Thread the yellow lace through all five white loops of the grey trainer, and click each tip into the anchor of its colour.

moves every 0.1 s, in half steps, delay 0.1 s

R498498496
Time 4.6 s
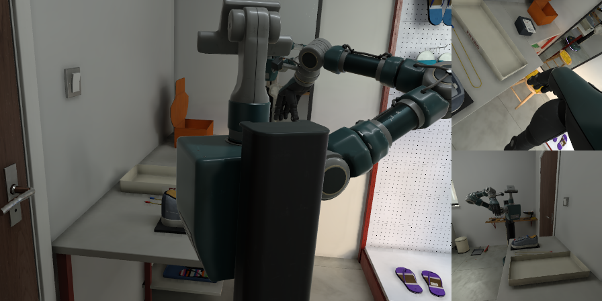C516 R545555538500600500468500595096t515488623i521606624m504606625r487607622l472604602e618520465

Rm500498500
Ri498500500m500481499r500489501l500498501
R499500499i496500500m500456485r500458494l502476507
Ri495500500m502444462r502436467l506446496
Rm502458456r503448447l507438468
Ri498500500m502481468r502475456l504461454
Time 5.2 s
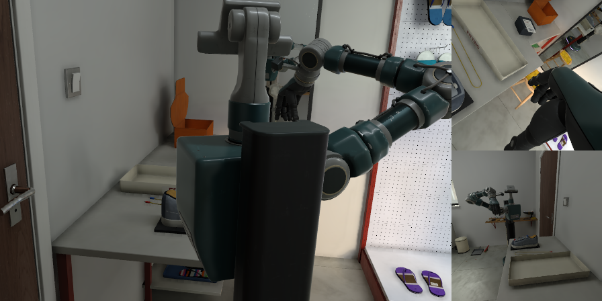C516 R545555538500600500468500595074t515488623i516605624m505548592r489543592l477551599e618520465

Rl502488462
Rm500499493
Rm500500495r500501495l501501494
R497496497r500500498
R497488497r500500498l500500499e503494500
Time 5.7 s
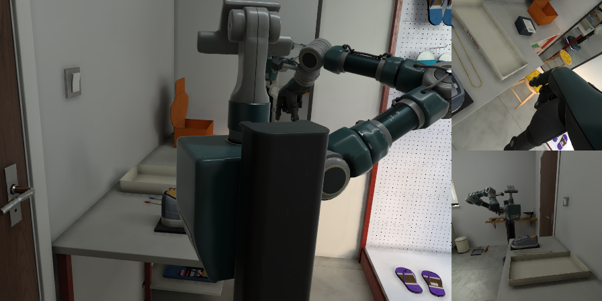C516 R545555538500600500468500595072t515488623i516605624m506544575r490540568l479539560e618520465

R498476496r500500498e503482500
R498464496r500500498e503470500
R498456496r500501499e503464500
R499446499r500501499e500458500
R499446499e501458499
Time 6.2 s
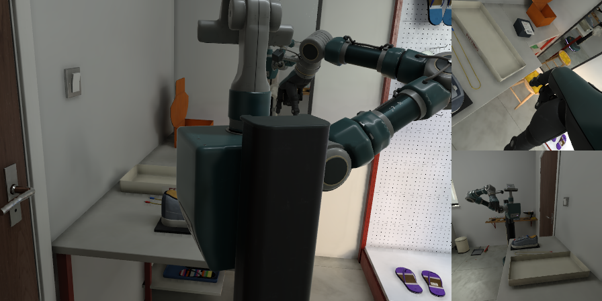C516 R545547538500600500468500595072t515488623i516605624m506544574r490540567l479539560e617511464

R497452497e503460500
R498456496e504462501
R498452496e503458500
R500454497e503460500
R497454497e503460500
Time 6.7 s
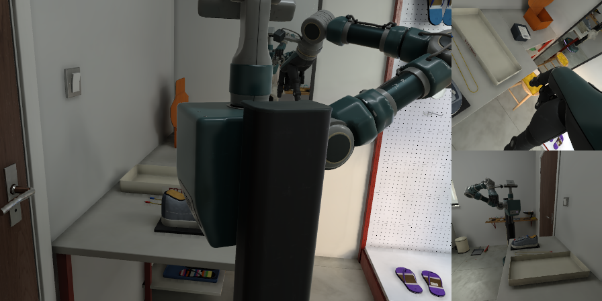C516 R545535538500600500468500595072t515488623i516605624m506544574r490540566l479539560e617500464

R497456497e504462501
R497454497e503460500
R500454497e503460500
R500452497e503460500
R498452496e503460500
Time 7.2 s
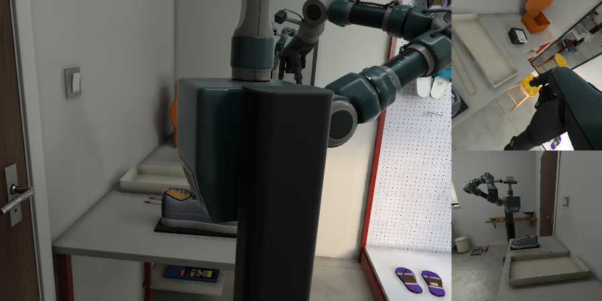C516 R545523538500600500468500595072t515488623i516605624m506544574r490540566l479539560e617488464

R497456497e504462501
R497456497e504460501
R497452497e503458500
R498452496e503460500
R498454496e503462500
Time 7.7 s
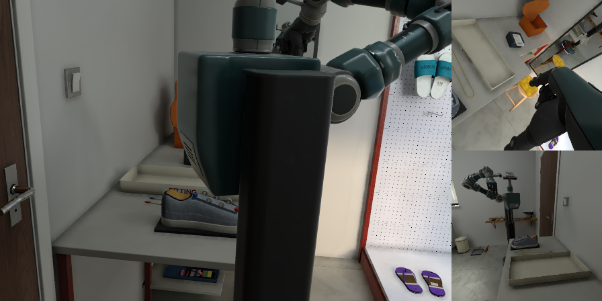C516 R545511538500600500468500595072t515488623i516605624m506544574r490540566l479539560e617477464

R498456496e504464501
R497460497e504464501
R497468497e506468503
R498480496e507482501
hold
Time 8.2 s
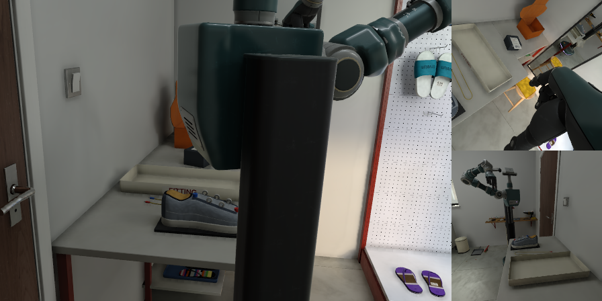C516 R545503538500600500468500595072t515488623i516605624m506544574r490540566l479539560e618467465

hold
hold
R497496497
hold
hold
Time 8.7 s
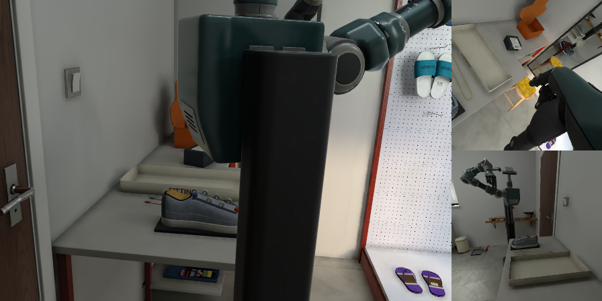C516 R545503538500600500468500595072t515488623i516605624m506544574r490540566l479539560e618467465

B500499503
B499497509
B498495519
B496492529
B495489539
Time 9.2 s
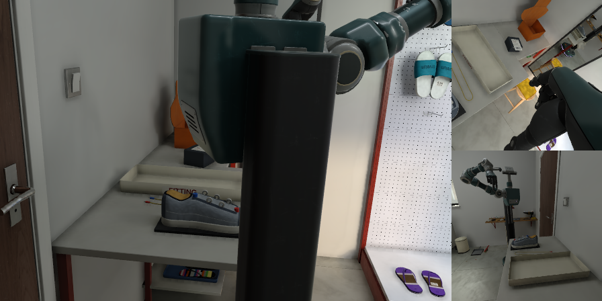C516 R542503539500600500465500594072t515488623i516605624m506544574r490540566l479539560e617468469

B494486547
B494484554
B494482561
B493480568
B492478575
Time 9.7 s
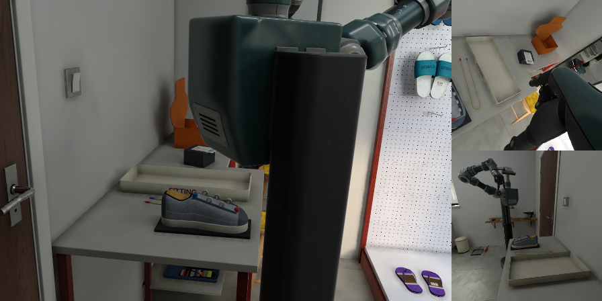C516 R527503542500600500449500586072t515488623i516605624m506544574r490540566l479539560e613467488

B491477580
B492476584
B491475586
B491474588
B491474589
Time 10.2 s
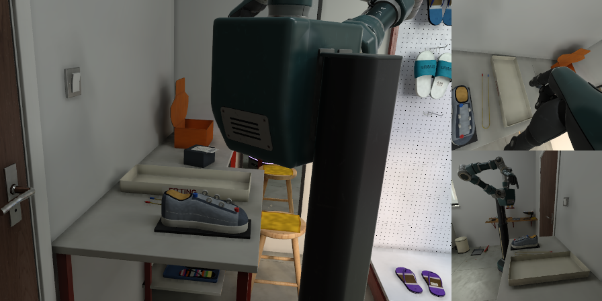C516 R500503541500600500425500566072t515488623i516605624m506544574r490540566l479539560e600467514

B491474589
B491475588
B491475586
B492476583
B492477579
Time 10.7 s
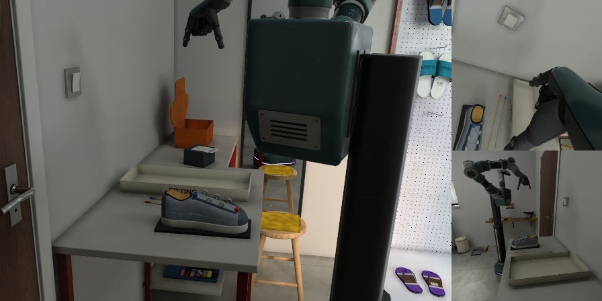C516 R475503532500600500408500540072t515488623i516605624m506544574r490540566l479539560e579467537

B492479574
B493481567
B493482560
B494484553
B495487546
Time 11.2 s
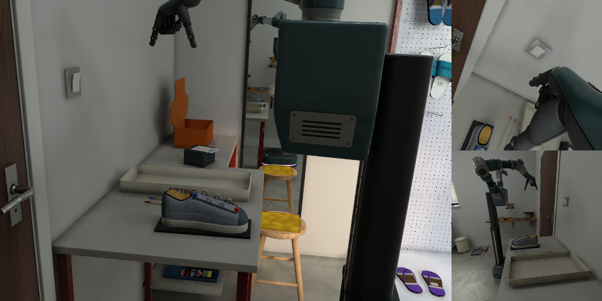C516 R460503522500600500402500520072t515488623i516605624m506544574r490540566l479539560e559467548

B496490537
B497493528
B497495518
B499497509
hold
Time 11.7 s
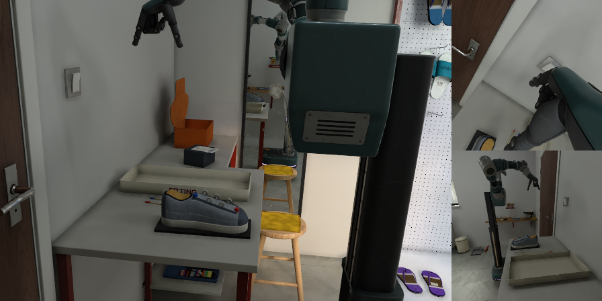C516 R454503515500600500400500509072t515488623i516605624m506544574r490540566l479539560e550467552

hold
hold
hold
hold
R501500499
R499504510500504500500
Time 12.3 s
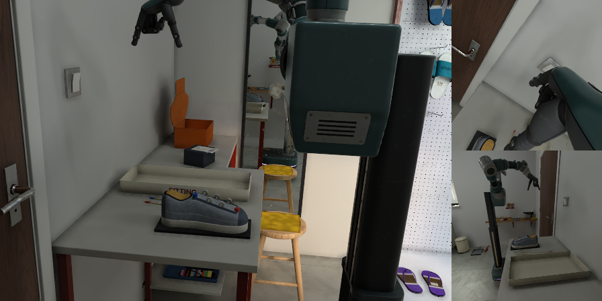C516 R454503515500600500400500509072t515488623i516605624m506544574r490540566l479539560e550467552

R494516530499512501500
R489534557496522502500
R484556583494530503500e500568530
R481578601494538503500e500588535
R481604613494544500500e497604536
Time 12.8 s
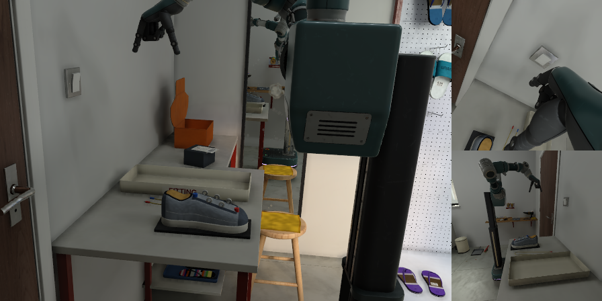C516 R451511528498600496403499525072t515488623i516605624m506544574r490540566l479539560e551479557

R484628613496548499500
R487650604497548497500
R490666588500548497500e487630518
R493678567501544496500e479640508
R495680541503540494500e474634498
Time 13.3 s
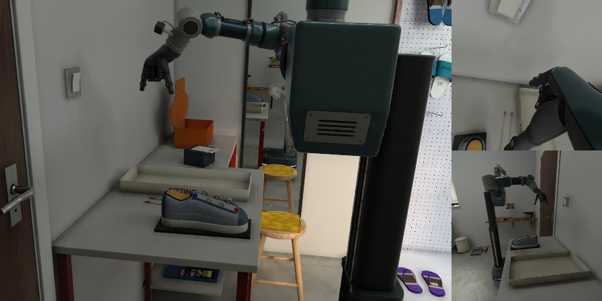C516 R447546554498600493421502561072t515488623i516605624m506544574r490540566l479539560e548508562

R494668516505532494500e473618489
R494652495510526495500e472606483
R495630482510518498500e474592479
R495606476508514500500e478572480
R496578475506510500500
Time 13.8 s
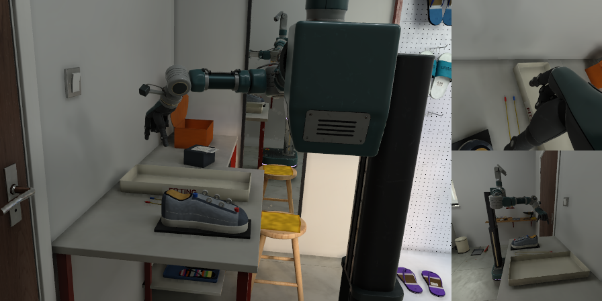C516 R444586556500600498438502578072t515488623i516605624m506544574r490540566l479539560e542534558

R498548479506506500500
R499524489
R501506496
hold
hold
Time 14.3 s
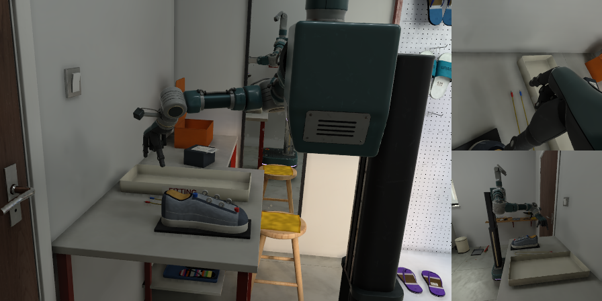C516 R444593554500600500440500580072t515488623i516605624m506544574r490540566l479539560e540539556

hold
hold
hold
R503496494
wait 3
R500508508500508500500t500503501i500498501
R498518517500518500500t500508501i500492501
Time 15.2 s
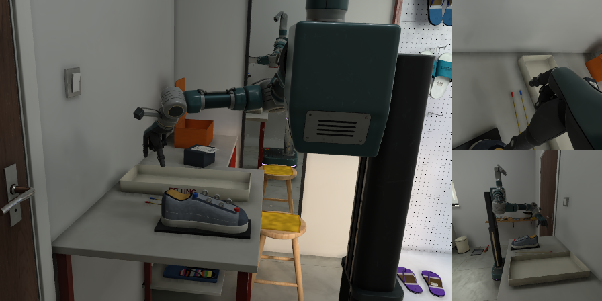C516 R444593553500600500440500580072t515488623i516605624m506544574r490540566l479539560e539539556

R494528524500526500500t500511501i500489501
R493530529501528501500t500512501i500488501
R493534531501530501500t500510497i499487492
R496534531500530500500t500511491i500487486
R494532530500532500500t500512484i500488483
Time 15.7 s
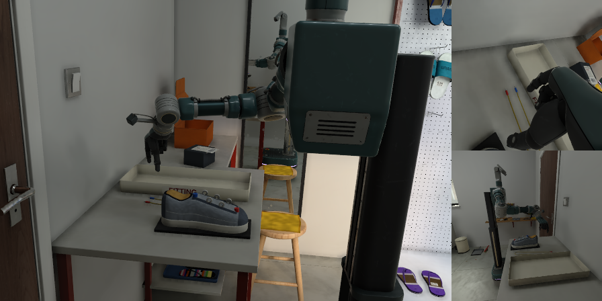C516 R442601561500600499460500592046t515504624i515586622m506544574r490540566l479539560e534547552

R493532531503532500500t500510485i501490489
R493532531503532500500t501510490i501490496
R493532531501530501500t501512496i501490499
R493532531500530500500i501488500
R493534531500530500500t501510500i501492500
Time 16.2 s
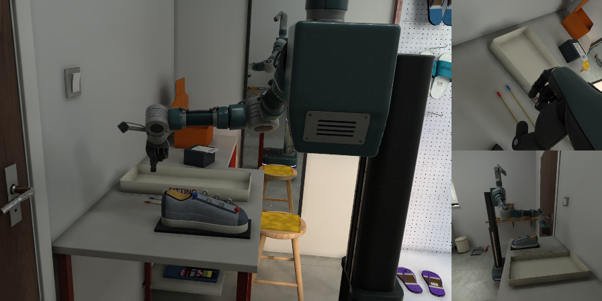C516 R440609569500600500486500599020t516522607i517569608m506544574r490540566l479539560e527554546

R493536529501528501500t501506500i501495500
R496538526503524500500t501505500i501496500
R495538523503520500500i500499499
R495538523501518501500t500503497i501491496m500500499r500500499l500500499
R495540523500518500500t500498500i500499500m500500501r501500500l501500500
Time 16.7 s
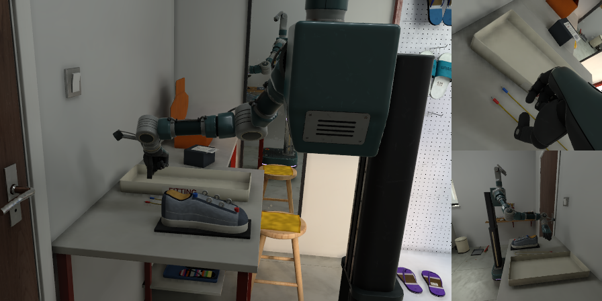C516 R438620577500600500509500600006t518531606i518561607m506543574r490540566l479539559e518558540

R495540523500518500500t500502499r500500501
R494540522501518501500t501510496i501493497m500500499r500500499l500500499
R495540520501518501500t500501500i500501500m500501500r499500500l500500501
R498540514501514501500t500500501
R499542510501508501500m500500501r500500501l500500501
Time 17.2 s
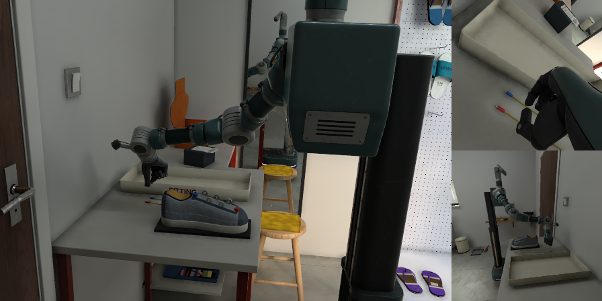C516 R436630583500600499523501597000t518536604i519557606m506544574r490540566l479539559e508560533

R502544504
R503544500501502499500
R503536497
R503524497
R504510498501500501500
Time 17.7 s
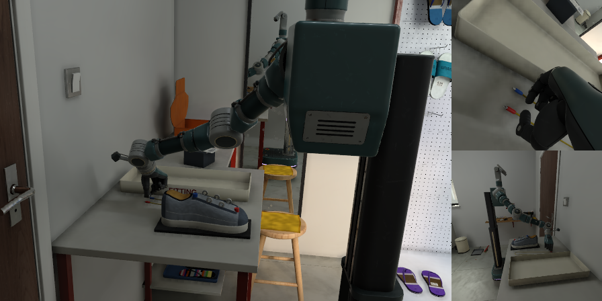C516 R436641584501600500526500597003t518534606i518560607m506543574r490540566l479539560e500560528

hold
hold
hold
R503496497
R501500496
R503508494
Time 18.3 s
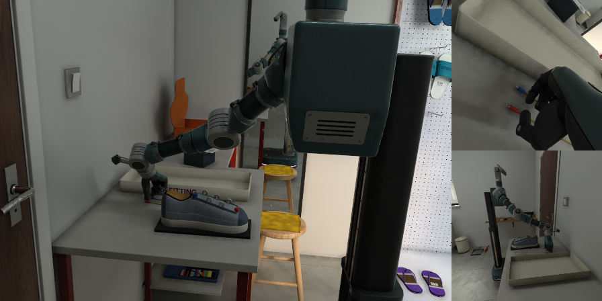C516 R436642584500600500526500597003t518534606i518560607m506543574r490540566l479539560e500560527

R504514493500498500500
R504516493
R504512493
R503508494
R503502497
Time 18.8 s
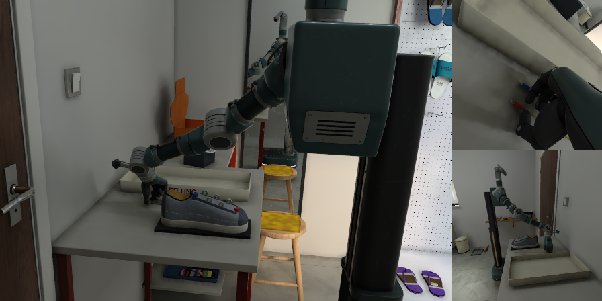C516 R436646583500600500525500597003t518534606i518560607m506543574r490540566l479539560e497560524

hold
hold
R504496496
Rt500505500i500496500
hold
Ri500496500
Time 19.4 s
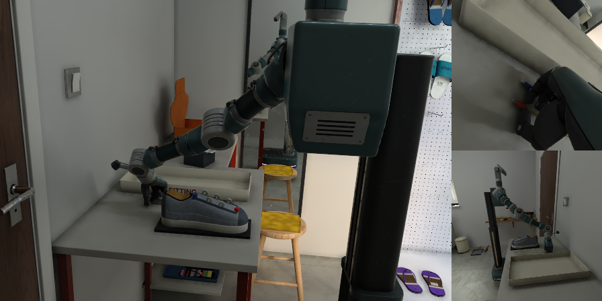C516 R436647583500600500525500597000t518537606i518558608m506543574r490540566l479539560e496560524

Ri501495500
hold
Rt500501500i501495500
Rt500499500i499500500
Rt500503498i500497498m500500499r500500499l500500499
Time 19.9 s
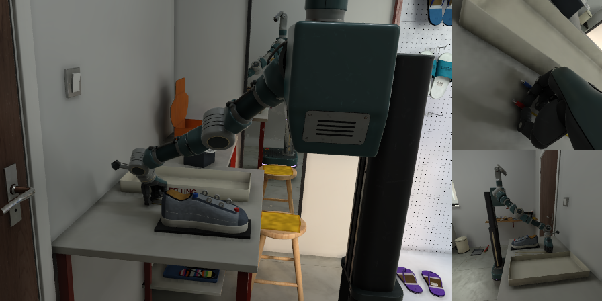C516 R436647583500600500525500597000t518538606i519554608m506543574r490540566l478539560e496560524

Rt500504498i500496498m500500497r500500497l501500497
Ri501496498
R504492496t501504498i501496498m500500497r500500497
R504484496t501505498i501496498m500500497r500500497l500500497
R507476498t500504498m500500497
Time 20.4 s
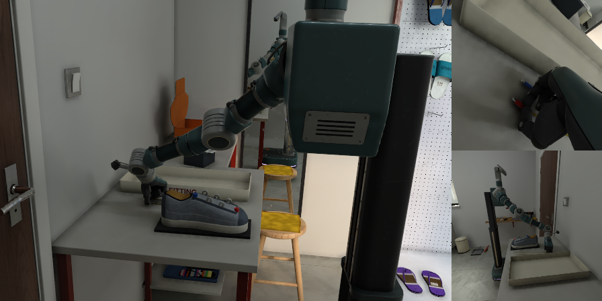C516 R436646583500600500525500597000t518539606i520552607m506543570r490540563l479539557e498560525

R511470497m500500497r500500497
R519470491503490500500m500500497r500500497l501501498e556508537
R529468486507476498500m500500497l501501498
R543470482510464495500m500500497r500501498
R549468479510460495500t501505497i501495497r500501498l500501498
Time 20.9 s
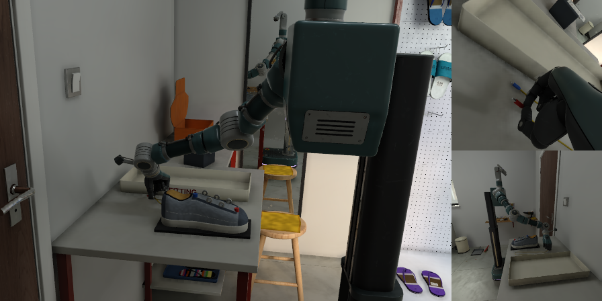C516 R441639581501600505512495599000t518539606i520552607m506543565r490540559l479540553e515563535

R550470478511460497500t501506497i501494497m500501498
R548468476511460497500t501507496i501493496r500501498
R551470476513460495500t501508495i501492495l500501499
R551468479511460494500t501510495m500501499r499501499
R551470479511462494500i501492495r499501499
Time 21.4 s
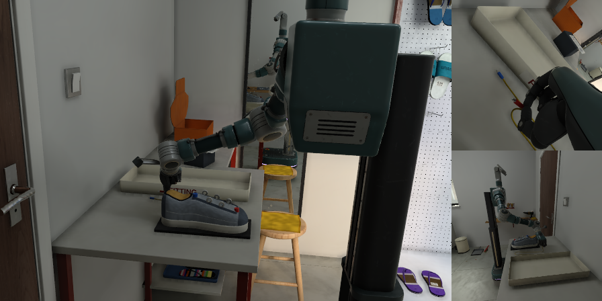C516 R454631576502599516477485596000t517539606i519552608m506545563r490541556l478542551e537556547

R551470479511462497500t501509495r499502499
R553470478511460497500t501508496i501493496
R551468479511460497500t501505497i501495497e544418540
R551468479511460494500
R551470479511462494500
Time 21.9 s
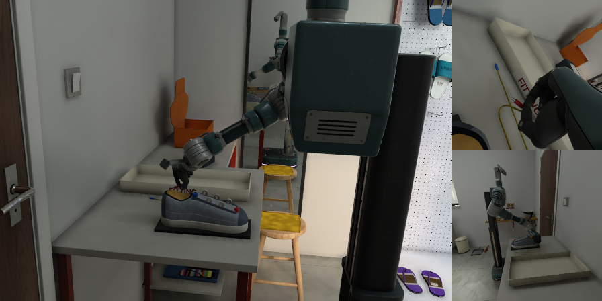C516 R466623572498597526445477581000t518540607i520552608m506545563r490543556l478542551e550538556

R554472479513462495500
R557474479511460497500
R566480478511460497500m500500501r500500501
R573488477513460495500
R578496474513460495500
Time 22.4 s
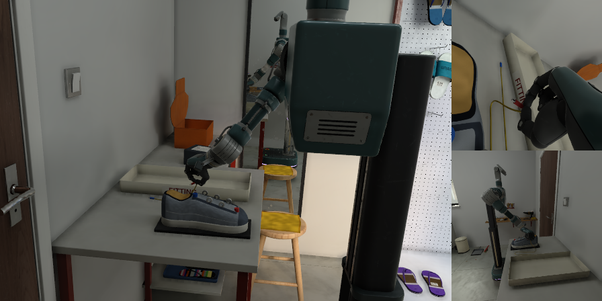C516 R481618567491594534421473555000t518540607i520552608m506545563r490543556l478542551e552515562

R582500472513460495500t500505497i500495497
R587502473511460494500
R587502473511460494500
R578504471510464495500t501506497i501494497m500500499r500500499
R566510469508472497500t501505497i501495497
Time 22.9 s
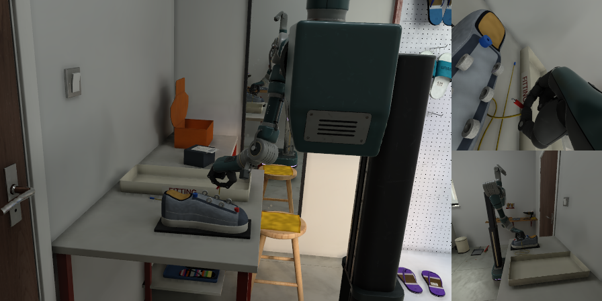C516 R501619560483591539407473523000t517540607i519552608m506545564r490543557l478542551e548504562

R548514471507482498500
R527514476503490500500
R511512485m500500501
R501506493500500500500
hold
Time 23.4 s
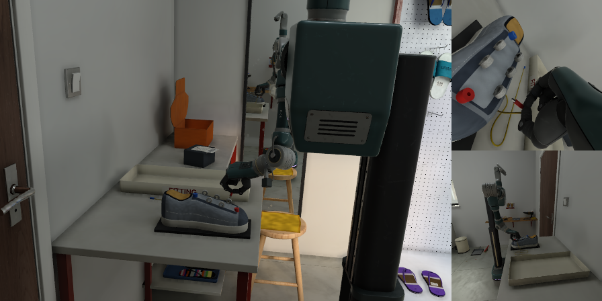C516 R508622556480590539405473514000t517539607i519552608m506545563r490543556l478542551e550508562

Rl500500501
hold
hold
hold
hold
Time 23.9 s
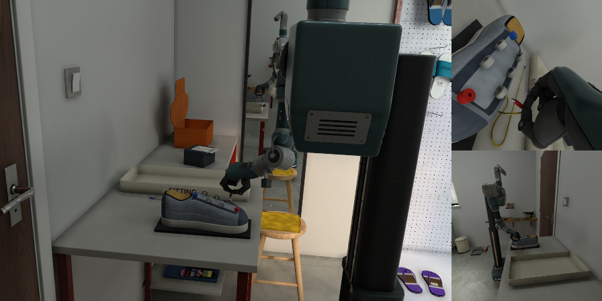C516 R508621555480590539405473514000t517539607i519552608m506545564r490543556l478542552e550508562

hold
hold
hold
hold
hold
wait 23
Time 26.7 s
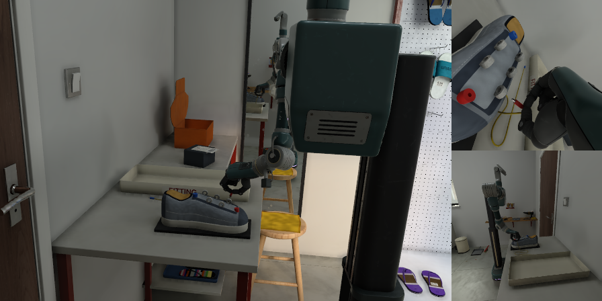C516 R508621555480590539405473514000t517539607i519551608m506545564r490543556l478542552e550508562

hold
R498502493506502500500
R499502486510506498500
R501502482513510498500
R502502480515510498500
R499504480514508499500
R498506482510506498500
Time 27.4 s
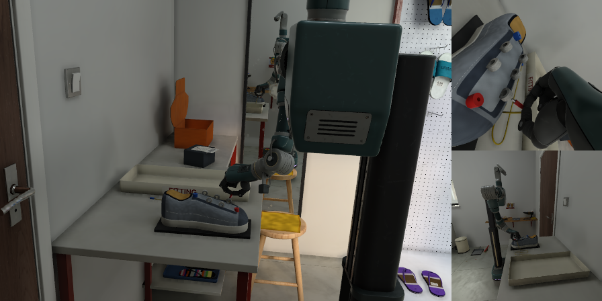C516 R508622552484585550406472518000t517539607i519551608m506545564r490543556l478542552e554515562

R497504486506502500500
R497504486
R497502486
R498502487497500500500
R497502492487492502500
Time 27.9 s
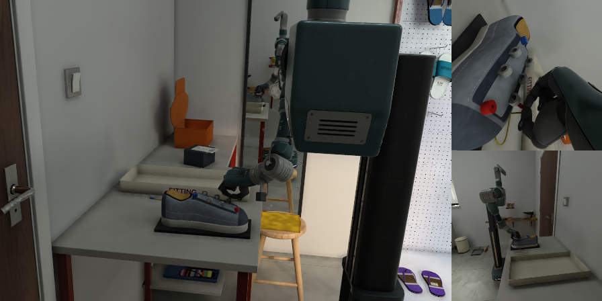C516 R507623550485584552406472518000t517539607i519551608m506545564r490543556l478542552e556519561

R497502497476484503500
R497502500470480503500
R497504500468480503500
R497506497465480503500
R497504494465482503500
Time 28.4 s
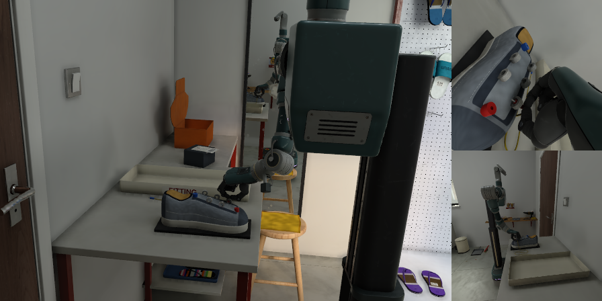C516 R506624548477593530404473511000t517539607i519551608m506545564r490543556l478542552e551509562

R498504493473486503500
R500502494482492502500
R500502497489496501500
Ri501496498r500500501
Rt500502498i500499498m500500502r500499502l501499501
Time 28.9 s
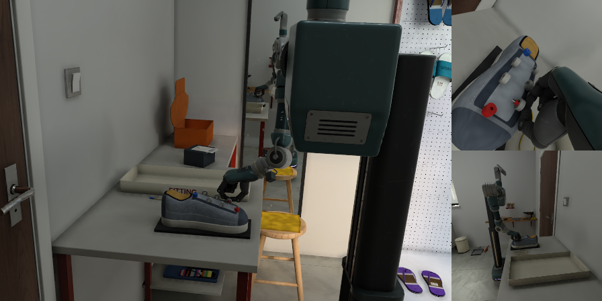C516 R505626547474596510404473507000t517539607i519551608m506545564r490543556l478542552e550507562

Rt500498499i499505499m500497505r500498506l501498505
R500498497t500494500i499509500m500497507r500498508l501498507
Rm500499507
Rm500501505r500499504l500499504
R500498497m500501504r500500502
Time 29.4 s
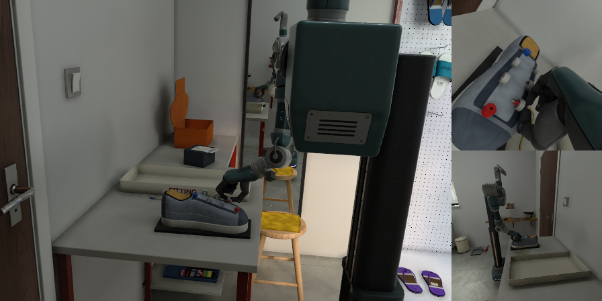C516 R505625547474596510404473507002t517534606i518559608m506543571r490541565l479540558e550507562

R501494499500502500500i499502500
R503488497500506500500
R504484496500510500500i500501500
R505486491500510500500i500499500
R504490484i500499500
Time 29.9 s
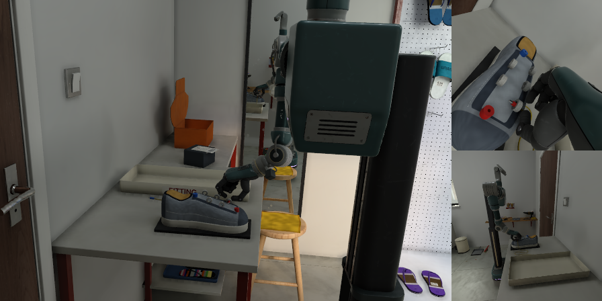C516 R506623547474596511404473512004t517533607i518561608m506543574r490540566l478539560e548505562

R502494480500502500500
R501498484
hold
hold
hold
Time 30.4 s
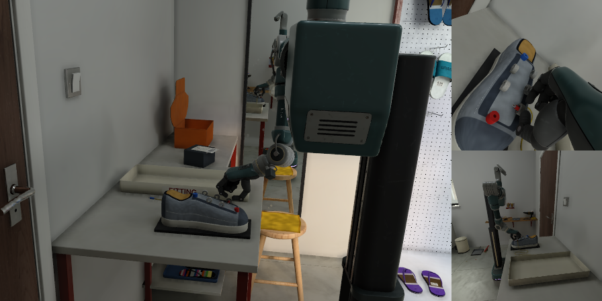C516 R506622544474596511405473514004t517533607i518561608m506543574r490540566l478539560e549505562

R498500487
R496502480
R496506478
R496512483
R495514490
R496512496
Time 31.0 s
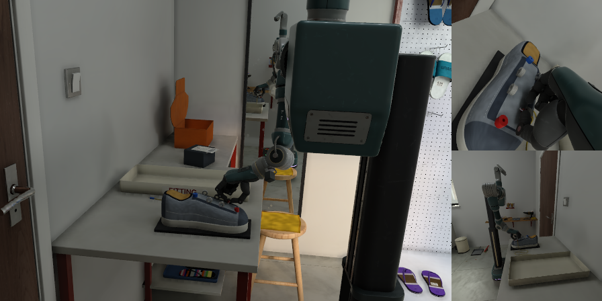C516 R505624541474596511405473514004t517533607i518561608m506543574r490540566l478539560e551509562

R497510497
hold
R500504497
hold
Rt500504500i501495500
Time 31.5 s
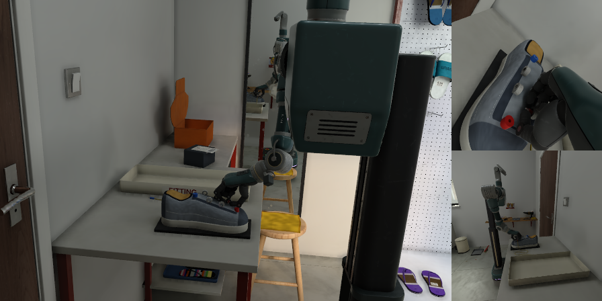C516 R504626540474596511405473513004t517533607i518561608m506543574r490540566l478539560e552511562

hold
Rt500504500i500495500
Ri500495500
Ri500495500
Rt500502500
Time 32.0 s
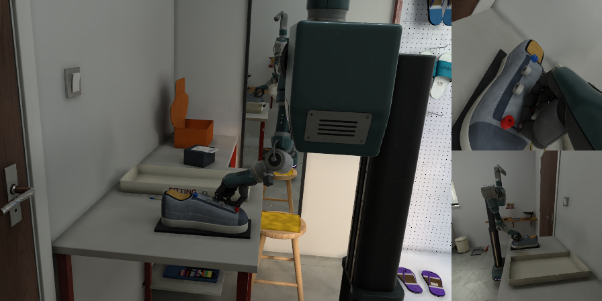C516 R504626540474596511405473513000t518538607i519554608m507543574r490540566l478539560e552511562

Rt500499499i500499499
Rt501502498i501497498m500500498r500500499l501500498
R501500496499502499500m500500497r500500497
R500498492497502494500t501504498i501496498m500500497l501500497
R497496489495504493500i500497499m500500497r500500497
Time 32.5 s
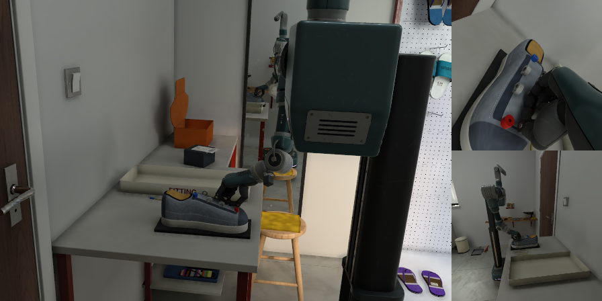C516 R505626540476596510404474515000t518538606i520552607m507543572r490540564l479539558e551510562

R495496487495504490500r500501498l500501498
R497498486494504489500t500503499m500500498
R497498486494504489500t500504499i501496498l500501499
R497498486494502489500t500504498m500500498r500500499l500500499
R498498487497502492500
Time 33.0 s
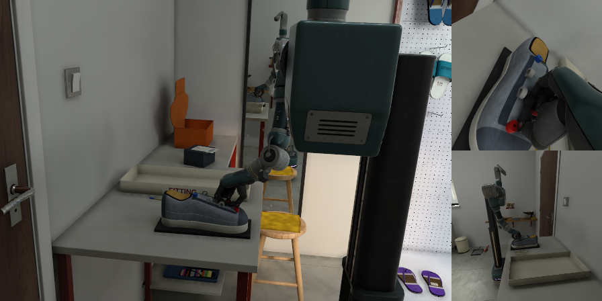C516 R504626537484598507403483518000t518538606i519552608m507543569r490541562l479540556e550508562

R500498492497502494500
hold
Rt500502499i500498499
Rt501500500i500499500
Rt500499500i500501500
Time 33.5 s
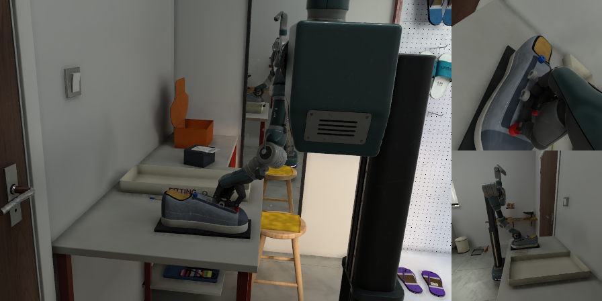C516 R504626536487599505403487520000t518538606i519552608m507543568r490541561l478540555e550507562

Rt500498500i500502500
Rt500497500i500503500
Rt500497500i500504500
Rt500496500i499509500m500500503r500500502l500500502
Rt500498500i499509499m500500504l500499502
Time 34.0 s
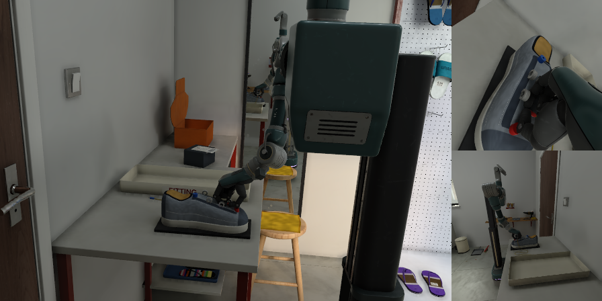C516 R504626536487599505403486520000t518535606i519555608m507543568r490541561l478540555e550507562

Ri498508499m500500505r500499503l501499503
Rr500500502l500500502
R501496499i500499500m500500502r500500502
R501492501i500497501r500500502l500500501
R505490507503498506500
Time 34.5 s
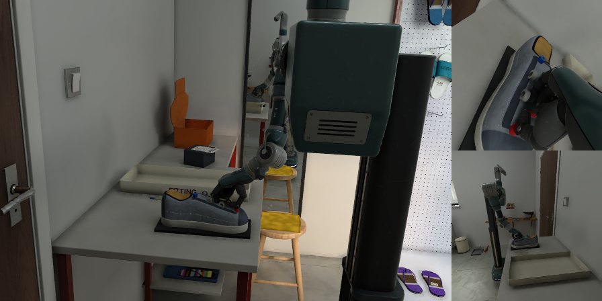C516 R504625536487599505403486520005t518533606i518563607m507543573r490540565l478539559e549506562

R506490514509494514500l501500501
R509494517512494519500
R508496512511494518500m499500501
R505500507505496513500
R501500501
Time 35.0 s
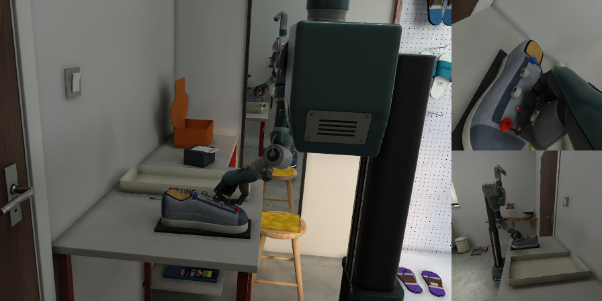C516 R505624540475596511404474514004t518534606i518561608m506543574r490540566l479539559e550508562

R501500499501500501500
hold
hold
R500504497506502500500
R500508497510502498500
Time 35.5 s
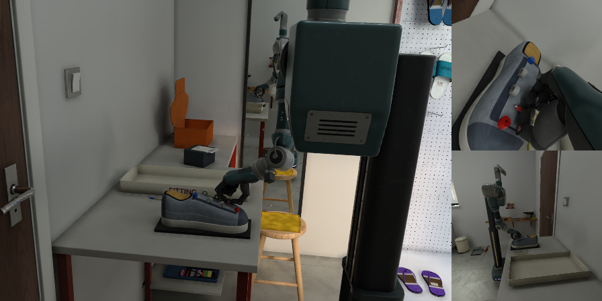C516 R505624540474596512405473514004t518534606i518561608m506543574r490540566l479539560e551509562

R499512499
R497510500
R497508500501502501500
R497506497
hold
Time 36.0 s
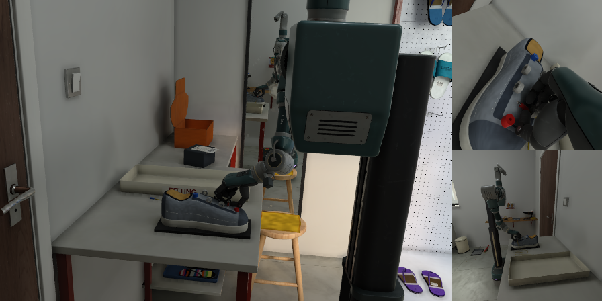C516 R505626541475595516405472514003t518534606i518561607m506543574r490540566l479539560e553512562

hold
Rt499502501i500498501
Rt499504501i500496501
Rt500504500
Ri500495501
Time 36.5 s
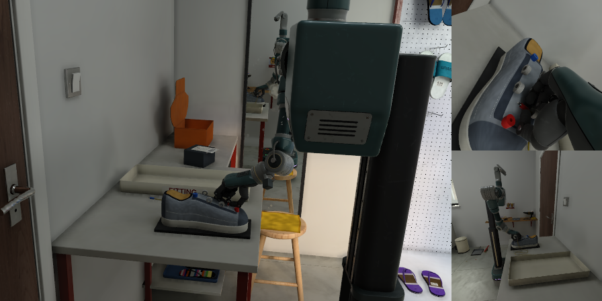C516 R504626541474595517405472514000t517537607i518558608m506543574r490540566l479539560e553512562

Rt500502500i500495501
hold
Rt500499499i500499499
Rt501501498i501498498m500501498r500500498l500500499
Rm500500497r500500497l500500498
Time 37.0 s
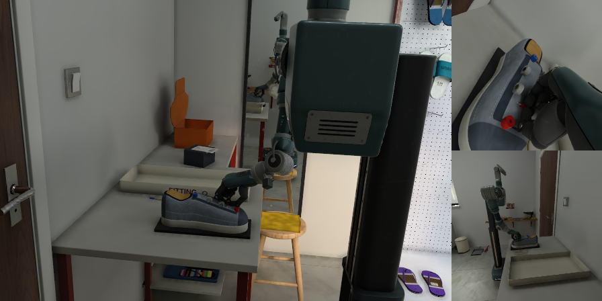C516 R504626541474595516405472514000t517537606i519555607m506543574r490540566l479539559e553512562

R501498496496498499500t501504498i501496499l500500497
R501496493493496499500t500504498m500500497r500500497
R495492493489496501500t500505498i500495499m500500497l500500498
R491490495489496501500i500495498m501500497r500501497l500501498
R484488499489496501500t501506498i501494497m500500497l500501498
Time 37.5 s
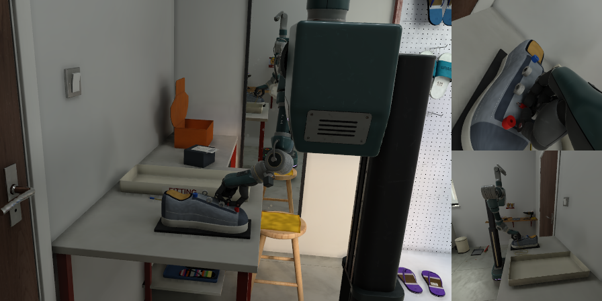C516 R504625540474596510405473514000t518537606i519554608m506543569r490540562l479539556e551510562

R482490502490494502500t501507497i501493496r500501498l501501498
R480492504492496503500t501508496m500501498r499501498l500501498
R487496502494496500500i502492495m500501498r499501498l500501498
R493498499497498500500t501509495i502491494m500501498r500501498
hold
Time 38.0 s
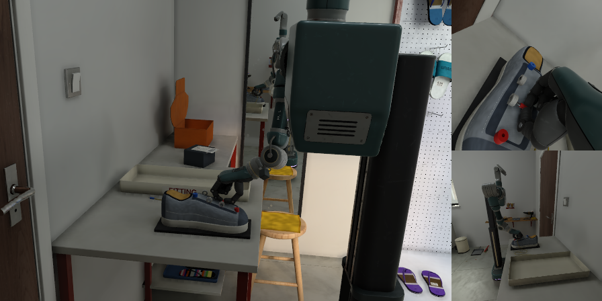C516 R500624540473596503404473512000t518538606i519554608m506544566r490542558l478541553e550507562

R500498497t501509496i501490494m500501498r500501498l500500498
hold
hold
hold
Rt501506497i499493495m500500499l500501500
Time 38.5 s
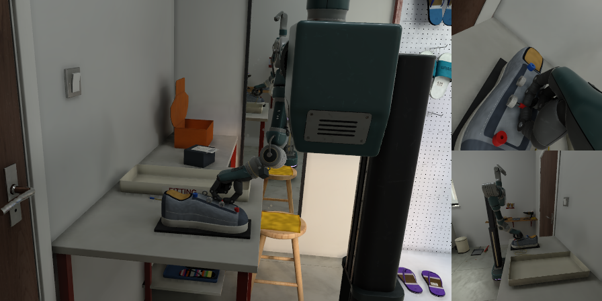C516 R500624540473596502405473512000t518538606i521554608m506545564r490543556l478541551e550507562

Rt501503499i499495497
hold
Rl501500500
Rt500504498m500499501
hold
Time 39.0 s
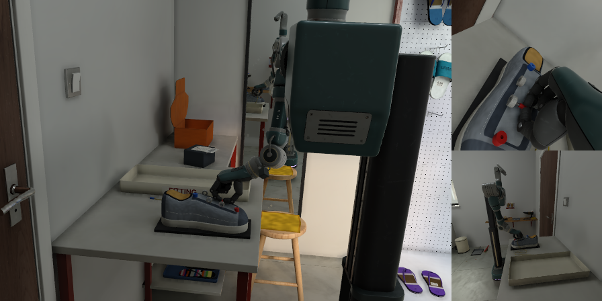C516 R500624540473596502405473512000t518538607i519554608m506545563r490543556l478542551e550507562

hold
hold
hold
hold
R500500497494498500500
R500502494490498502500
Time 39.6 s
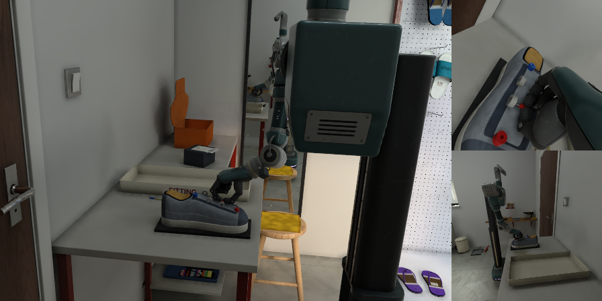C516 R500624540473596502405473512000t518538606i519554608m506544564r490543556l478542551e550507562

R500502492490498502500
R501500487
R499500486
R499500486
R498500487
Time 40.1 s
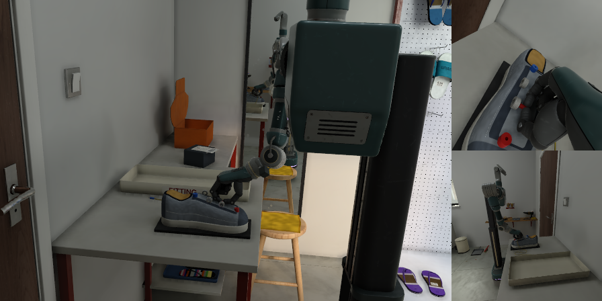C516 R500624538472596497405473512000t518538606i519554608m506544564r490543556l478542551e550508562

R500498492
R500498494
Rt500503499i500496498
Rt500501499i500499499
Rt500499500i500501500
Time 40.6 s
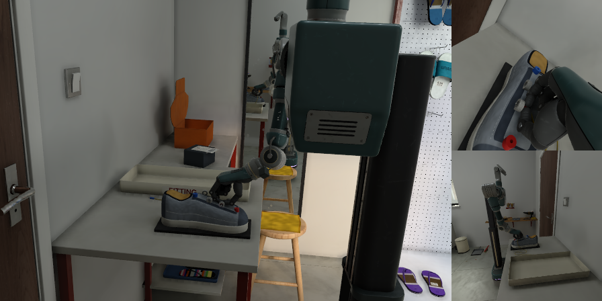C516 R499624537472596497405473512000t518538607i519554609m506544564r490543556l478542551e550508562

Rt500498500
Rt500498500i500502500
Rt500496500i500505500m500500502r500499501l500499501
Rt500494500i499508499m500499505r500498504
Rt500496500m500500506r500499503l501498505
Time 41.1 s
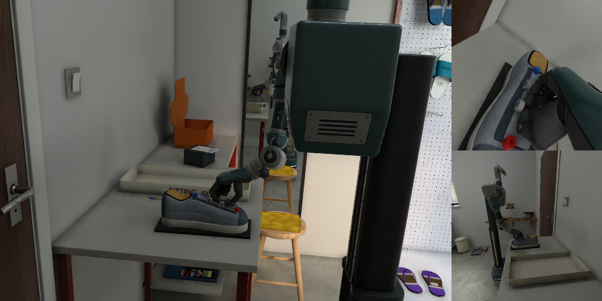C516 R499624537472596497405473512002t518534606i519558608m506544565r490542557l478541551e550508562

Rm500500506r500499507l500499503
Rm500500506l501499506
R501500499503500500500l500499504
R504498501510504498500r500500502l501499504
R507498504518508498500r500500502l500500502
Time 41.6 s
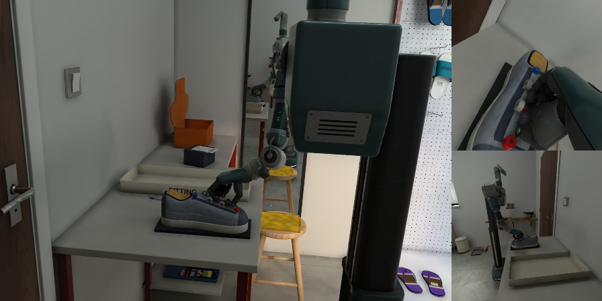C516 R499624537472596498405473512007t518531606i518563608m506544574r490541564l479539558e550509562

R507500507521508498500
R505504507518508498500
R502506504513504498500
R499508501506502500500
hold
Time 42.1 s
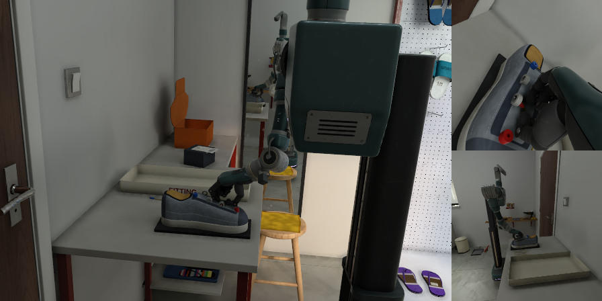C516 R501625539475596513405473514007t518531606i518563608m506544574r490541566l479539560e552511562

hold
Ri499500501
Rt500505500i500496501
hold
Ri501496501
Ri500495500
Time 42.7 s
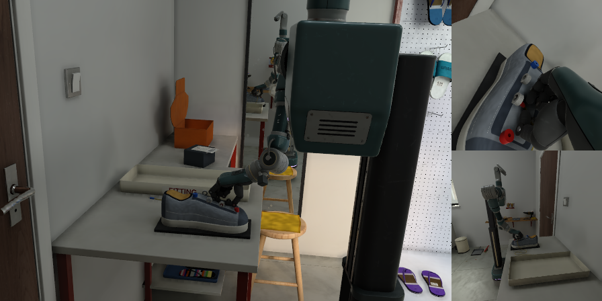C516 R500625540474596513405472514001t518536606i518559608m506544574r490541566l479539560e552511562

Rt500501500
Rt500501500i500495500
Rt500502500i501496501
Rt500503500i501496501
Ri501496500
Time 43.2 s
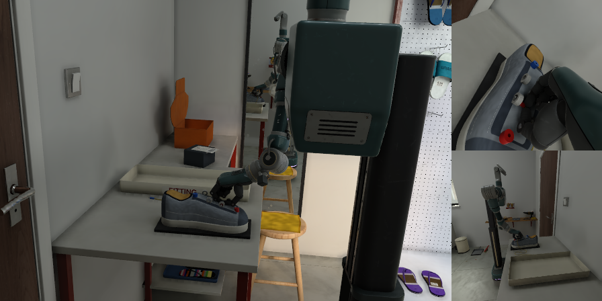C516 R500625540474596513405472514000t518537606i519554608m506544574r490541566l479539560e552511562

Rt500504500i500496499
R501502496499498499500t500504500i499500500
R500498494494496500500t500505500
R498496493492494500500t501502498i501497499
R497496492489494501500t501503497i501494497m500500498r500500498l500500498
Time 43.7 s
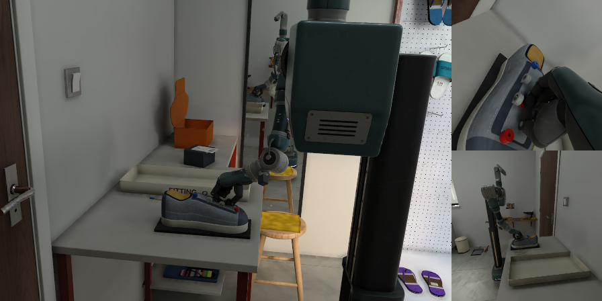C516 R500625539474596509405473513000t517541607i519553608m506544574r490541566l479539560e551510562

R497496489490494502500t501503497m500500497r500500497
R497494489493494502500m500500497l501500497
R498496490m500500497r500500497
R498498493497498500500m500500497r500500497l501501498
Ri501497498m500500498r500500498
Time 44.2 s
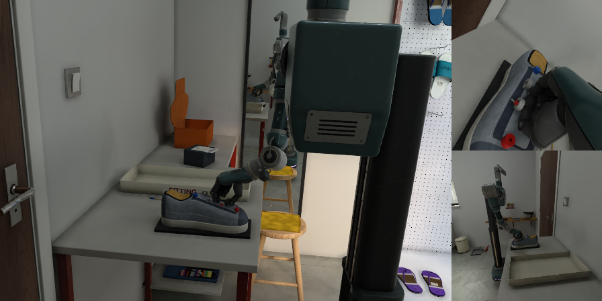C516 R500624537473596503404473510000t517539607i519551608m506544570r490541562l479539556e551509562

R500498497500500500500t500500498i500502499m500500501r500500501l500500501
Rt500496499i499507500m500499504r500500504l500499503
Rt500494500i499509500m500500505r500500505l500499504
Ri499508501m500499503r500500502l500500502
Rm500500502r500500501l500500501
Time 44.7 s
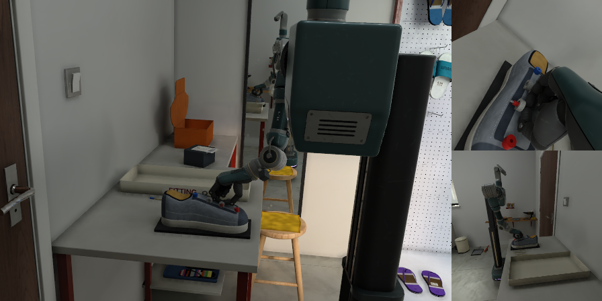C516 R499624537473596502404473511001t517535606i519558608m507543573r490540565l479539559e551509562

hold
hold
R500496497503502500500
R501492499506504500500i499500500
R503486497508506500500i500499500
R505484494511508499500
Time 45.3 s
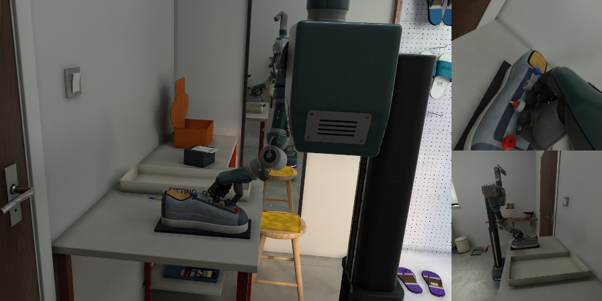C516 R500623537473596506405472512004t517533607i518561608m507543574r490540566l479539559e550508562

R505488488510508498500
R503492481
R501496482
hold
R500500494
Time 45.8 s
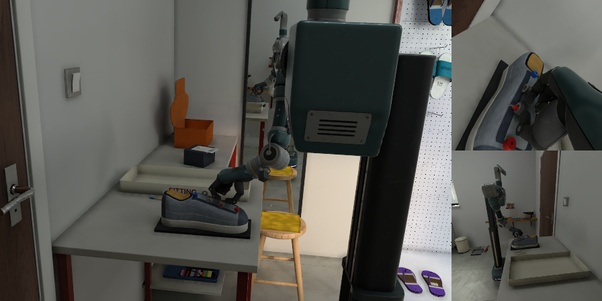C516 R500621534474596511405473514004t518533607i518560608m507543574r490540566l479539559e550509562

hold
hold
R499500489
R498502479
R497508476
R496512480
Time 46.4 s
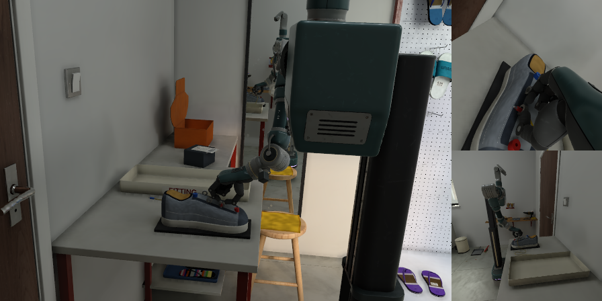C516 R500621531474596511405473514004t518533607i518560608m507543574r490540566l479539559e552511562

R497514489
R496514496
R497512500
R499506499
R500502497
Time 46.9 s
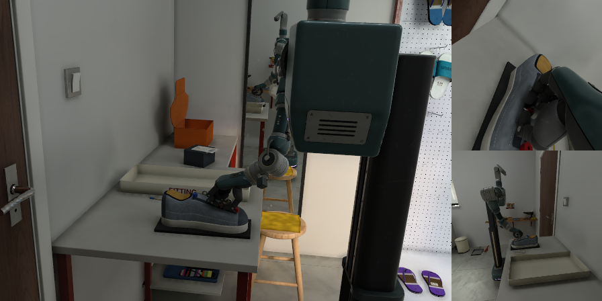C516 R499624531474596511405473514004t518533607i518560608m507543574r490540566l479539559e554515562

hold
Rt500505500i500495500
hold
Ri501495500
Ri501495500
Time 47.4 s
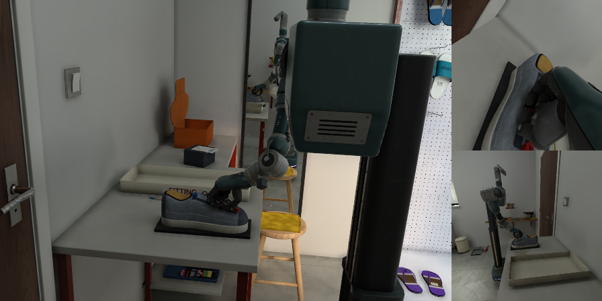C516 R499625530474596511405473514000t518537607i518556608m507543574r490540566l479539559e554515562

Rt500501500i501495500
Rt500501500
Rt500500499i500498499
Rt500503497i500497497m500500498r500500499l500500499
R500500494503500500500t501505497i501495496m500500497r500500497l500500497
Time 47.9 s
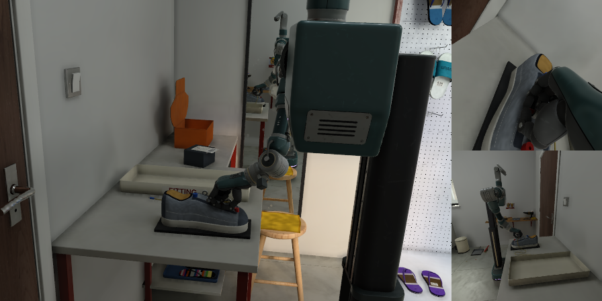C516 R499625530474596511405473514000t517538607i519552608m507543574r490540566l479539559e554515562

R500500492510500498500t501506498m500500497l501500497
R499500486515500498500i501494497m500500497r500500497
R499502483521498498500m500500497r500500497l501501498
R499502483521498498500m500500497l501501498
R501502487518500498500m500500497r500500497l500500498
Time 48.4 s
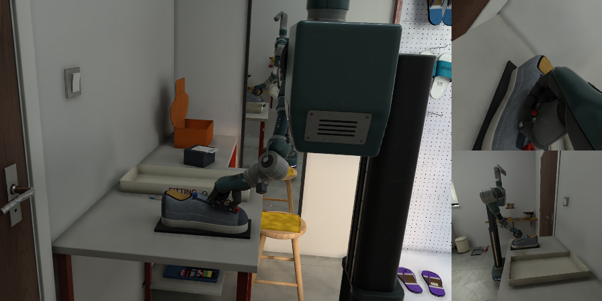C516 R499625529475594522404473510000t518539607i519552608m507543569r490540561l479540556e556521561

R501502490511500499500m500500497r500500497l500500498
hold
Rt500503499i500497498m500500499r500500499
Rt500500499i500499500m500500502r500500502l500500501
Rt500499500i500501500m500500502r500500502
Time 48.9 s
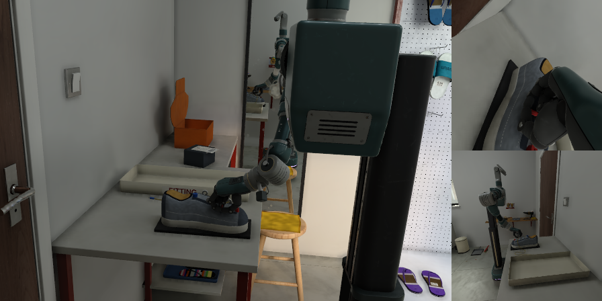C516 R499625528476593528404473509000t517538607i519552609m507543567r491540559l479540553e557523560

Rt500498500i500502500
Rt500497500i500503500
Rt500493501i499508500m500500502r500500502l500500502
Rt500496500r500500503l500499504
Rt500498500i499505499m499500505r500500504
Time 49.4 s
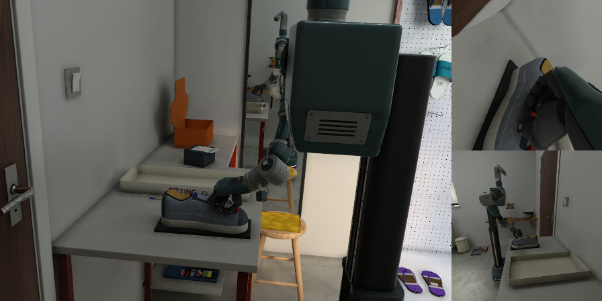C516 R499625528476593528404473509002t517534607i519557609m507543569r491540561l478540555e557523560

hold
Rm500500502r500500502l500500502
R501496499m500500502r499500502
R503488500
R506478500496500499500
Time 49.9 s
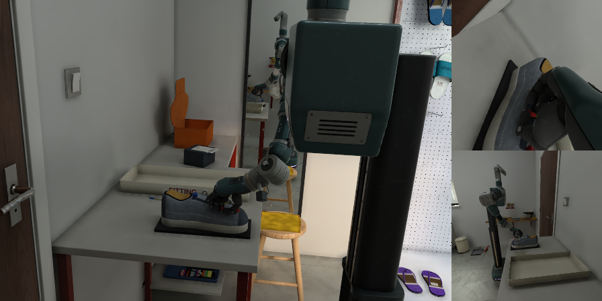C516 R499624528476593528404472509004t517533607i518561608m506543574r490540566l478539559e557522560

R508470500486496501500
R502464507479498502500m500501500
R491462519476502503500
R466464534477512501500t500494500i499506500l501500500
R440470554484526499500t500489501i499511500
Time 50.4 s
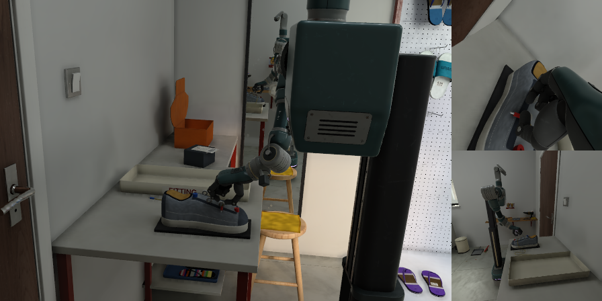C516 R499617530475596514404473512005t517533607i518561608m506544574r490540566l478539560e549507562

R421472566490536496500t499485501i498516500
R417474570491540495500t497483506i498517506
R417472570493540496500t497484512i498517515
R418474569493540496500t498485515i499514516
R417478568493540496500t503490511
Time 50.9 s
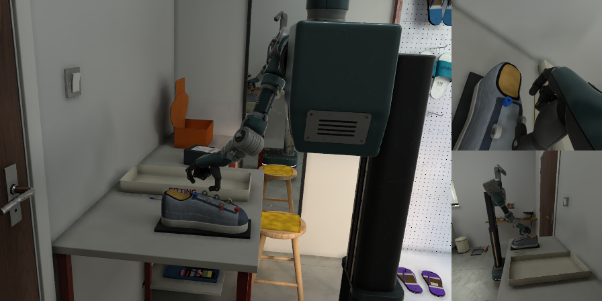C516 R479611547482598512412479543040t515510616i515586619m506544574r490540566l479539560e548503562

R417484568493540496500t501496505i500503503
R421498566493540496500t500499502
R425518564493538496500
R426536560493536496500t500499500
R425544559493536496500t500499500
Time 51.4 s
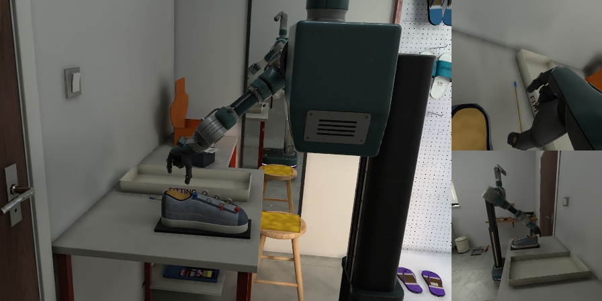C516 R459611564490599510431486571050t515503625i515592625m506544574r490540566l479539560e550527560

R423544557493536496500
R425544559493536496500
R430546556494536495500
R443548548496536496500
R463554534496534496500
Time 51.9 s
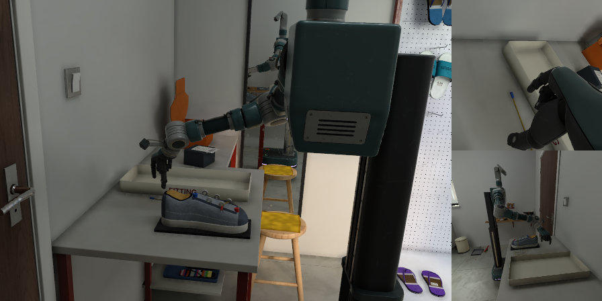C516 R441622580496600504455495589051t515502625i515592625m506544574r490540566l479539560e532553548

R485560522496534496500
R499558513497532497500
R505546507497526497500
R504528504500518497500
R504512501
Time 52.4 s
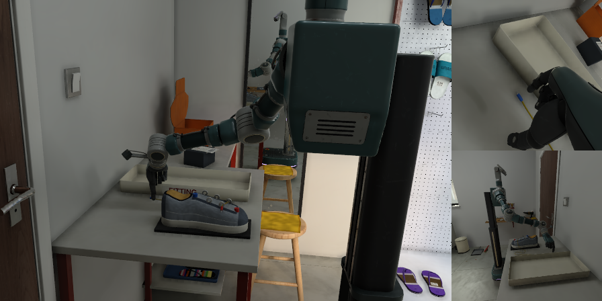C516 R437636584500600499479501598051t515502625i515592625m506544574r490540566l479539560e519560539

hold
hold
hold
hold
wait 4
R503504500
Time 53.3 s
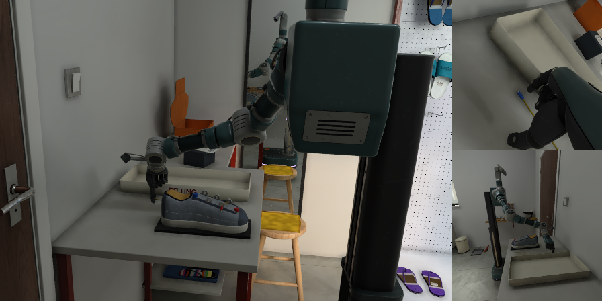C516 R437637584500600500481500598051t515502625i515592625m506544574r490540566l479539560e519561539

R501512501
R501518501
R500520500
R501514499
R501508499t500501499i500497498
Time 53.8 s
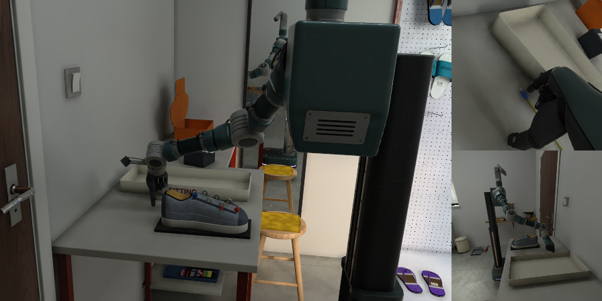C516 R437641585500600500481500598051t515502625i515592625m506544574r490540566l479539560e517562537

R501502496t500502499i500497500
R501500493t500505500i501494500m500500499r500500499l500500499
R499498489t500500499i500498497m500500501r501500500l501500500
R499498489t500503495i500496492l500500501
R501498490t500503493i500498492m500500501l500500501
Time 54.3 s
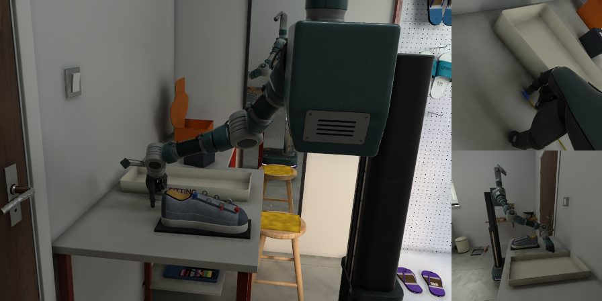C516 R437642584500600500481500598044t515506623i515585621m506544575r490540566l479539560e516562536

R500496492t500504493i500497492
R500496492t500504492i500498495r499500500
R498496490t500504499i500497500m500500499l500500499
R501498490t499501497i500499497
R500498492t501506492i501495494
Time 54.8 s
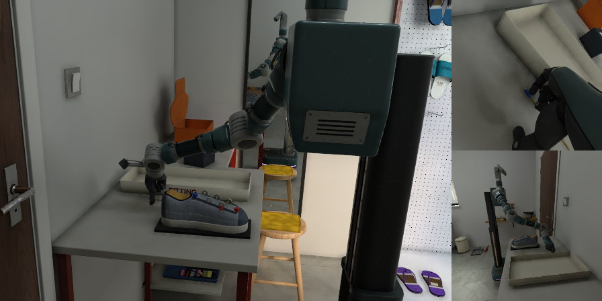C516 R436642582500600500481500598036t515512615i515581614m506544574r490540566l478539560e516563536

R503496497t501510491i501490493
R504494501t501510494i501490497
R507492507t501509498i501491499
R508490510t501509500i501489500
R508490510t501507500i501495500
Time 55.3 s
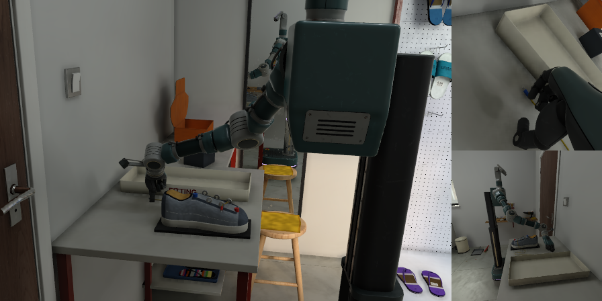C516 R437641583500600500481500598015t517525606i517567608m506544574r490540566l478539559e517562536

R506490508t501505500i501495500
R507490507t500506500i500496500m500500501
R506488508t499496499i500496499m500499500
R508490510t500497500i500498500m500500501
R506492508t500501500
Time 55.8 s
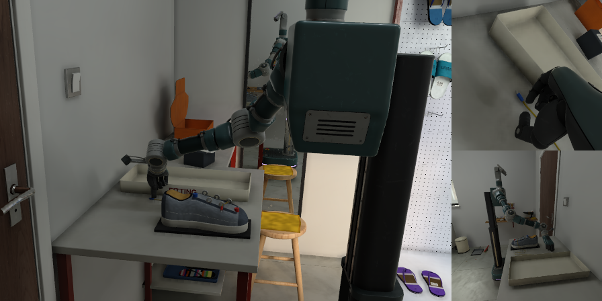C516 R438639586500600500481500598009t517528606i518561608m506543574r490540566l478539559e518561538

R506496503500506500500t501503500
R504500498500512500500t500505500
R501504496500516500500t500502499i500497499m500500499
R503506497500520500500t500505498i501494497m500500497r500500497l501500498
R501506496501522501500t500500499i500499500m500500499r501500500l501500500
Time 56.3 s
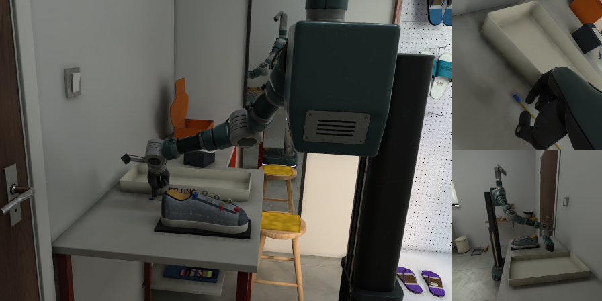C516 R438640587500600500492500600003t517534606i518559607m506543573r490540565l479539559e515562536

R503506497501522501500t500500501i500502501m500500501r500500501l500500501
R503504497500522500500
R503504497500520500500
R503504497500516500500
R503502497500512500500
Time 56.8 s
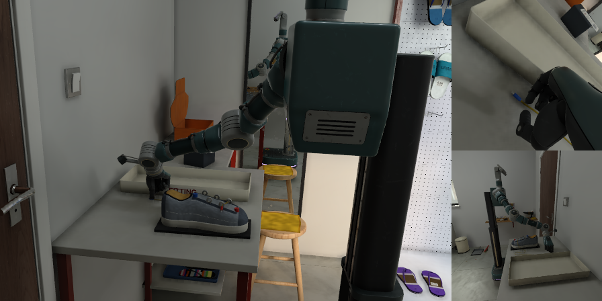C516 R438642586500600500509500600003t517534607i518560608m506543574r490540566l478539560e509562532

hold
hold
hold
R498496493t500497500i499503500
R494494492t500492500i499508500
R488490489t499487500i498513500
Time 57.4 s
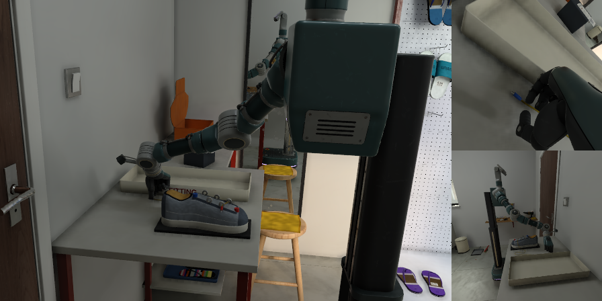C516 R437641586500600500512500599011t517529607i518565608m506543574r490540566l478539560e507562531

R488490489t498485502i498516501
R487488488t497483510i498517510
R488490489t498484515i498518517
R491490489t501486514i499512514
R495494490t503492508i500506507
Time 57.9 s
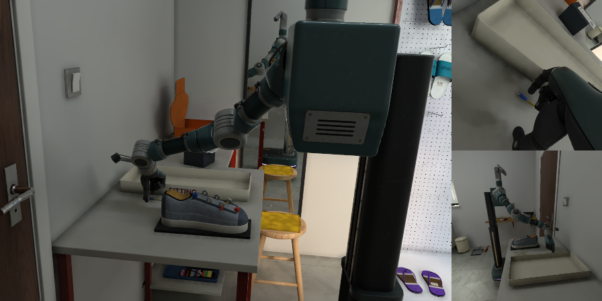C516 R434640584500600499512500599046t515506621i514591624m506543574r490540566l478539560e504561530

Rt502497503
Rt500499501
R501500499t498499501
R501504499t498499500
R503508497
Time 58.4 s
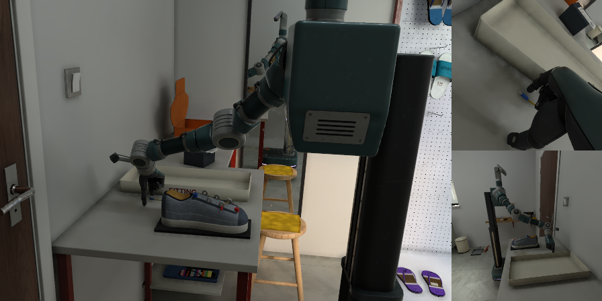C516 R433640584500600499512500599050t515502625i515592626m506543574r490540566l478539560e503561529

R504510496
R504506493
R501502490
R502500486
R502500483
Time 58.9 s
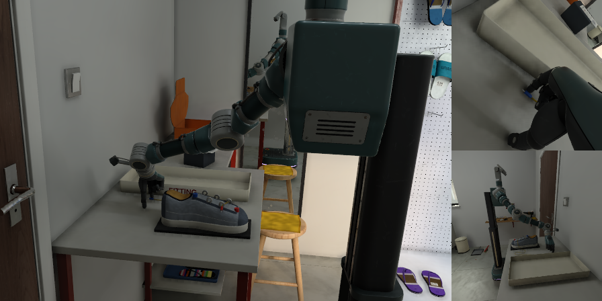C516 R433642582500600500512500599050t515502624i515592626m506543574r490540566l478539560e503562528

R502498480
R502496480
R502498480
R502498483
R501498484
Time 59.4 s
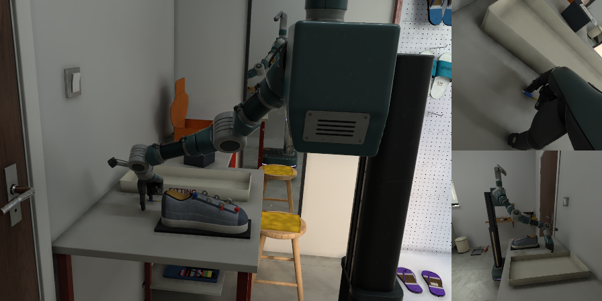C516 R433642578500600500512500599050t515502624i515592626m506543574r490540566l478539560e505563528

Rt500501499
R503496497t500506494i500493492
R506494503t501512486i500490487
R509494505t501511484i501489483
R510494507t501509487i502490488
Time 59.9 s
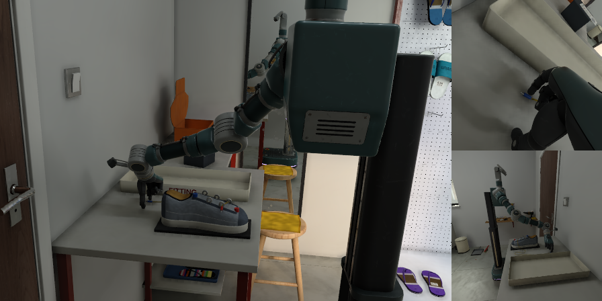C516 R433642578500600500512500599033t516514613i515581613m506543574r490540566l478539560e506563528

R509494508t501511494i502490494
R509494508t501510498i501490499
R507496507t501511499i501488500
R509496505t501507500i501489500e499494507
R509498505i501495500e499492507
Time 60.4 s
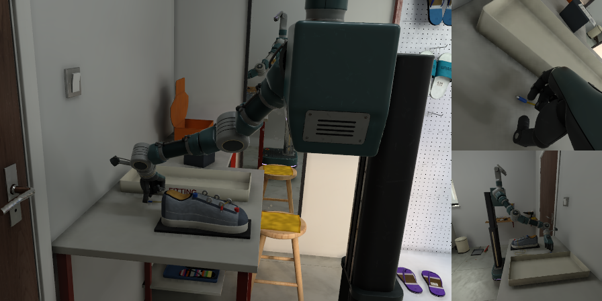C516 R435641580500600499512501599011t517528606i518564608m506543574r490540566l478539560e507563530

R507496507t500504500i500497500
R507498507t499497500i500498500
R509498508t500498499i501494498m500500498r500500498l501500498
R510500507t500501500i500499500m499500500r500501500l501500500
R510498507m500500501
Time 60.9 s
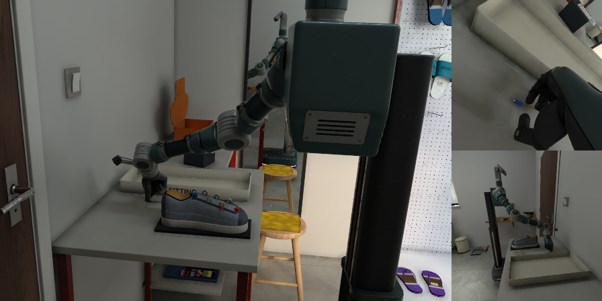C516 R436641583500600500512500599007t517529606i518558607m506543573r490540565l479539559e508562531

R509500505t500504500m500500501r500500501l500500501
R507500507t500502499i500498499
R507500507t501504497i501495497m500500497r500500497l500500498
R506498505t500501500i500501500m500501500r500500499l501500500
R506498503m500500501r500500501
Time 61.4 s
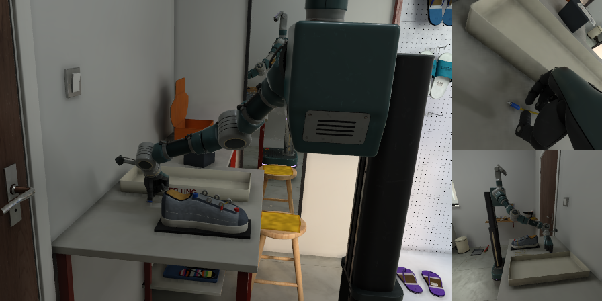C516 R438642585500600499512500599002t518534605i518559607m506544573r490540565l479539559e508562532

Rr500500502l500500501
Rr500500501
hold
R503498497
R503502497501496501500
R503510497501490501500
R504514498500486500500
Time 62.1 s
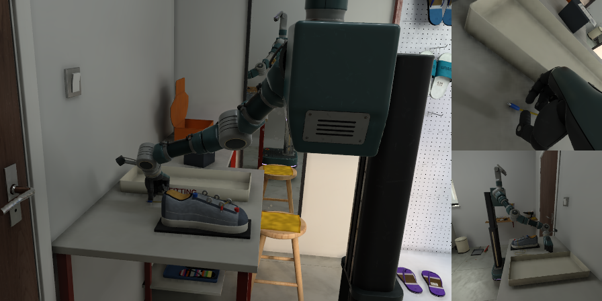C516 R438643585500600500509500600004t517533606i518561608m506543574r490540566l478539560e509562532

R504516498500488500500
R504516498
R503512497
R500504497
hold
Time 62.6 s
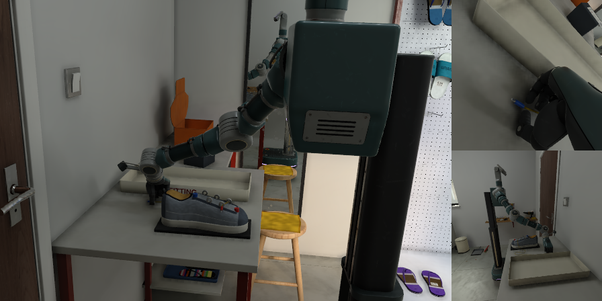C516 R438647585500600500504500600004t517533606i518561608m506543574r490540566l478539560e508563531

hold
Rt500503500i500498500
Rt500505500i500495500
hold
Ri500495500
Ri501495500
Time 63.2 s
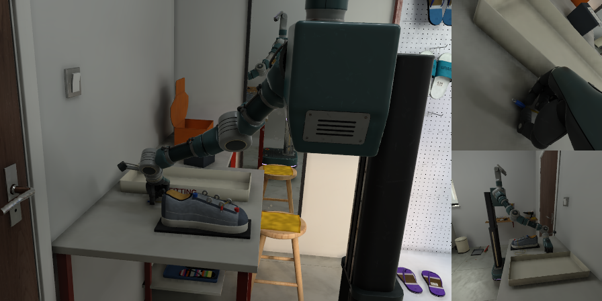C516 R438647585500600500504500600000t518538606i519556608m506543574r490540566l478539560e508563531

Rt500501500
Rt500501500i501496500
Rt500503500i500496499
Rt500501499i500498499
Rt500504498i500496498m500500498r500500498l500500498
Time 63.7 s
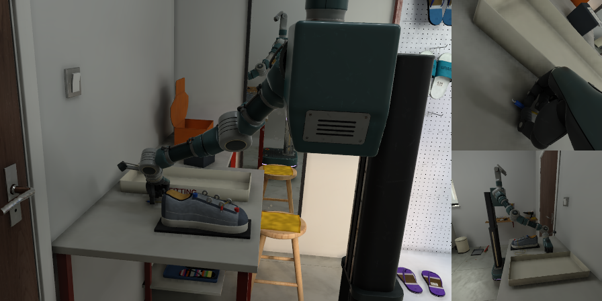C516 R438647585500600500504500600000t517539607i519552608m506543574r490540566l478539560e508563531

Ri501496498m500500497r500500497
R503490497m500500497l501500497
R504482496m500500497r500500497
R507474495t501505498m500500497r500500497l501501497
R511470494501498499500m500500497
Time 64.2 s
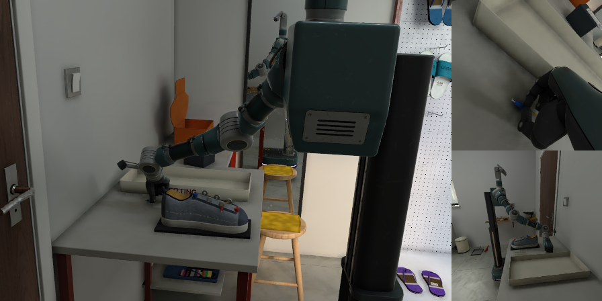C516 R438644585500600500504500600000t517539607i519552608m506543570r490540562l479539556e510563532

R522466490504486498500i501496497m500500497r500500497l500501498
R532466483510472498500m500500497l500500498
R543466480513462498500i501495497m500500497r500501497l500501498
R546466477514460497500t500506497i500494497m500500497l500501498
R547466475513462495500t500507496i500493496r500501498l500501498
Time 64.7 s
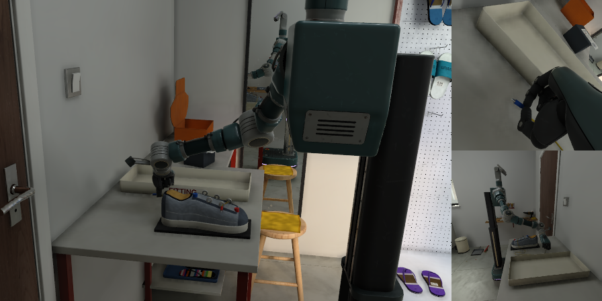C516 R446636582501600509481492598000t518539607i520552608m507543565r490541558l478541553e529561542

R545468474513462495500t501508495i501492495m500501498r500501498
R547468475511462497500t501509495i502491495l500501499e564446545
R547468475513462498500t501510494i502491494r500501499
R548466476514462497500m500501499r499501499
R547466475513462495500t501509495i502492495
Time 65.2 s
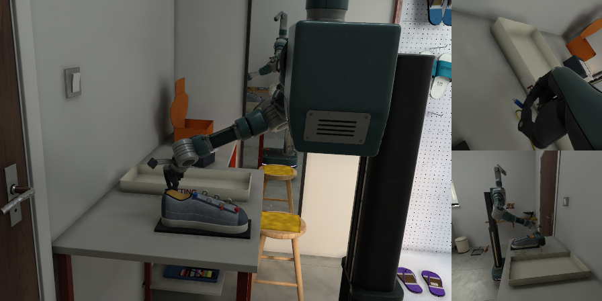C516 R457628576499598520450482585000t517539607i519552608m507545563r490542556l478542551e545548552

R547466478513462495500t501508496i501493496r500501499
R548466476511462497500t501507496i501494496
R551468476513462498500t501505497i501495497r500501500
R553468475514462497500
R558476475514462497500
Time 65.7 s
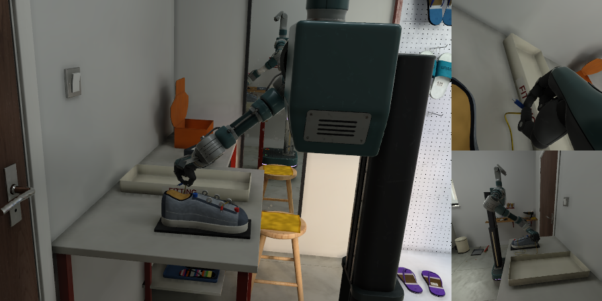C516 R469620571493595530425475561000t517539607i519552608m507545563r490543556l478542551e553527560

R565480473514460497500m500500501
R575488471513460495500
R581490471513462495500
R581494471514462497500t501507496i501494496
R578496468513464498500t501508496i502493496m500500499
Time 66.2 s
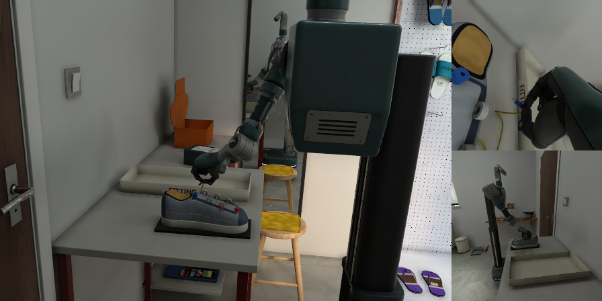C516 R487617564485591538409473530000t517539607i519552608m507545563r490543556l478542551e548506562

R566502466510470498500t501509495i502492495
R551508465506480497500
R530512470504490498500t500507496i499493496
R515512478t500504497i499496497m500500501
R504506487500500500500r500500501l501499501
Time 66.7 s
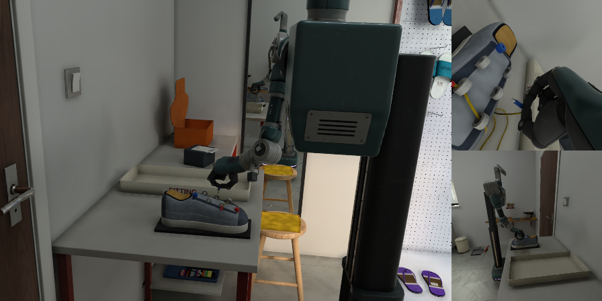C516 R498618557480590540405473514000t517539607i520552608m507545563r490543556l478542551e548505562

Rm500499502
Ri501495497
R500500497t501505498
hold
R501500496m500501499
R500500492
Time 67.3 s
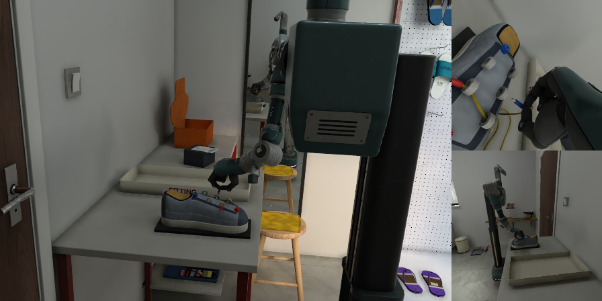C516 R498619556480590539405473514000t517539606i519552608m507544564r490543557l479541552e548506562

R499502486501498499500
R499504483
R498506485501498499500
R498506485501498499500l500500499
R497504486
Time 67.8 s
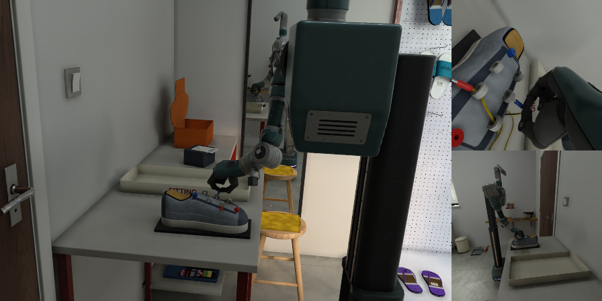C516 R497620553481590540404474512000t517539607i519552608m507545563r490543557l479541552e550509562

R498504487
R498504487
R498504487
R498502490493496502500
R497500494483488504500
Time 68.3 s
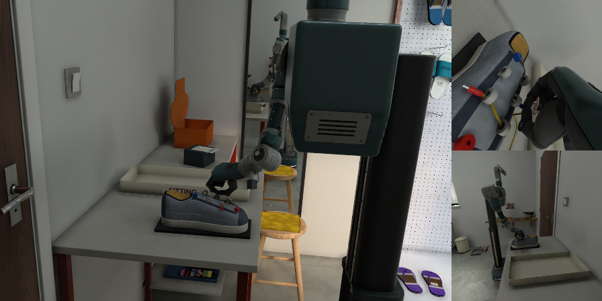C516 R497621550480590538404474512000t517539607i519552608m507545563r490543557l478541551e551511562

R499502499473482503500
R497504497468480503500
R498504496466484504500
R500504494465488506500
R500504494466492504500
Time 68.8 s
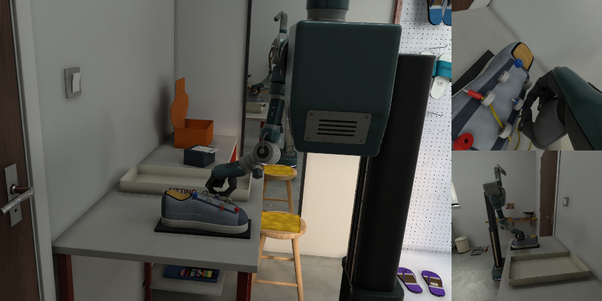C516 R496623548472596507404472506000t517539607i519552608m507545563r490543557l478541551e548505562

R501504496473496503500
R500502497485498502500
R501500496493500502500
Rt501504498i501496498m500500501l500500501
Rt501500499i500501499m500499505r500498503l501499503
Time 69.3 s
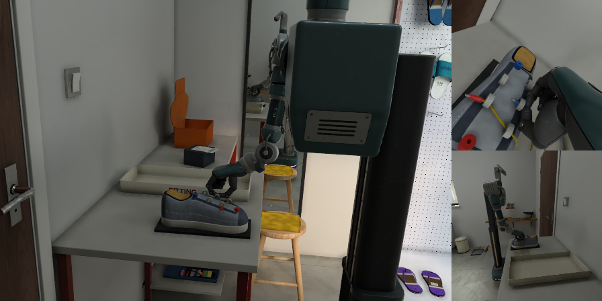C516 R496623548471596497404471507000t517539607i519552608m507545563r490543557l478541551e548505562

R500500497500500500500t500496500i499507500m500497506r500497506l501497505
Rt501494500i499509500m500499505r500499504l500499504
R500498497i499508500r500500502l500499503
Rt500497500m500500502r500500502
Ri500501500m499500505r500500502l501499502
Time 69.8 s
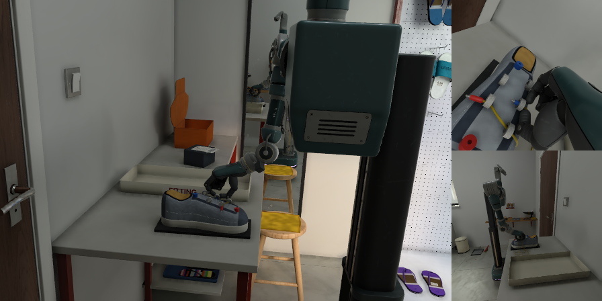C516 R496623548471596497404471507004t518533606i518561607m507543570r490541563l478539557e548505562

Rm500500502r500500502l501500502
R500496497503502500500m500500502r500500502
R501490499508508500500m500501501
R503484497514512497500l500500501
R504482493517516496500r500499501
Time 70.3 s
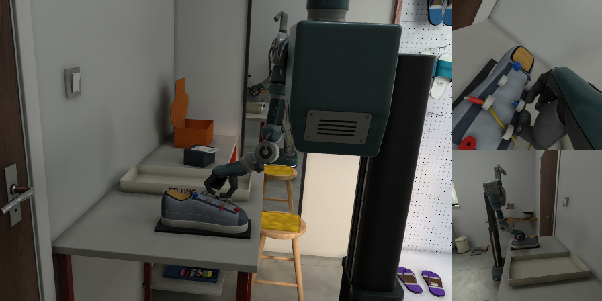C516 R496621548472596503405472510004t517533606i518561608m506544574r490541565l479539559e547504562

R504486487514512497500m500500501
R502492480510508498500
R501496482504502498500
hold
hold
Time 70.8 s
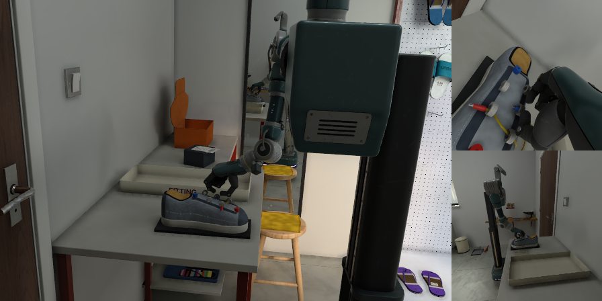C516 R496619545474596511405473514004t517533606i518561608m506543574r490540566l479539559e547503562

hold
hold
hold
R500500497
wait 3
R501502487
R500504479
R499508477
R496510483
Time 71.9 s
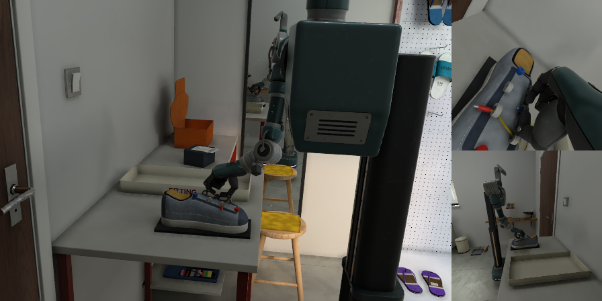C516 R496620543474596511405473514004t517533606i518561608m506543574r490540566l479539559e548505562

R497512489
R497512494
R499510499
R499506499
hold
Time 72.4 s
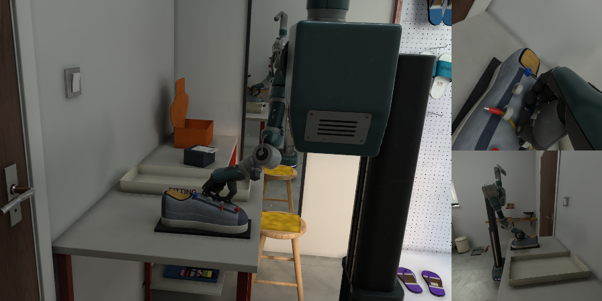C516 R495623542474596511405473514004t518533606i518561608m506543574r490540566l479539559e550509562

hold
R501500499t500502500i500497500
Rt500505500i500495500
Rt500504500
Ri501495500
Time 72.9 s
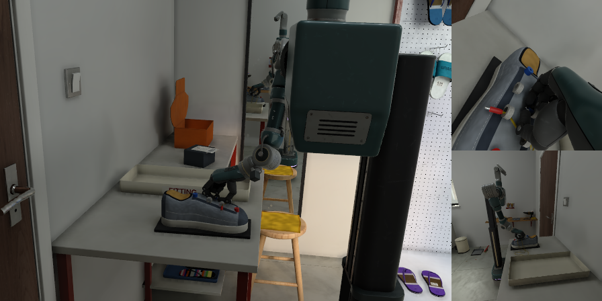C516 R495623542474596511405473514000t518536606i518558608m506543574r490540566l479539559e550509562

Rt499501500i500495500
Rt499501500i500495500
Rt499502500i500495499
Rt499499500i500499500
Rt500503498i501497498m500500499r500500499
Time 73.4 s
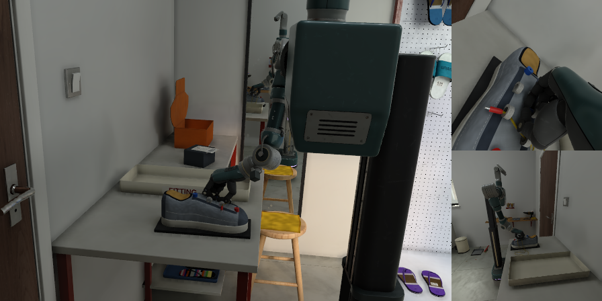C516 R495623542474596511405473514000t518538607i519552608m506543574r490540566l479539559e550509562

Rm500500497r500501498l500501498
R500500497t501504498i501496497r500500497
R500500494m500500497r500500497l501500497
R498498490499498501500m500500497r500500497l501501498
R498498487497496500500m500500497r500500497l501501498
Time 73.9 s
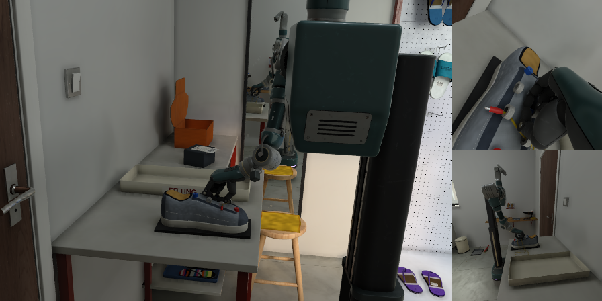C516 R495623542474596511405473514000t518538606i519552608m506544571r490540563l479539557e550509562

R497498486497496500500m500500497r500500497l500500498
R497498486497496500500m500500497r500500497l500500498
R497498486499496501500
R498498490m500500497r500501498l500501498
R500500492500498500500
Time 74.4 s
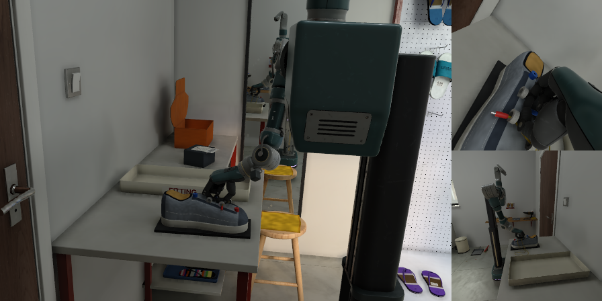C516 R494623538473596508404472511000t518538606i519552608m507544566r490540559l479540553e551510562

R500500494
Rt500503499i500497498m500501499
Rt500501500i500499500m500501500
Rt500499500i500501500m500500501
Rt500498500
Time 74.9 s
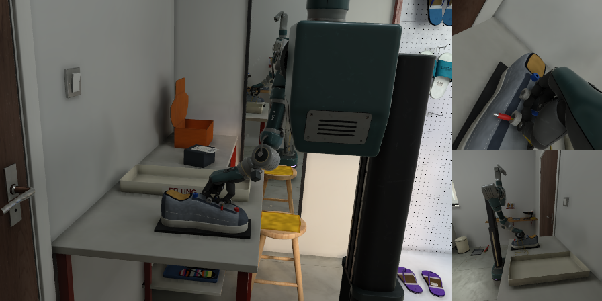C516 R494623538473596508404473511000t518538606i519552608m507544564r490541558l478541553e551510562

Rt500497500i500502500
Rt500497500i500503500
Rt500495500i499507500m500500501r500500502l500499501
Rt500497500i499508500m500499505r500499504l501498503
Rt500499500m500500506l501498503
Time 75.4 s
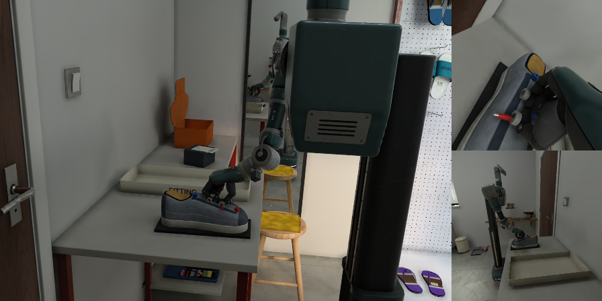C516 R494623538473596508404473511002t518534606i519557608m507544566r490541559l478540553e551510562

Ri500502500m500500506r500498503l500499505
R501498499m500500504r500500502l500500503
R503494500r500500502l500500503
R504488501r500500502
R506488508501502501500m500500501
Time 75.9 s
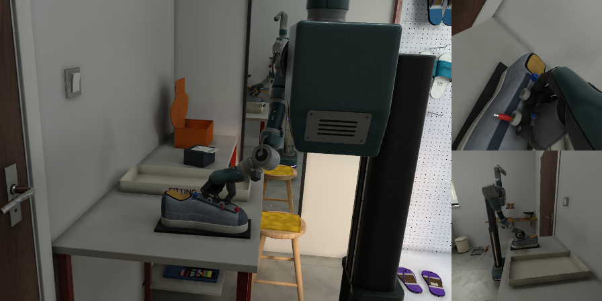C516 R494623538473596508404473511004t518534606i519561608m507543573r491540563l479539558e550509562

R506490514503506500500r500500502
R506494514503506500500
R505496510503506500500
R503498506r499501501
hold
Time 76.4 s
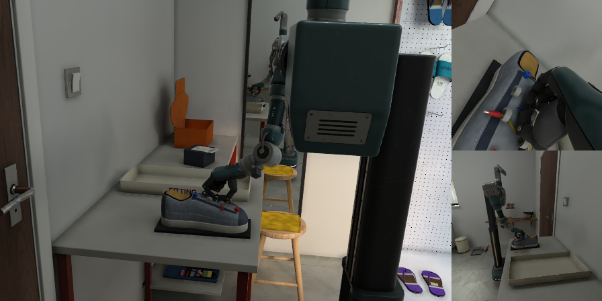C516 R495621541474596511405472514004t518534606i519561608m507543574r491539566l479539559e549507562

hold
hold
R500504500507500498500
R500508500511500497500
R500510500
R500510500
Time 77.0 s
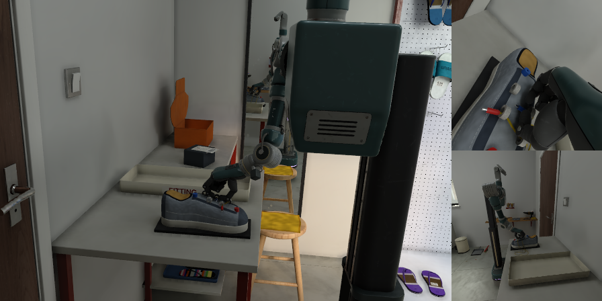C516 R495622542475596515405473513003t518534606i519561608m507543574r490540566l479539559e550508562

R500510500
R499508501t499499501
R499504501501500501500
Ri499500500
Rt498499501
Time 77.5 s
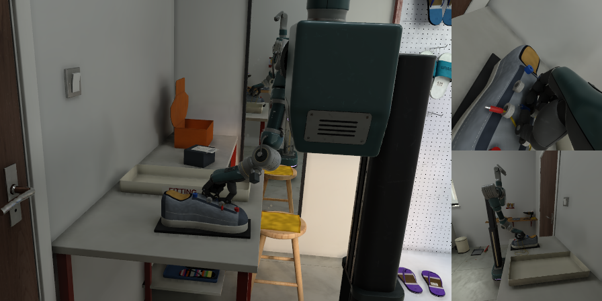C516 R495624542475596516405473513003t519534606i519560607m507543574r490540566l479539559e551510562

Ri499500501
Rt498504500i500496501
Rt499504500
Rt499504500i500495500
Ri500495500
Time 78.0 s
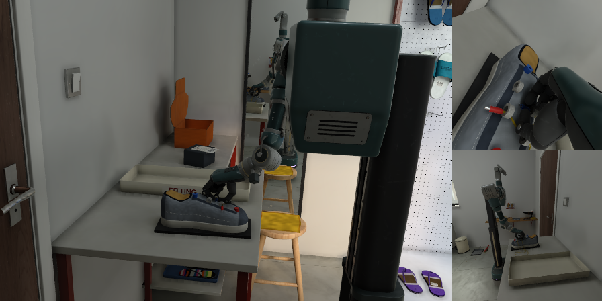C516 R495624542475595516405473513000t518537607i518557608m507543574r490540566l479539559e551510562

Rt499502500i501495500
Rt499499499i500499499
Rt500504497i501495497m500500498r500500498l500501499
Rt500507495i502492495m500500497r500500497l501500497
R501502496t500508495m500500497l501501497
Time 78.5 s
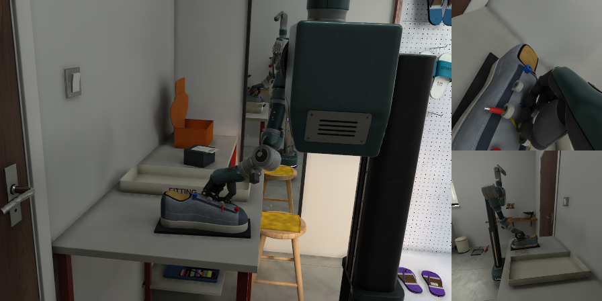C516 R495624543475595516405473513000t519537606i519555607m507543573r490540565l479539559e551510562

R501500493497498500500i502491496m500500497r500500497
R499500489494496500500t500508496m500500497r500500497l501501498
R498500487494496500500m500500497l500500498
R499500486494496500500t500507497i497493496m500500497r500500497l500500498
R498498485494494500500t501508496i497493495m500500497l500500498
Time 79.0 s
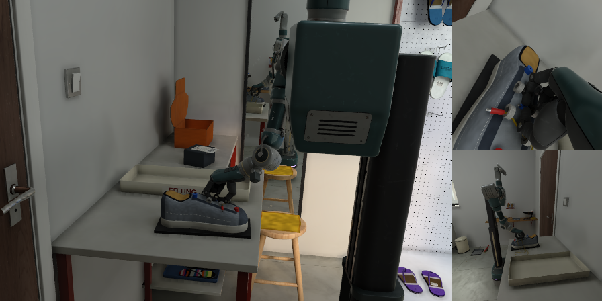C516 R495624541474596513405473512000t518537606i524553607m507543568r490540561l479540555e551510562

R498498487494494500500m500500497r500501497l500501498
R498498490494496500500t502507497i501493496m500500497r500501497l500501498
R500498492t501504498i500496497l500501498
Rt501503499i500497498m500501498r500501498
Rt500502499i500498499m500501500r500501500
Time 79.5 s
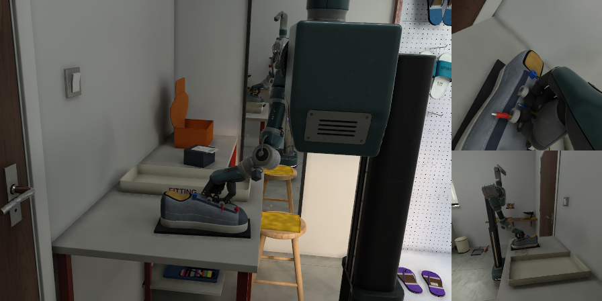C516 R495623539474596508404473510000t518537606i519554608m507543564r490541557l478541551e550509562

R500500497t499500500i501500500m500500501r500500501l500500501
Rt499499500i500501500
Rt500498500i500502500
Rt501497500i500502500
Rt501497500i500503500
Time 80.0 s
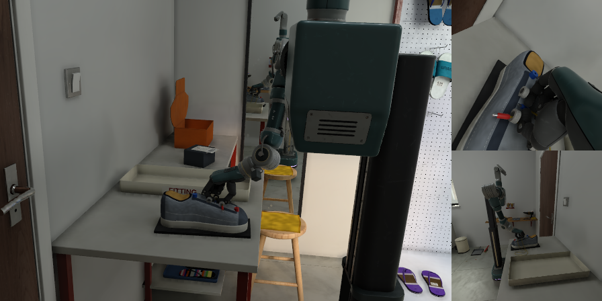C516 R494623539474596508404473510000t518535606i519556608m507543565r490541558l478541552e550509562

Rt500498500i499505500m500500504r500500502l500500502
Rm500500506l501497503
Rm500500506r500499506l501498504
Rm500500505l500500502
R500500500m500500502r500500504l500500502
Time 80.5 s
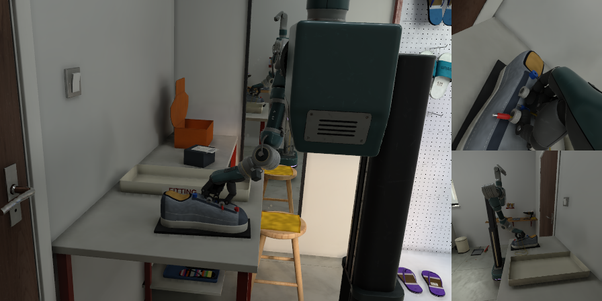C516 R494623539474596508404473510004t518534606i518561608m507543571r490540562l479539556e550509562

R500500503m499500502r500500502l500500502
R502500507500502500500m499500502r500500502l501499503
R502500510500504500500
R502502510501506501500
R500502508
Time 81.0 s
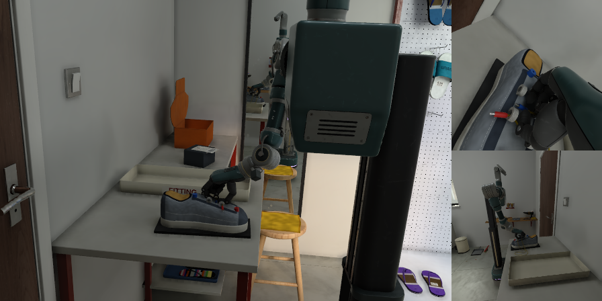C516 R495624540474596508404473512004t518533606i518561608m506543574r490540566l479539559e550509562

hold
hold
hold
Rt499504501i500495501
hold
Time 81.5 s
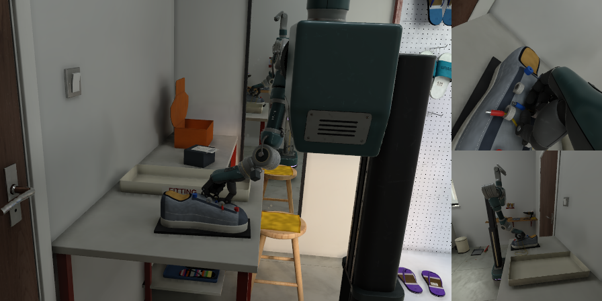C516 R495624541473596509405472513003t518534606i518560607m506543574r490540566l479539559e550509562

hold
Rt500502500i500495500
R501502499t500502500i500495500
hold
Rt500504500i501495500
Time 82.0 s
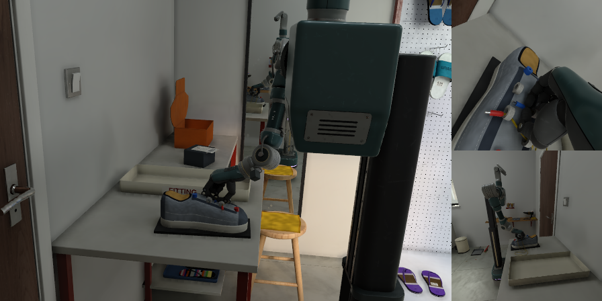C516 R494624542473596509405472513000t517538607i519553608m506543574r490540566l479539559e550509562

Rt500500499i500499500
Rt501504497i501496498m500501499r500500499
Rt501505497i501495497m500500498r500500497l500501498
R501498499m500500497
R501492499m500500497r500500497
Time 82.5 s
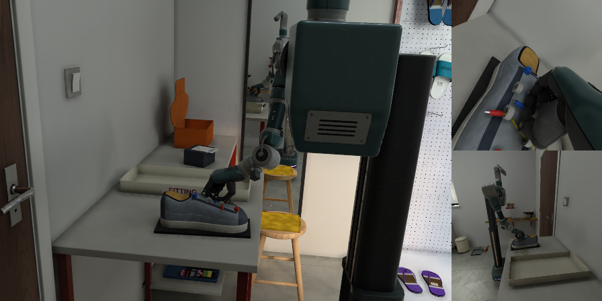C516 R495624542473596509405472513000t518539606i519552608m506543573r490540564l479539558e550509562

R499484501r500501498l500501498
R495476506497496500500m500500497r500501498
R489472515496494499500m500500497r500500497l500500498
R489474527497490500500m500500497r500500497l500501498
R488480543504494501500m500500497l500501498
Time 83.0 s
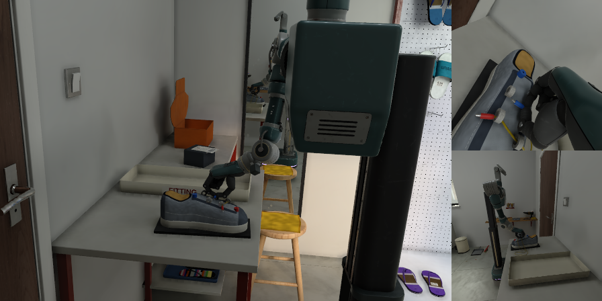C516 R493619544474596506404473511000t518539607i520552608m506543568r490541561l478540555e546502562

R491488554514500499500m500500497r500501498l500501498
R494496563520506499500r500501498l500501498
R499500572520506499500m500501498
R499502569517504499500r499501499
R497500554515506498500r499501499
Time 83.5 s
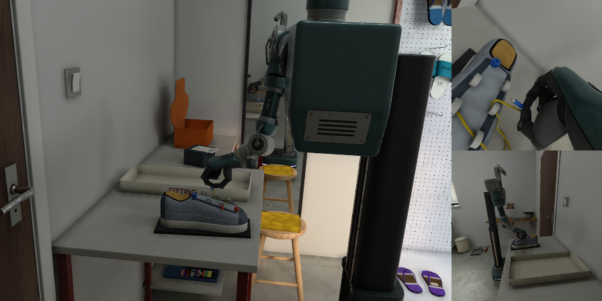C516 R492618560475595518404473508000t518539607i520552608m506544564r490542558l478542552e545499562

R491496522520510499500
R487492485527516497500
R485490460527516497500l501500499
R488492451517510496500
R492496461508504500500
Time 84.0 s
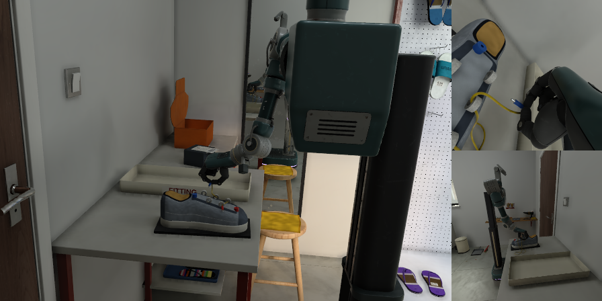C516 R489616561479590537405473513000t518539607i520552608m506544564r490542557l478542552e547503562

R498498479
hold
hold
hold
R500500492
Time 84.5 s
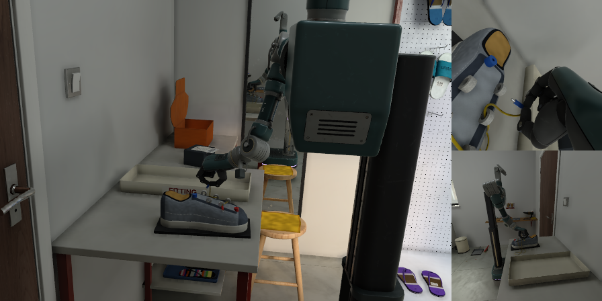C516 R488616558480590539405473513000t518539607i520552608m506544564r490542557l479542551e548505562

R497500486
hold
hold
hold
R500500494
R498502490500498497500
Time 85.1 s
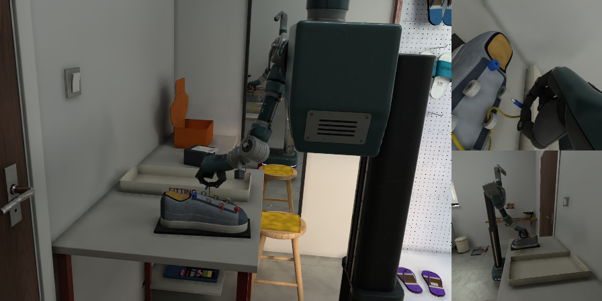C516 R488616556480590539405473513000t518539607i520552608m506544564r490542557l479542551e548506562

R496502483
R496504483501496499500
R495504485
R495504487
R498504487
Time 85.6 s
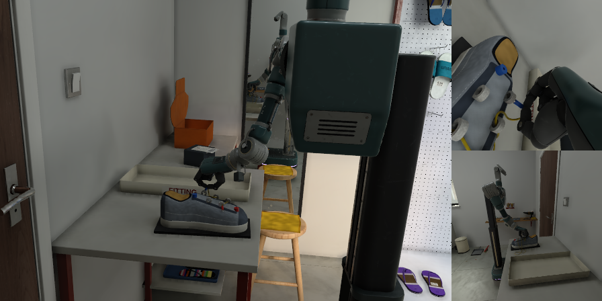C516 R486617553480590539404474511000t518539607i520552608m506544564r490542557l479542551e550509562

R498504487
R498502487499500499500
R498500487496498499500
R500502492486490501500
R498502496476484503500
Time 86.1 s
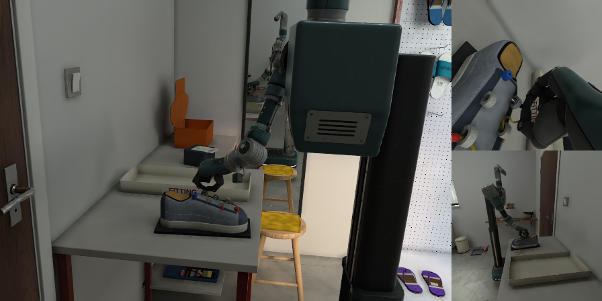C516 R486618551479591535404474510000t518539607i520552608m506544564r490542557l479542551e550509562

R499502499470480503500
R499502499468482503500
R498504496466484502500
R498506493466488502500
R500504494472490501500
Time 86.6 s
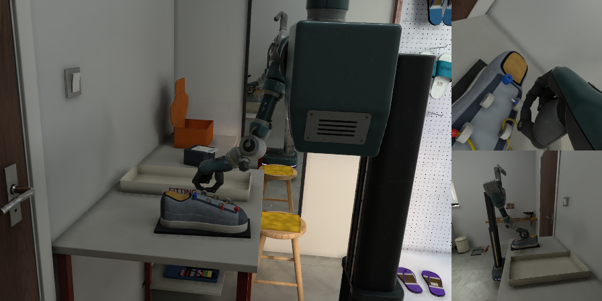C516 R485619549474596506404474502000t518539607i520552608m506544564r490542557l479542551e547503562

R500504494479494502500
hold
R501500496
R501498496500500500500t500503498i500499499m500500502r500500502l500499501
R501498496t499498499i499505500m500500506r501497503l500499502
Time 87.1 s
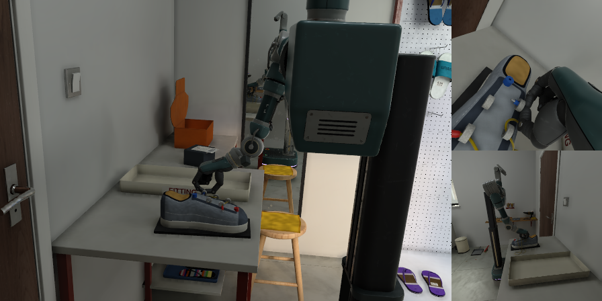C516 R485620549473596496404473502000t518539607i519552608m506544565r490542558l478541552e548504562

Rt499495500i498508500m500501507r500499505l501497506
Rt500494500i499508500m500499508r500499504l501498507
Ri499506500r500500503
Rt500498500i500502500r500500502
Rm500500501r500500502
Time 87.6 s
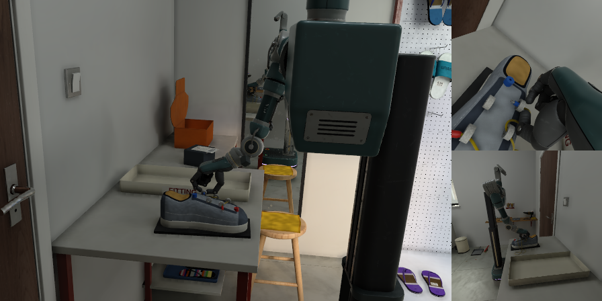C516 R485620548473596496404473502004t518533606i518561608m506543574r490540563l479539559e548504562

Rr500500502
R501492499504504501500r500500502
R504486498511510499500r500500502
R505482494517514499500e487486499
R507484490517516499500e490492499
R506490484511510499500e494496500
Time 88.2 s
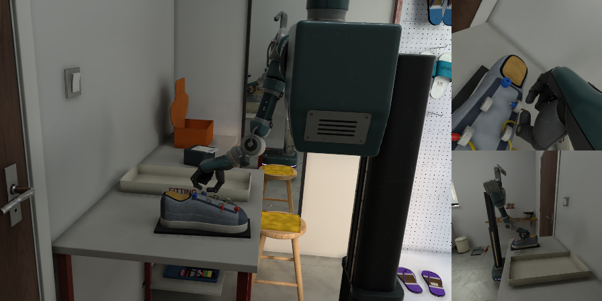C516 R485618549473596505404473507004t517533606i518561608m506543574r490540566l479539559e546501562

R502494480506504500500
R501498484
hold
hold
R501500487
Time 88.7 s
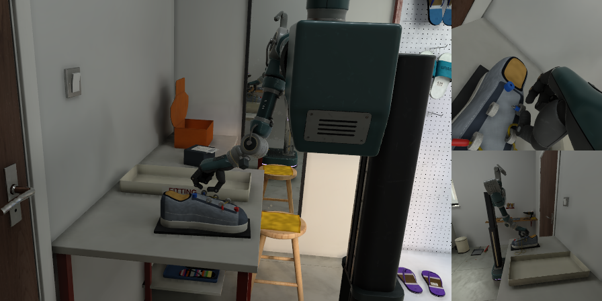C516 R486617546474596510404473509004t517533606i518561608m506543574r490540566l479539559e546502562

R500502479
R500508476
R498512482
R497514489
R497512494
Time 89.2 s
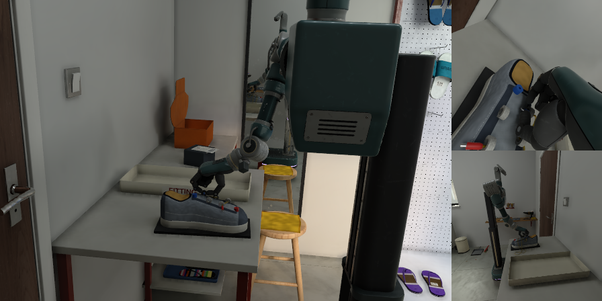C516 R485619542474596510404473509004t517533606i518561608m506543574r490540566l479539559e548506562

R500510497
R500506497
hold
hold
hold
Rt500505500i500495500
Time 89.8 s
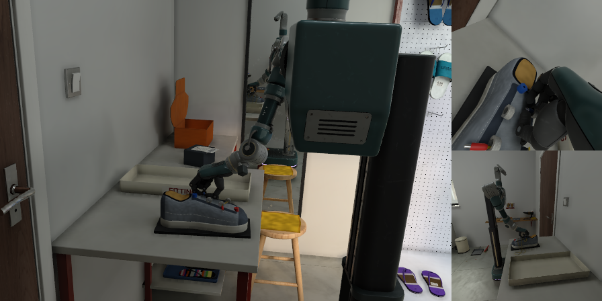C516 R485620542474596510404473509004t517533606i518561608m506543574r490540566l479539559e549508562

hold
Ri500495500
Ri501495500
Ri501495500
Rt500501500i501495500
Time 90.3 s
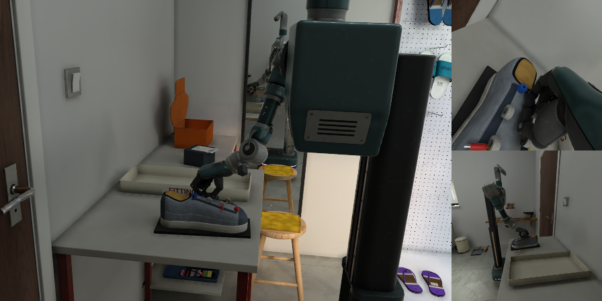C516 R485620542474596510404473509000t517538606i519554608m506543574r490540566l479539559e549508562

Rt500502500
Rt500504500
Rt500502499i500497498
Rt501505496i501494495m500500498r500500498l500500498
Rt501508494i502490493m500500497r500500497
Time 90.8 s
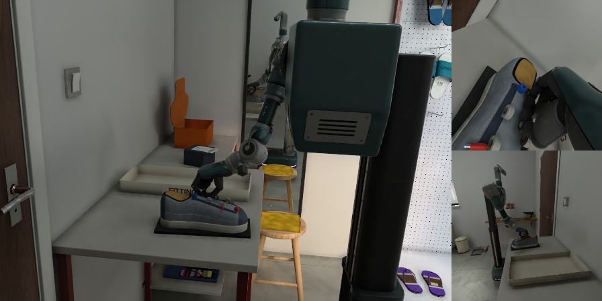C516 R485620542474596510404473509000t517539607i519552609m506543574r490540566l479539559e549508562

Rm500500497l501500497
R501500496500500503500t501509495i502490493m500500497r500500497
R501498493500500506500m500500497r500500497l501501497
R504498490499500510500m500500497
R504496487499498513500m500500497r500500497l500500498
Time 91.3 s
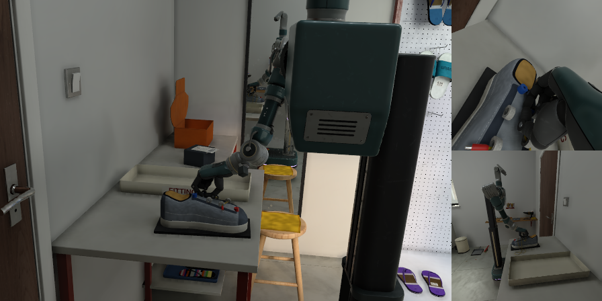C516 R485620542471595510405470509000t518539606i520552608m506544569r490540561l479540555e550509562

R504498487498498514500m500500497l500500498
R504498484498498514500m500500497r500501497l500500498
R504498484498500514500
R504498484499500510500m500500497r500501498l500501498
R502498489500500506500
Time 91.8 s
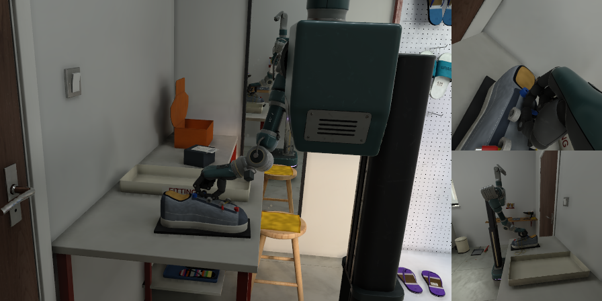C516 R485620539459591508409459509000t518539606i520552608m506544564r490541557l479540552e552513562

hold
R500500497t500505498i500495497
Rt499500500i500500501m500500501r500500501l500499501
Rt500499500i500501500
Rt500498500i500502500
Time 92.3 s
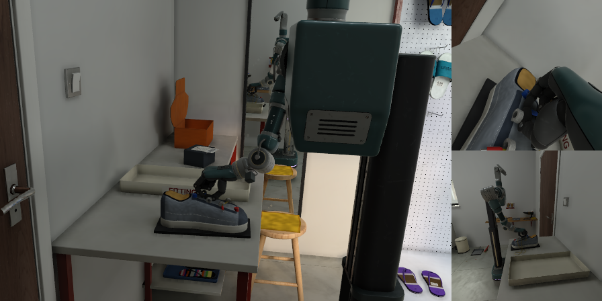C516 R485620539459591508410458509000t517538606i519552609m506544564r491541558l478540552e552514562

Rt500497500i500503500m500500501
Rt500496500i500504500
Rt500493500i499509500m500500504r500500502l500500502
Rt501493500i499510499m500500506
Rt501494500i499506499m500500506r500499506l501499505
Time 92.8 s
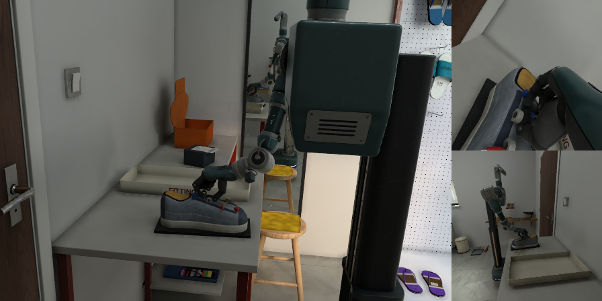C516 R485620539459591508410458509006t517531606i519560608m506543568r491541559l478540554e552514562

Rt501496500m500500506l500500503
R500496500t501500500r499499505l500499505
R501492501t500505499i500497499m500500501r499500502l500500502
R502490507501500493500i500496499m500500497r500501498l501501498
R499492513503502481500t500505498i500495498r500500497l501501497
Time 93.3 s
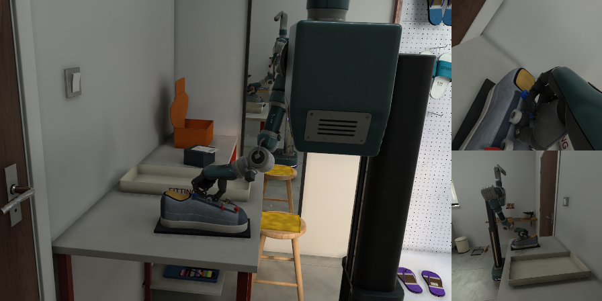C516 R485619539460591508409460509005t518532606i518561607m506543572r490540565l478539558e551511562

R496492516503502476500t501505498i501496498m500500497r500500497
R496494513502502480500t500498501i500501501m500500504r500500503l500499503
R499496507501500487500t500500501i500499501m500500503r500500503
Rt499498502i499503502r500500502l500500502
Rm500501502r500500501l500500501
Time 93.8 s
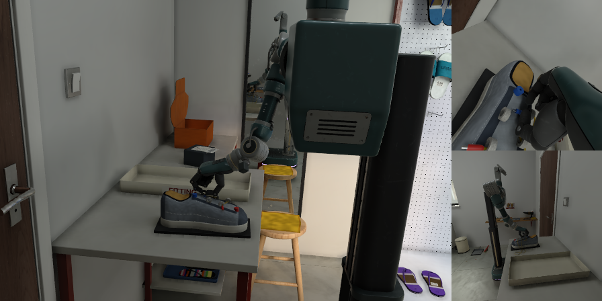C516 R485618542474596509404473509002t518534606i518559607m506543573r490540565l479539559e548505562

Rr500500501
Rm500500501
hold
R503504497506502500500
R504510498508504500500
R504514498508504500500
R503514500
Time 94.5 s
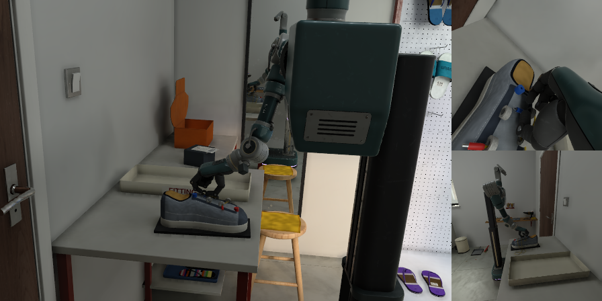C516 R486619543474596513404473509004t517533606i518561608m507543574r490540566l478539559e549508562

R501510499
R500506497
hold
hold
R500500497501500499500t500503500i500498501
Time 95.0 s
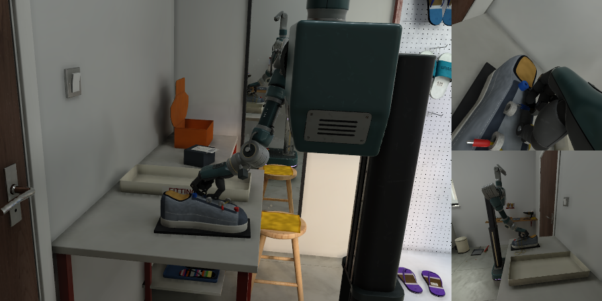C516 R486621543474595515404473510004t517533606i518561607m507543574r490540566l478539559e550510562

Rt500505500i500496501
hold
Ri500495500
R501502499i501495500
Rt500496500i500499500
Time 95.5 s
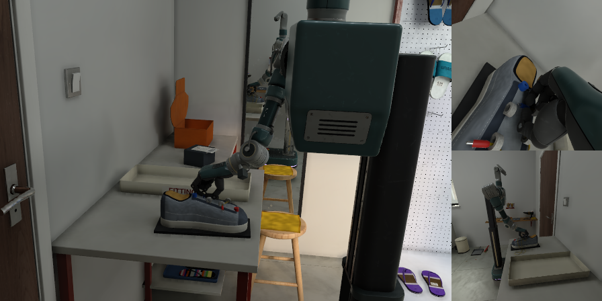C516 R486621543474595515404473509000t518538607i519556608m507543574r490540566l478539559e550510562

Rt500500498i500498498m500500499r500500499
Rt501504496i501495496m500500497r500500497l501501498
Rt501508496i502493496
R501498496497500500500t501508497m500500497r500500497l501501497
R504496493493498502500i501493497m500500497r500500497
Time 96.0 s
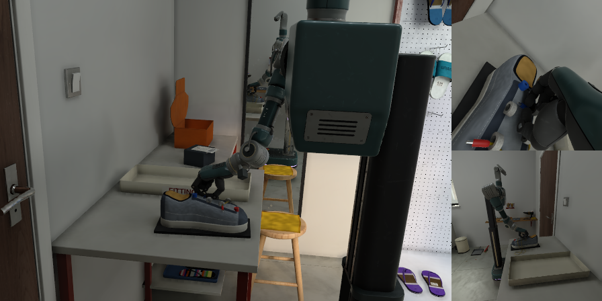C516 R486621543475596515404473510000t518537605i520555607m507543571r490540563l479540557e550510562

R505494491490496502500i500492496m500500497l500500498
R508494494489496501500t500508496m500500497r500500497l500500498
R514496497489496501500i502491495m500500497l500500498
R518500498489494501500m500500497r500501497l500501498
R517502499492494500500
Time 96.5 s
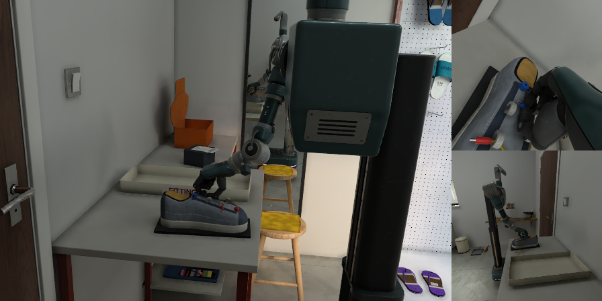C516 R488620541473596506404473509000t518538606i520555608m507543567r490540560l479540554e548506562

R513502501494496500500m500500497r500501498l500501498
hold
Rm500501498r499501498l500501498
hold
hold
Rt502508496m500501500r500502499
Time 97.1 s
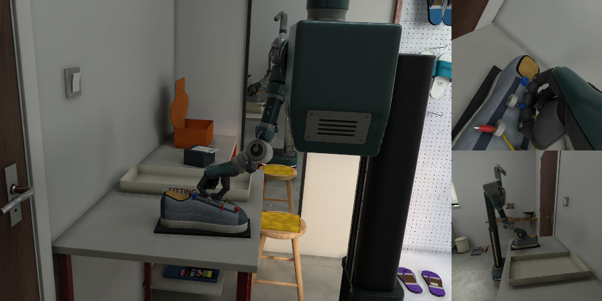C516 R490621542473596502404473508000t517538605i522554608m507544563r490542556l478542551e548505562

hold
R500500494504502501500
R500500492510502501500
R499500489508502500500
R499500489
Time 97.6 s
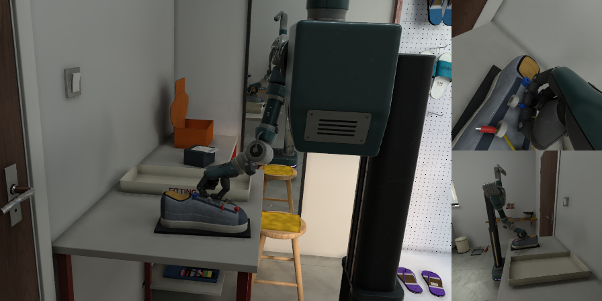C516 R490621541473596506404473508000t518538605i522554608m507545563r490543556l478542551e549507562

R499500486
R499500486
R501500487
R501500490
hold
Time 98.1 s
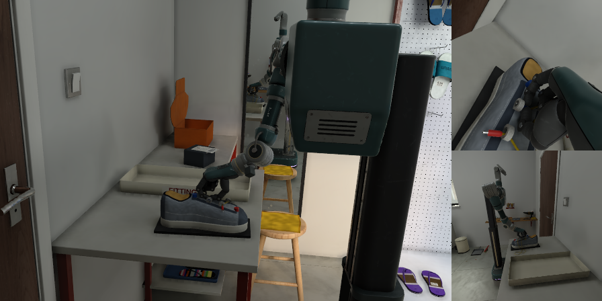C516 R489621539473596506404473508000t518538605i522554608m507545563r490543556l478542551e549508562

Rt502506497i499493496
Rt500502499i499498499
Rt500499500i500501500
hold
Rt500498500i501502500
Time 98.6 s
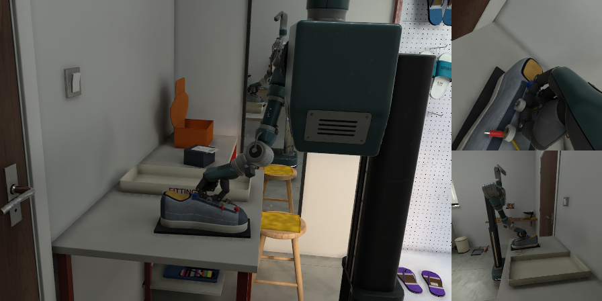C516 R489621538473596506404473508000t518537606i521555608m507545563r490543556l478542551e550508562

Rt500497500i501503500
Rt500494501i500508500m500499502r500499502l500499501
Rt500496501i498508500m500499506r500498504l501498503
Ri497506500r500496505l501498506
Rt500499500i498501500m500500506r500498506l500499504
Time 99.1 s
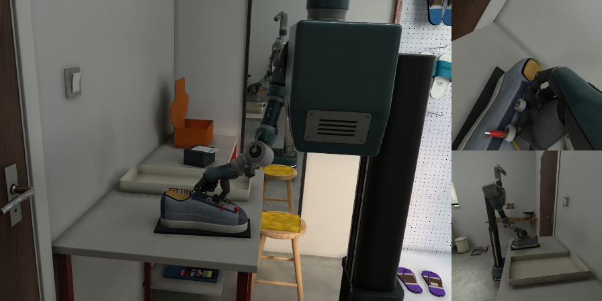C516 R489621538473596506404473508006t518532606i520563608m507544568r490541559l479540554e549508562

Ri499500500m500500506r500500504
R499496504506502500500i498499500r500501503l500500502
R498494509507504498500r500500502
R496498510507506498500r500500502
R496502507506504500500r500500502l500500502
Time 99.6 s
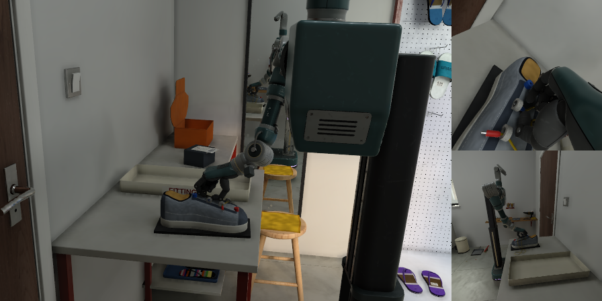C516 R489621540474596511404473509007t517532606i518563608m507544574r490540565l478540558e549508562

R497506503
R497506500l501500501
Rl501499501
hold
Rt500503500i500498500
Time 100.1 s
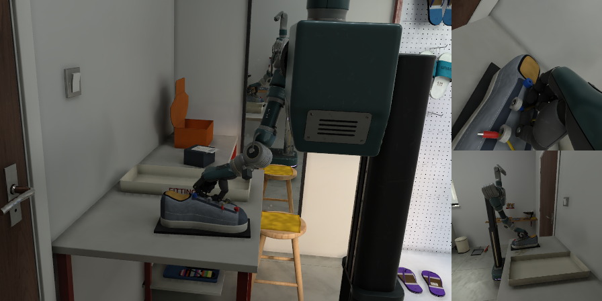C516 R488622541474596512404473509007t517532606i518562607m507544574r490541566l479539560e550509562

Rt500505500i500496500
hold
Ri500496501
Ri500496501
Rt500501500i500496501
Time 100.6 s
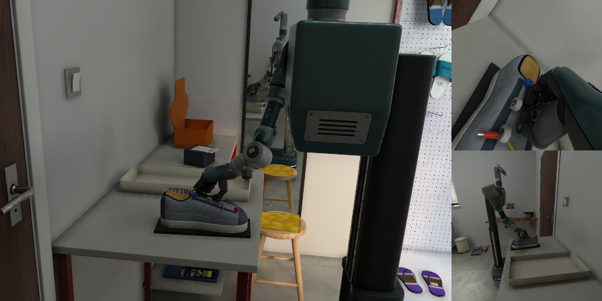C516 R488622541474596512404473509000t517537606i518557608m507544574r490541566l479539560e550509562

Rt500501500i501495500
Rt500502500i501495500
Rt500503500i501495500
Rt500504500i500496500
Rt500504500i500496499
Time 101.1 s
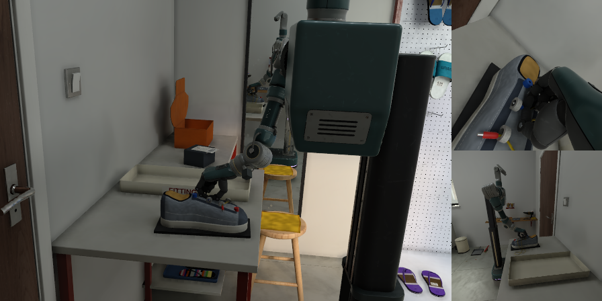C516 R488622541474596512404473509000t517538607i519551608m507544574r490541566l479539560e550509562

R503500497496498502500t500502499i500498499
R504498496492496500500t501505497i501495497m500500499r500500498l500500498
R504498493489494501500m500500497r500500497
R505496488490492499500l501500497
R506496487492494500500t501506496i501494496m500500497r500500497
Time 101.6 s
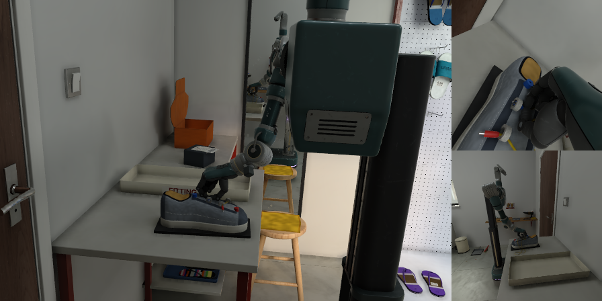C516 R489621539473596504404473507000t517539607i519551608m507544571r490540563l479539558e549507562

R505496488494496500500t501507496m500500497r500500497l501501497
R502498491i502493496m500500497
Rt501506497i501495497r500500498l500500498
Rt500503498i500498498m499500500r499500500l501500500
R502500491500498500500t499498499i497504499m499499504r500500502l500500502
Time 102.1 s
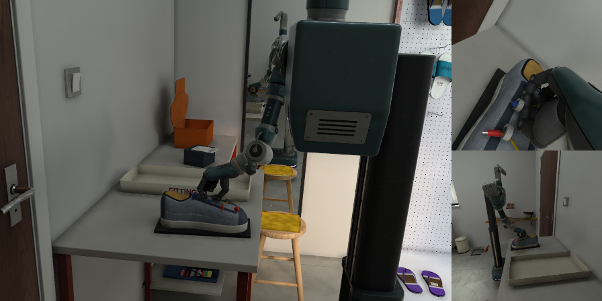C516 R489621538473596501404473506000t518539607i520551608m507544568r490540560l479539555e549507562

Rt500495500i499509500m500500506r500499503l500500502
Rt500494500i498510500r500499503
Rt500494500i498509500m500500503r500500502l500500502
Rt500498500i498504500r500500502
Ri499500500l500500502
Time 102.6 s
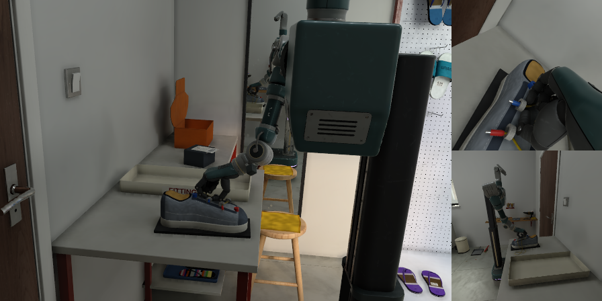C516 R489621538473596501404473506005t517533606i518562607m506543574r490540564l479539558e549507562

R500498500i500498500r500500502l500500502
R501492499504504501500
R504488498508506500500i500499500r500501501
R505484494511508499500
R505484491511508499500
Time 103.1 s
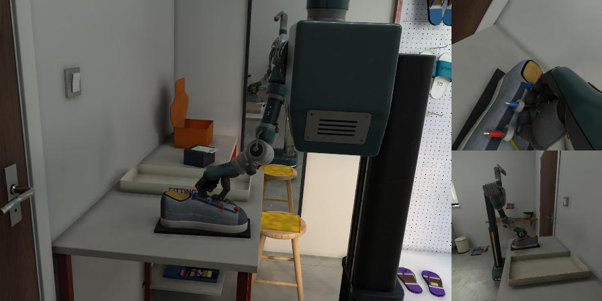C516 R490619538473596508404473508004t517533606i518561608m506543574r490540566l478539560e548506562

R504490484
R502494480
R501498484
hold
hold
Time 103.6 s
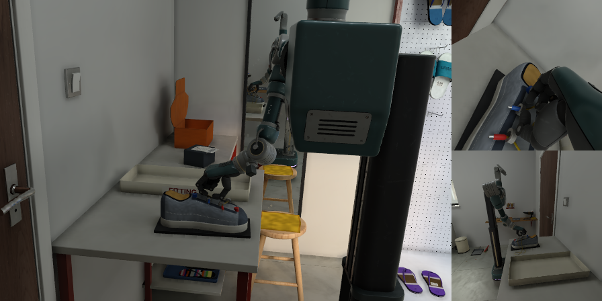C516 R490618535474596510404473509004t517533606i518561608m506543574r490540566l478539560e549506562

hold
R501502484510502498500
R501506472518502498500
R500514470524502497500
R498520479525502499500
R497520489517502499500
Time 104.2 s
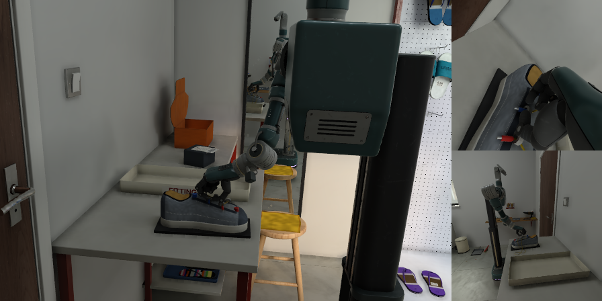C516 R490620532475594524404473507004t517533606i518561608m506543574r490540566l478539560e554516561

R497516494508500500500
R496510499
R497506497
hold
hold
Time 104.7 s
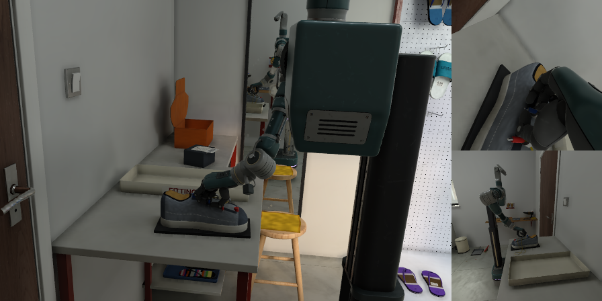C516 R489623532475593527404473506004t517533606i518561608m506543574r490540566l479539560e556521561

Rt500502500i500497500
Rt500504500i501495500
hold
Rt500503500i501495500
Ri500495500
Rt500502500i500495500
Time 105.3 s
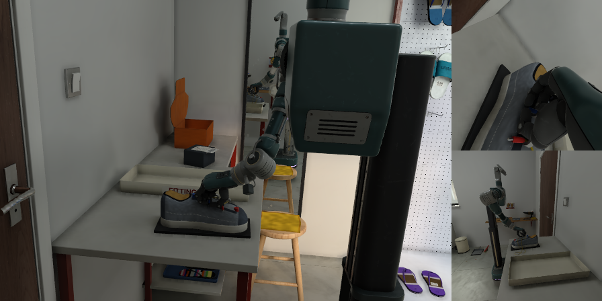C516 R489623532475593527404473506000t518538607i519555608m506543574r490540566l479539560e556521561

R500500497t500502500
Rt500501500i500500499
Rt500502498i500497498m500500499r500500499
Rt501503497i501496497m500500497r500500497l500500497
Rl501500497
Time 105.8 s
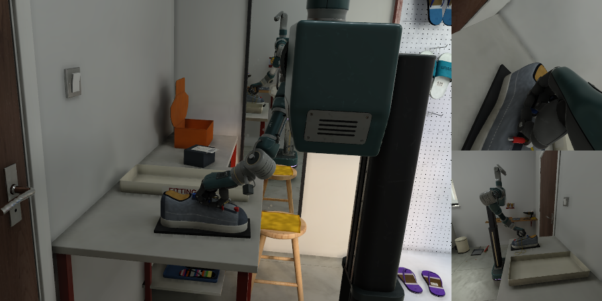C516 R489623532475593527404473506000t518539606i519553608m506543573r490540565l478539559e556521561

R501498496i501496498m500500497r500500497
R502498491t500503499m500500497r500500497l501501498
R501498487m500500497l500500498
R501498487500498500500m500500497r500500497l500500498
R499498489m500500497r500500497l500500498
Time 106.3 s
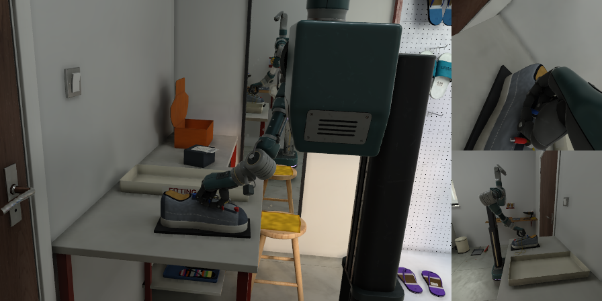C516 R489623530475593527404473506000t518538606i519552608m506543568r490540561l479540555e556522560

R501498490
R501500493500498500500i500496498m500500497r500501498l500501498
Ri500497498m500500498
Rt500501500i500499500m500500501r499500500l501500500
Rt500499500i500501500r500499501l500499501
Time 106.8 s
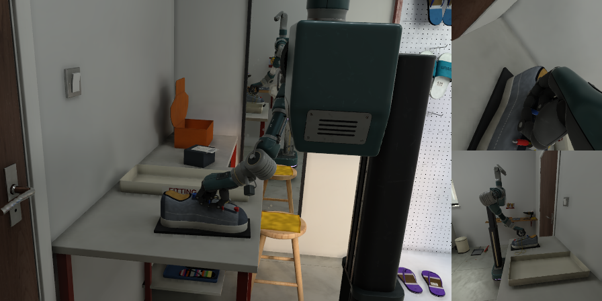C516 R489623529475593527404473504000t518538606i519552608m506543566r490541558l479541553e556522560

Rt500498500i500502500
Rt500497500i500502500
Rt500494500i499507500m500500502r500500502l500500502
Rt500496500i499507500m500501503r500500503l501499502
Rt500498500m500501504r500500504l501499503
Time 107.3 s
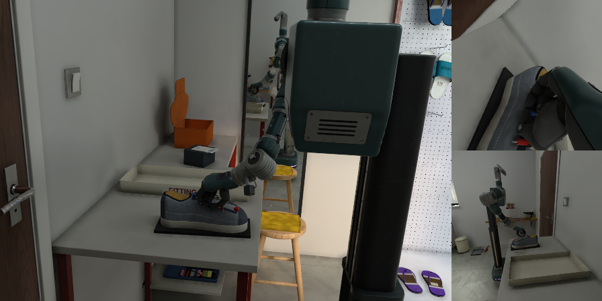C516 R489623529475593527404473504003t518533606i518558608m506543568r491540561l478540555e556522560

R501496499m500501504r500501503l501499503
R501488499m500500502r499501503l500500502
R503480500m500500502r500500502l500500502
R502484504496500499500m500500502r500500502
R500490508489502498500l500500501
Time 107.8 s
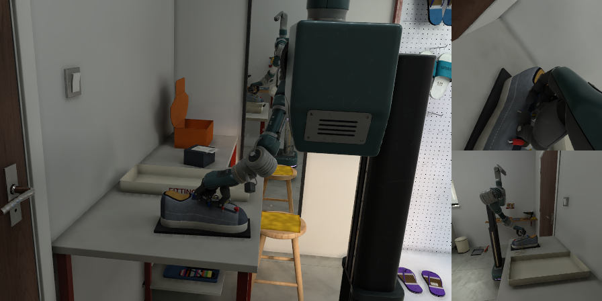C516 R490620530476594525404474505004t518533606i518561608m506544573r490540565l479539559e555518561

R498496511483502495500l500500501
R498496511480502495500m500500501
R498496511483502495500
R499496507487502496500
R499498501493500499500
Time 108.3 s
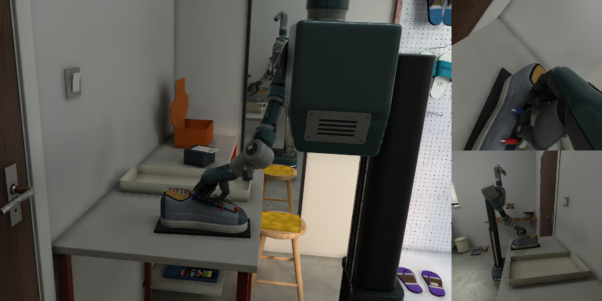C516 R489620532480597512403478510004t518533606i518561608m506544574r490540566l479539559e550510562

hold
hold
hold
R503504497511500499500
R503510497520502499500
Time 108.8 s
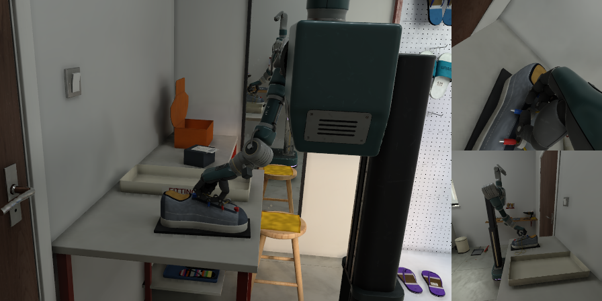C516 R489620532479597513403478509004t517533606i518561608m506544574r490540566l479539559e551510562

R501514496518502498500
R500514497513502498500
R499512499
R499508499503500500500
hold
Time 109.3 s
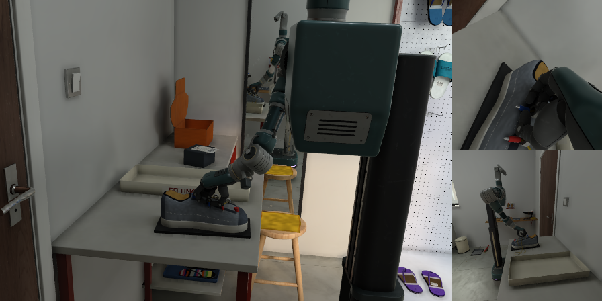C516 R489623532481595523403478508004t518533606i518561608m506544574r490540566l479539559e554517561

hold
Rt500502501i500497500
Rt500505501i501495500
R501500499t500504500i501495500
Ri501495500
Ri500495500
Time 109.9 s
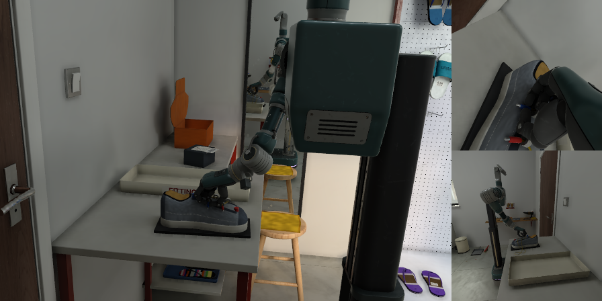C516 R489623532481595523403478508000t518537607i519556608m506544574r490540566l479539559e554517561

Rt500497499i500499499
Rt500501498i500497498m500500499r500500499l500501499
Rt500502498m500500497r500500498l500501498
Ri501496498r500500497
Rt500503499m500500497r500500497l501500497
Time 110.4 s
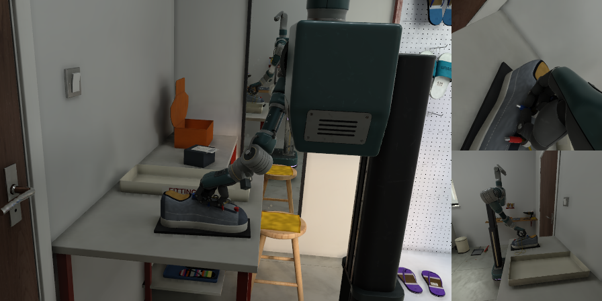C516 R489623533481595523403478508000t518536605i519554607m507544572r490540564l478540558e554517561

Rt500504499i501496498m500500497r500500497
Rm500500497r500500497l501501498
Rm500500497r500500497l500500498
Rm500500497l500500498
Rm500500497r499501497l500500498
R501498496t500506497i501494497l500501498
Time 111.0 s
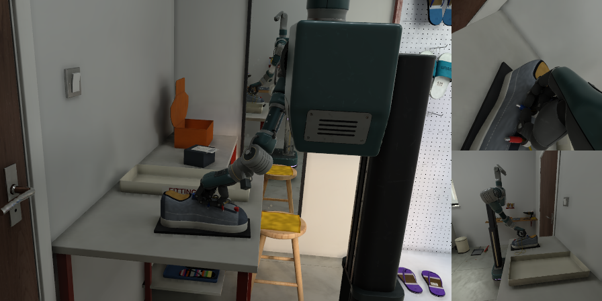C516 R489623532481595523403478508000t518537606i519553608m507544567r491540559l479540554e554517561

R502496491t500508496i501492496m500500498
R504494487t501509496i502491495r500502499l500501499
R505492480t501510495i502490494
R504492471503500500500
R505492464506498500500t501511494i502489493m500501499r500500499l500500499
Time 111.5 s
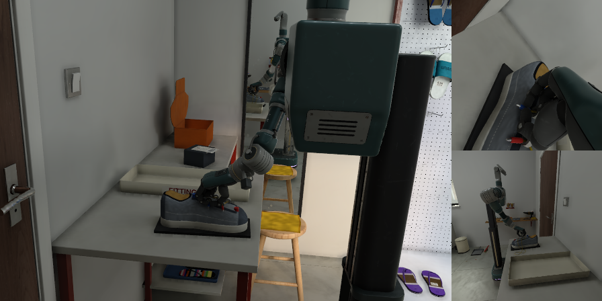C516 R490622530481595523403478508000t518537606i519553608m507544564r490543557l478541552e554518561

R505490459514496499500r500500499
R508490453525494499500
R509490449535492497500
R507490447538490497500
R506490449540490498500
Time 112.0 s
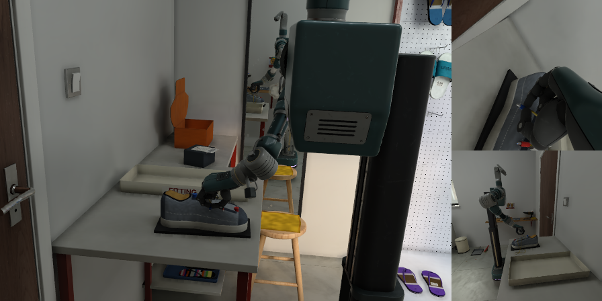C516 R491619520480590540402479499000t518537606i519553608m507545563r490543556l478541551e560532557

R509490449540492498500
R509490454540490498500
R507490466538488497500
R505492483537484498500
R506492503534480501500
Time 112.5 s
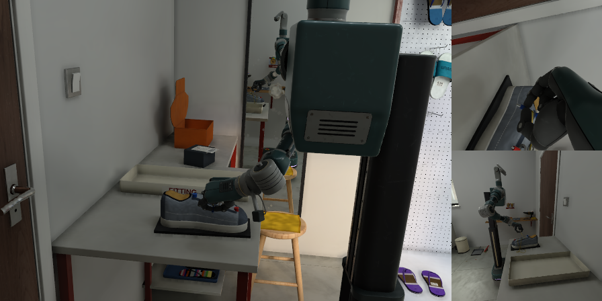C516 R493616511478572565403483485000t518537606i519553608m507545563r490543556l478541551e565549549

R506492517533476503500
R505492524531476504500
R506492527530476503500
R506494529531476501500
R506494529531474501500
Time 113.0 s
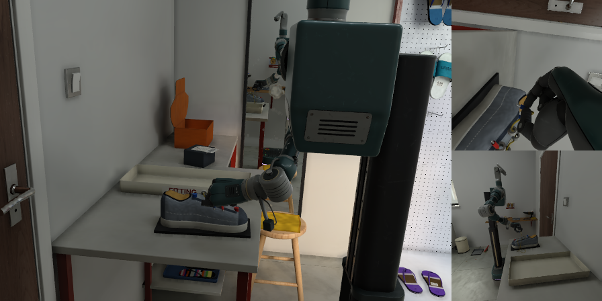C516 R494613517462552577408489462000t518537606i519553608m507545563r490543556l478541551e565543552

R504494528533476503500
R504492528530474503500
R503492530526472502500
R501492531517470502500
R497492533509466502500
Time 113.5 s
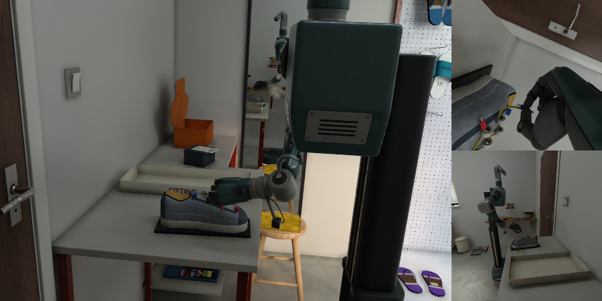C516 R494611524443531576420499441000t518537606i519553608m507545563r490543556l478541551e562534556

R496492531501462501500
R493490531500460500500
R493492531500460500500
R492492533500460500500
R487494529500462500500
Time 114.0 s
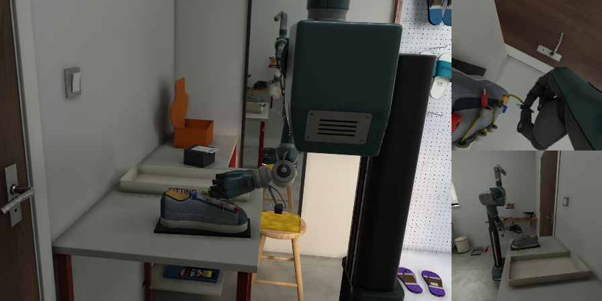C516 R492609532421529554443500417000t518537606i519553608m507545563r490543556l478541551e555518561

R480494525500468500500
R471498520501472499500
R462500515501478499500
R457502509500480500500
R454504506500480500500
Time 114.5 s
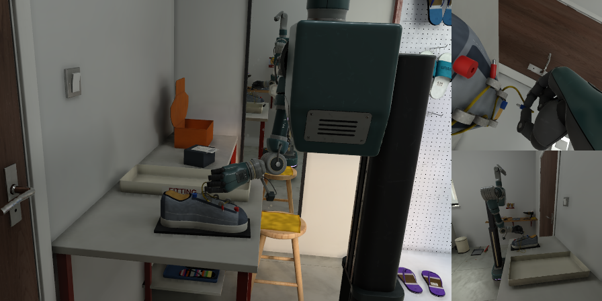C516 R485609537410529533466501406000t518537606i519553608m507545563r490543556l478541551e553514562

R459504506500482500500
R469502504500486500500
R482502502500492500500
R492500500
hold
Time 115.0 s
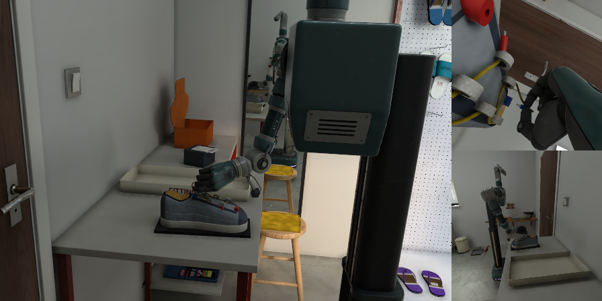C516 R477610538407529521478500402000t518537606i519553608m507545563r490543556l478541551e553516562

hold
hold
hold
R503504497500500503500
R504508496500500506500
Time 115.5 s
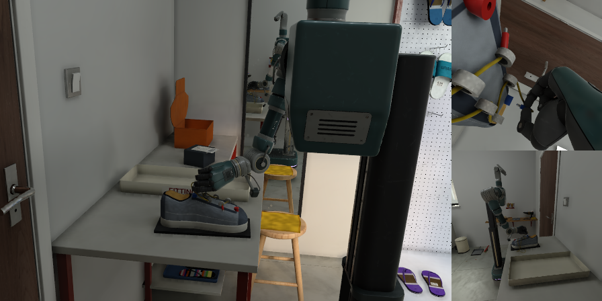C516 R477610538406528521478500402000t518537606i519553608m507545563r490543556l478541551e553516561

R504512496500500506500
R503510497
R500508497
R500508497
R501510499
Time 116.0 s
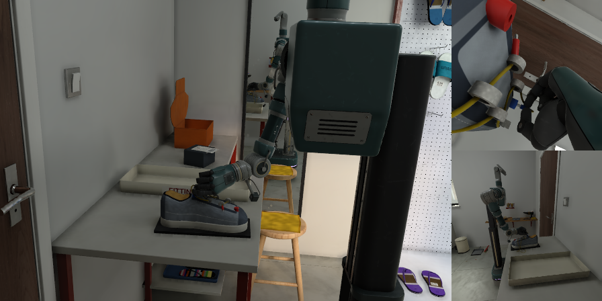C516 R477612538406526521478500402000t517537606i519553608m507545563r490543556l478541551e554520561

R503512497t502513493i503487490m500500499l500501500
Rt503515491i504484488
Rt504517489i504482486
R501500499t505520487i505481484
R501496499t505522486i505479483
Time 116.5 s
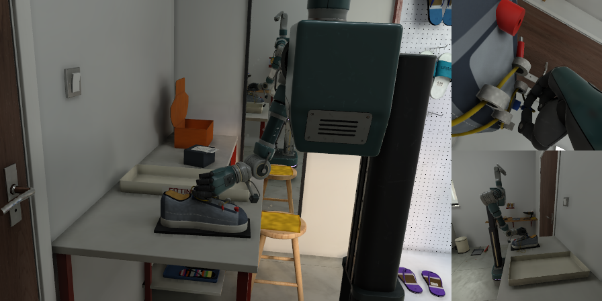C516 R477613538406526521478500402000t517537606i519553608m507545562r490543556l478542551e554521561

Rt505523484i506479481
Rt504519488i505481485r500501499l501500499
R501498496t503515491i504485489m500501499r500501498
Rt502511494i502489492
hold
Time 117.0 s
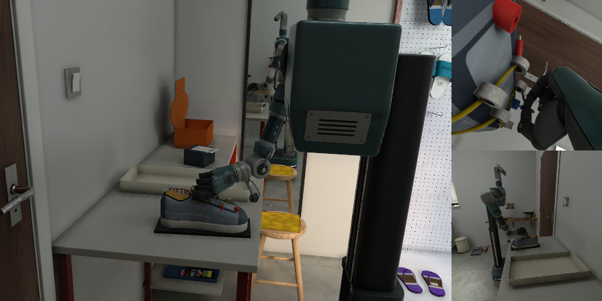C516 R477613538406526521478500402000t517537606i519553608m507546562r490543555l478542550e554520561

Rt503514492i503486490m500499500r499500500
R501504499t503516490i503484488m500499501
R501508499t503519488i503482486r500500501
R503514497t504521486i504481484
R503518497t505523484i506479482
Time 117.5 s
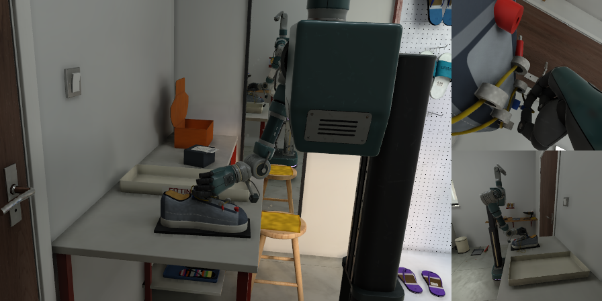C516 R477613538406526521478500402000t517537606i519553608m507545562r490543555l478542550e554521561

R503522497
R501522499
R503518497t505523483i505479482
hold
R501514496
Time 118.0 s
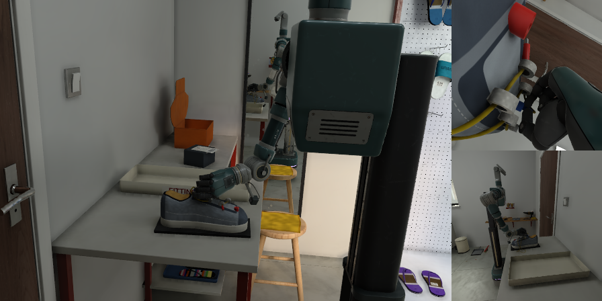C516 R477614538406525521478500402000t515537606i519553608m507545562r490543556l478542550e555523560

R501508496
R503504494
R501500493
R501498493
hold
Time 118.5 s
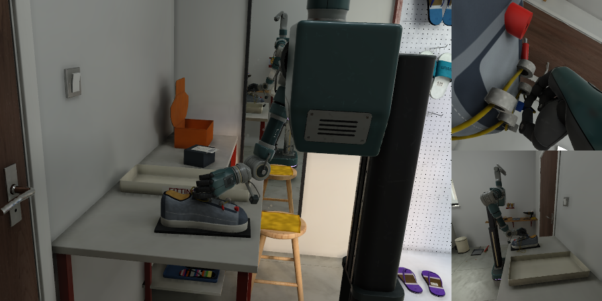C516 R477614538406526521478500403000t515537606i519553608m507545562r490543556l478542550e555522561

hold
hold
R500496492t505522485i504480484
R500494492t505518489i504484488
Rt504514492i503488491m500500499r499500499
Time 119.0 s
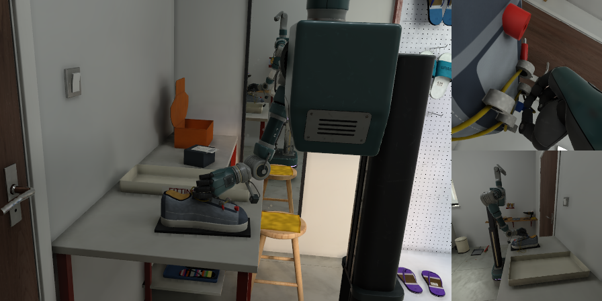C516 R477614539406527522478500403000t516537607i519552609m507545562r490543556l478542550e554522561

Rt503510494i502492493
Rt503508495i502494495
Rt502507496i501495496m500500501
Rt502506497i501497497
Rt501503499i500498499m500500501
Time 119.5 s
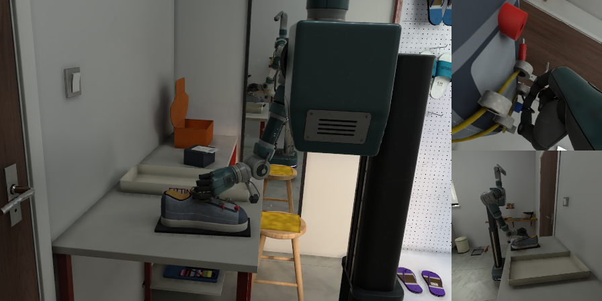C516 R477614538406526521478500402000t516535607i519552608m507545562r489543555l478542550e554521561

Rt500501500i500500501m500500499
Rt499500500i500501501
Rt499499499i499503500
Rt500498499
Rt500498499i499504500
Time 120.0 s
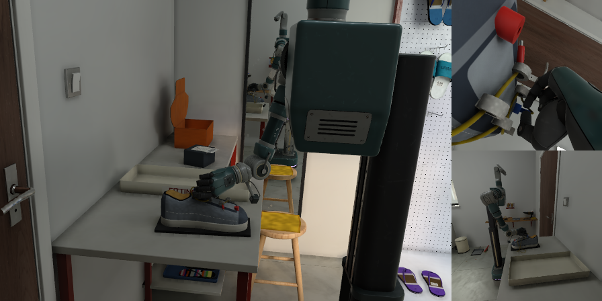C516 R477614538406526521478500402002t516533607i519554608m507545561r489543555l478542550e554521561

Rt501494499i499509500m500499505r500498503l501498502
Rt501494500m500500507r500498506l501498505
Rt501496500m500501507r500499505l500499504
Rt501501500m500500506r500499507l500499506
Rt501504500m499499505
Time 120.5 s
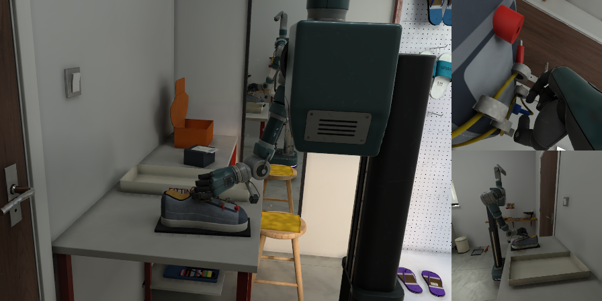C516 R477614538406526521478500402012t517527606i518562608m507545569r490541561l478540555e554522561

Rm499499504r500499505l501499504
Rt500503500m500499503r500500502
Rm500500502
hold
R503498497t500502500i500498500
R508494497t500501499i500498499
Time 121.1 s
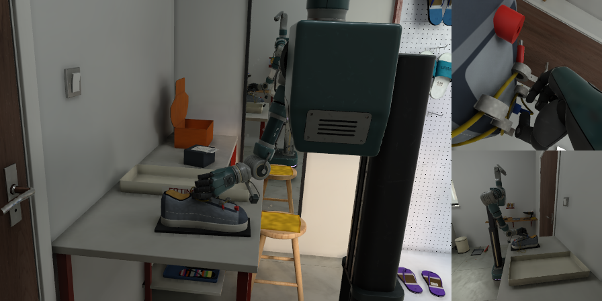C516 R477614538406526521478500403007t518531606i518562608m506544574r490540566l479539559e554521561

R515490495t500502499i500497499m500500498r500500498l500500498
R524480492i500497499m500500497r500500497
R529472492m500500497l501500497
R531470490497502497500t500500501i500501501m500500502r500500502l501500502
R528474490493508496500t500500501m500500502r500500502l500500502
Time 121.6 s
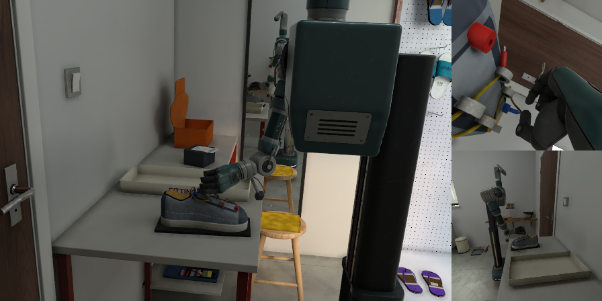C516 R482609536406527522477499403003t518533606i518559607m506543571r490540563l479539557e553515562

R522484490484516494500m500500502r500500502l500500502
R519492491477522490500m500500501r500500501l500500501
R517500491474526487500
R514502491472528486500
R514504491472526486500
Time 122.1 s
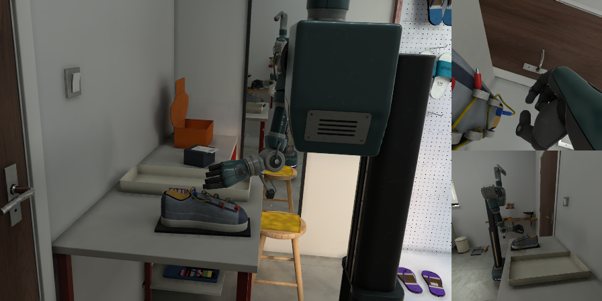C516 R487608535414541532459484410004t517533606i518561608m506543574r490540566l479539560e552511562

R512504492472526486500
R514504494474526487500
R512504492474528487500
R512504492474526487500
R512504492472526486500
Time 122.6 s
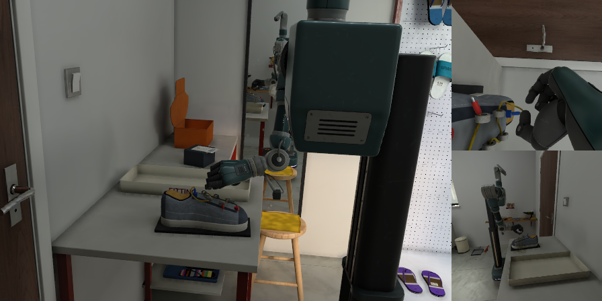C516 R491609534428559538438471427004t518533606i518561608m506543574r490540566l479539560e551510562

R514504494472526486500
R513504495472528486500
R513504495474526487500
R511502494474526487500
R513504495474526487500
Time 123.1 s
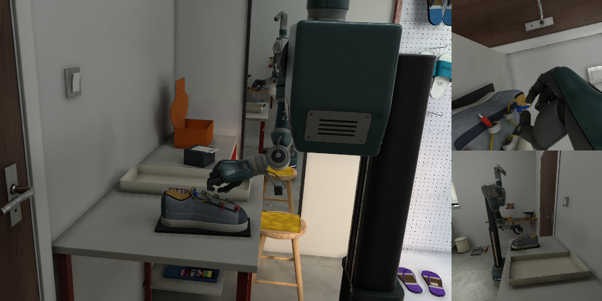C516 R494611533445575536420465451004t518533606i518561608m506543574r490540566l479539560e551508562

R513504495472528486500
R513504495472528486500
R511504497474526487500
R511504497474526487500
R511506497474526487500
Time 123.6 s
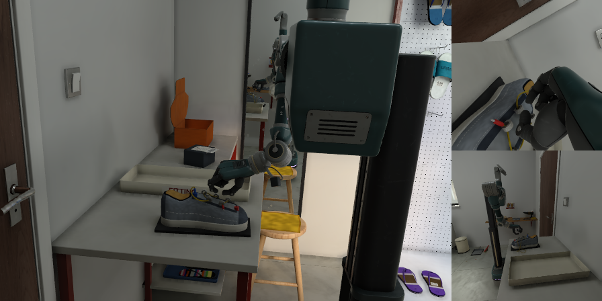C516 R498613532463589527408467479004t518533606i518561608m506543574r490540566l479539560e549505562

R511504497472526486500
R513506498472526486500
R511504499477524487500
R510506498480522490500
R504510498487514494500
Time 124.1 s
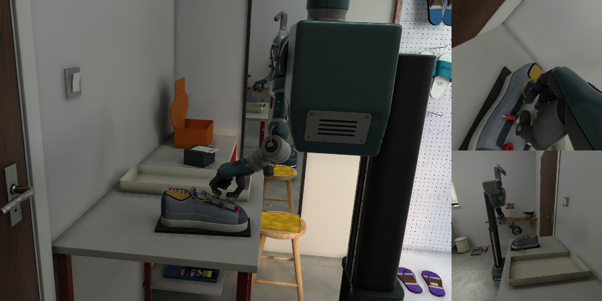C516 R501615531477597513403476506004t518533606i518561608m506543574r490540566l479539560e548502562

R499518501
R493526505
R492528503
R492524503
R493516502
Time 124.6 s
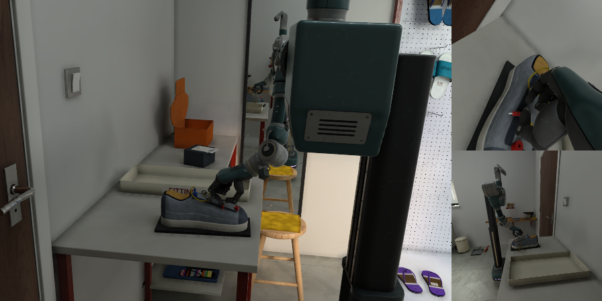C516 R500621532479597511403478509004t518533606i518561608m506543574r490540566l479539560e550507562

R497508500
hold
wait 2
R504504498499498499500
R504510498499496499500
R504514498
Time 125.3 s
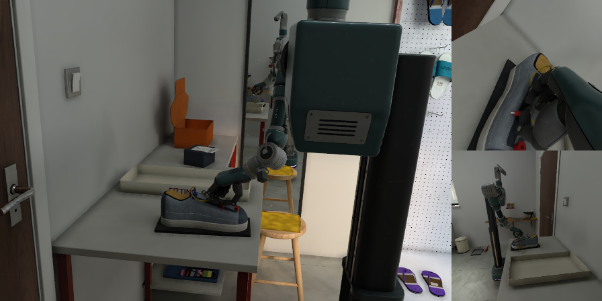C516 R500623533479597510403478508004t518533606i518561608m506543574r490540566l479539560e551509562

R503514497499498501500
R503512497
R500508497
hold
hold
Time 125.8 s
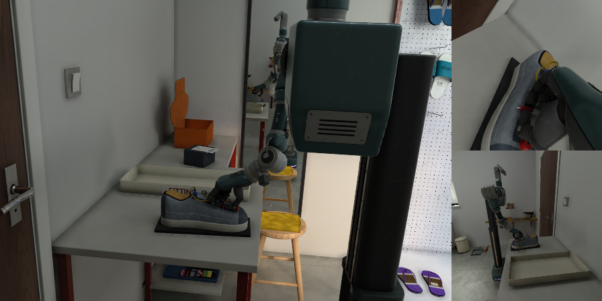C516 R500626533479597509403478507004t518533606i518561608m506543574r490540566l479539560e552512562

Ri500500499
Rt500505500i500494500
Ri500495500
Rt500504500i501495500
Ri501494500
Rt500496500
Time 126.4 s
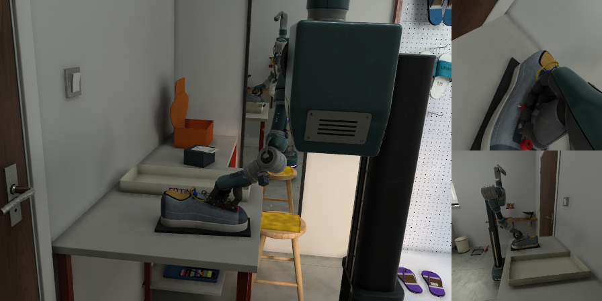C516 R500625533479597509403478507000t518538607i519556608m506543574r490540566l479539560e552512562

Rt500499498i500497498
Rt501505496i501496496m500500497r500500497l501500498
Rt501510495i501494495
Rt501508496m500500497r500500497l501501497
Rt501509496i501492496m500500497r500500497l501500497
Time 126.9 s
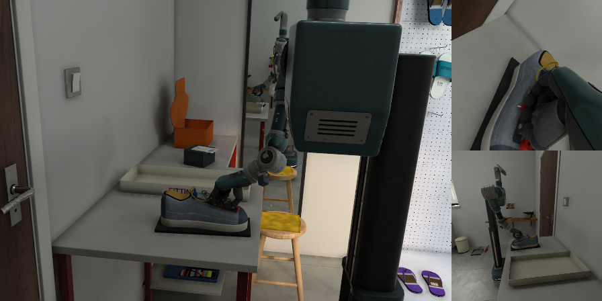C516 R500626533479597509403478507000t518537605i519554607m506543571r490540564l479539558e552512562

Rm500500497l501500497
Rm500500497r500500497l500500498
Ri502491495m500500497r500500497l500500498
Rt501510495i502489493m500500497l500501498
R501498493t502517489i504483487m500500497r500501498
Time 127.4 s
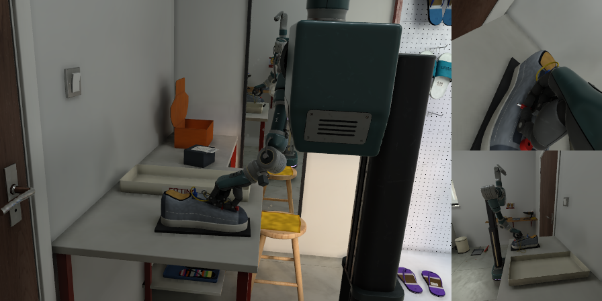C516 R500625533479597509403478507000t518538605i519554608m506544567r490540560l479539554e552511562

R501496487t503521485i504479483r500501498l500501499
R502492480t503520487i503480485m500501498l500501499
R502492474t502517490i503483489m500501498r500501498l500501498
R504492469506494503500t501513493i502487492m500501497r500501498
R504494466512490505500t501511494i502489493m500501498
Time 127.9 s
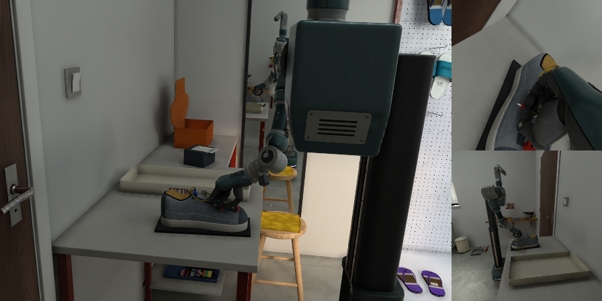C516 R500624529479597510403478507000t518538606i519553608m506544563r490541557l478541551e552512562

R506494467519482509500r499501499l500501499
R506494470523476513500r499502499
R509494473526472516500
R510496471528472514500
R513498471528474514500
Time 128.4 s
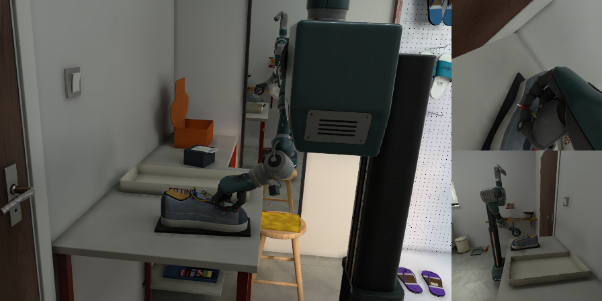C516 R502622522465591524407468482000t518538606i520553608m506545562r490543555l478542550e555518561

R513496471528474514500
R513496471528474514500
R513496471528472514500
R514498472528472514500
R514498475528472514500
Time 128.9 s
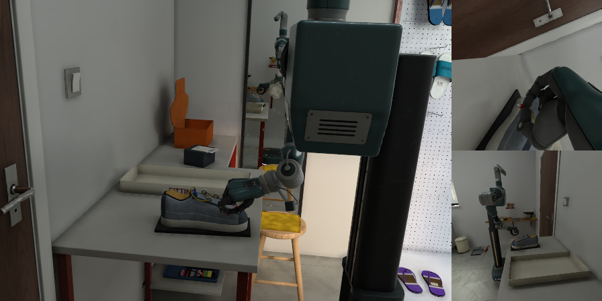C516 R504621516449579533417465456000t518538606i520553608m506545562r490543555l478542550e559524559

R513496485528472514500
R514494499528474514500
R514492518528474514500
R513490531528474514500
R512490538528472514500
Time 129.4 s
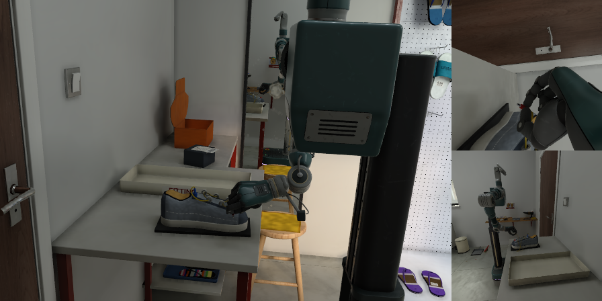C516 R507619516432563537434470431000t518538606i520553608m506545562r490543555l478542550e559524559

R512490538526472516500
R510490539529472516500
R510490539529474516500
R510492539528474514500
R510498539528474514500
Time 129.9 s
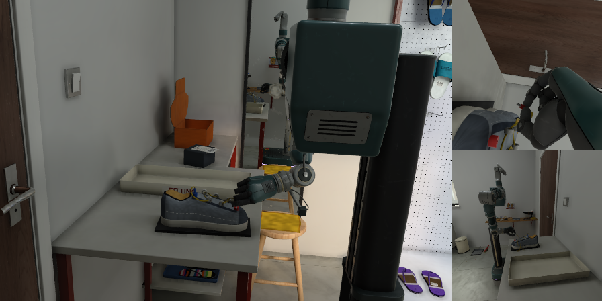C516 R509616526416544532456482412000t518538606i520553608m506545562r490543555l478542550e557519561

R508508539528474514500
R505514537528474514500
R501516528522480512500
R501514520515486508500
R500508508507492504500
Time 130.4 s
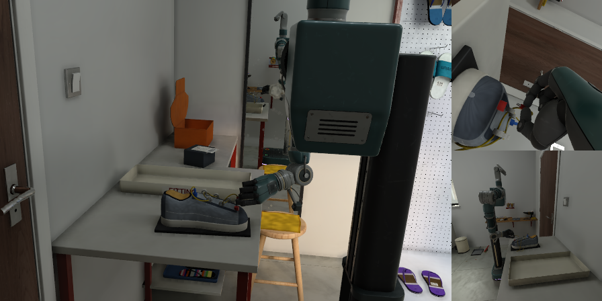C516 R510619535406527521478499403000t518538606i520553608m506545562r490543555l478542550e558522560

hold
hold
hold
hold
R499500499501500501500
R499504499502500510500
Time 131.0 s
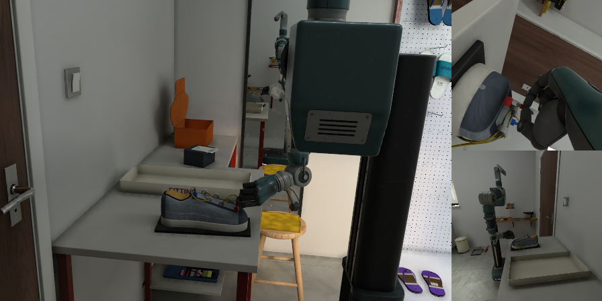C516 R510619536406527520479500402000t518538606i520553608m506545562r490543555l478542550e558522560

R497508500504500517500
R500510500
R500508500500500506500
R499510499
R498510496
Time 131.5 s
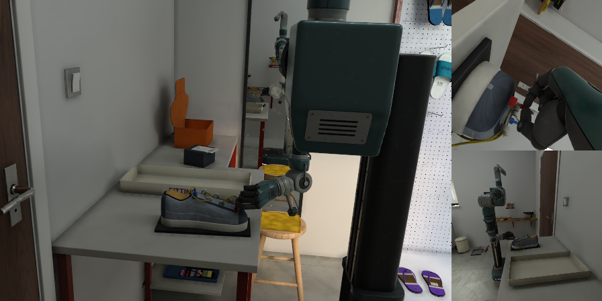C516 R510621536404519520479499402000t518538606i520553608m506545562r490543555l478542550e560528558

R500510497
R500510497t502514492i502487491m500500501l500500501
R500510500t504516490i503485489
R500506500t504518488i503483487
R499500499t505520486i504481485
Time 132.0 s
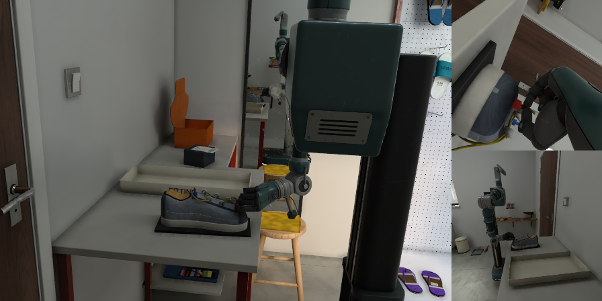C516 R510622536404518520479499402000t517538606i519553608m506545562r489543555l478542551e561529558

R500496497t505522485i505480484
R500496497t505523484i505479483
Rt505521485i505480484l501500500
Rt504517489i504484488m500500499l501500499
Rt503513492i503487491r500501499
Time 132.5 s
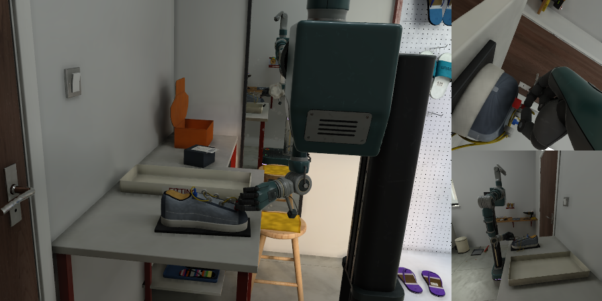C516 R510622536404519521479499402000t518538606i519553608m506545562r489543555l478542551e561528558

Rt502511494i502490493r500500499
hold
R500502497
R500508497m500500501r500500501l500500501
R501514499t503513492i502487491
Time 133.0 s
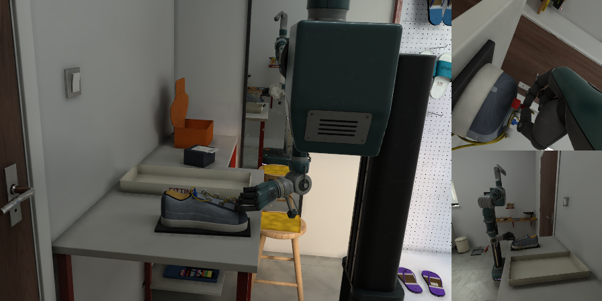C516 R510622536404518520479499402000t518538606i520553608m506545562r490543555l478542550e561529558

R501518499t503516490i502485489
R500520500t505518488i503483487
R499518499t505520486i504482485
R500518497t505522485i505479483
Rt505522484i505479482
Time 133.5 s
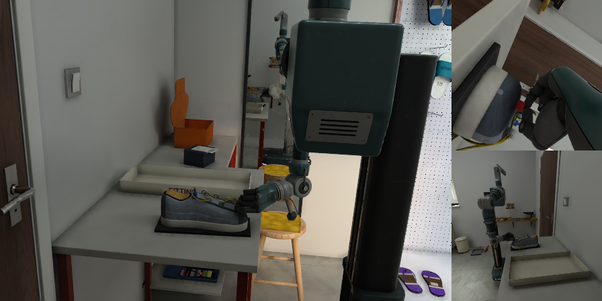C516 R510623536404518520479499402000t515538606i519553608m506545562r490543556l478542551e561531557

R500514497
R500508497
R500504497
R500500497
R500498497
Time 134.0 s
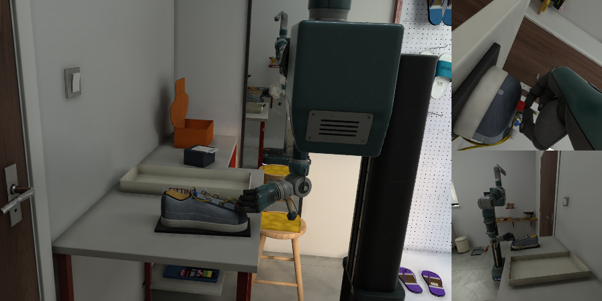C516 R510623536404519520479499402000t515538606i519553608m507545562r490543556l478542551e561530558

hold
R500498497
Rt504518488i504482486r500500499
Rt504514491i503485489m500501498r500501498l500500499
Rt503510494i502489493
R500496497t502506496i501493495m500500499r500500499
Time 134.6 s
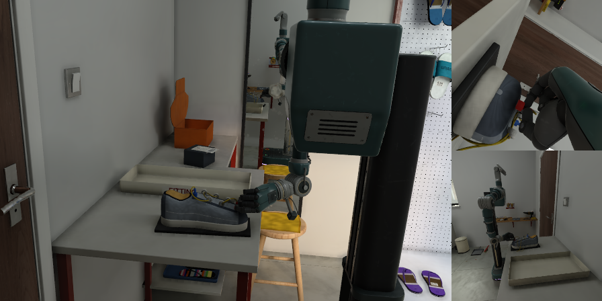C516 R510623536404519520479499402000t516538606i519553608m506546561r490544555l477542550e561530558

R500494497t502505497i501494496m500499501l501500500
Rt501504498i501496497r500499501
R499496499m500500502l501500501
Rt500504498m500500502r500500502l501499501
Rl501499501
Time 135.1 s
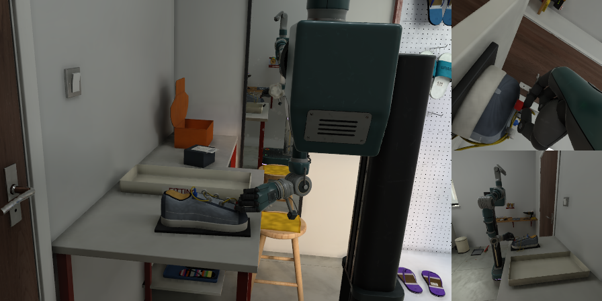C516 R510623536404519520479499402000t517537606i519553608m507545563r490543556l478542551e561529558

Rt500503498i500496498r500500501
Rt500502499i500498499
Rt499500500i501500500m500500499r500500499l500501500
Rt500499500i500501500
Rt500498500i500502500
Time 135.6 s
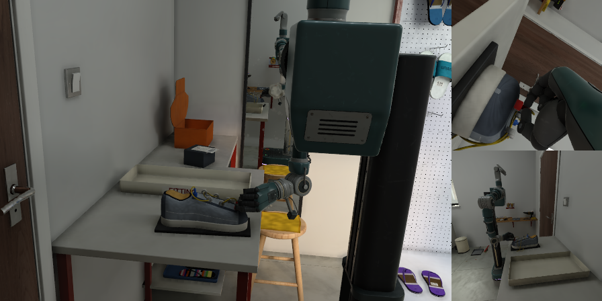C516 R510623536404518521479499402000t517537606i519554608m507545563r490543556l478542551e561529558

Rt500497500i499503500
Rt500496500i500504500
Rt500495501i499508500m500499505r500500503l500499501
Rt500497500m500498507r500498506l501497503
Rt500499500m500499508r500499504l501498506
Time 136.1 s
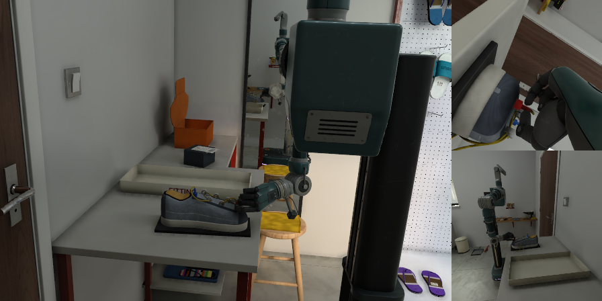C516 R510622536404519521479499402006t517532606i519560608m507544565r490543557l478542552e561529558

Ri499501500m500500506r500498506l500499504
Rm500500505l500500502
Rr500498503l500500502
Rr500500502
Rr500500502
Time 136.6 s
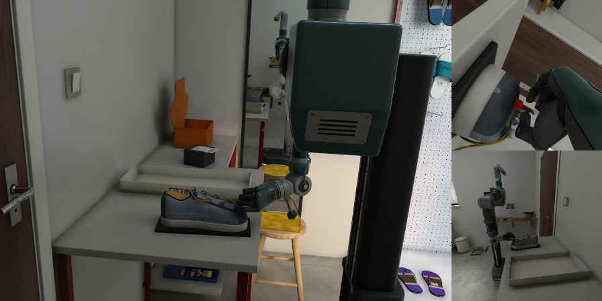C516 R510623536404519520479499402007t517531606i518563608m507543574r490540565l478540558e561529558

Rl500500502
R503498497
R507494495
R515490495l501499501
R522480493
R529468492
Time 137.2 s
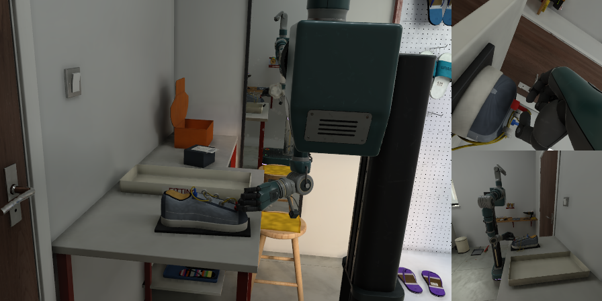C516 R513621536404519521479499402007t517531606i518563608m507543574r490540566l479539560e561528558

R536450493
R542436495
R550420499
R550416502501500501500
R541426502
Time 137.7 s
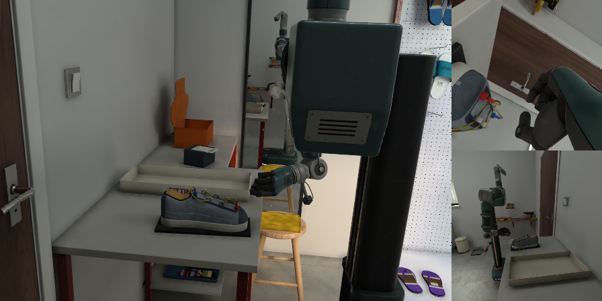C516 R525602535404519521479500402007t517531606i518563608m507543574r490540566l479539560e555514561

R528448499
R515472498
hold
hold
hold
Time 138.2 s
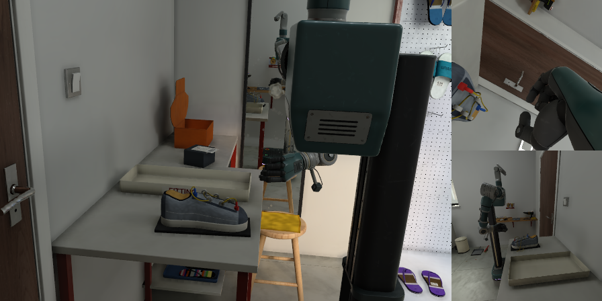C516 R528597536404518521479500402007t517531606i518563608m507543574r490540566l479539560e553509562

hold
hold
hold
hold
hold
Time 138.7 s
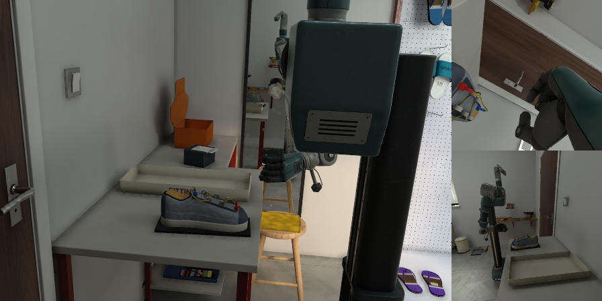C516 R527597536404518521479500402007t517531606i518563608m507543574r490540566l479539560e553509562

hold
hold
hold
hold
hold
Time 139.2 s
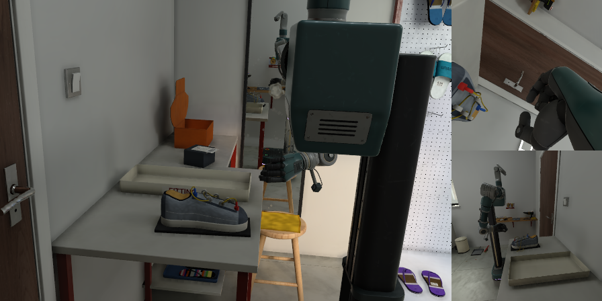C516 R527597536404518521479500402007t517531606i518563608m507543574r490540566l479539560e553509562

done
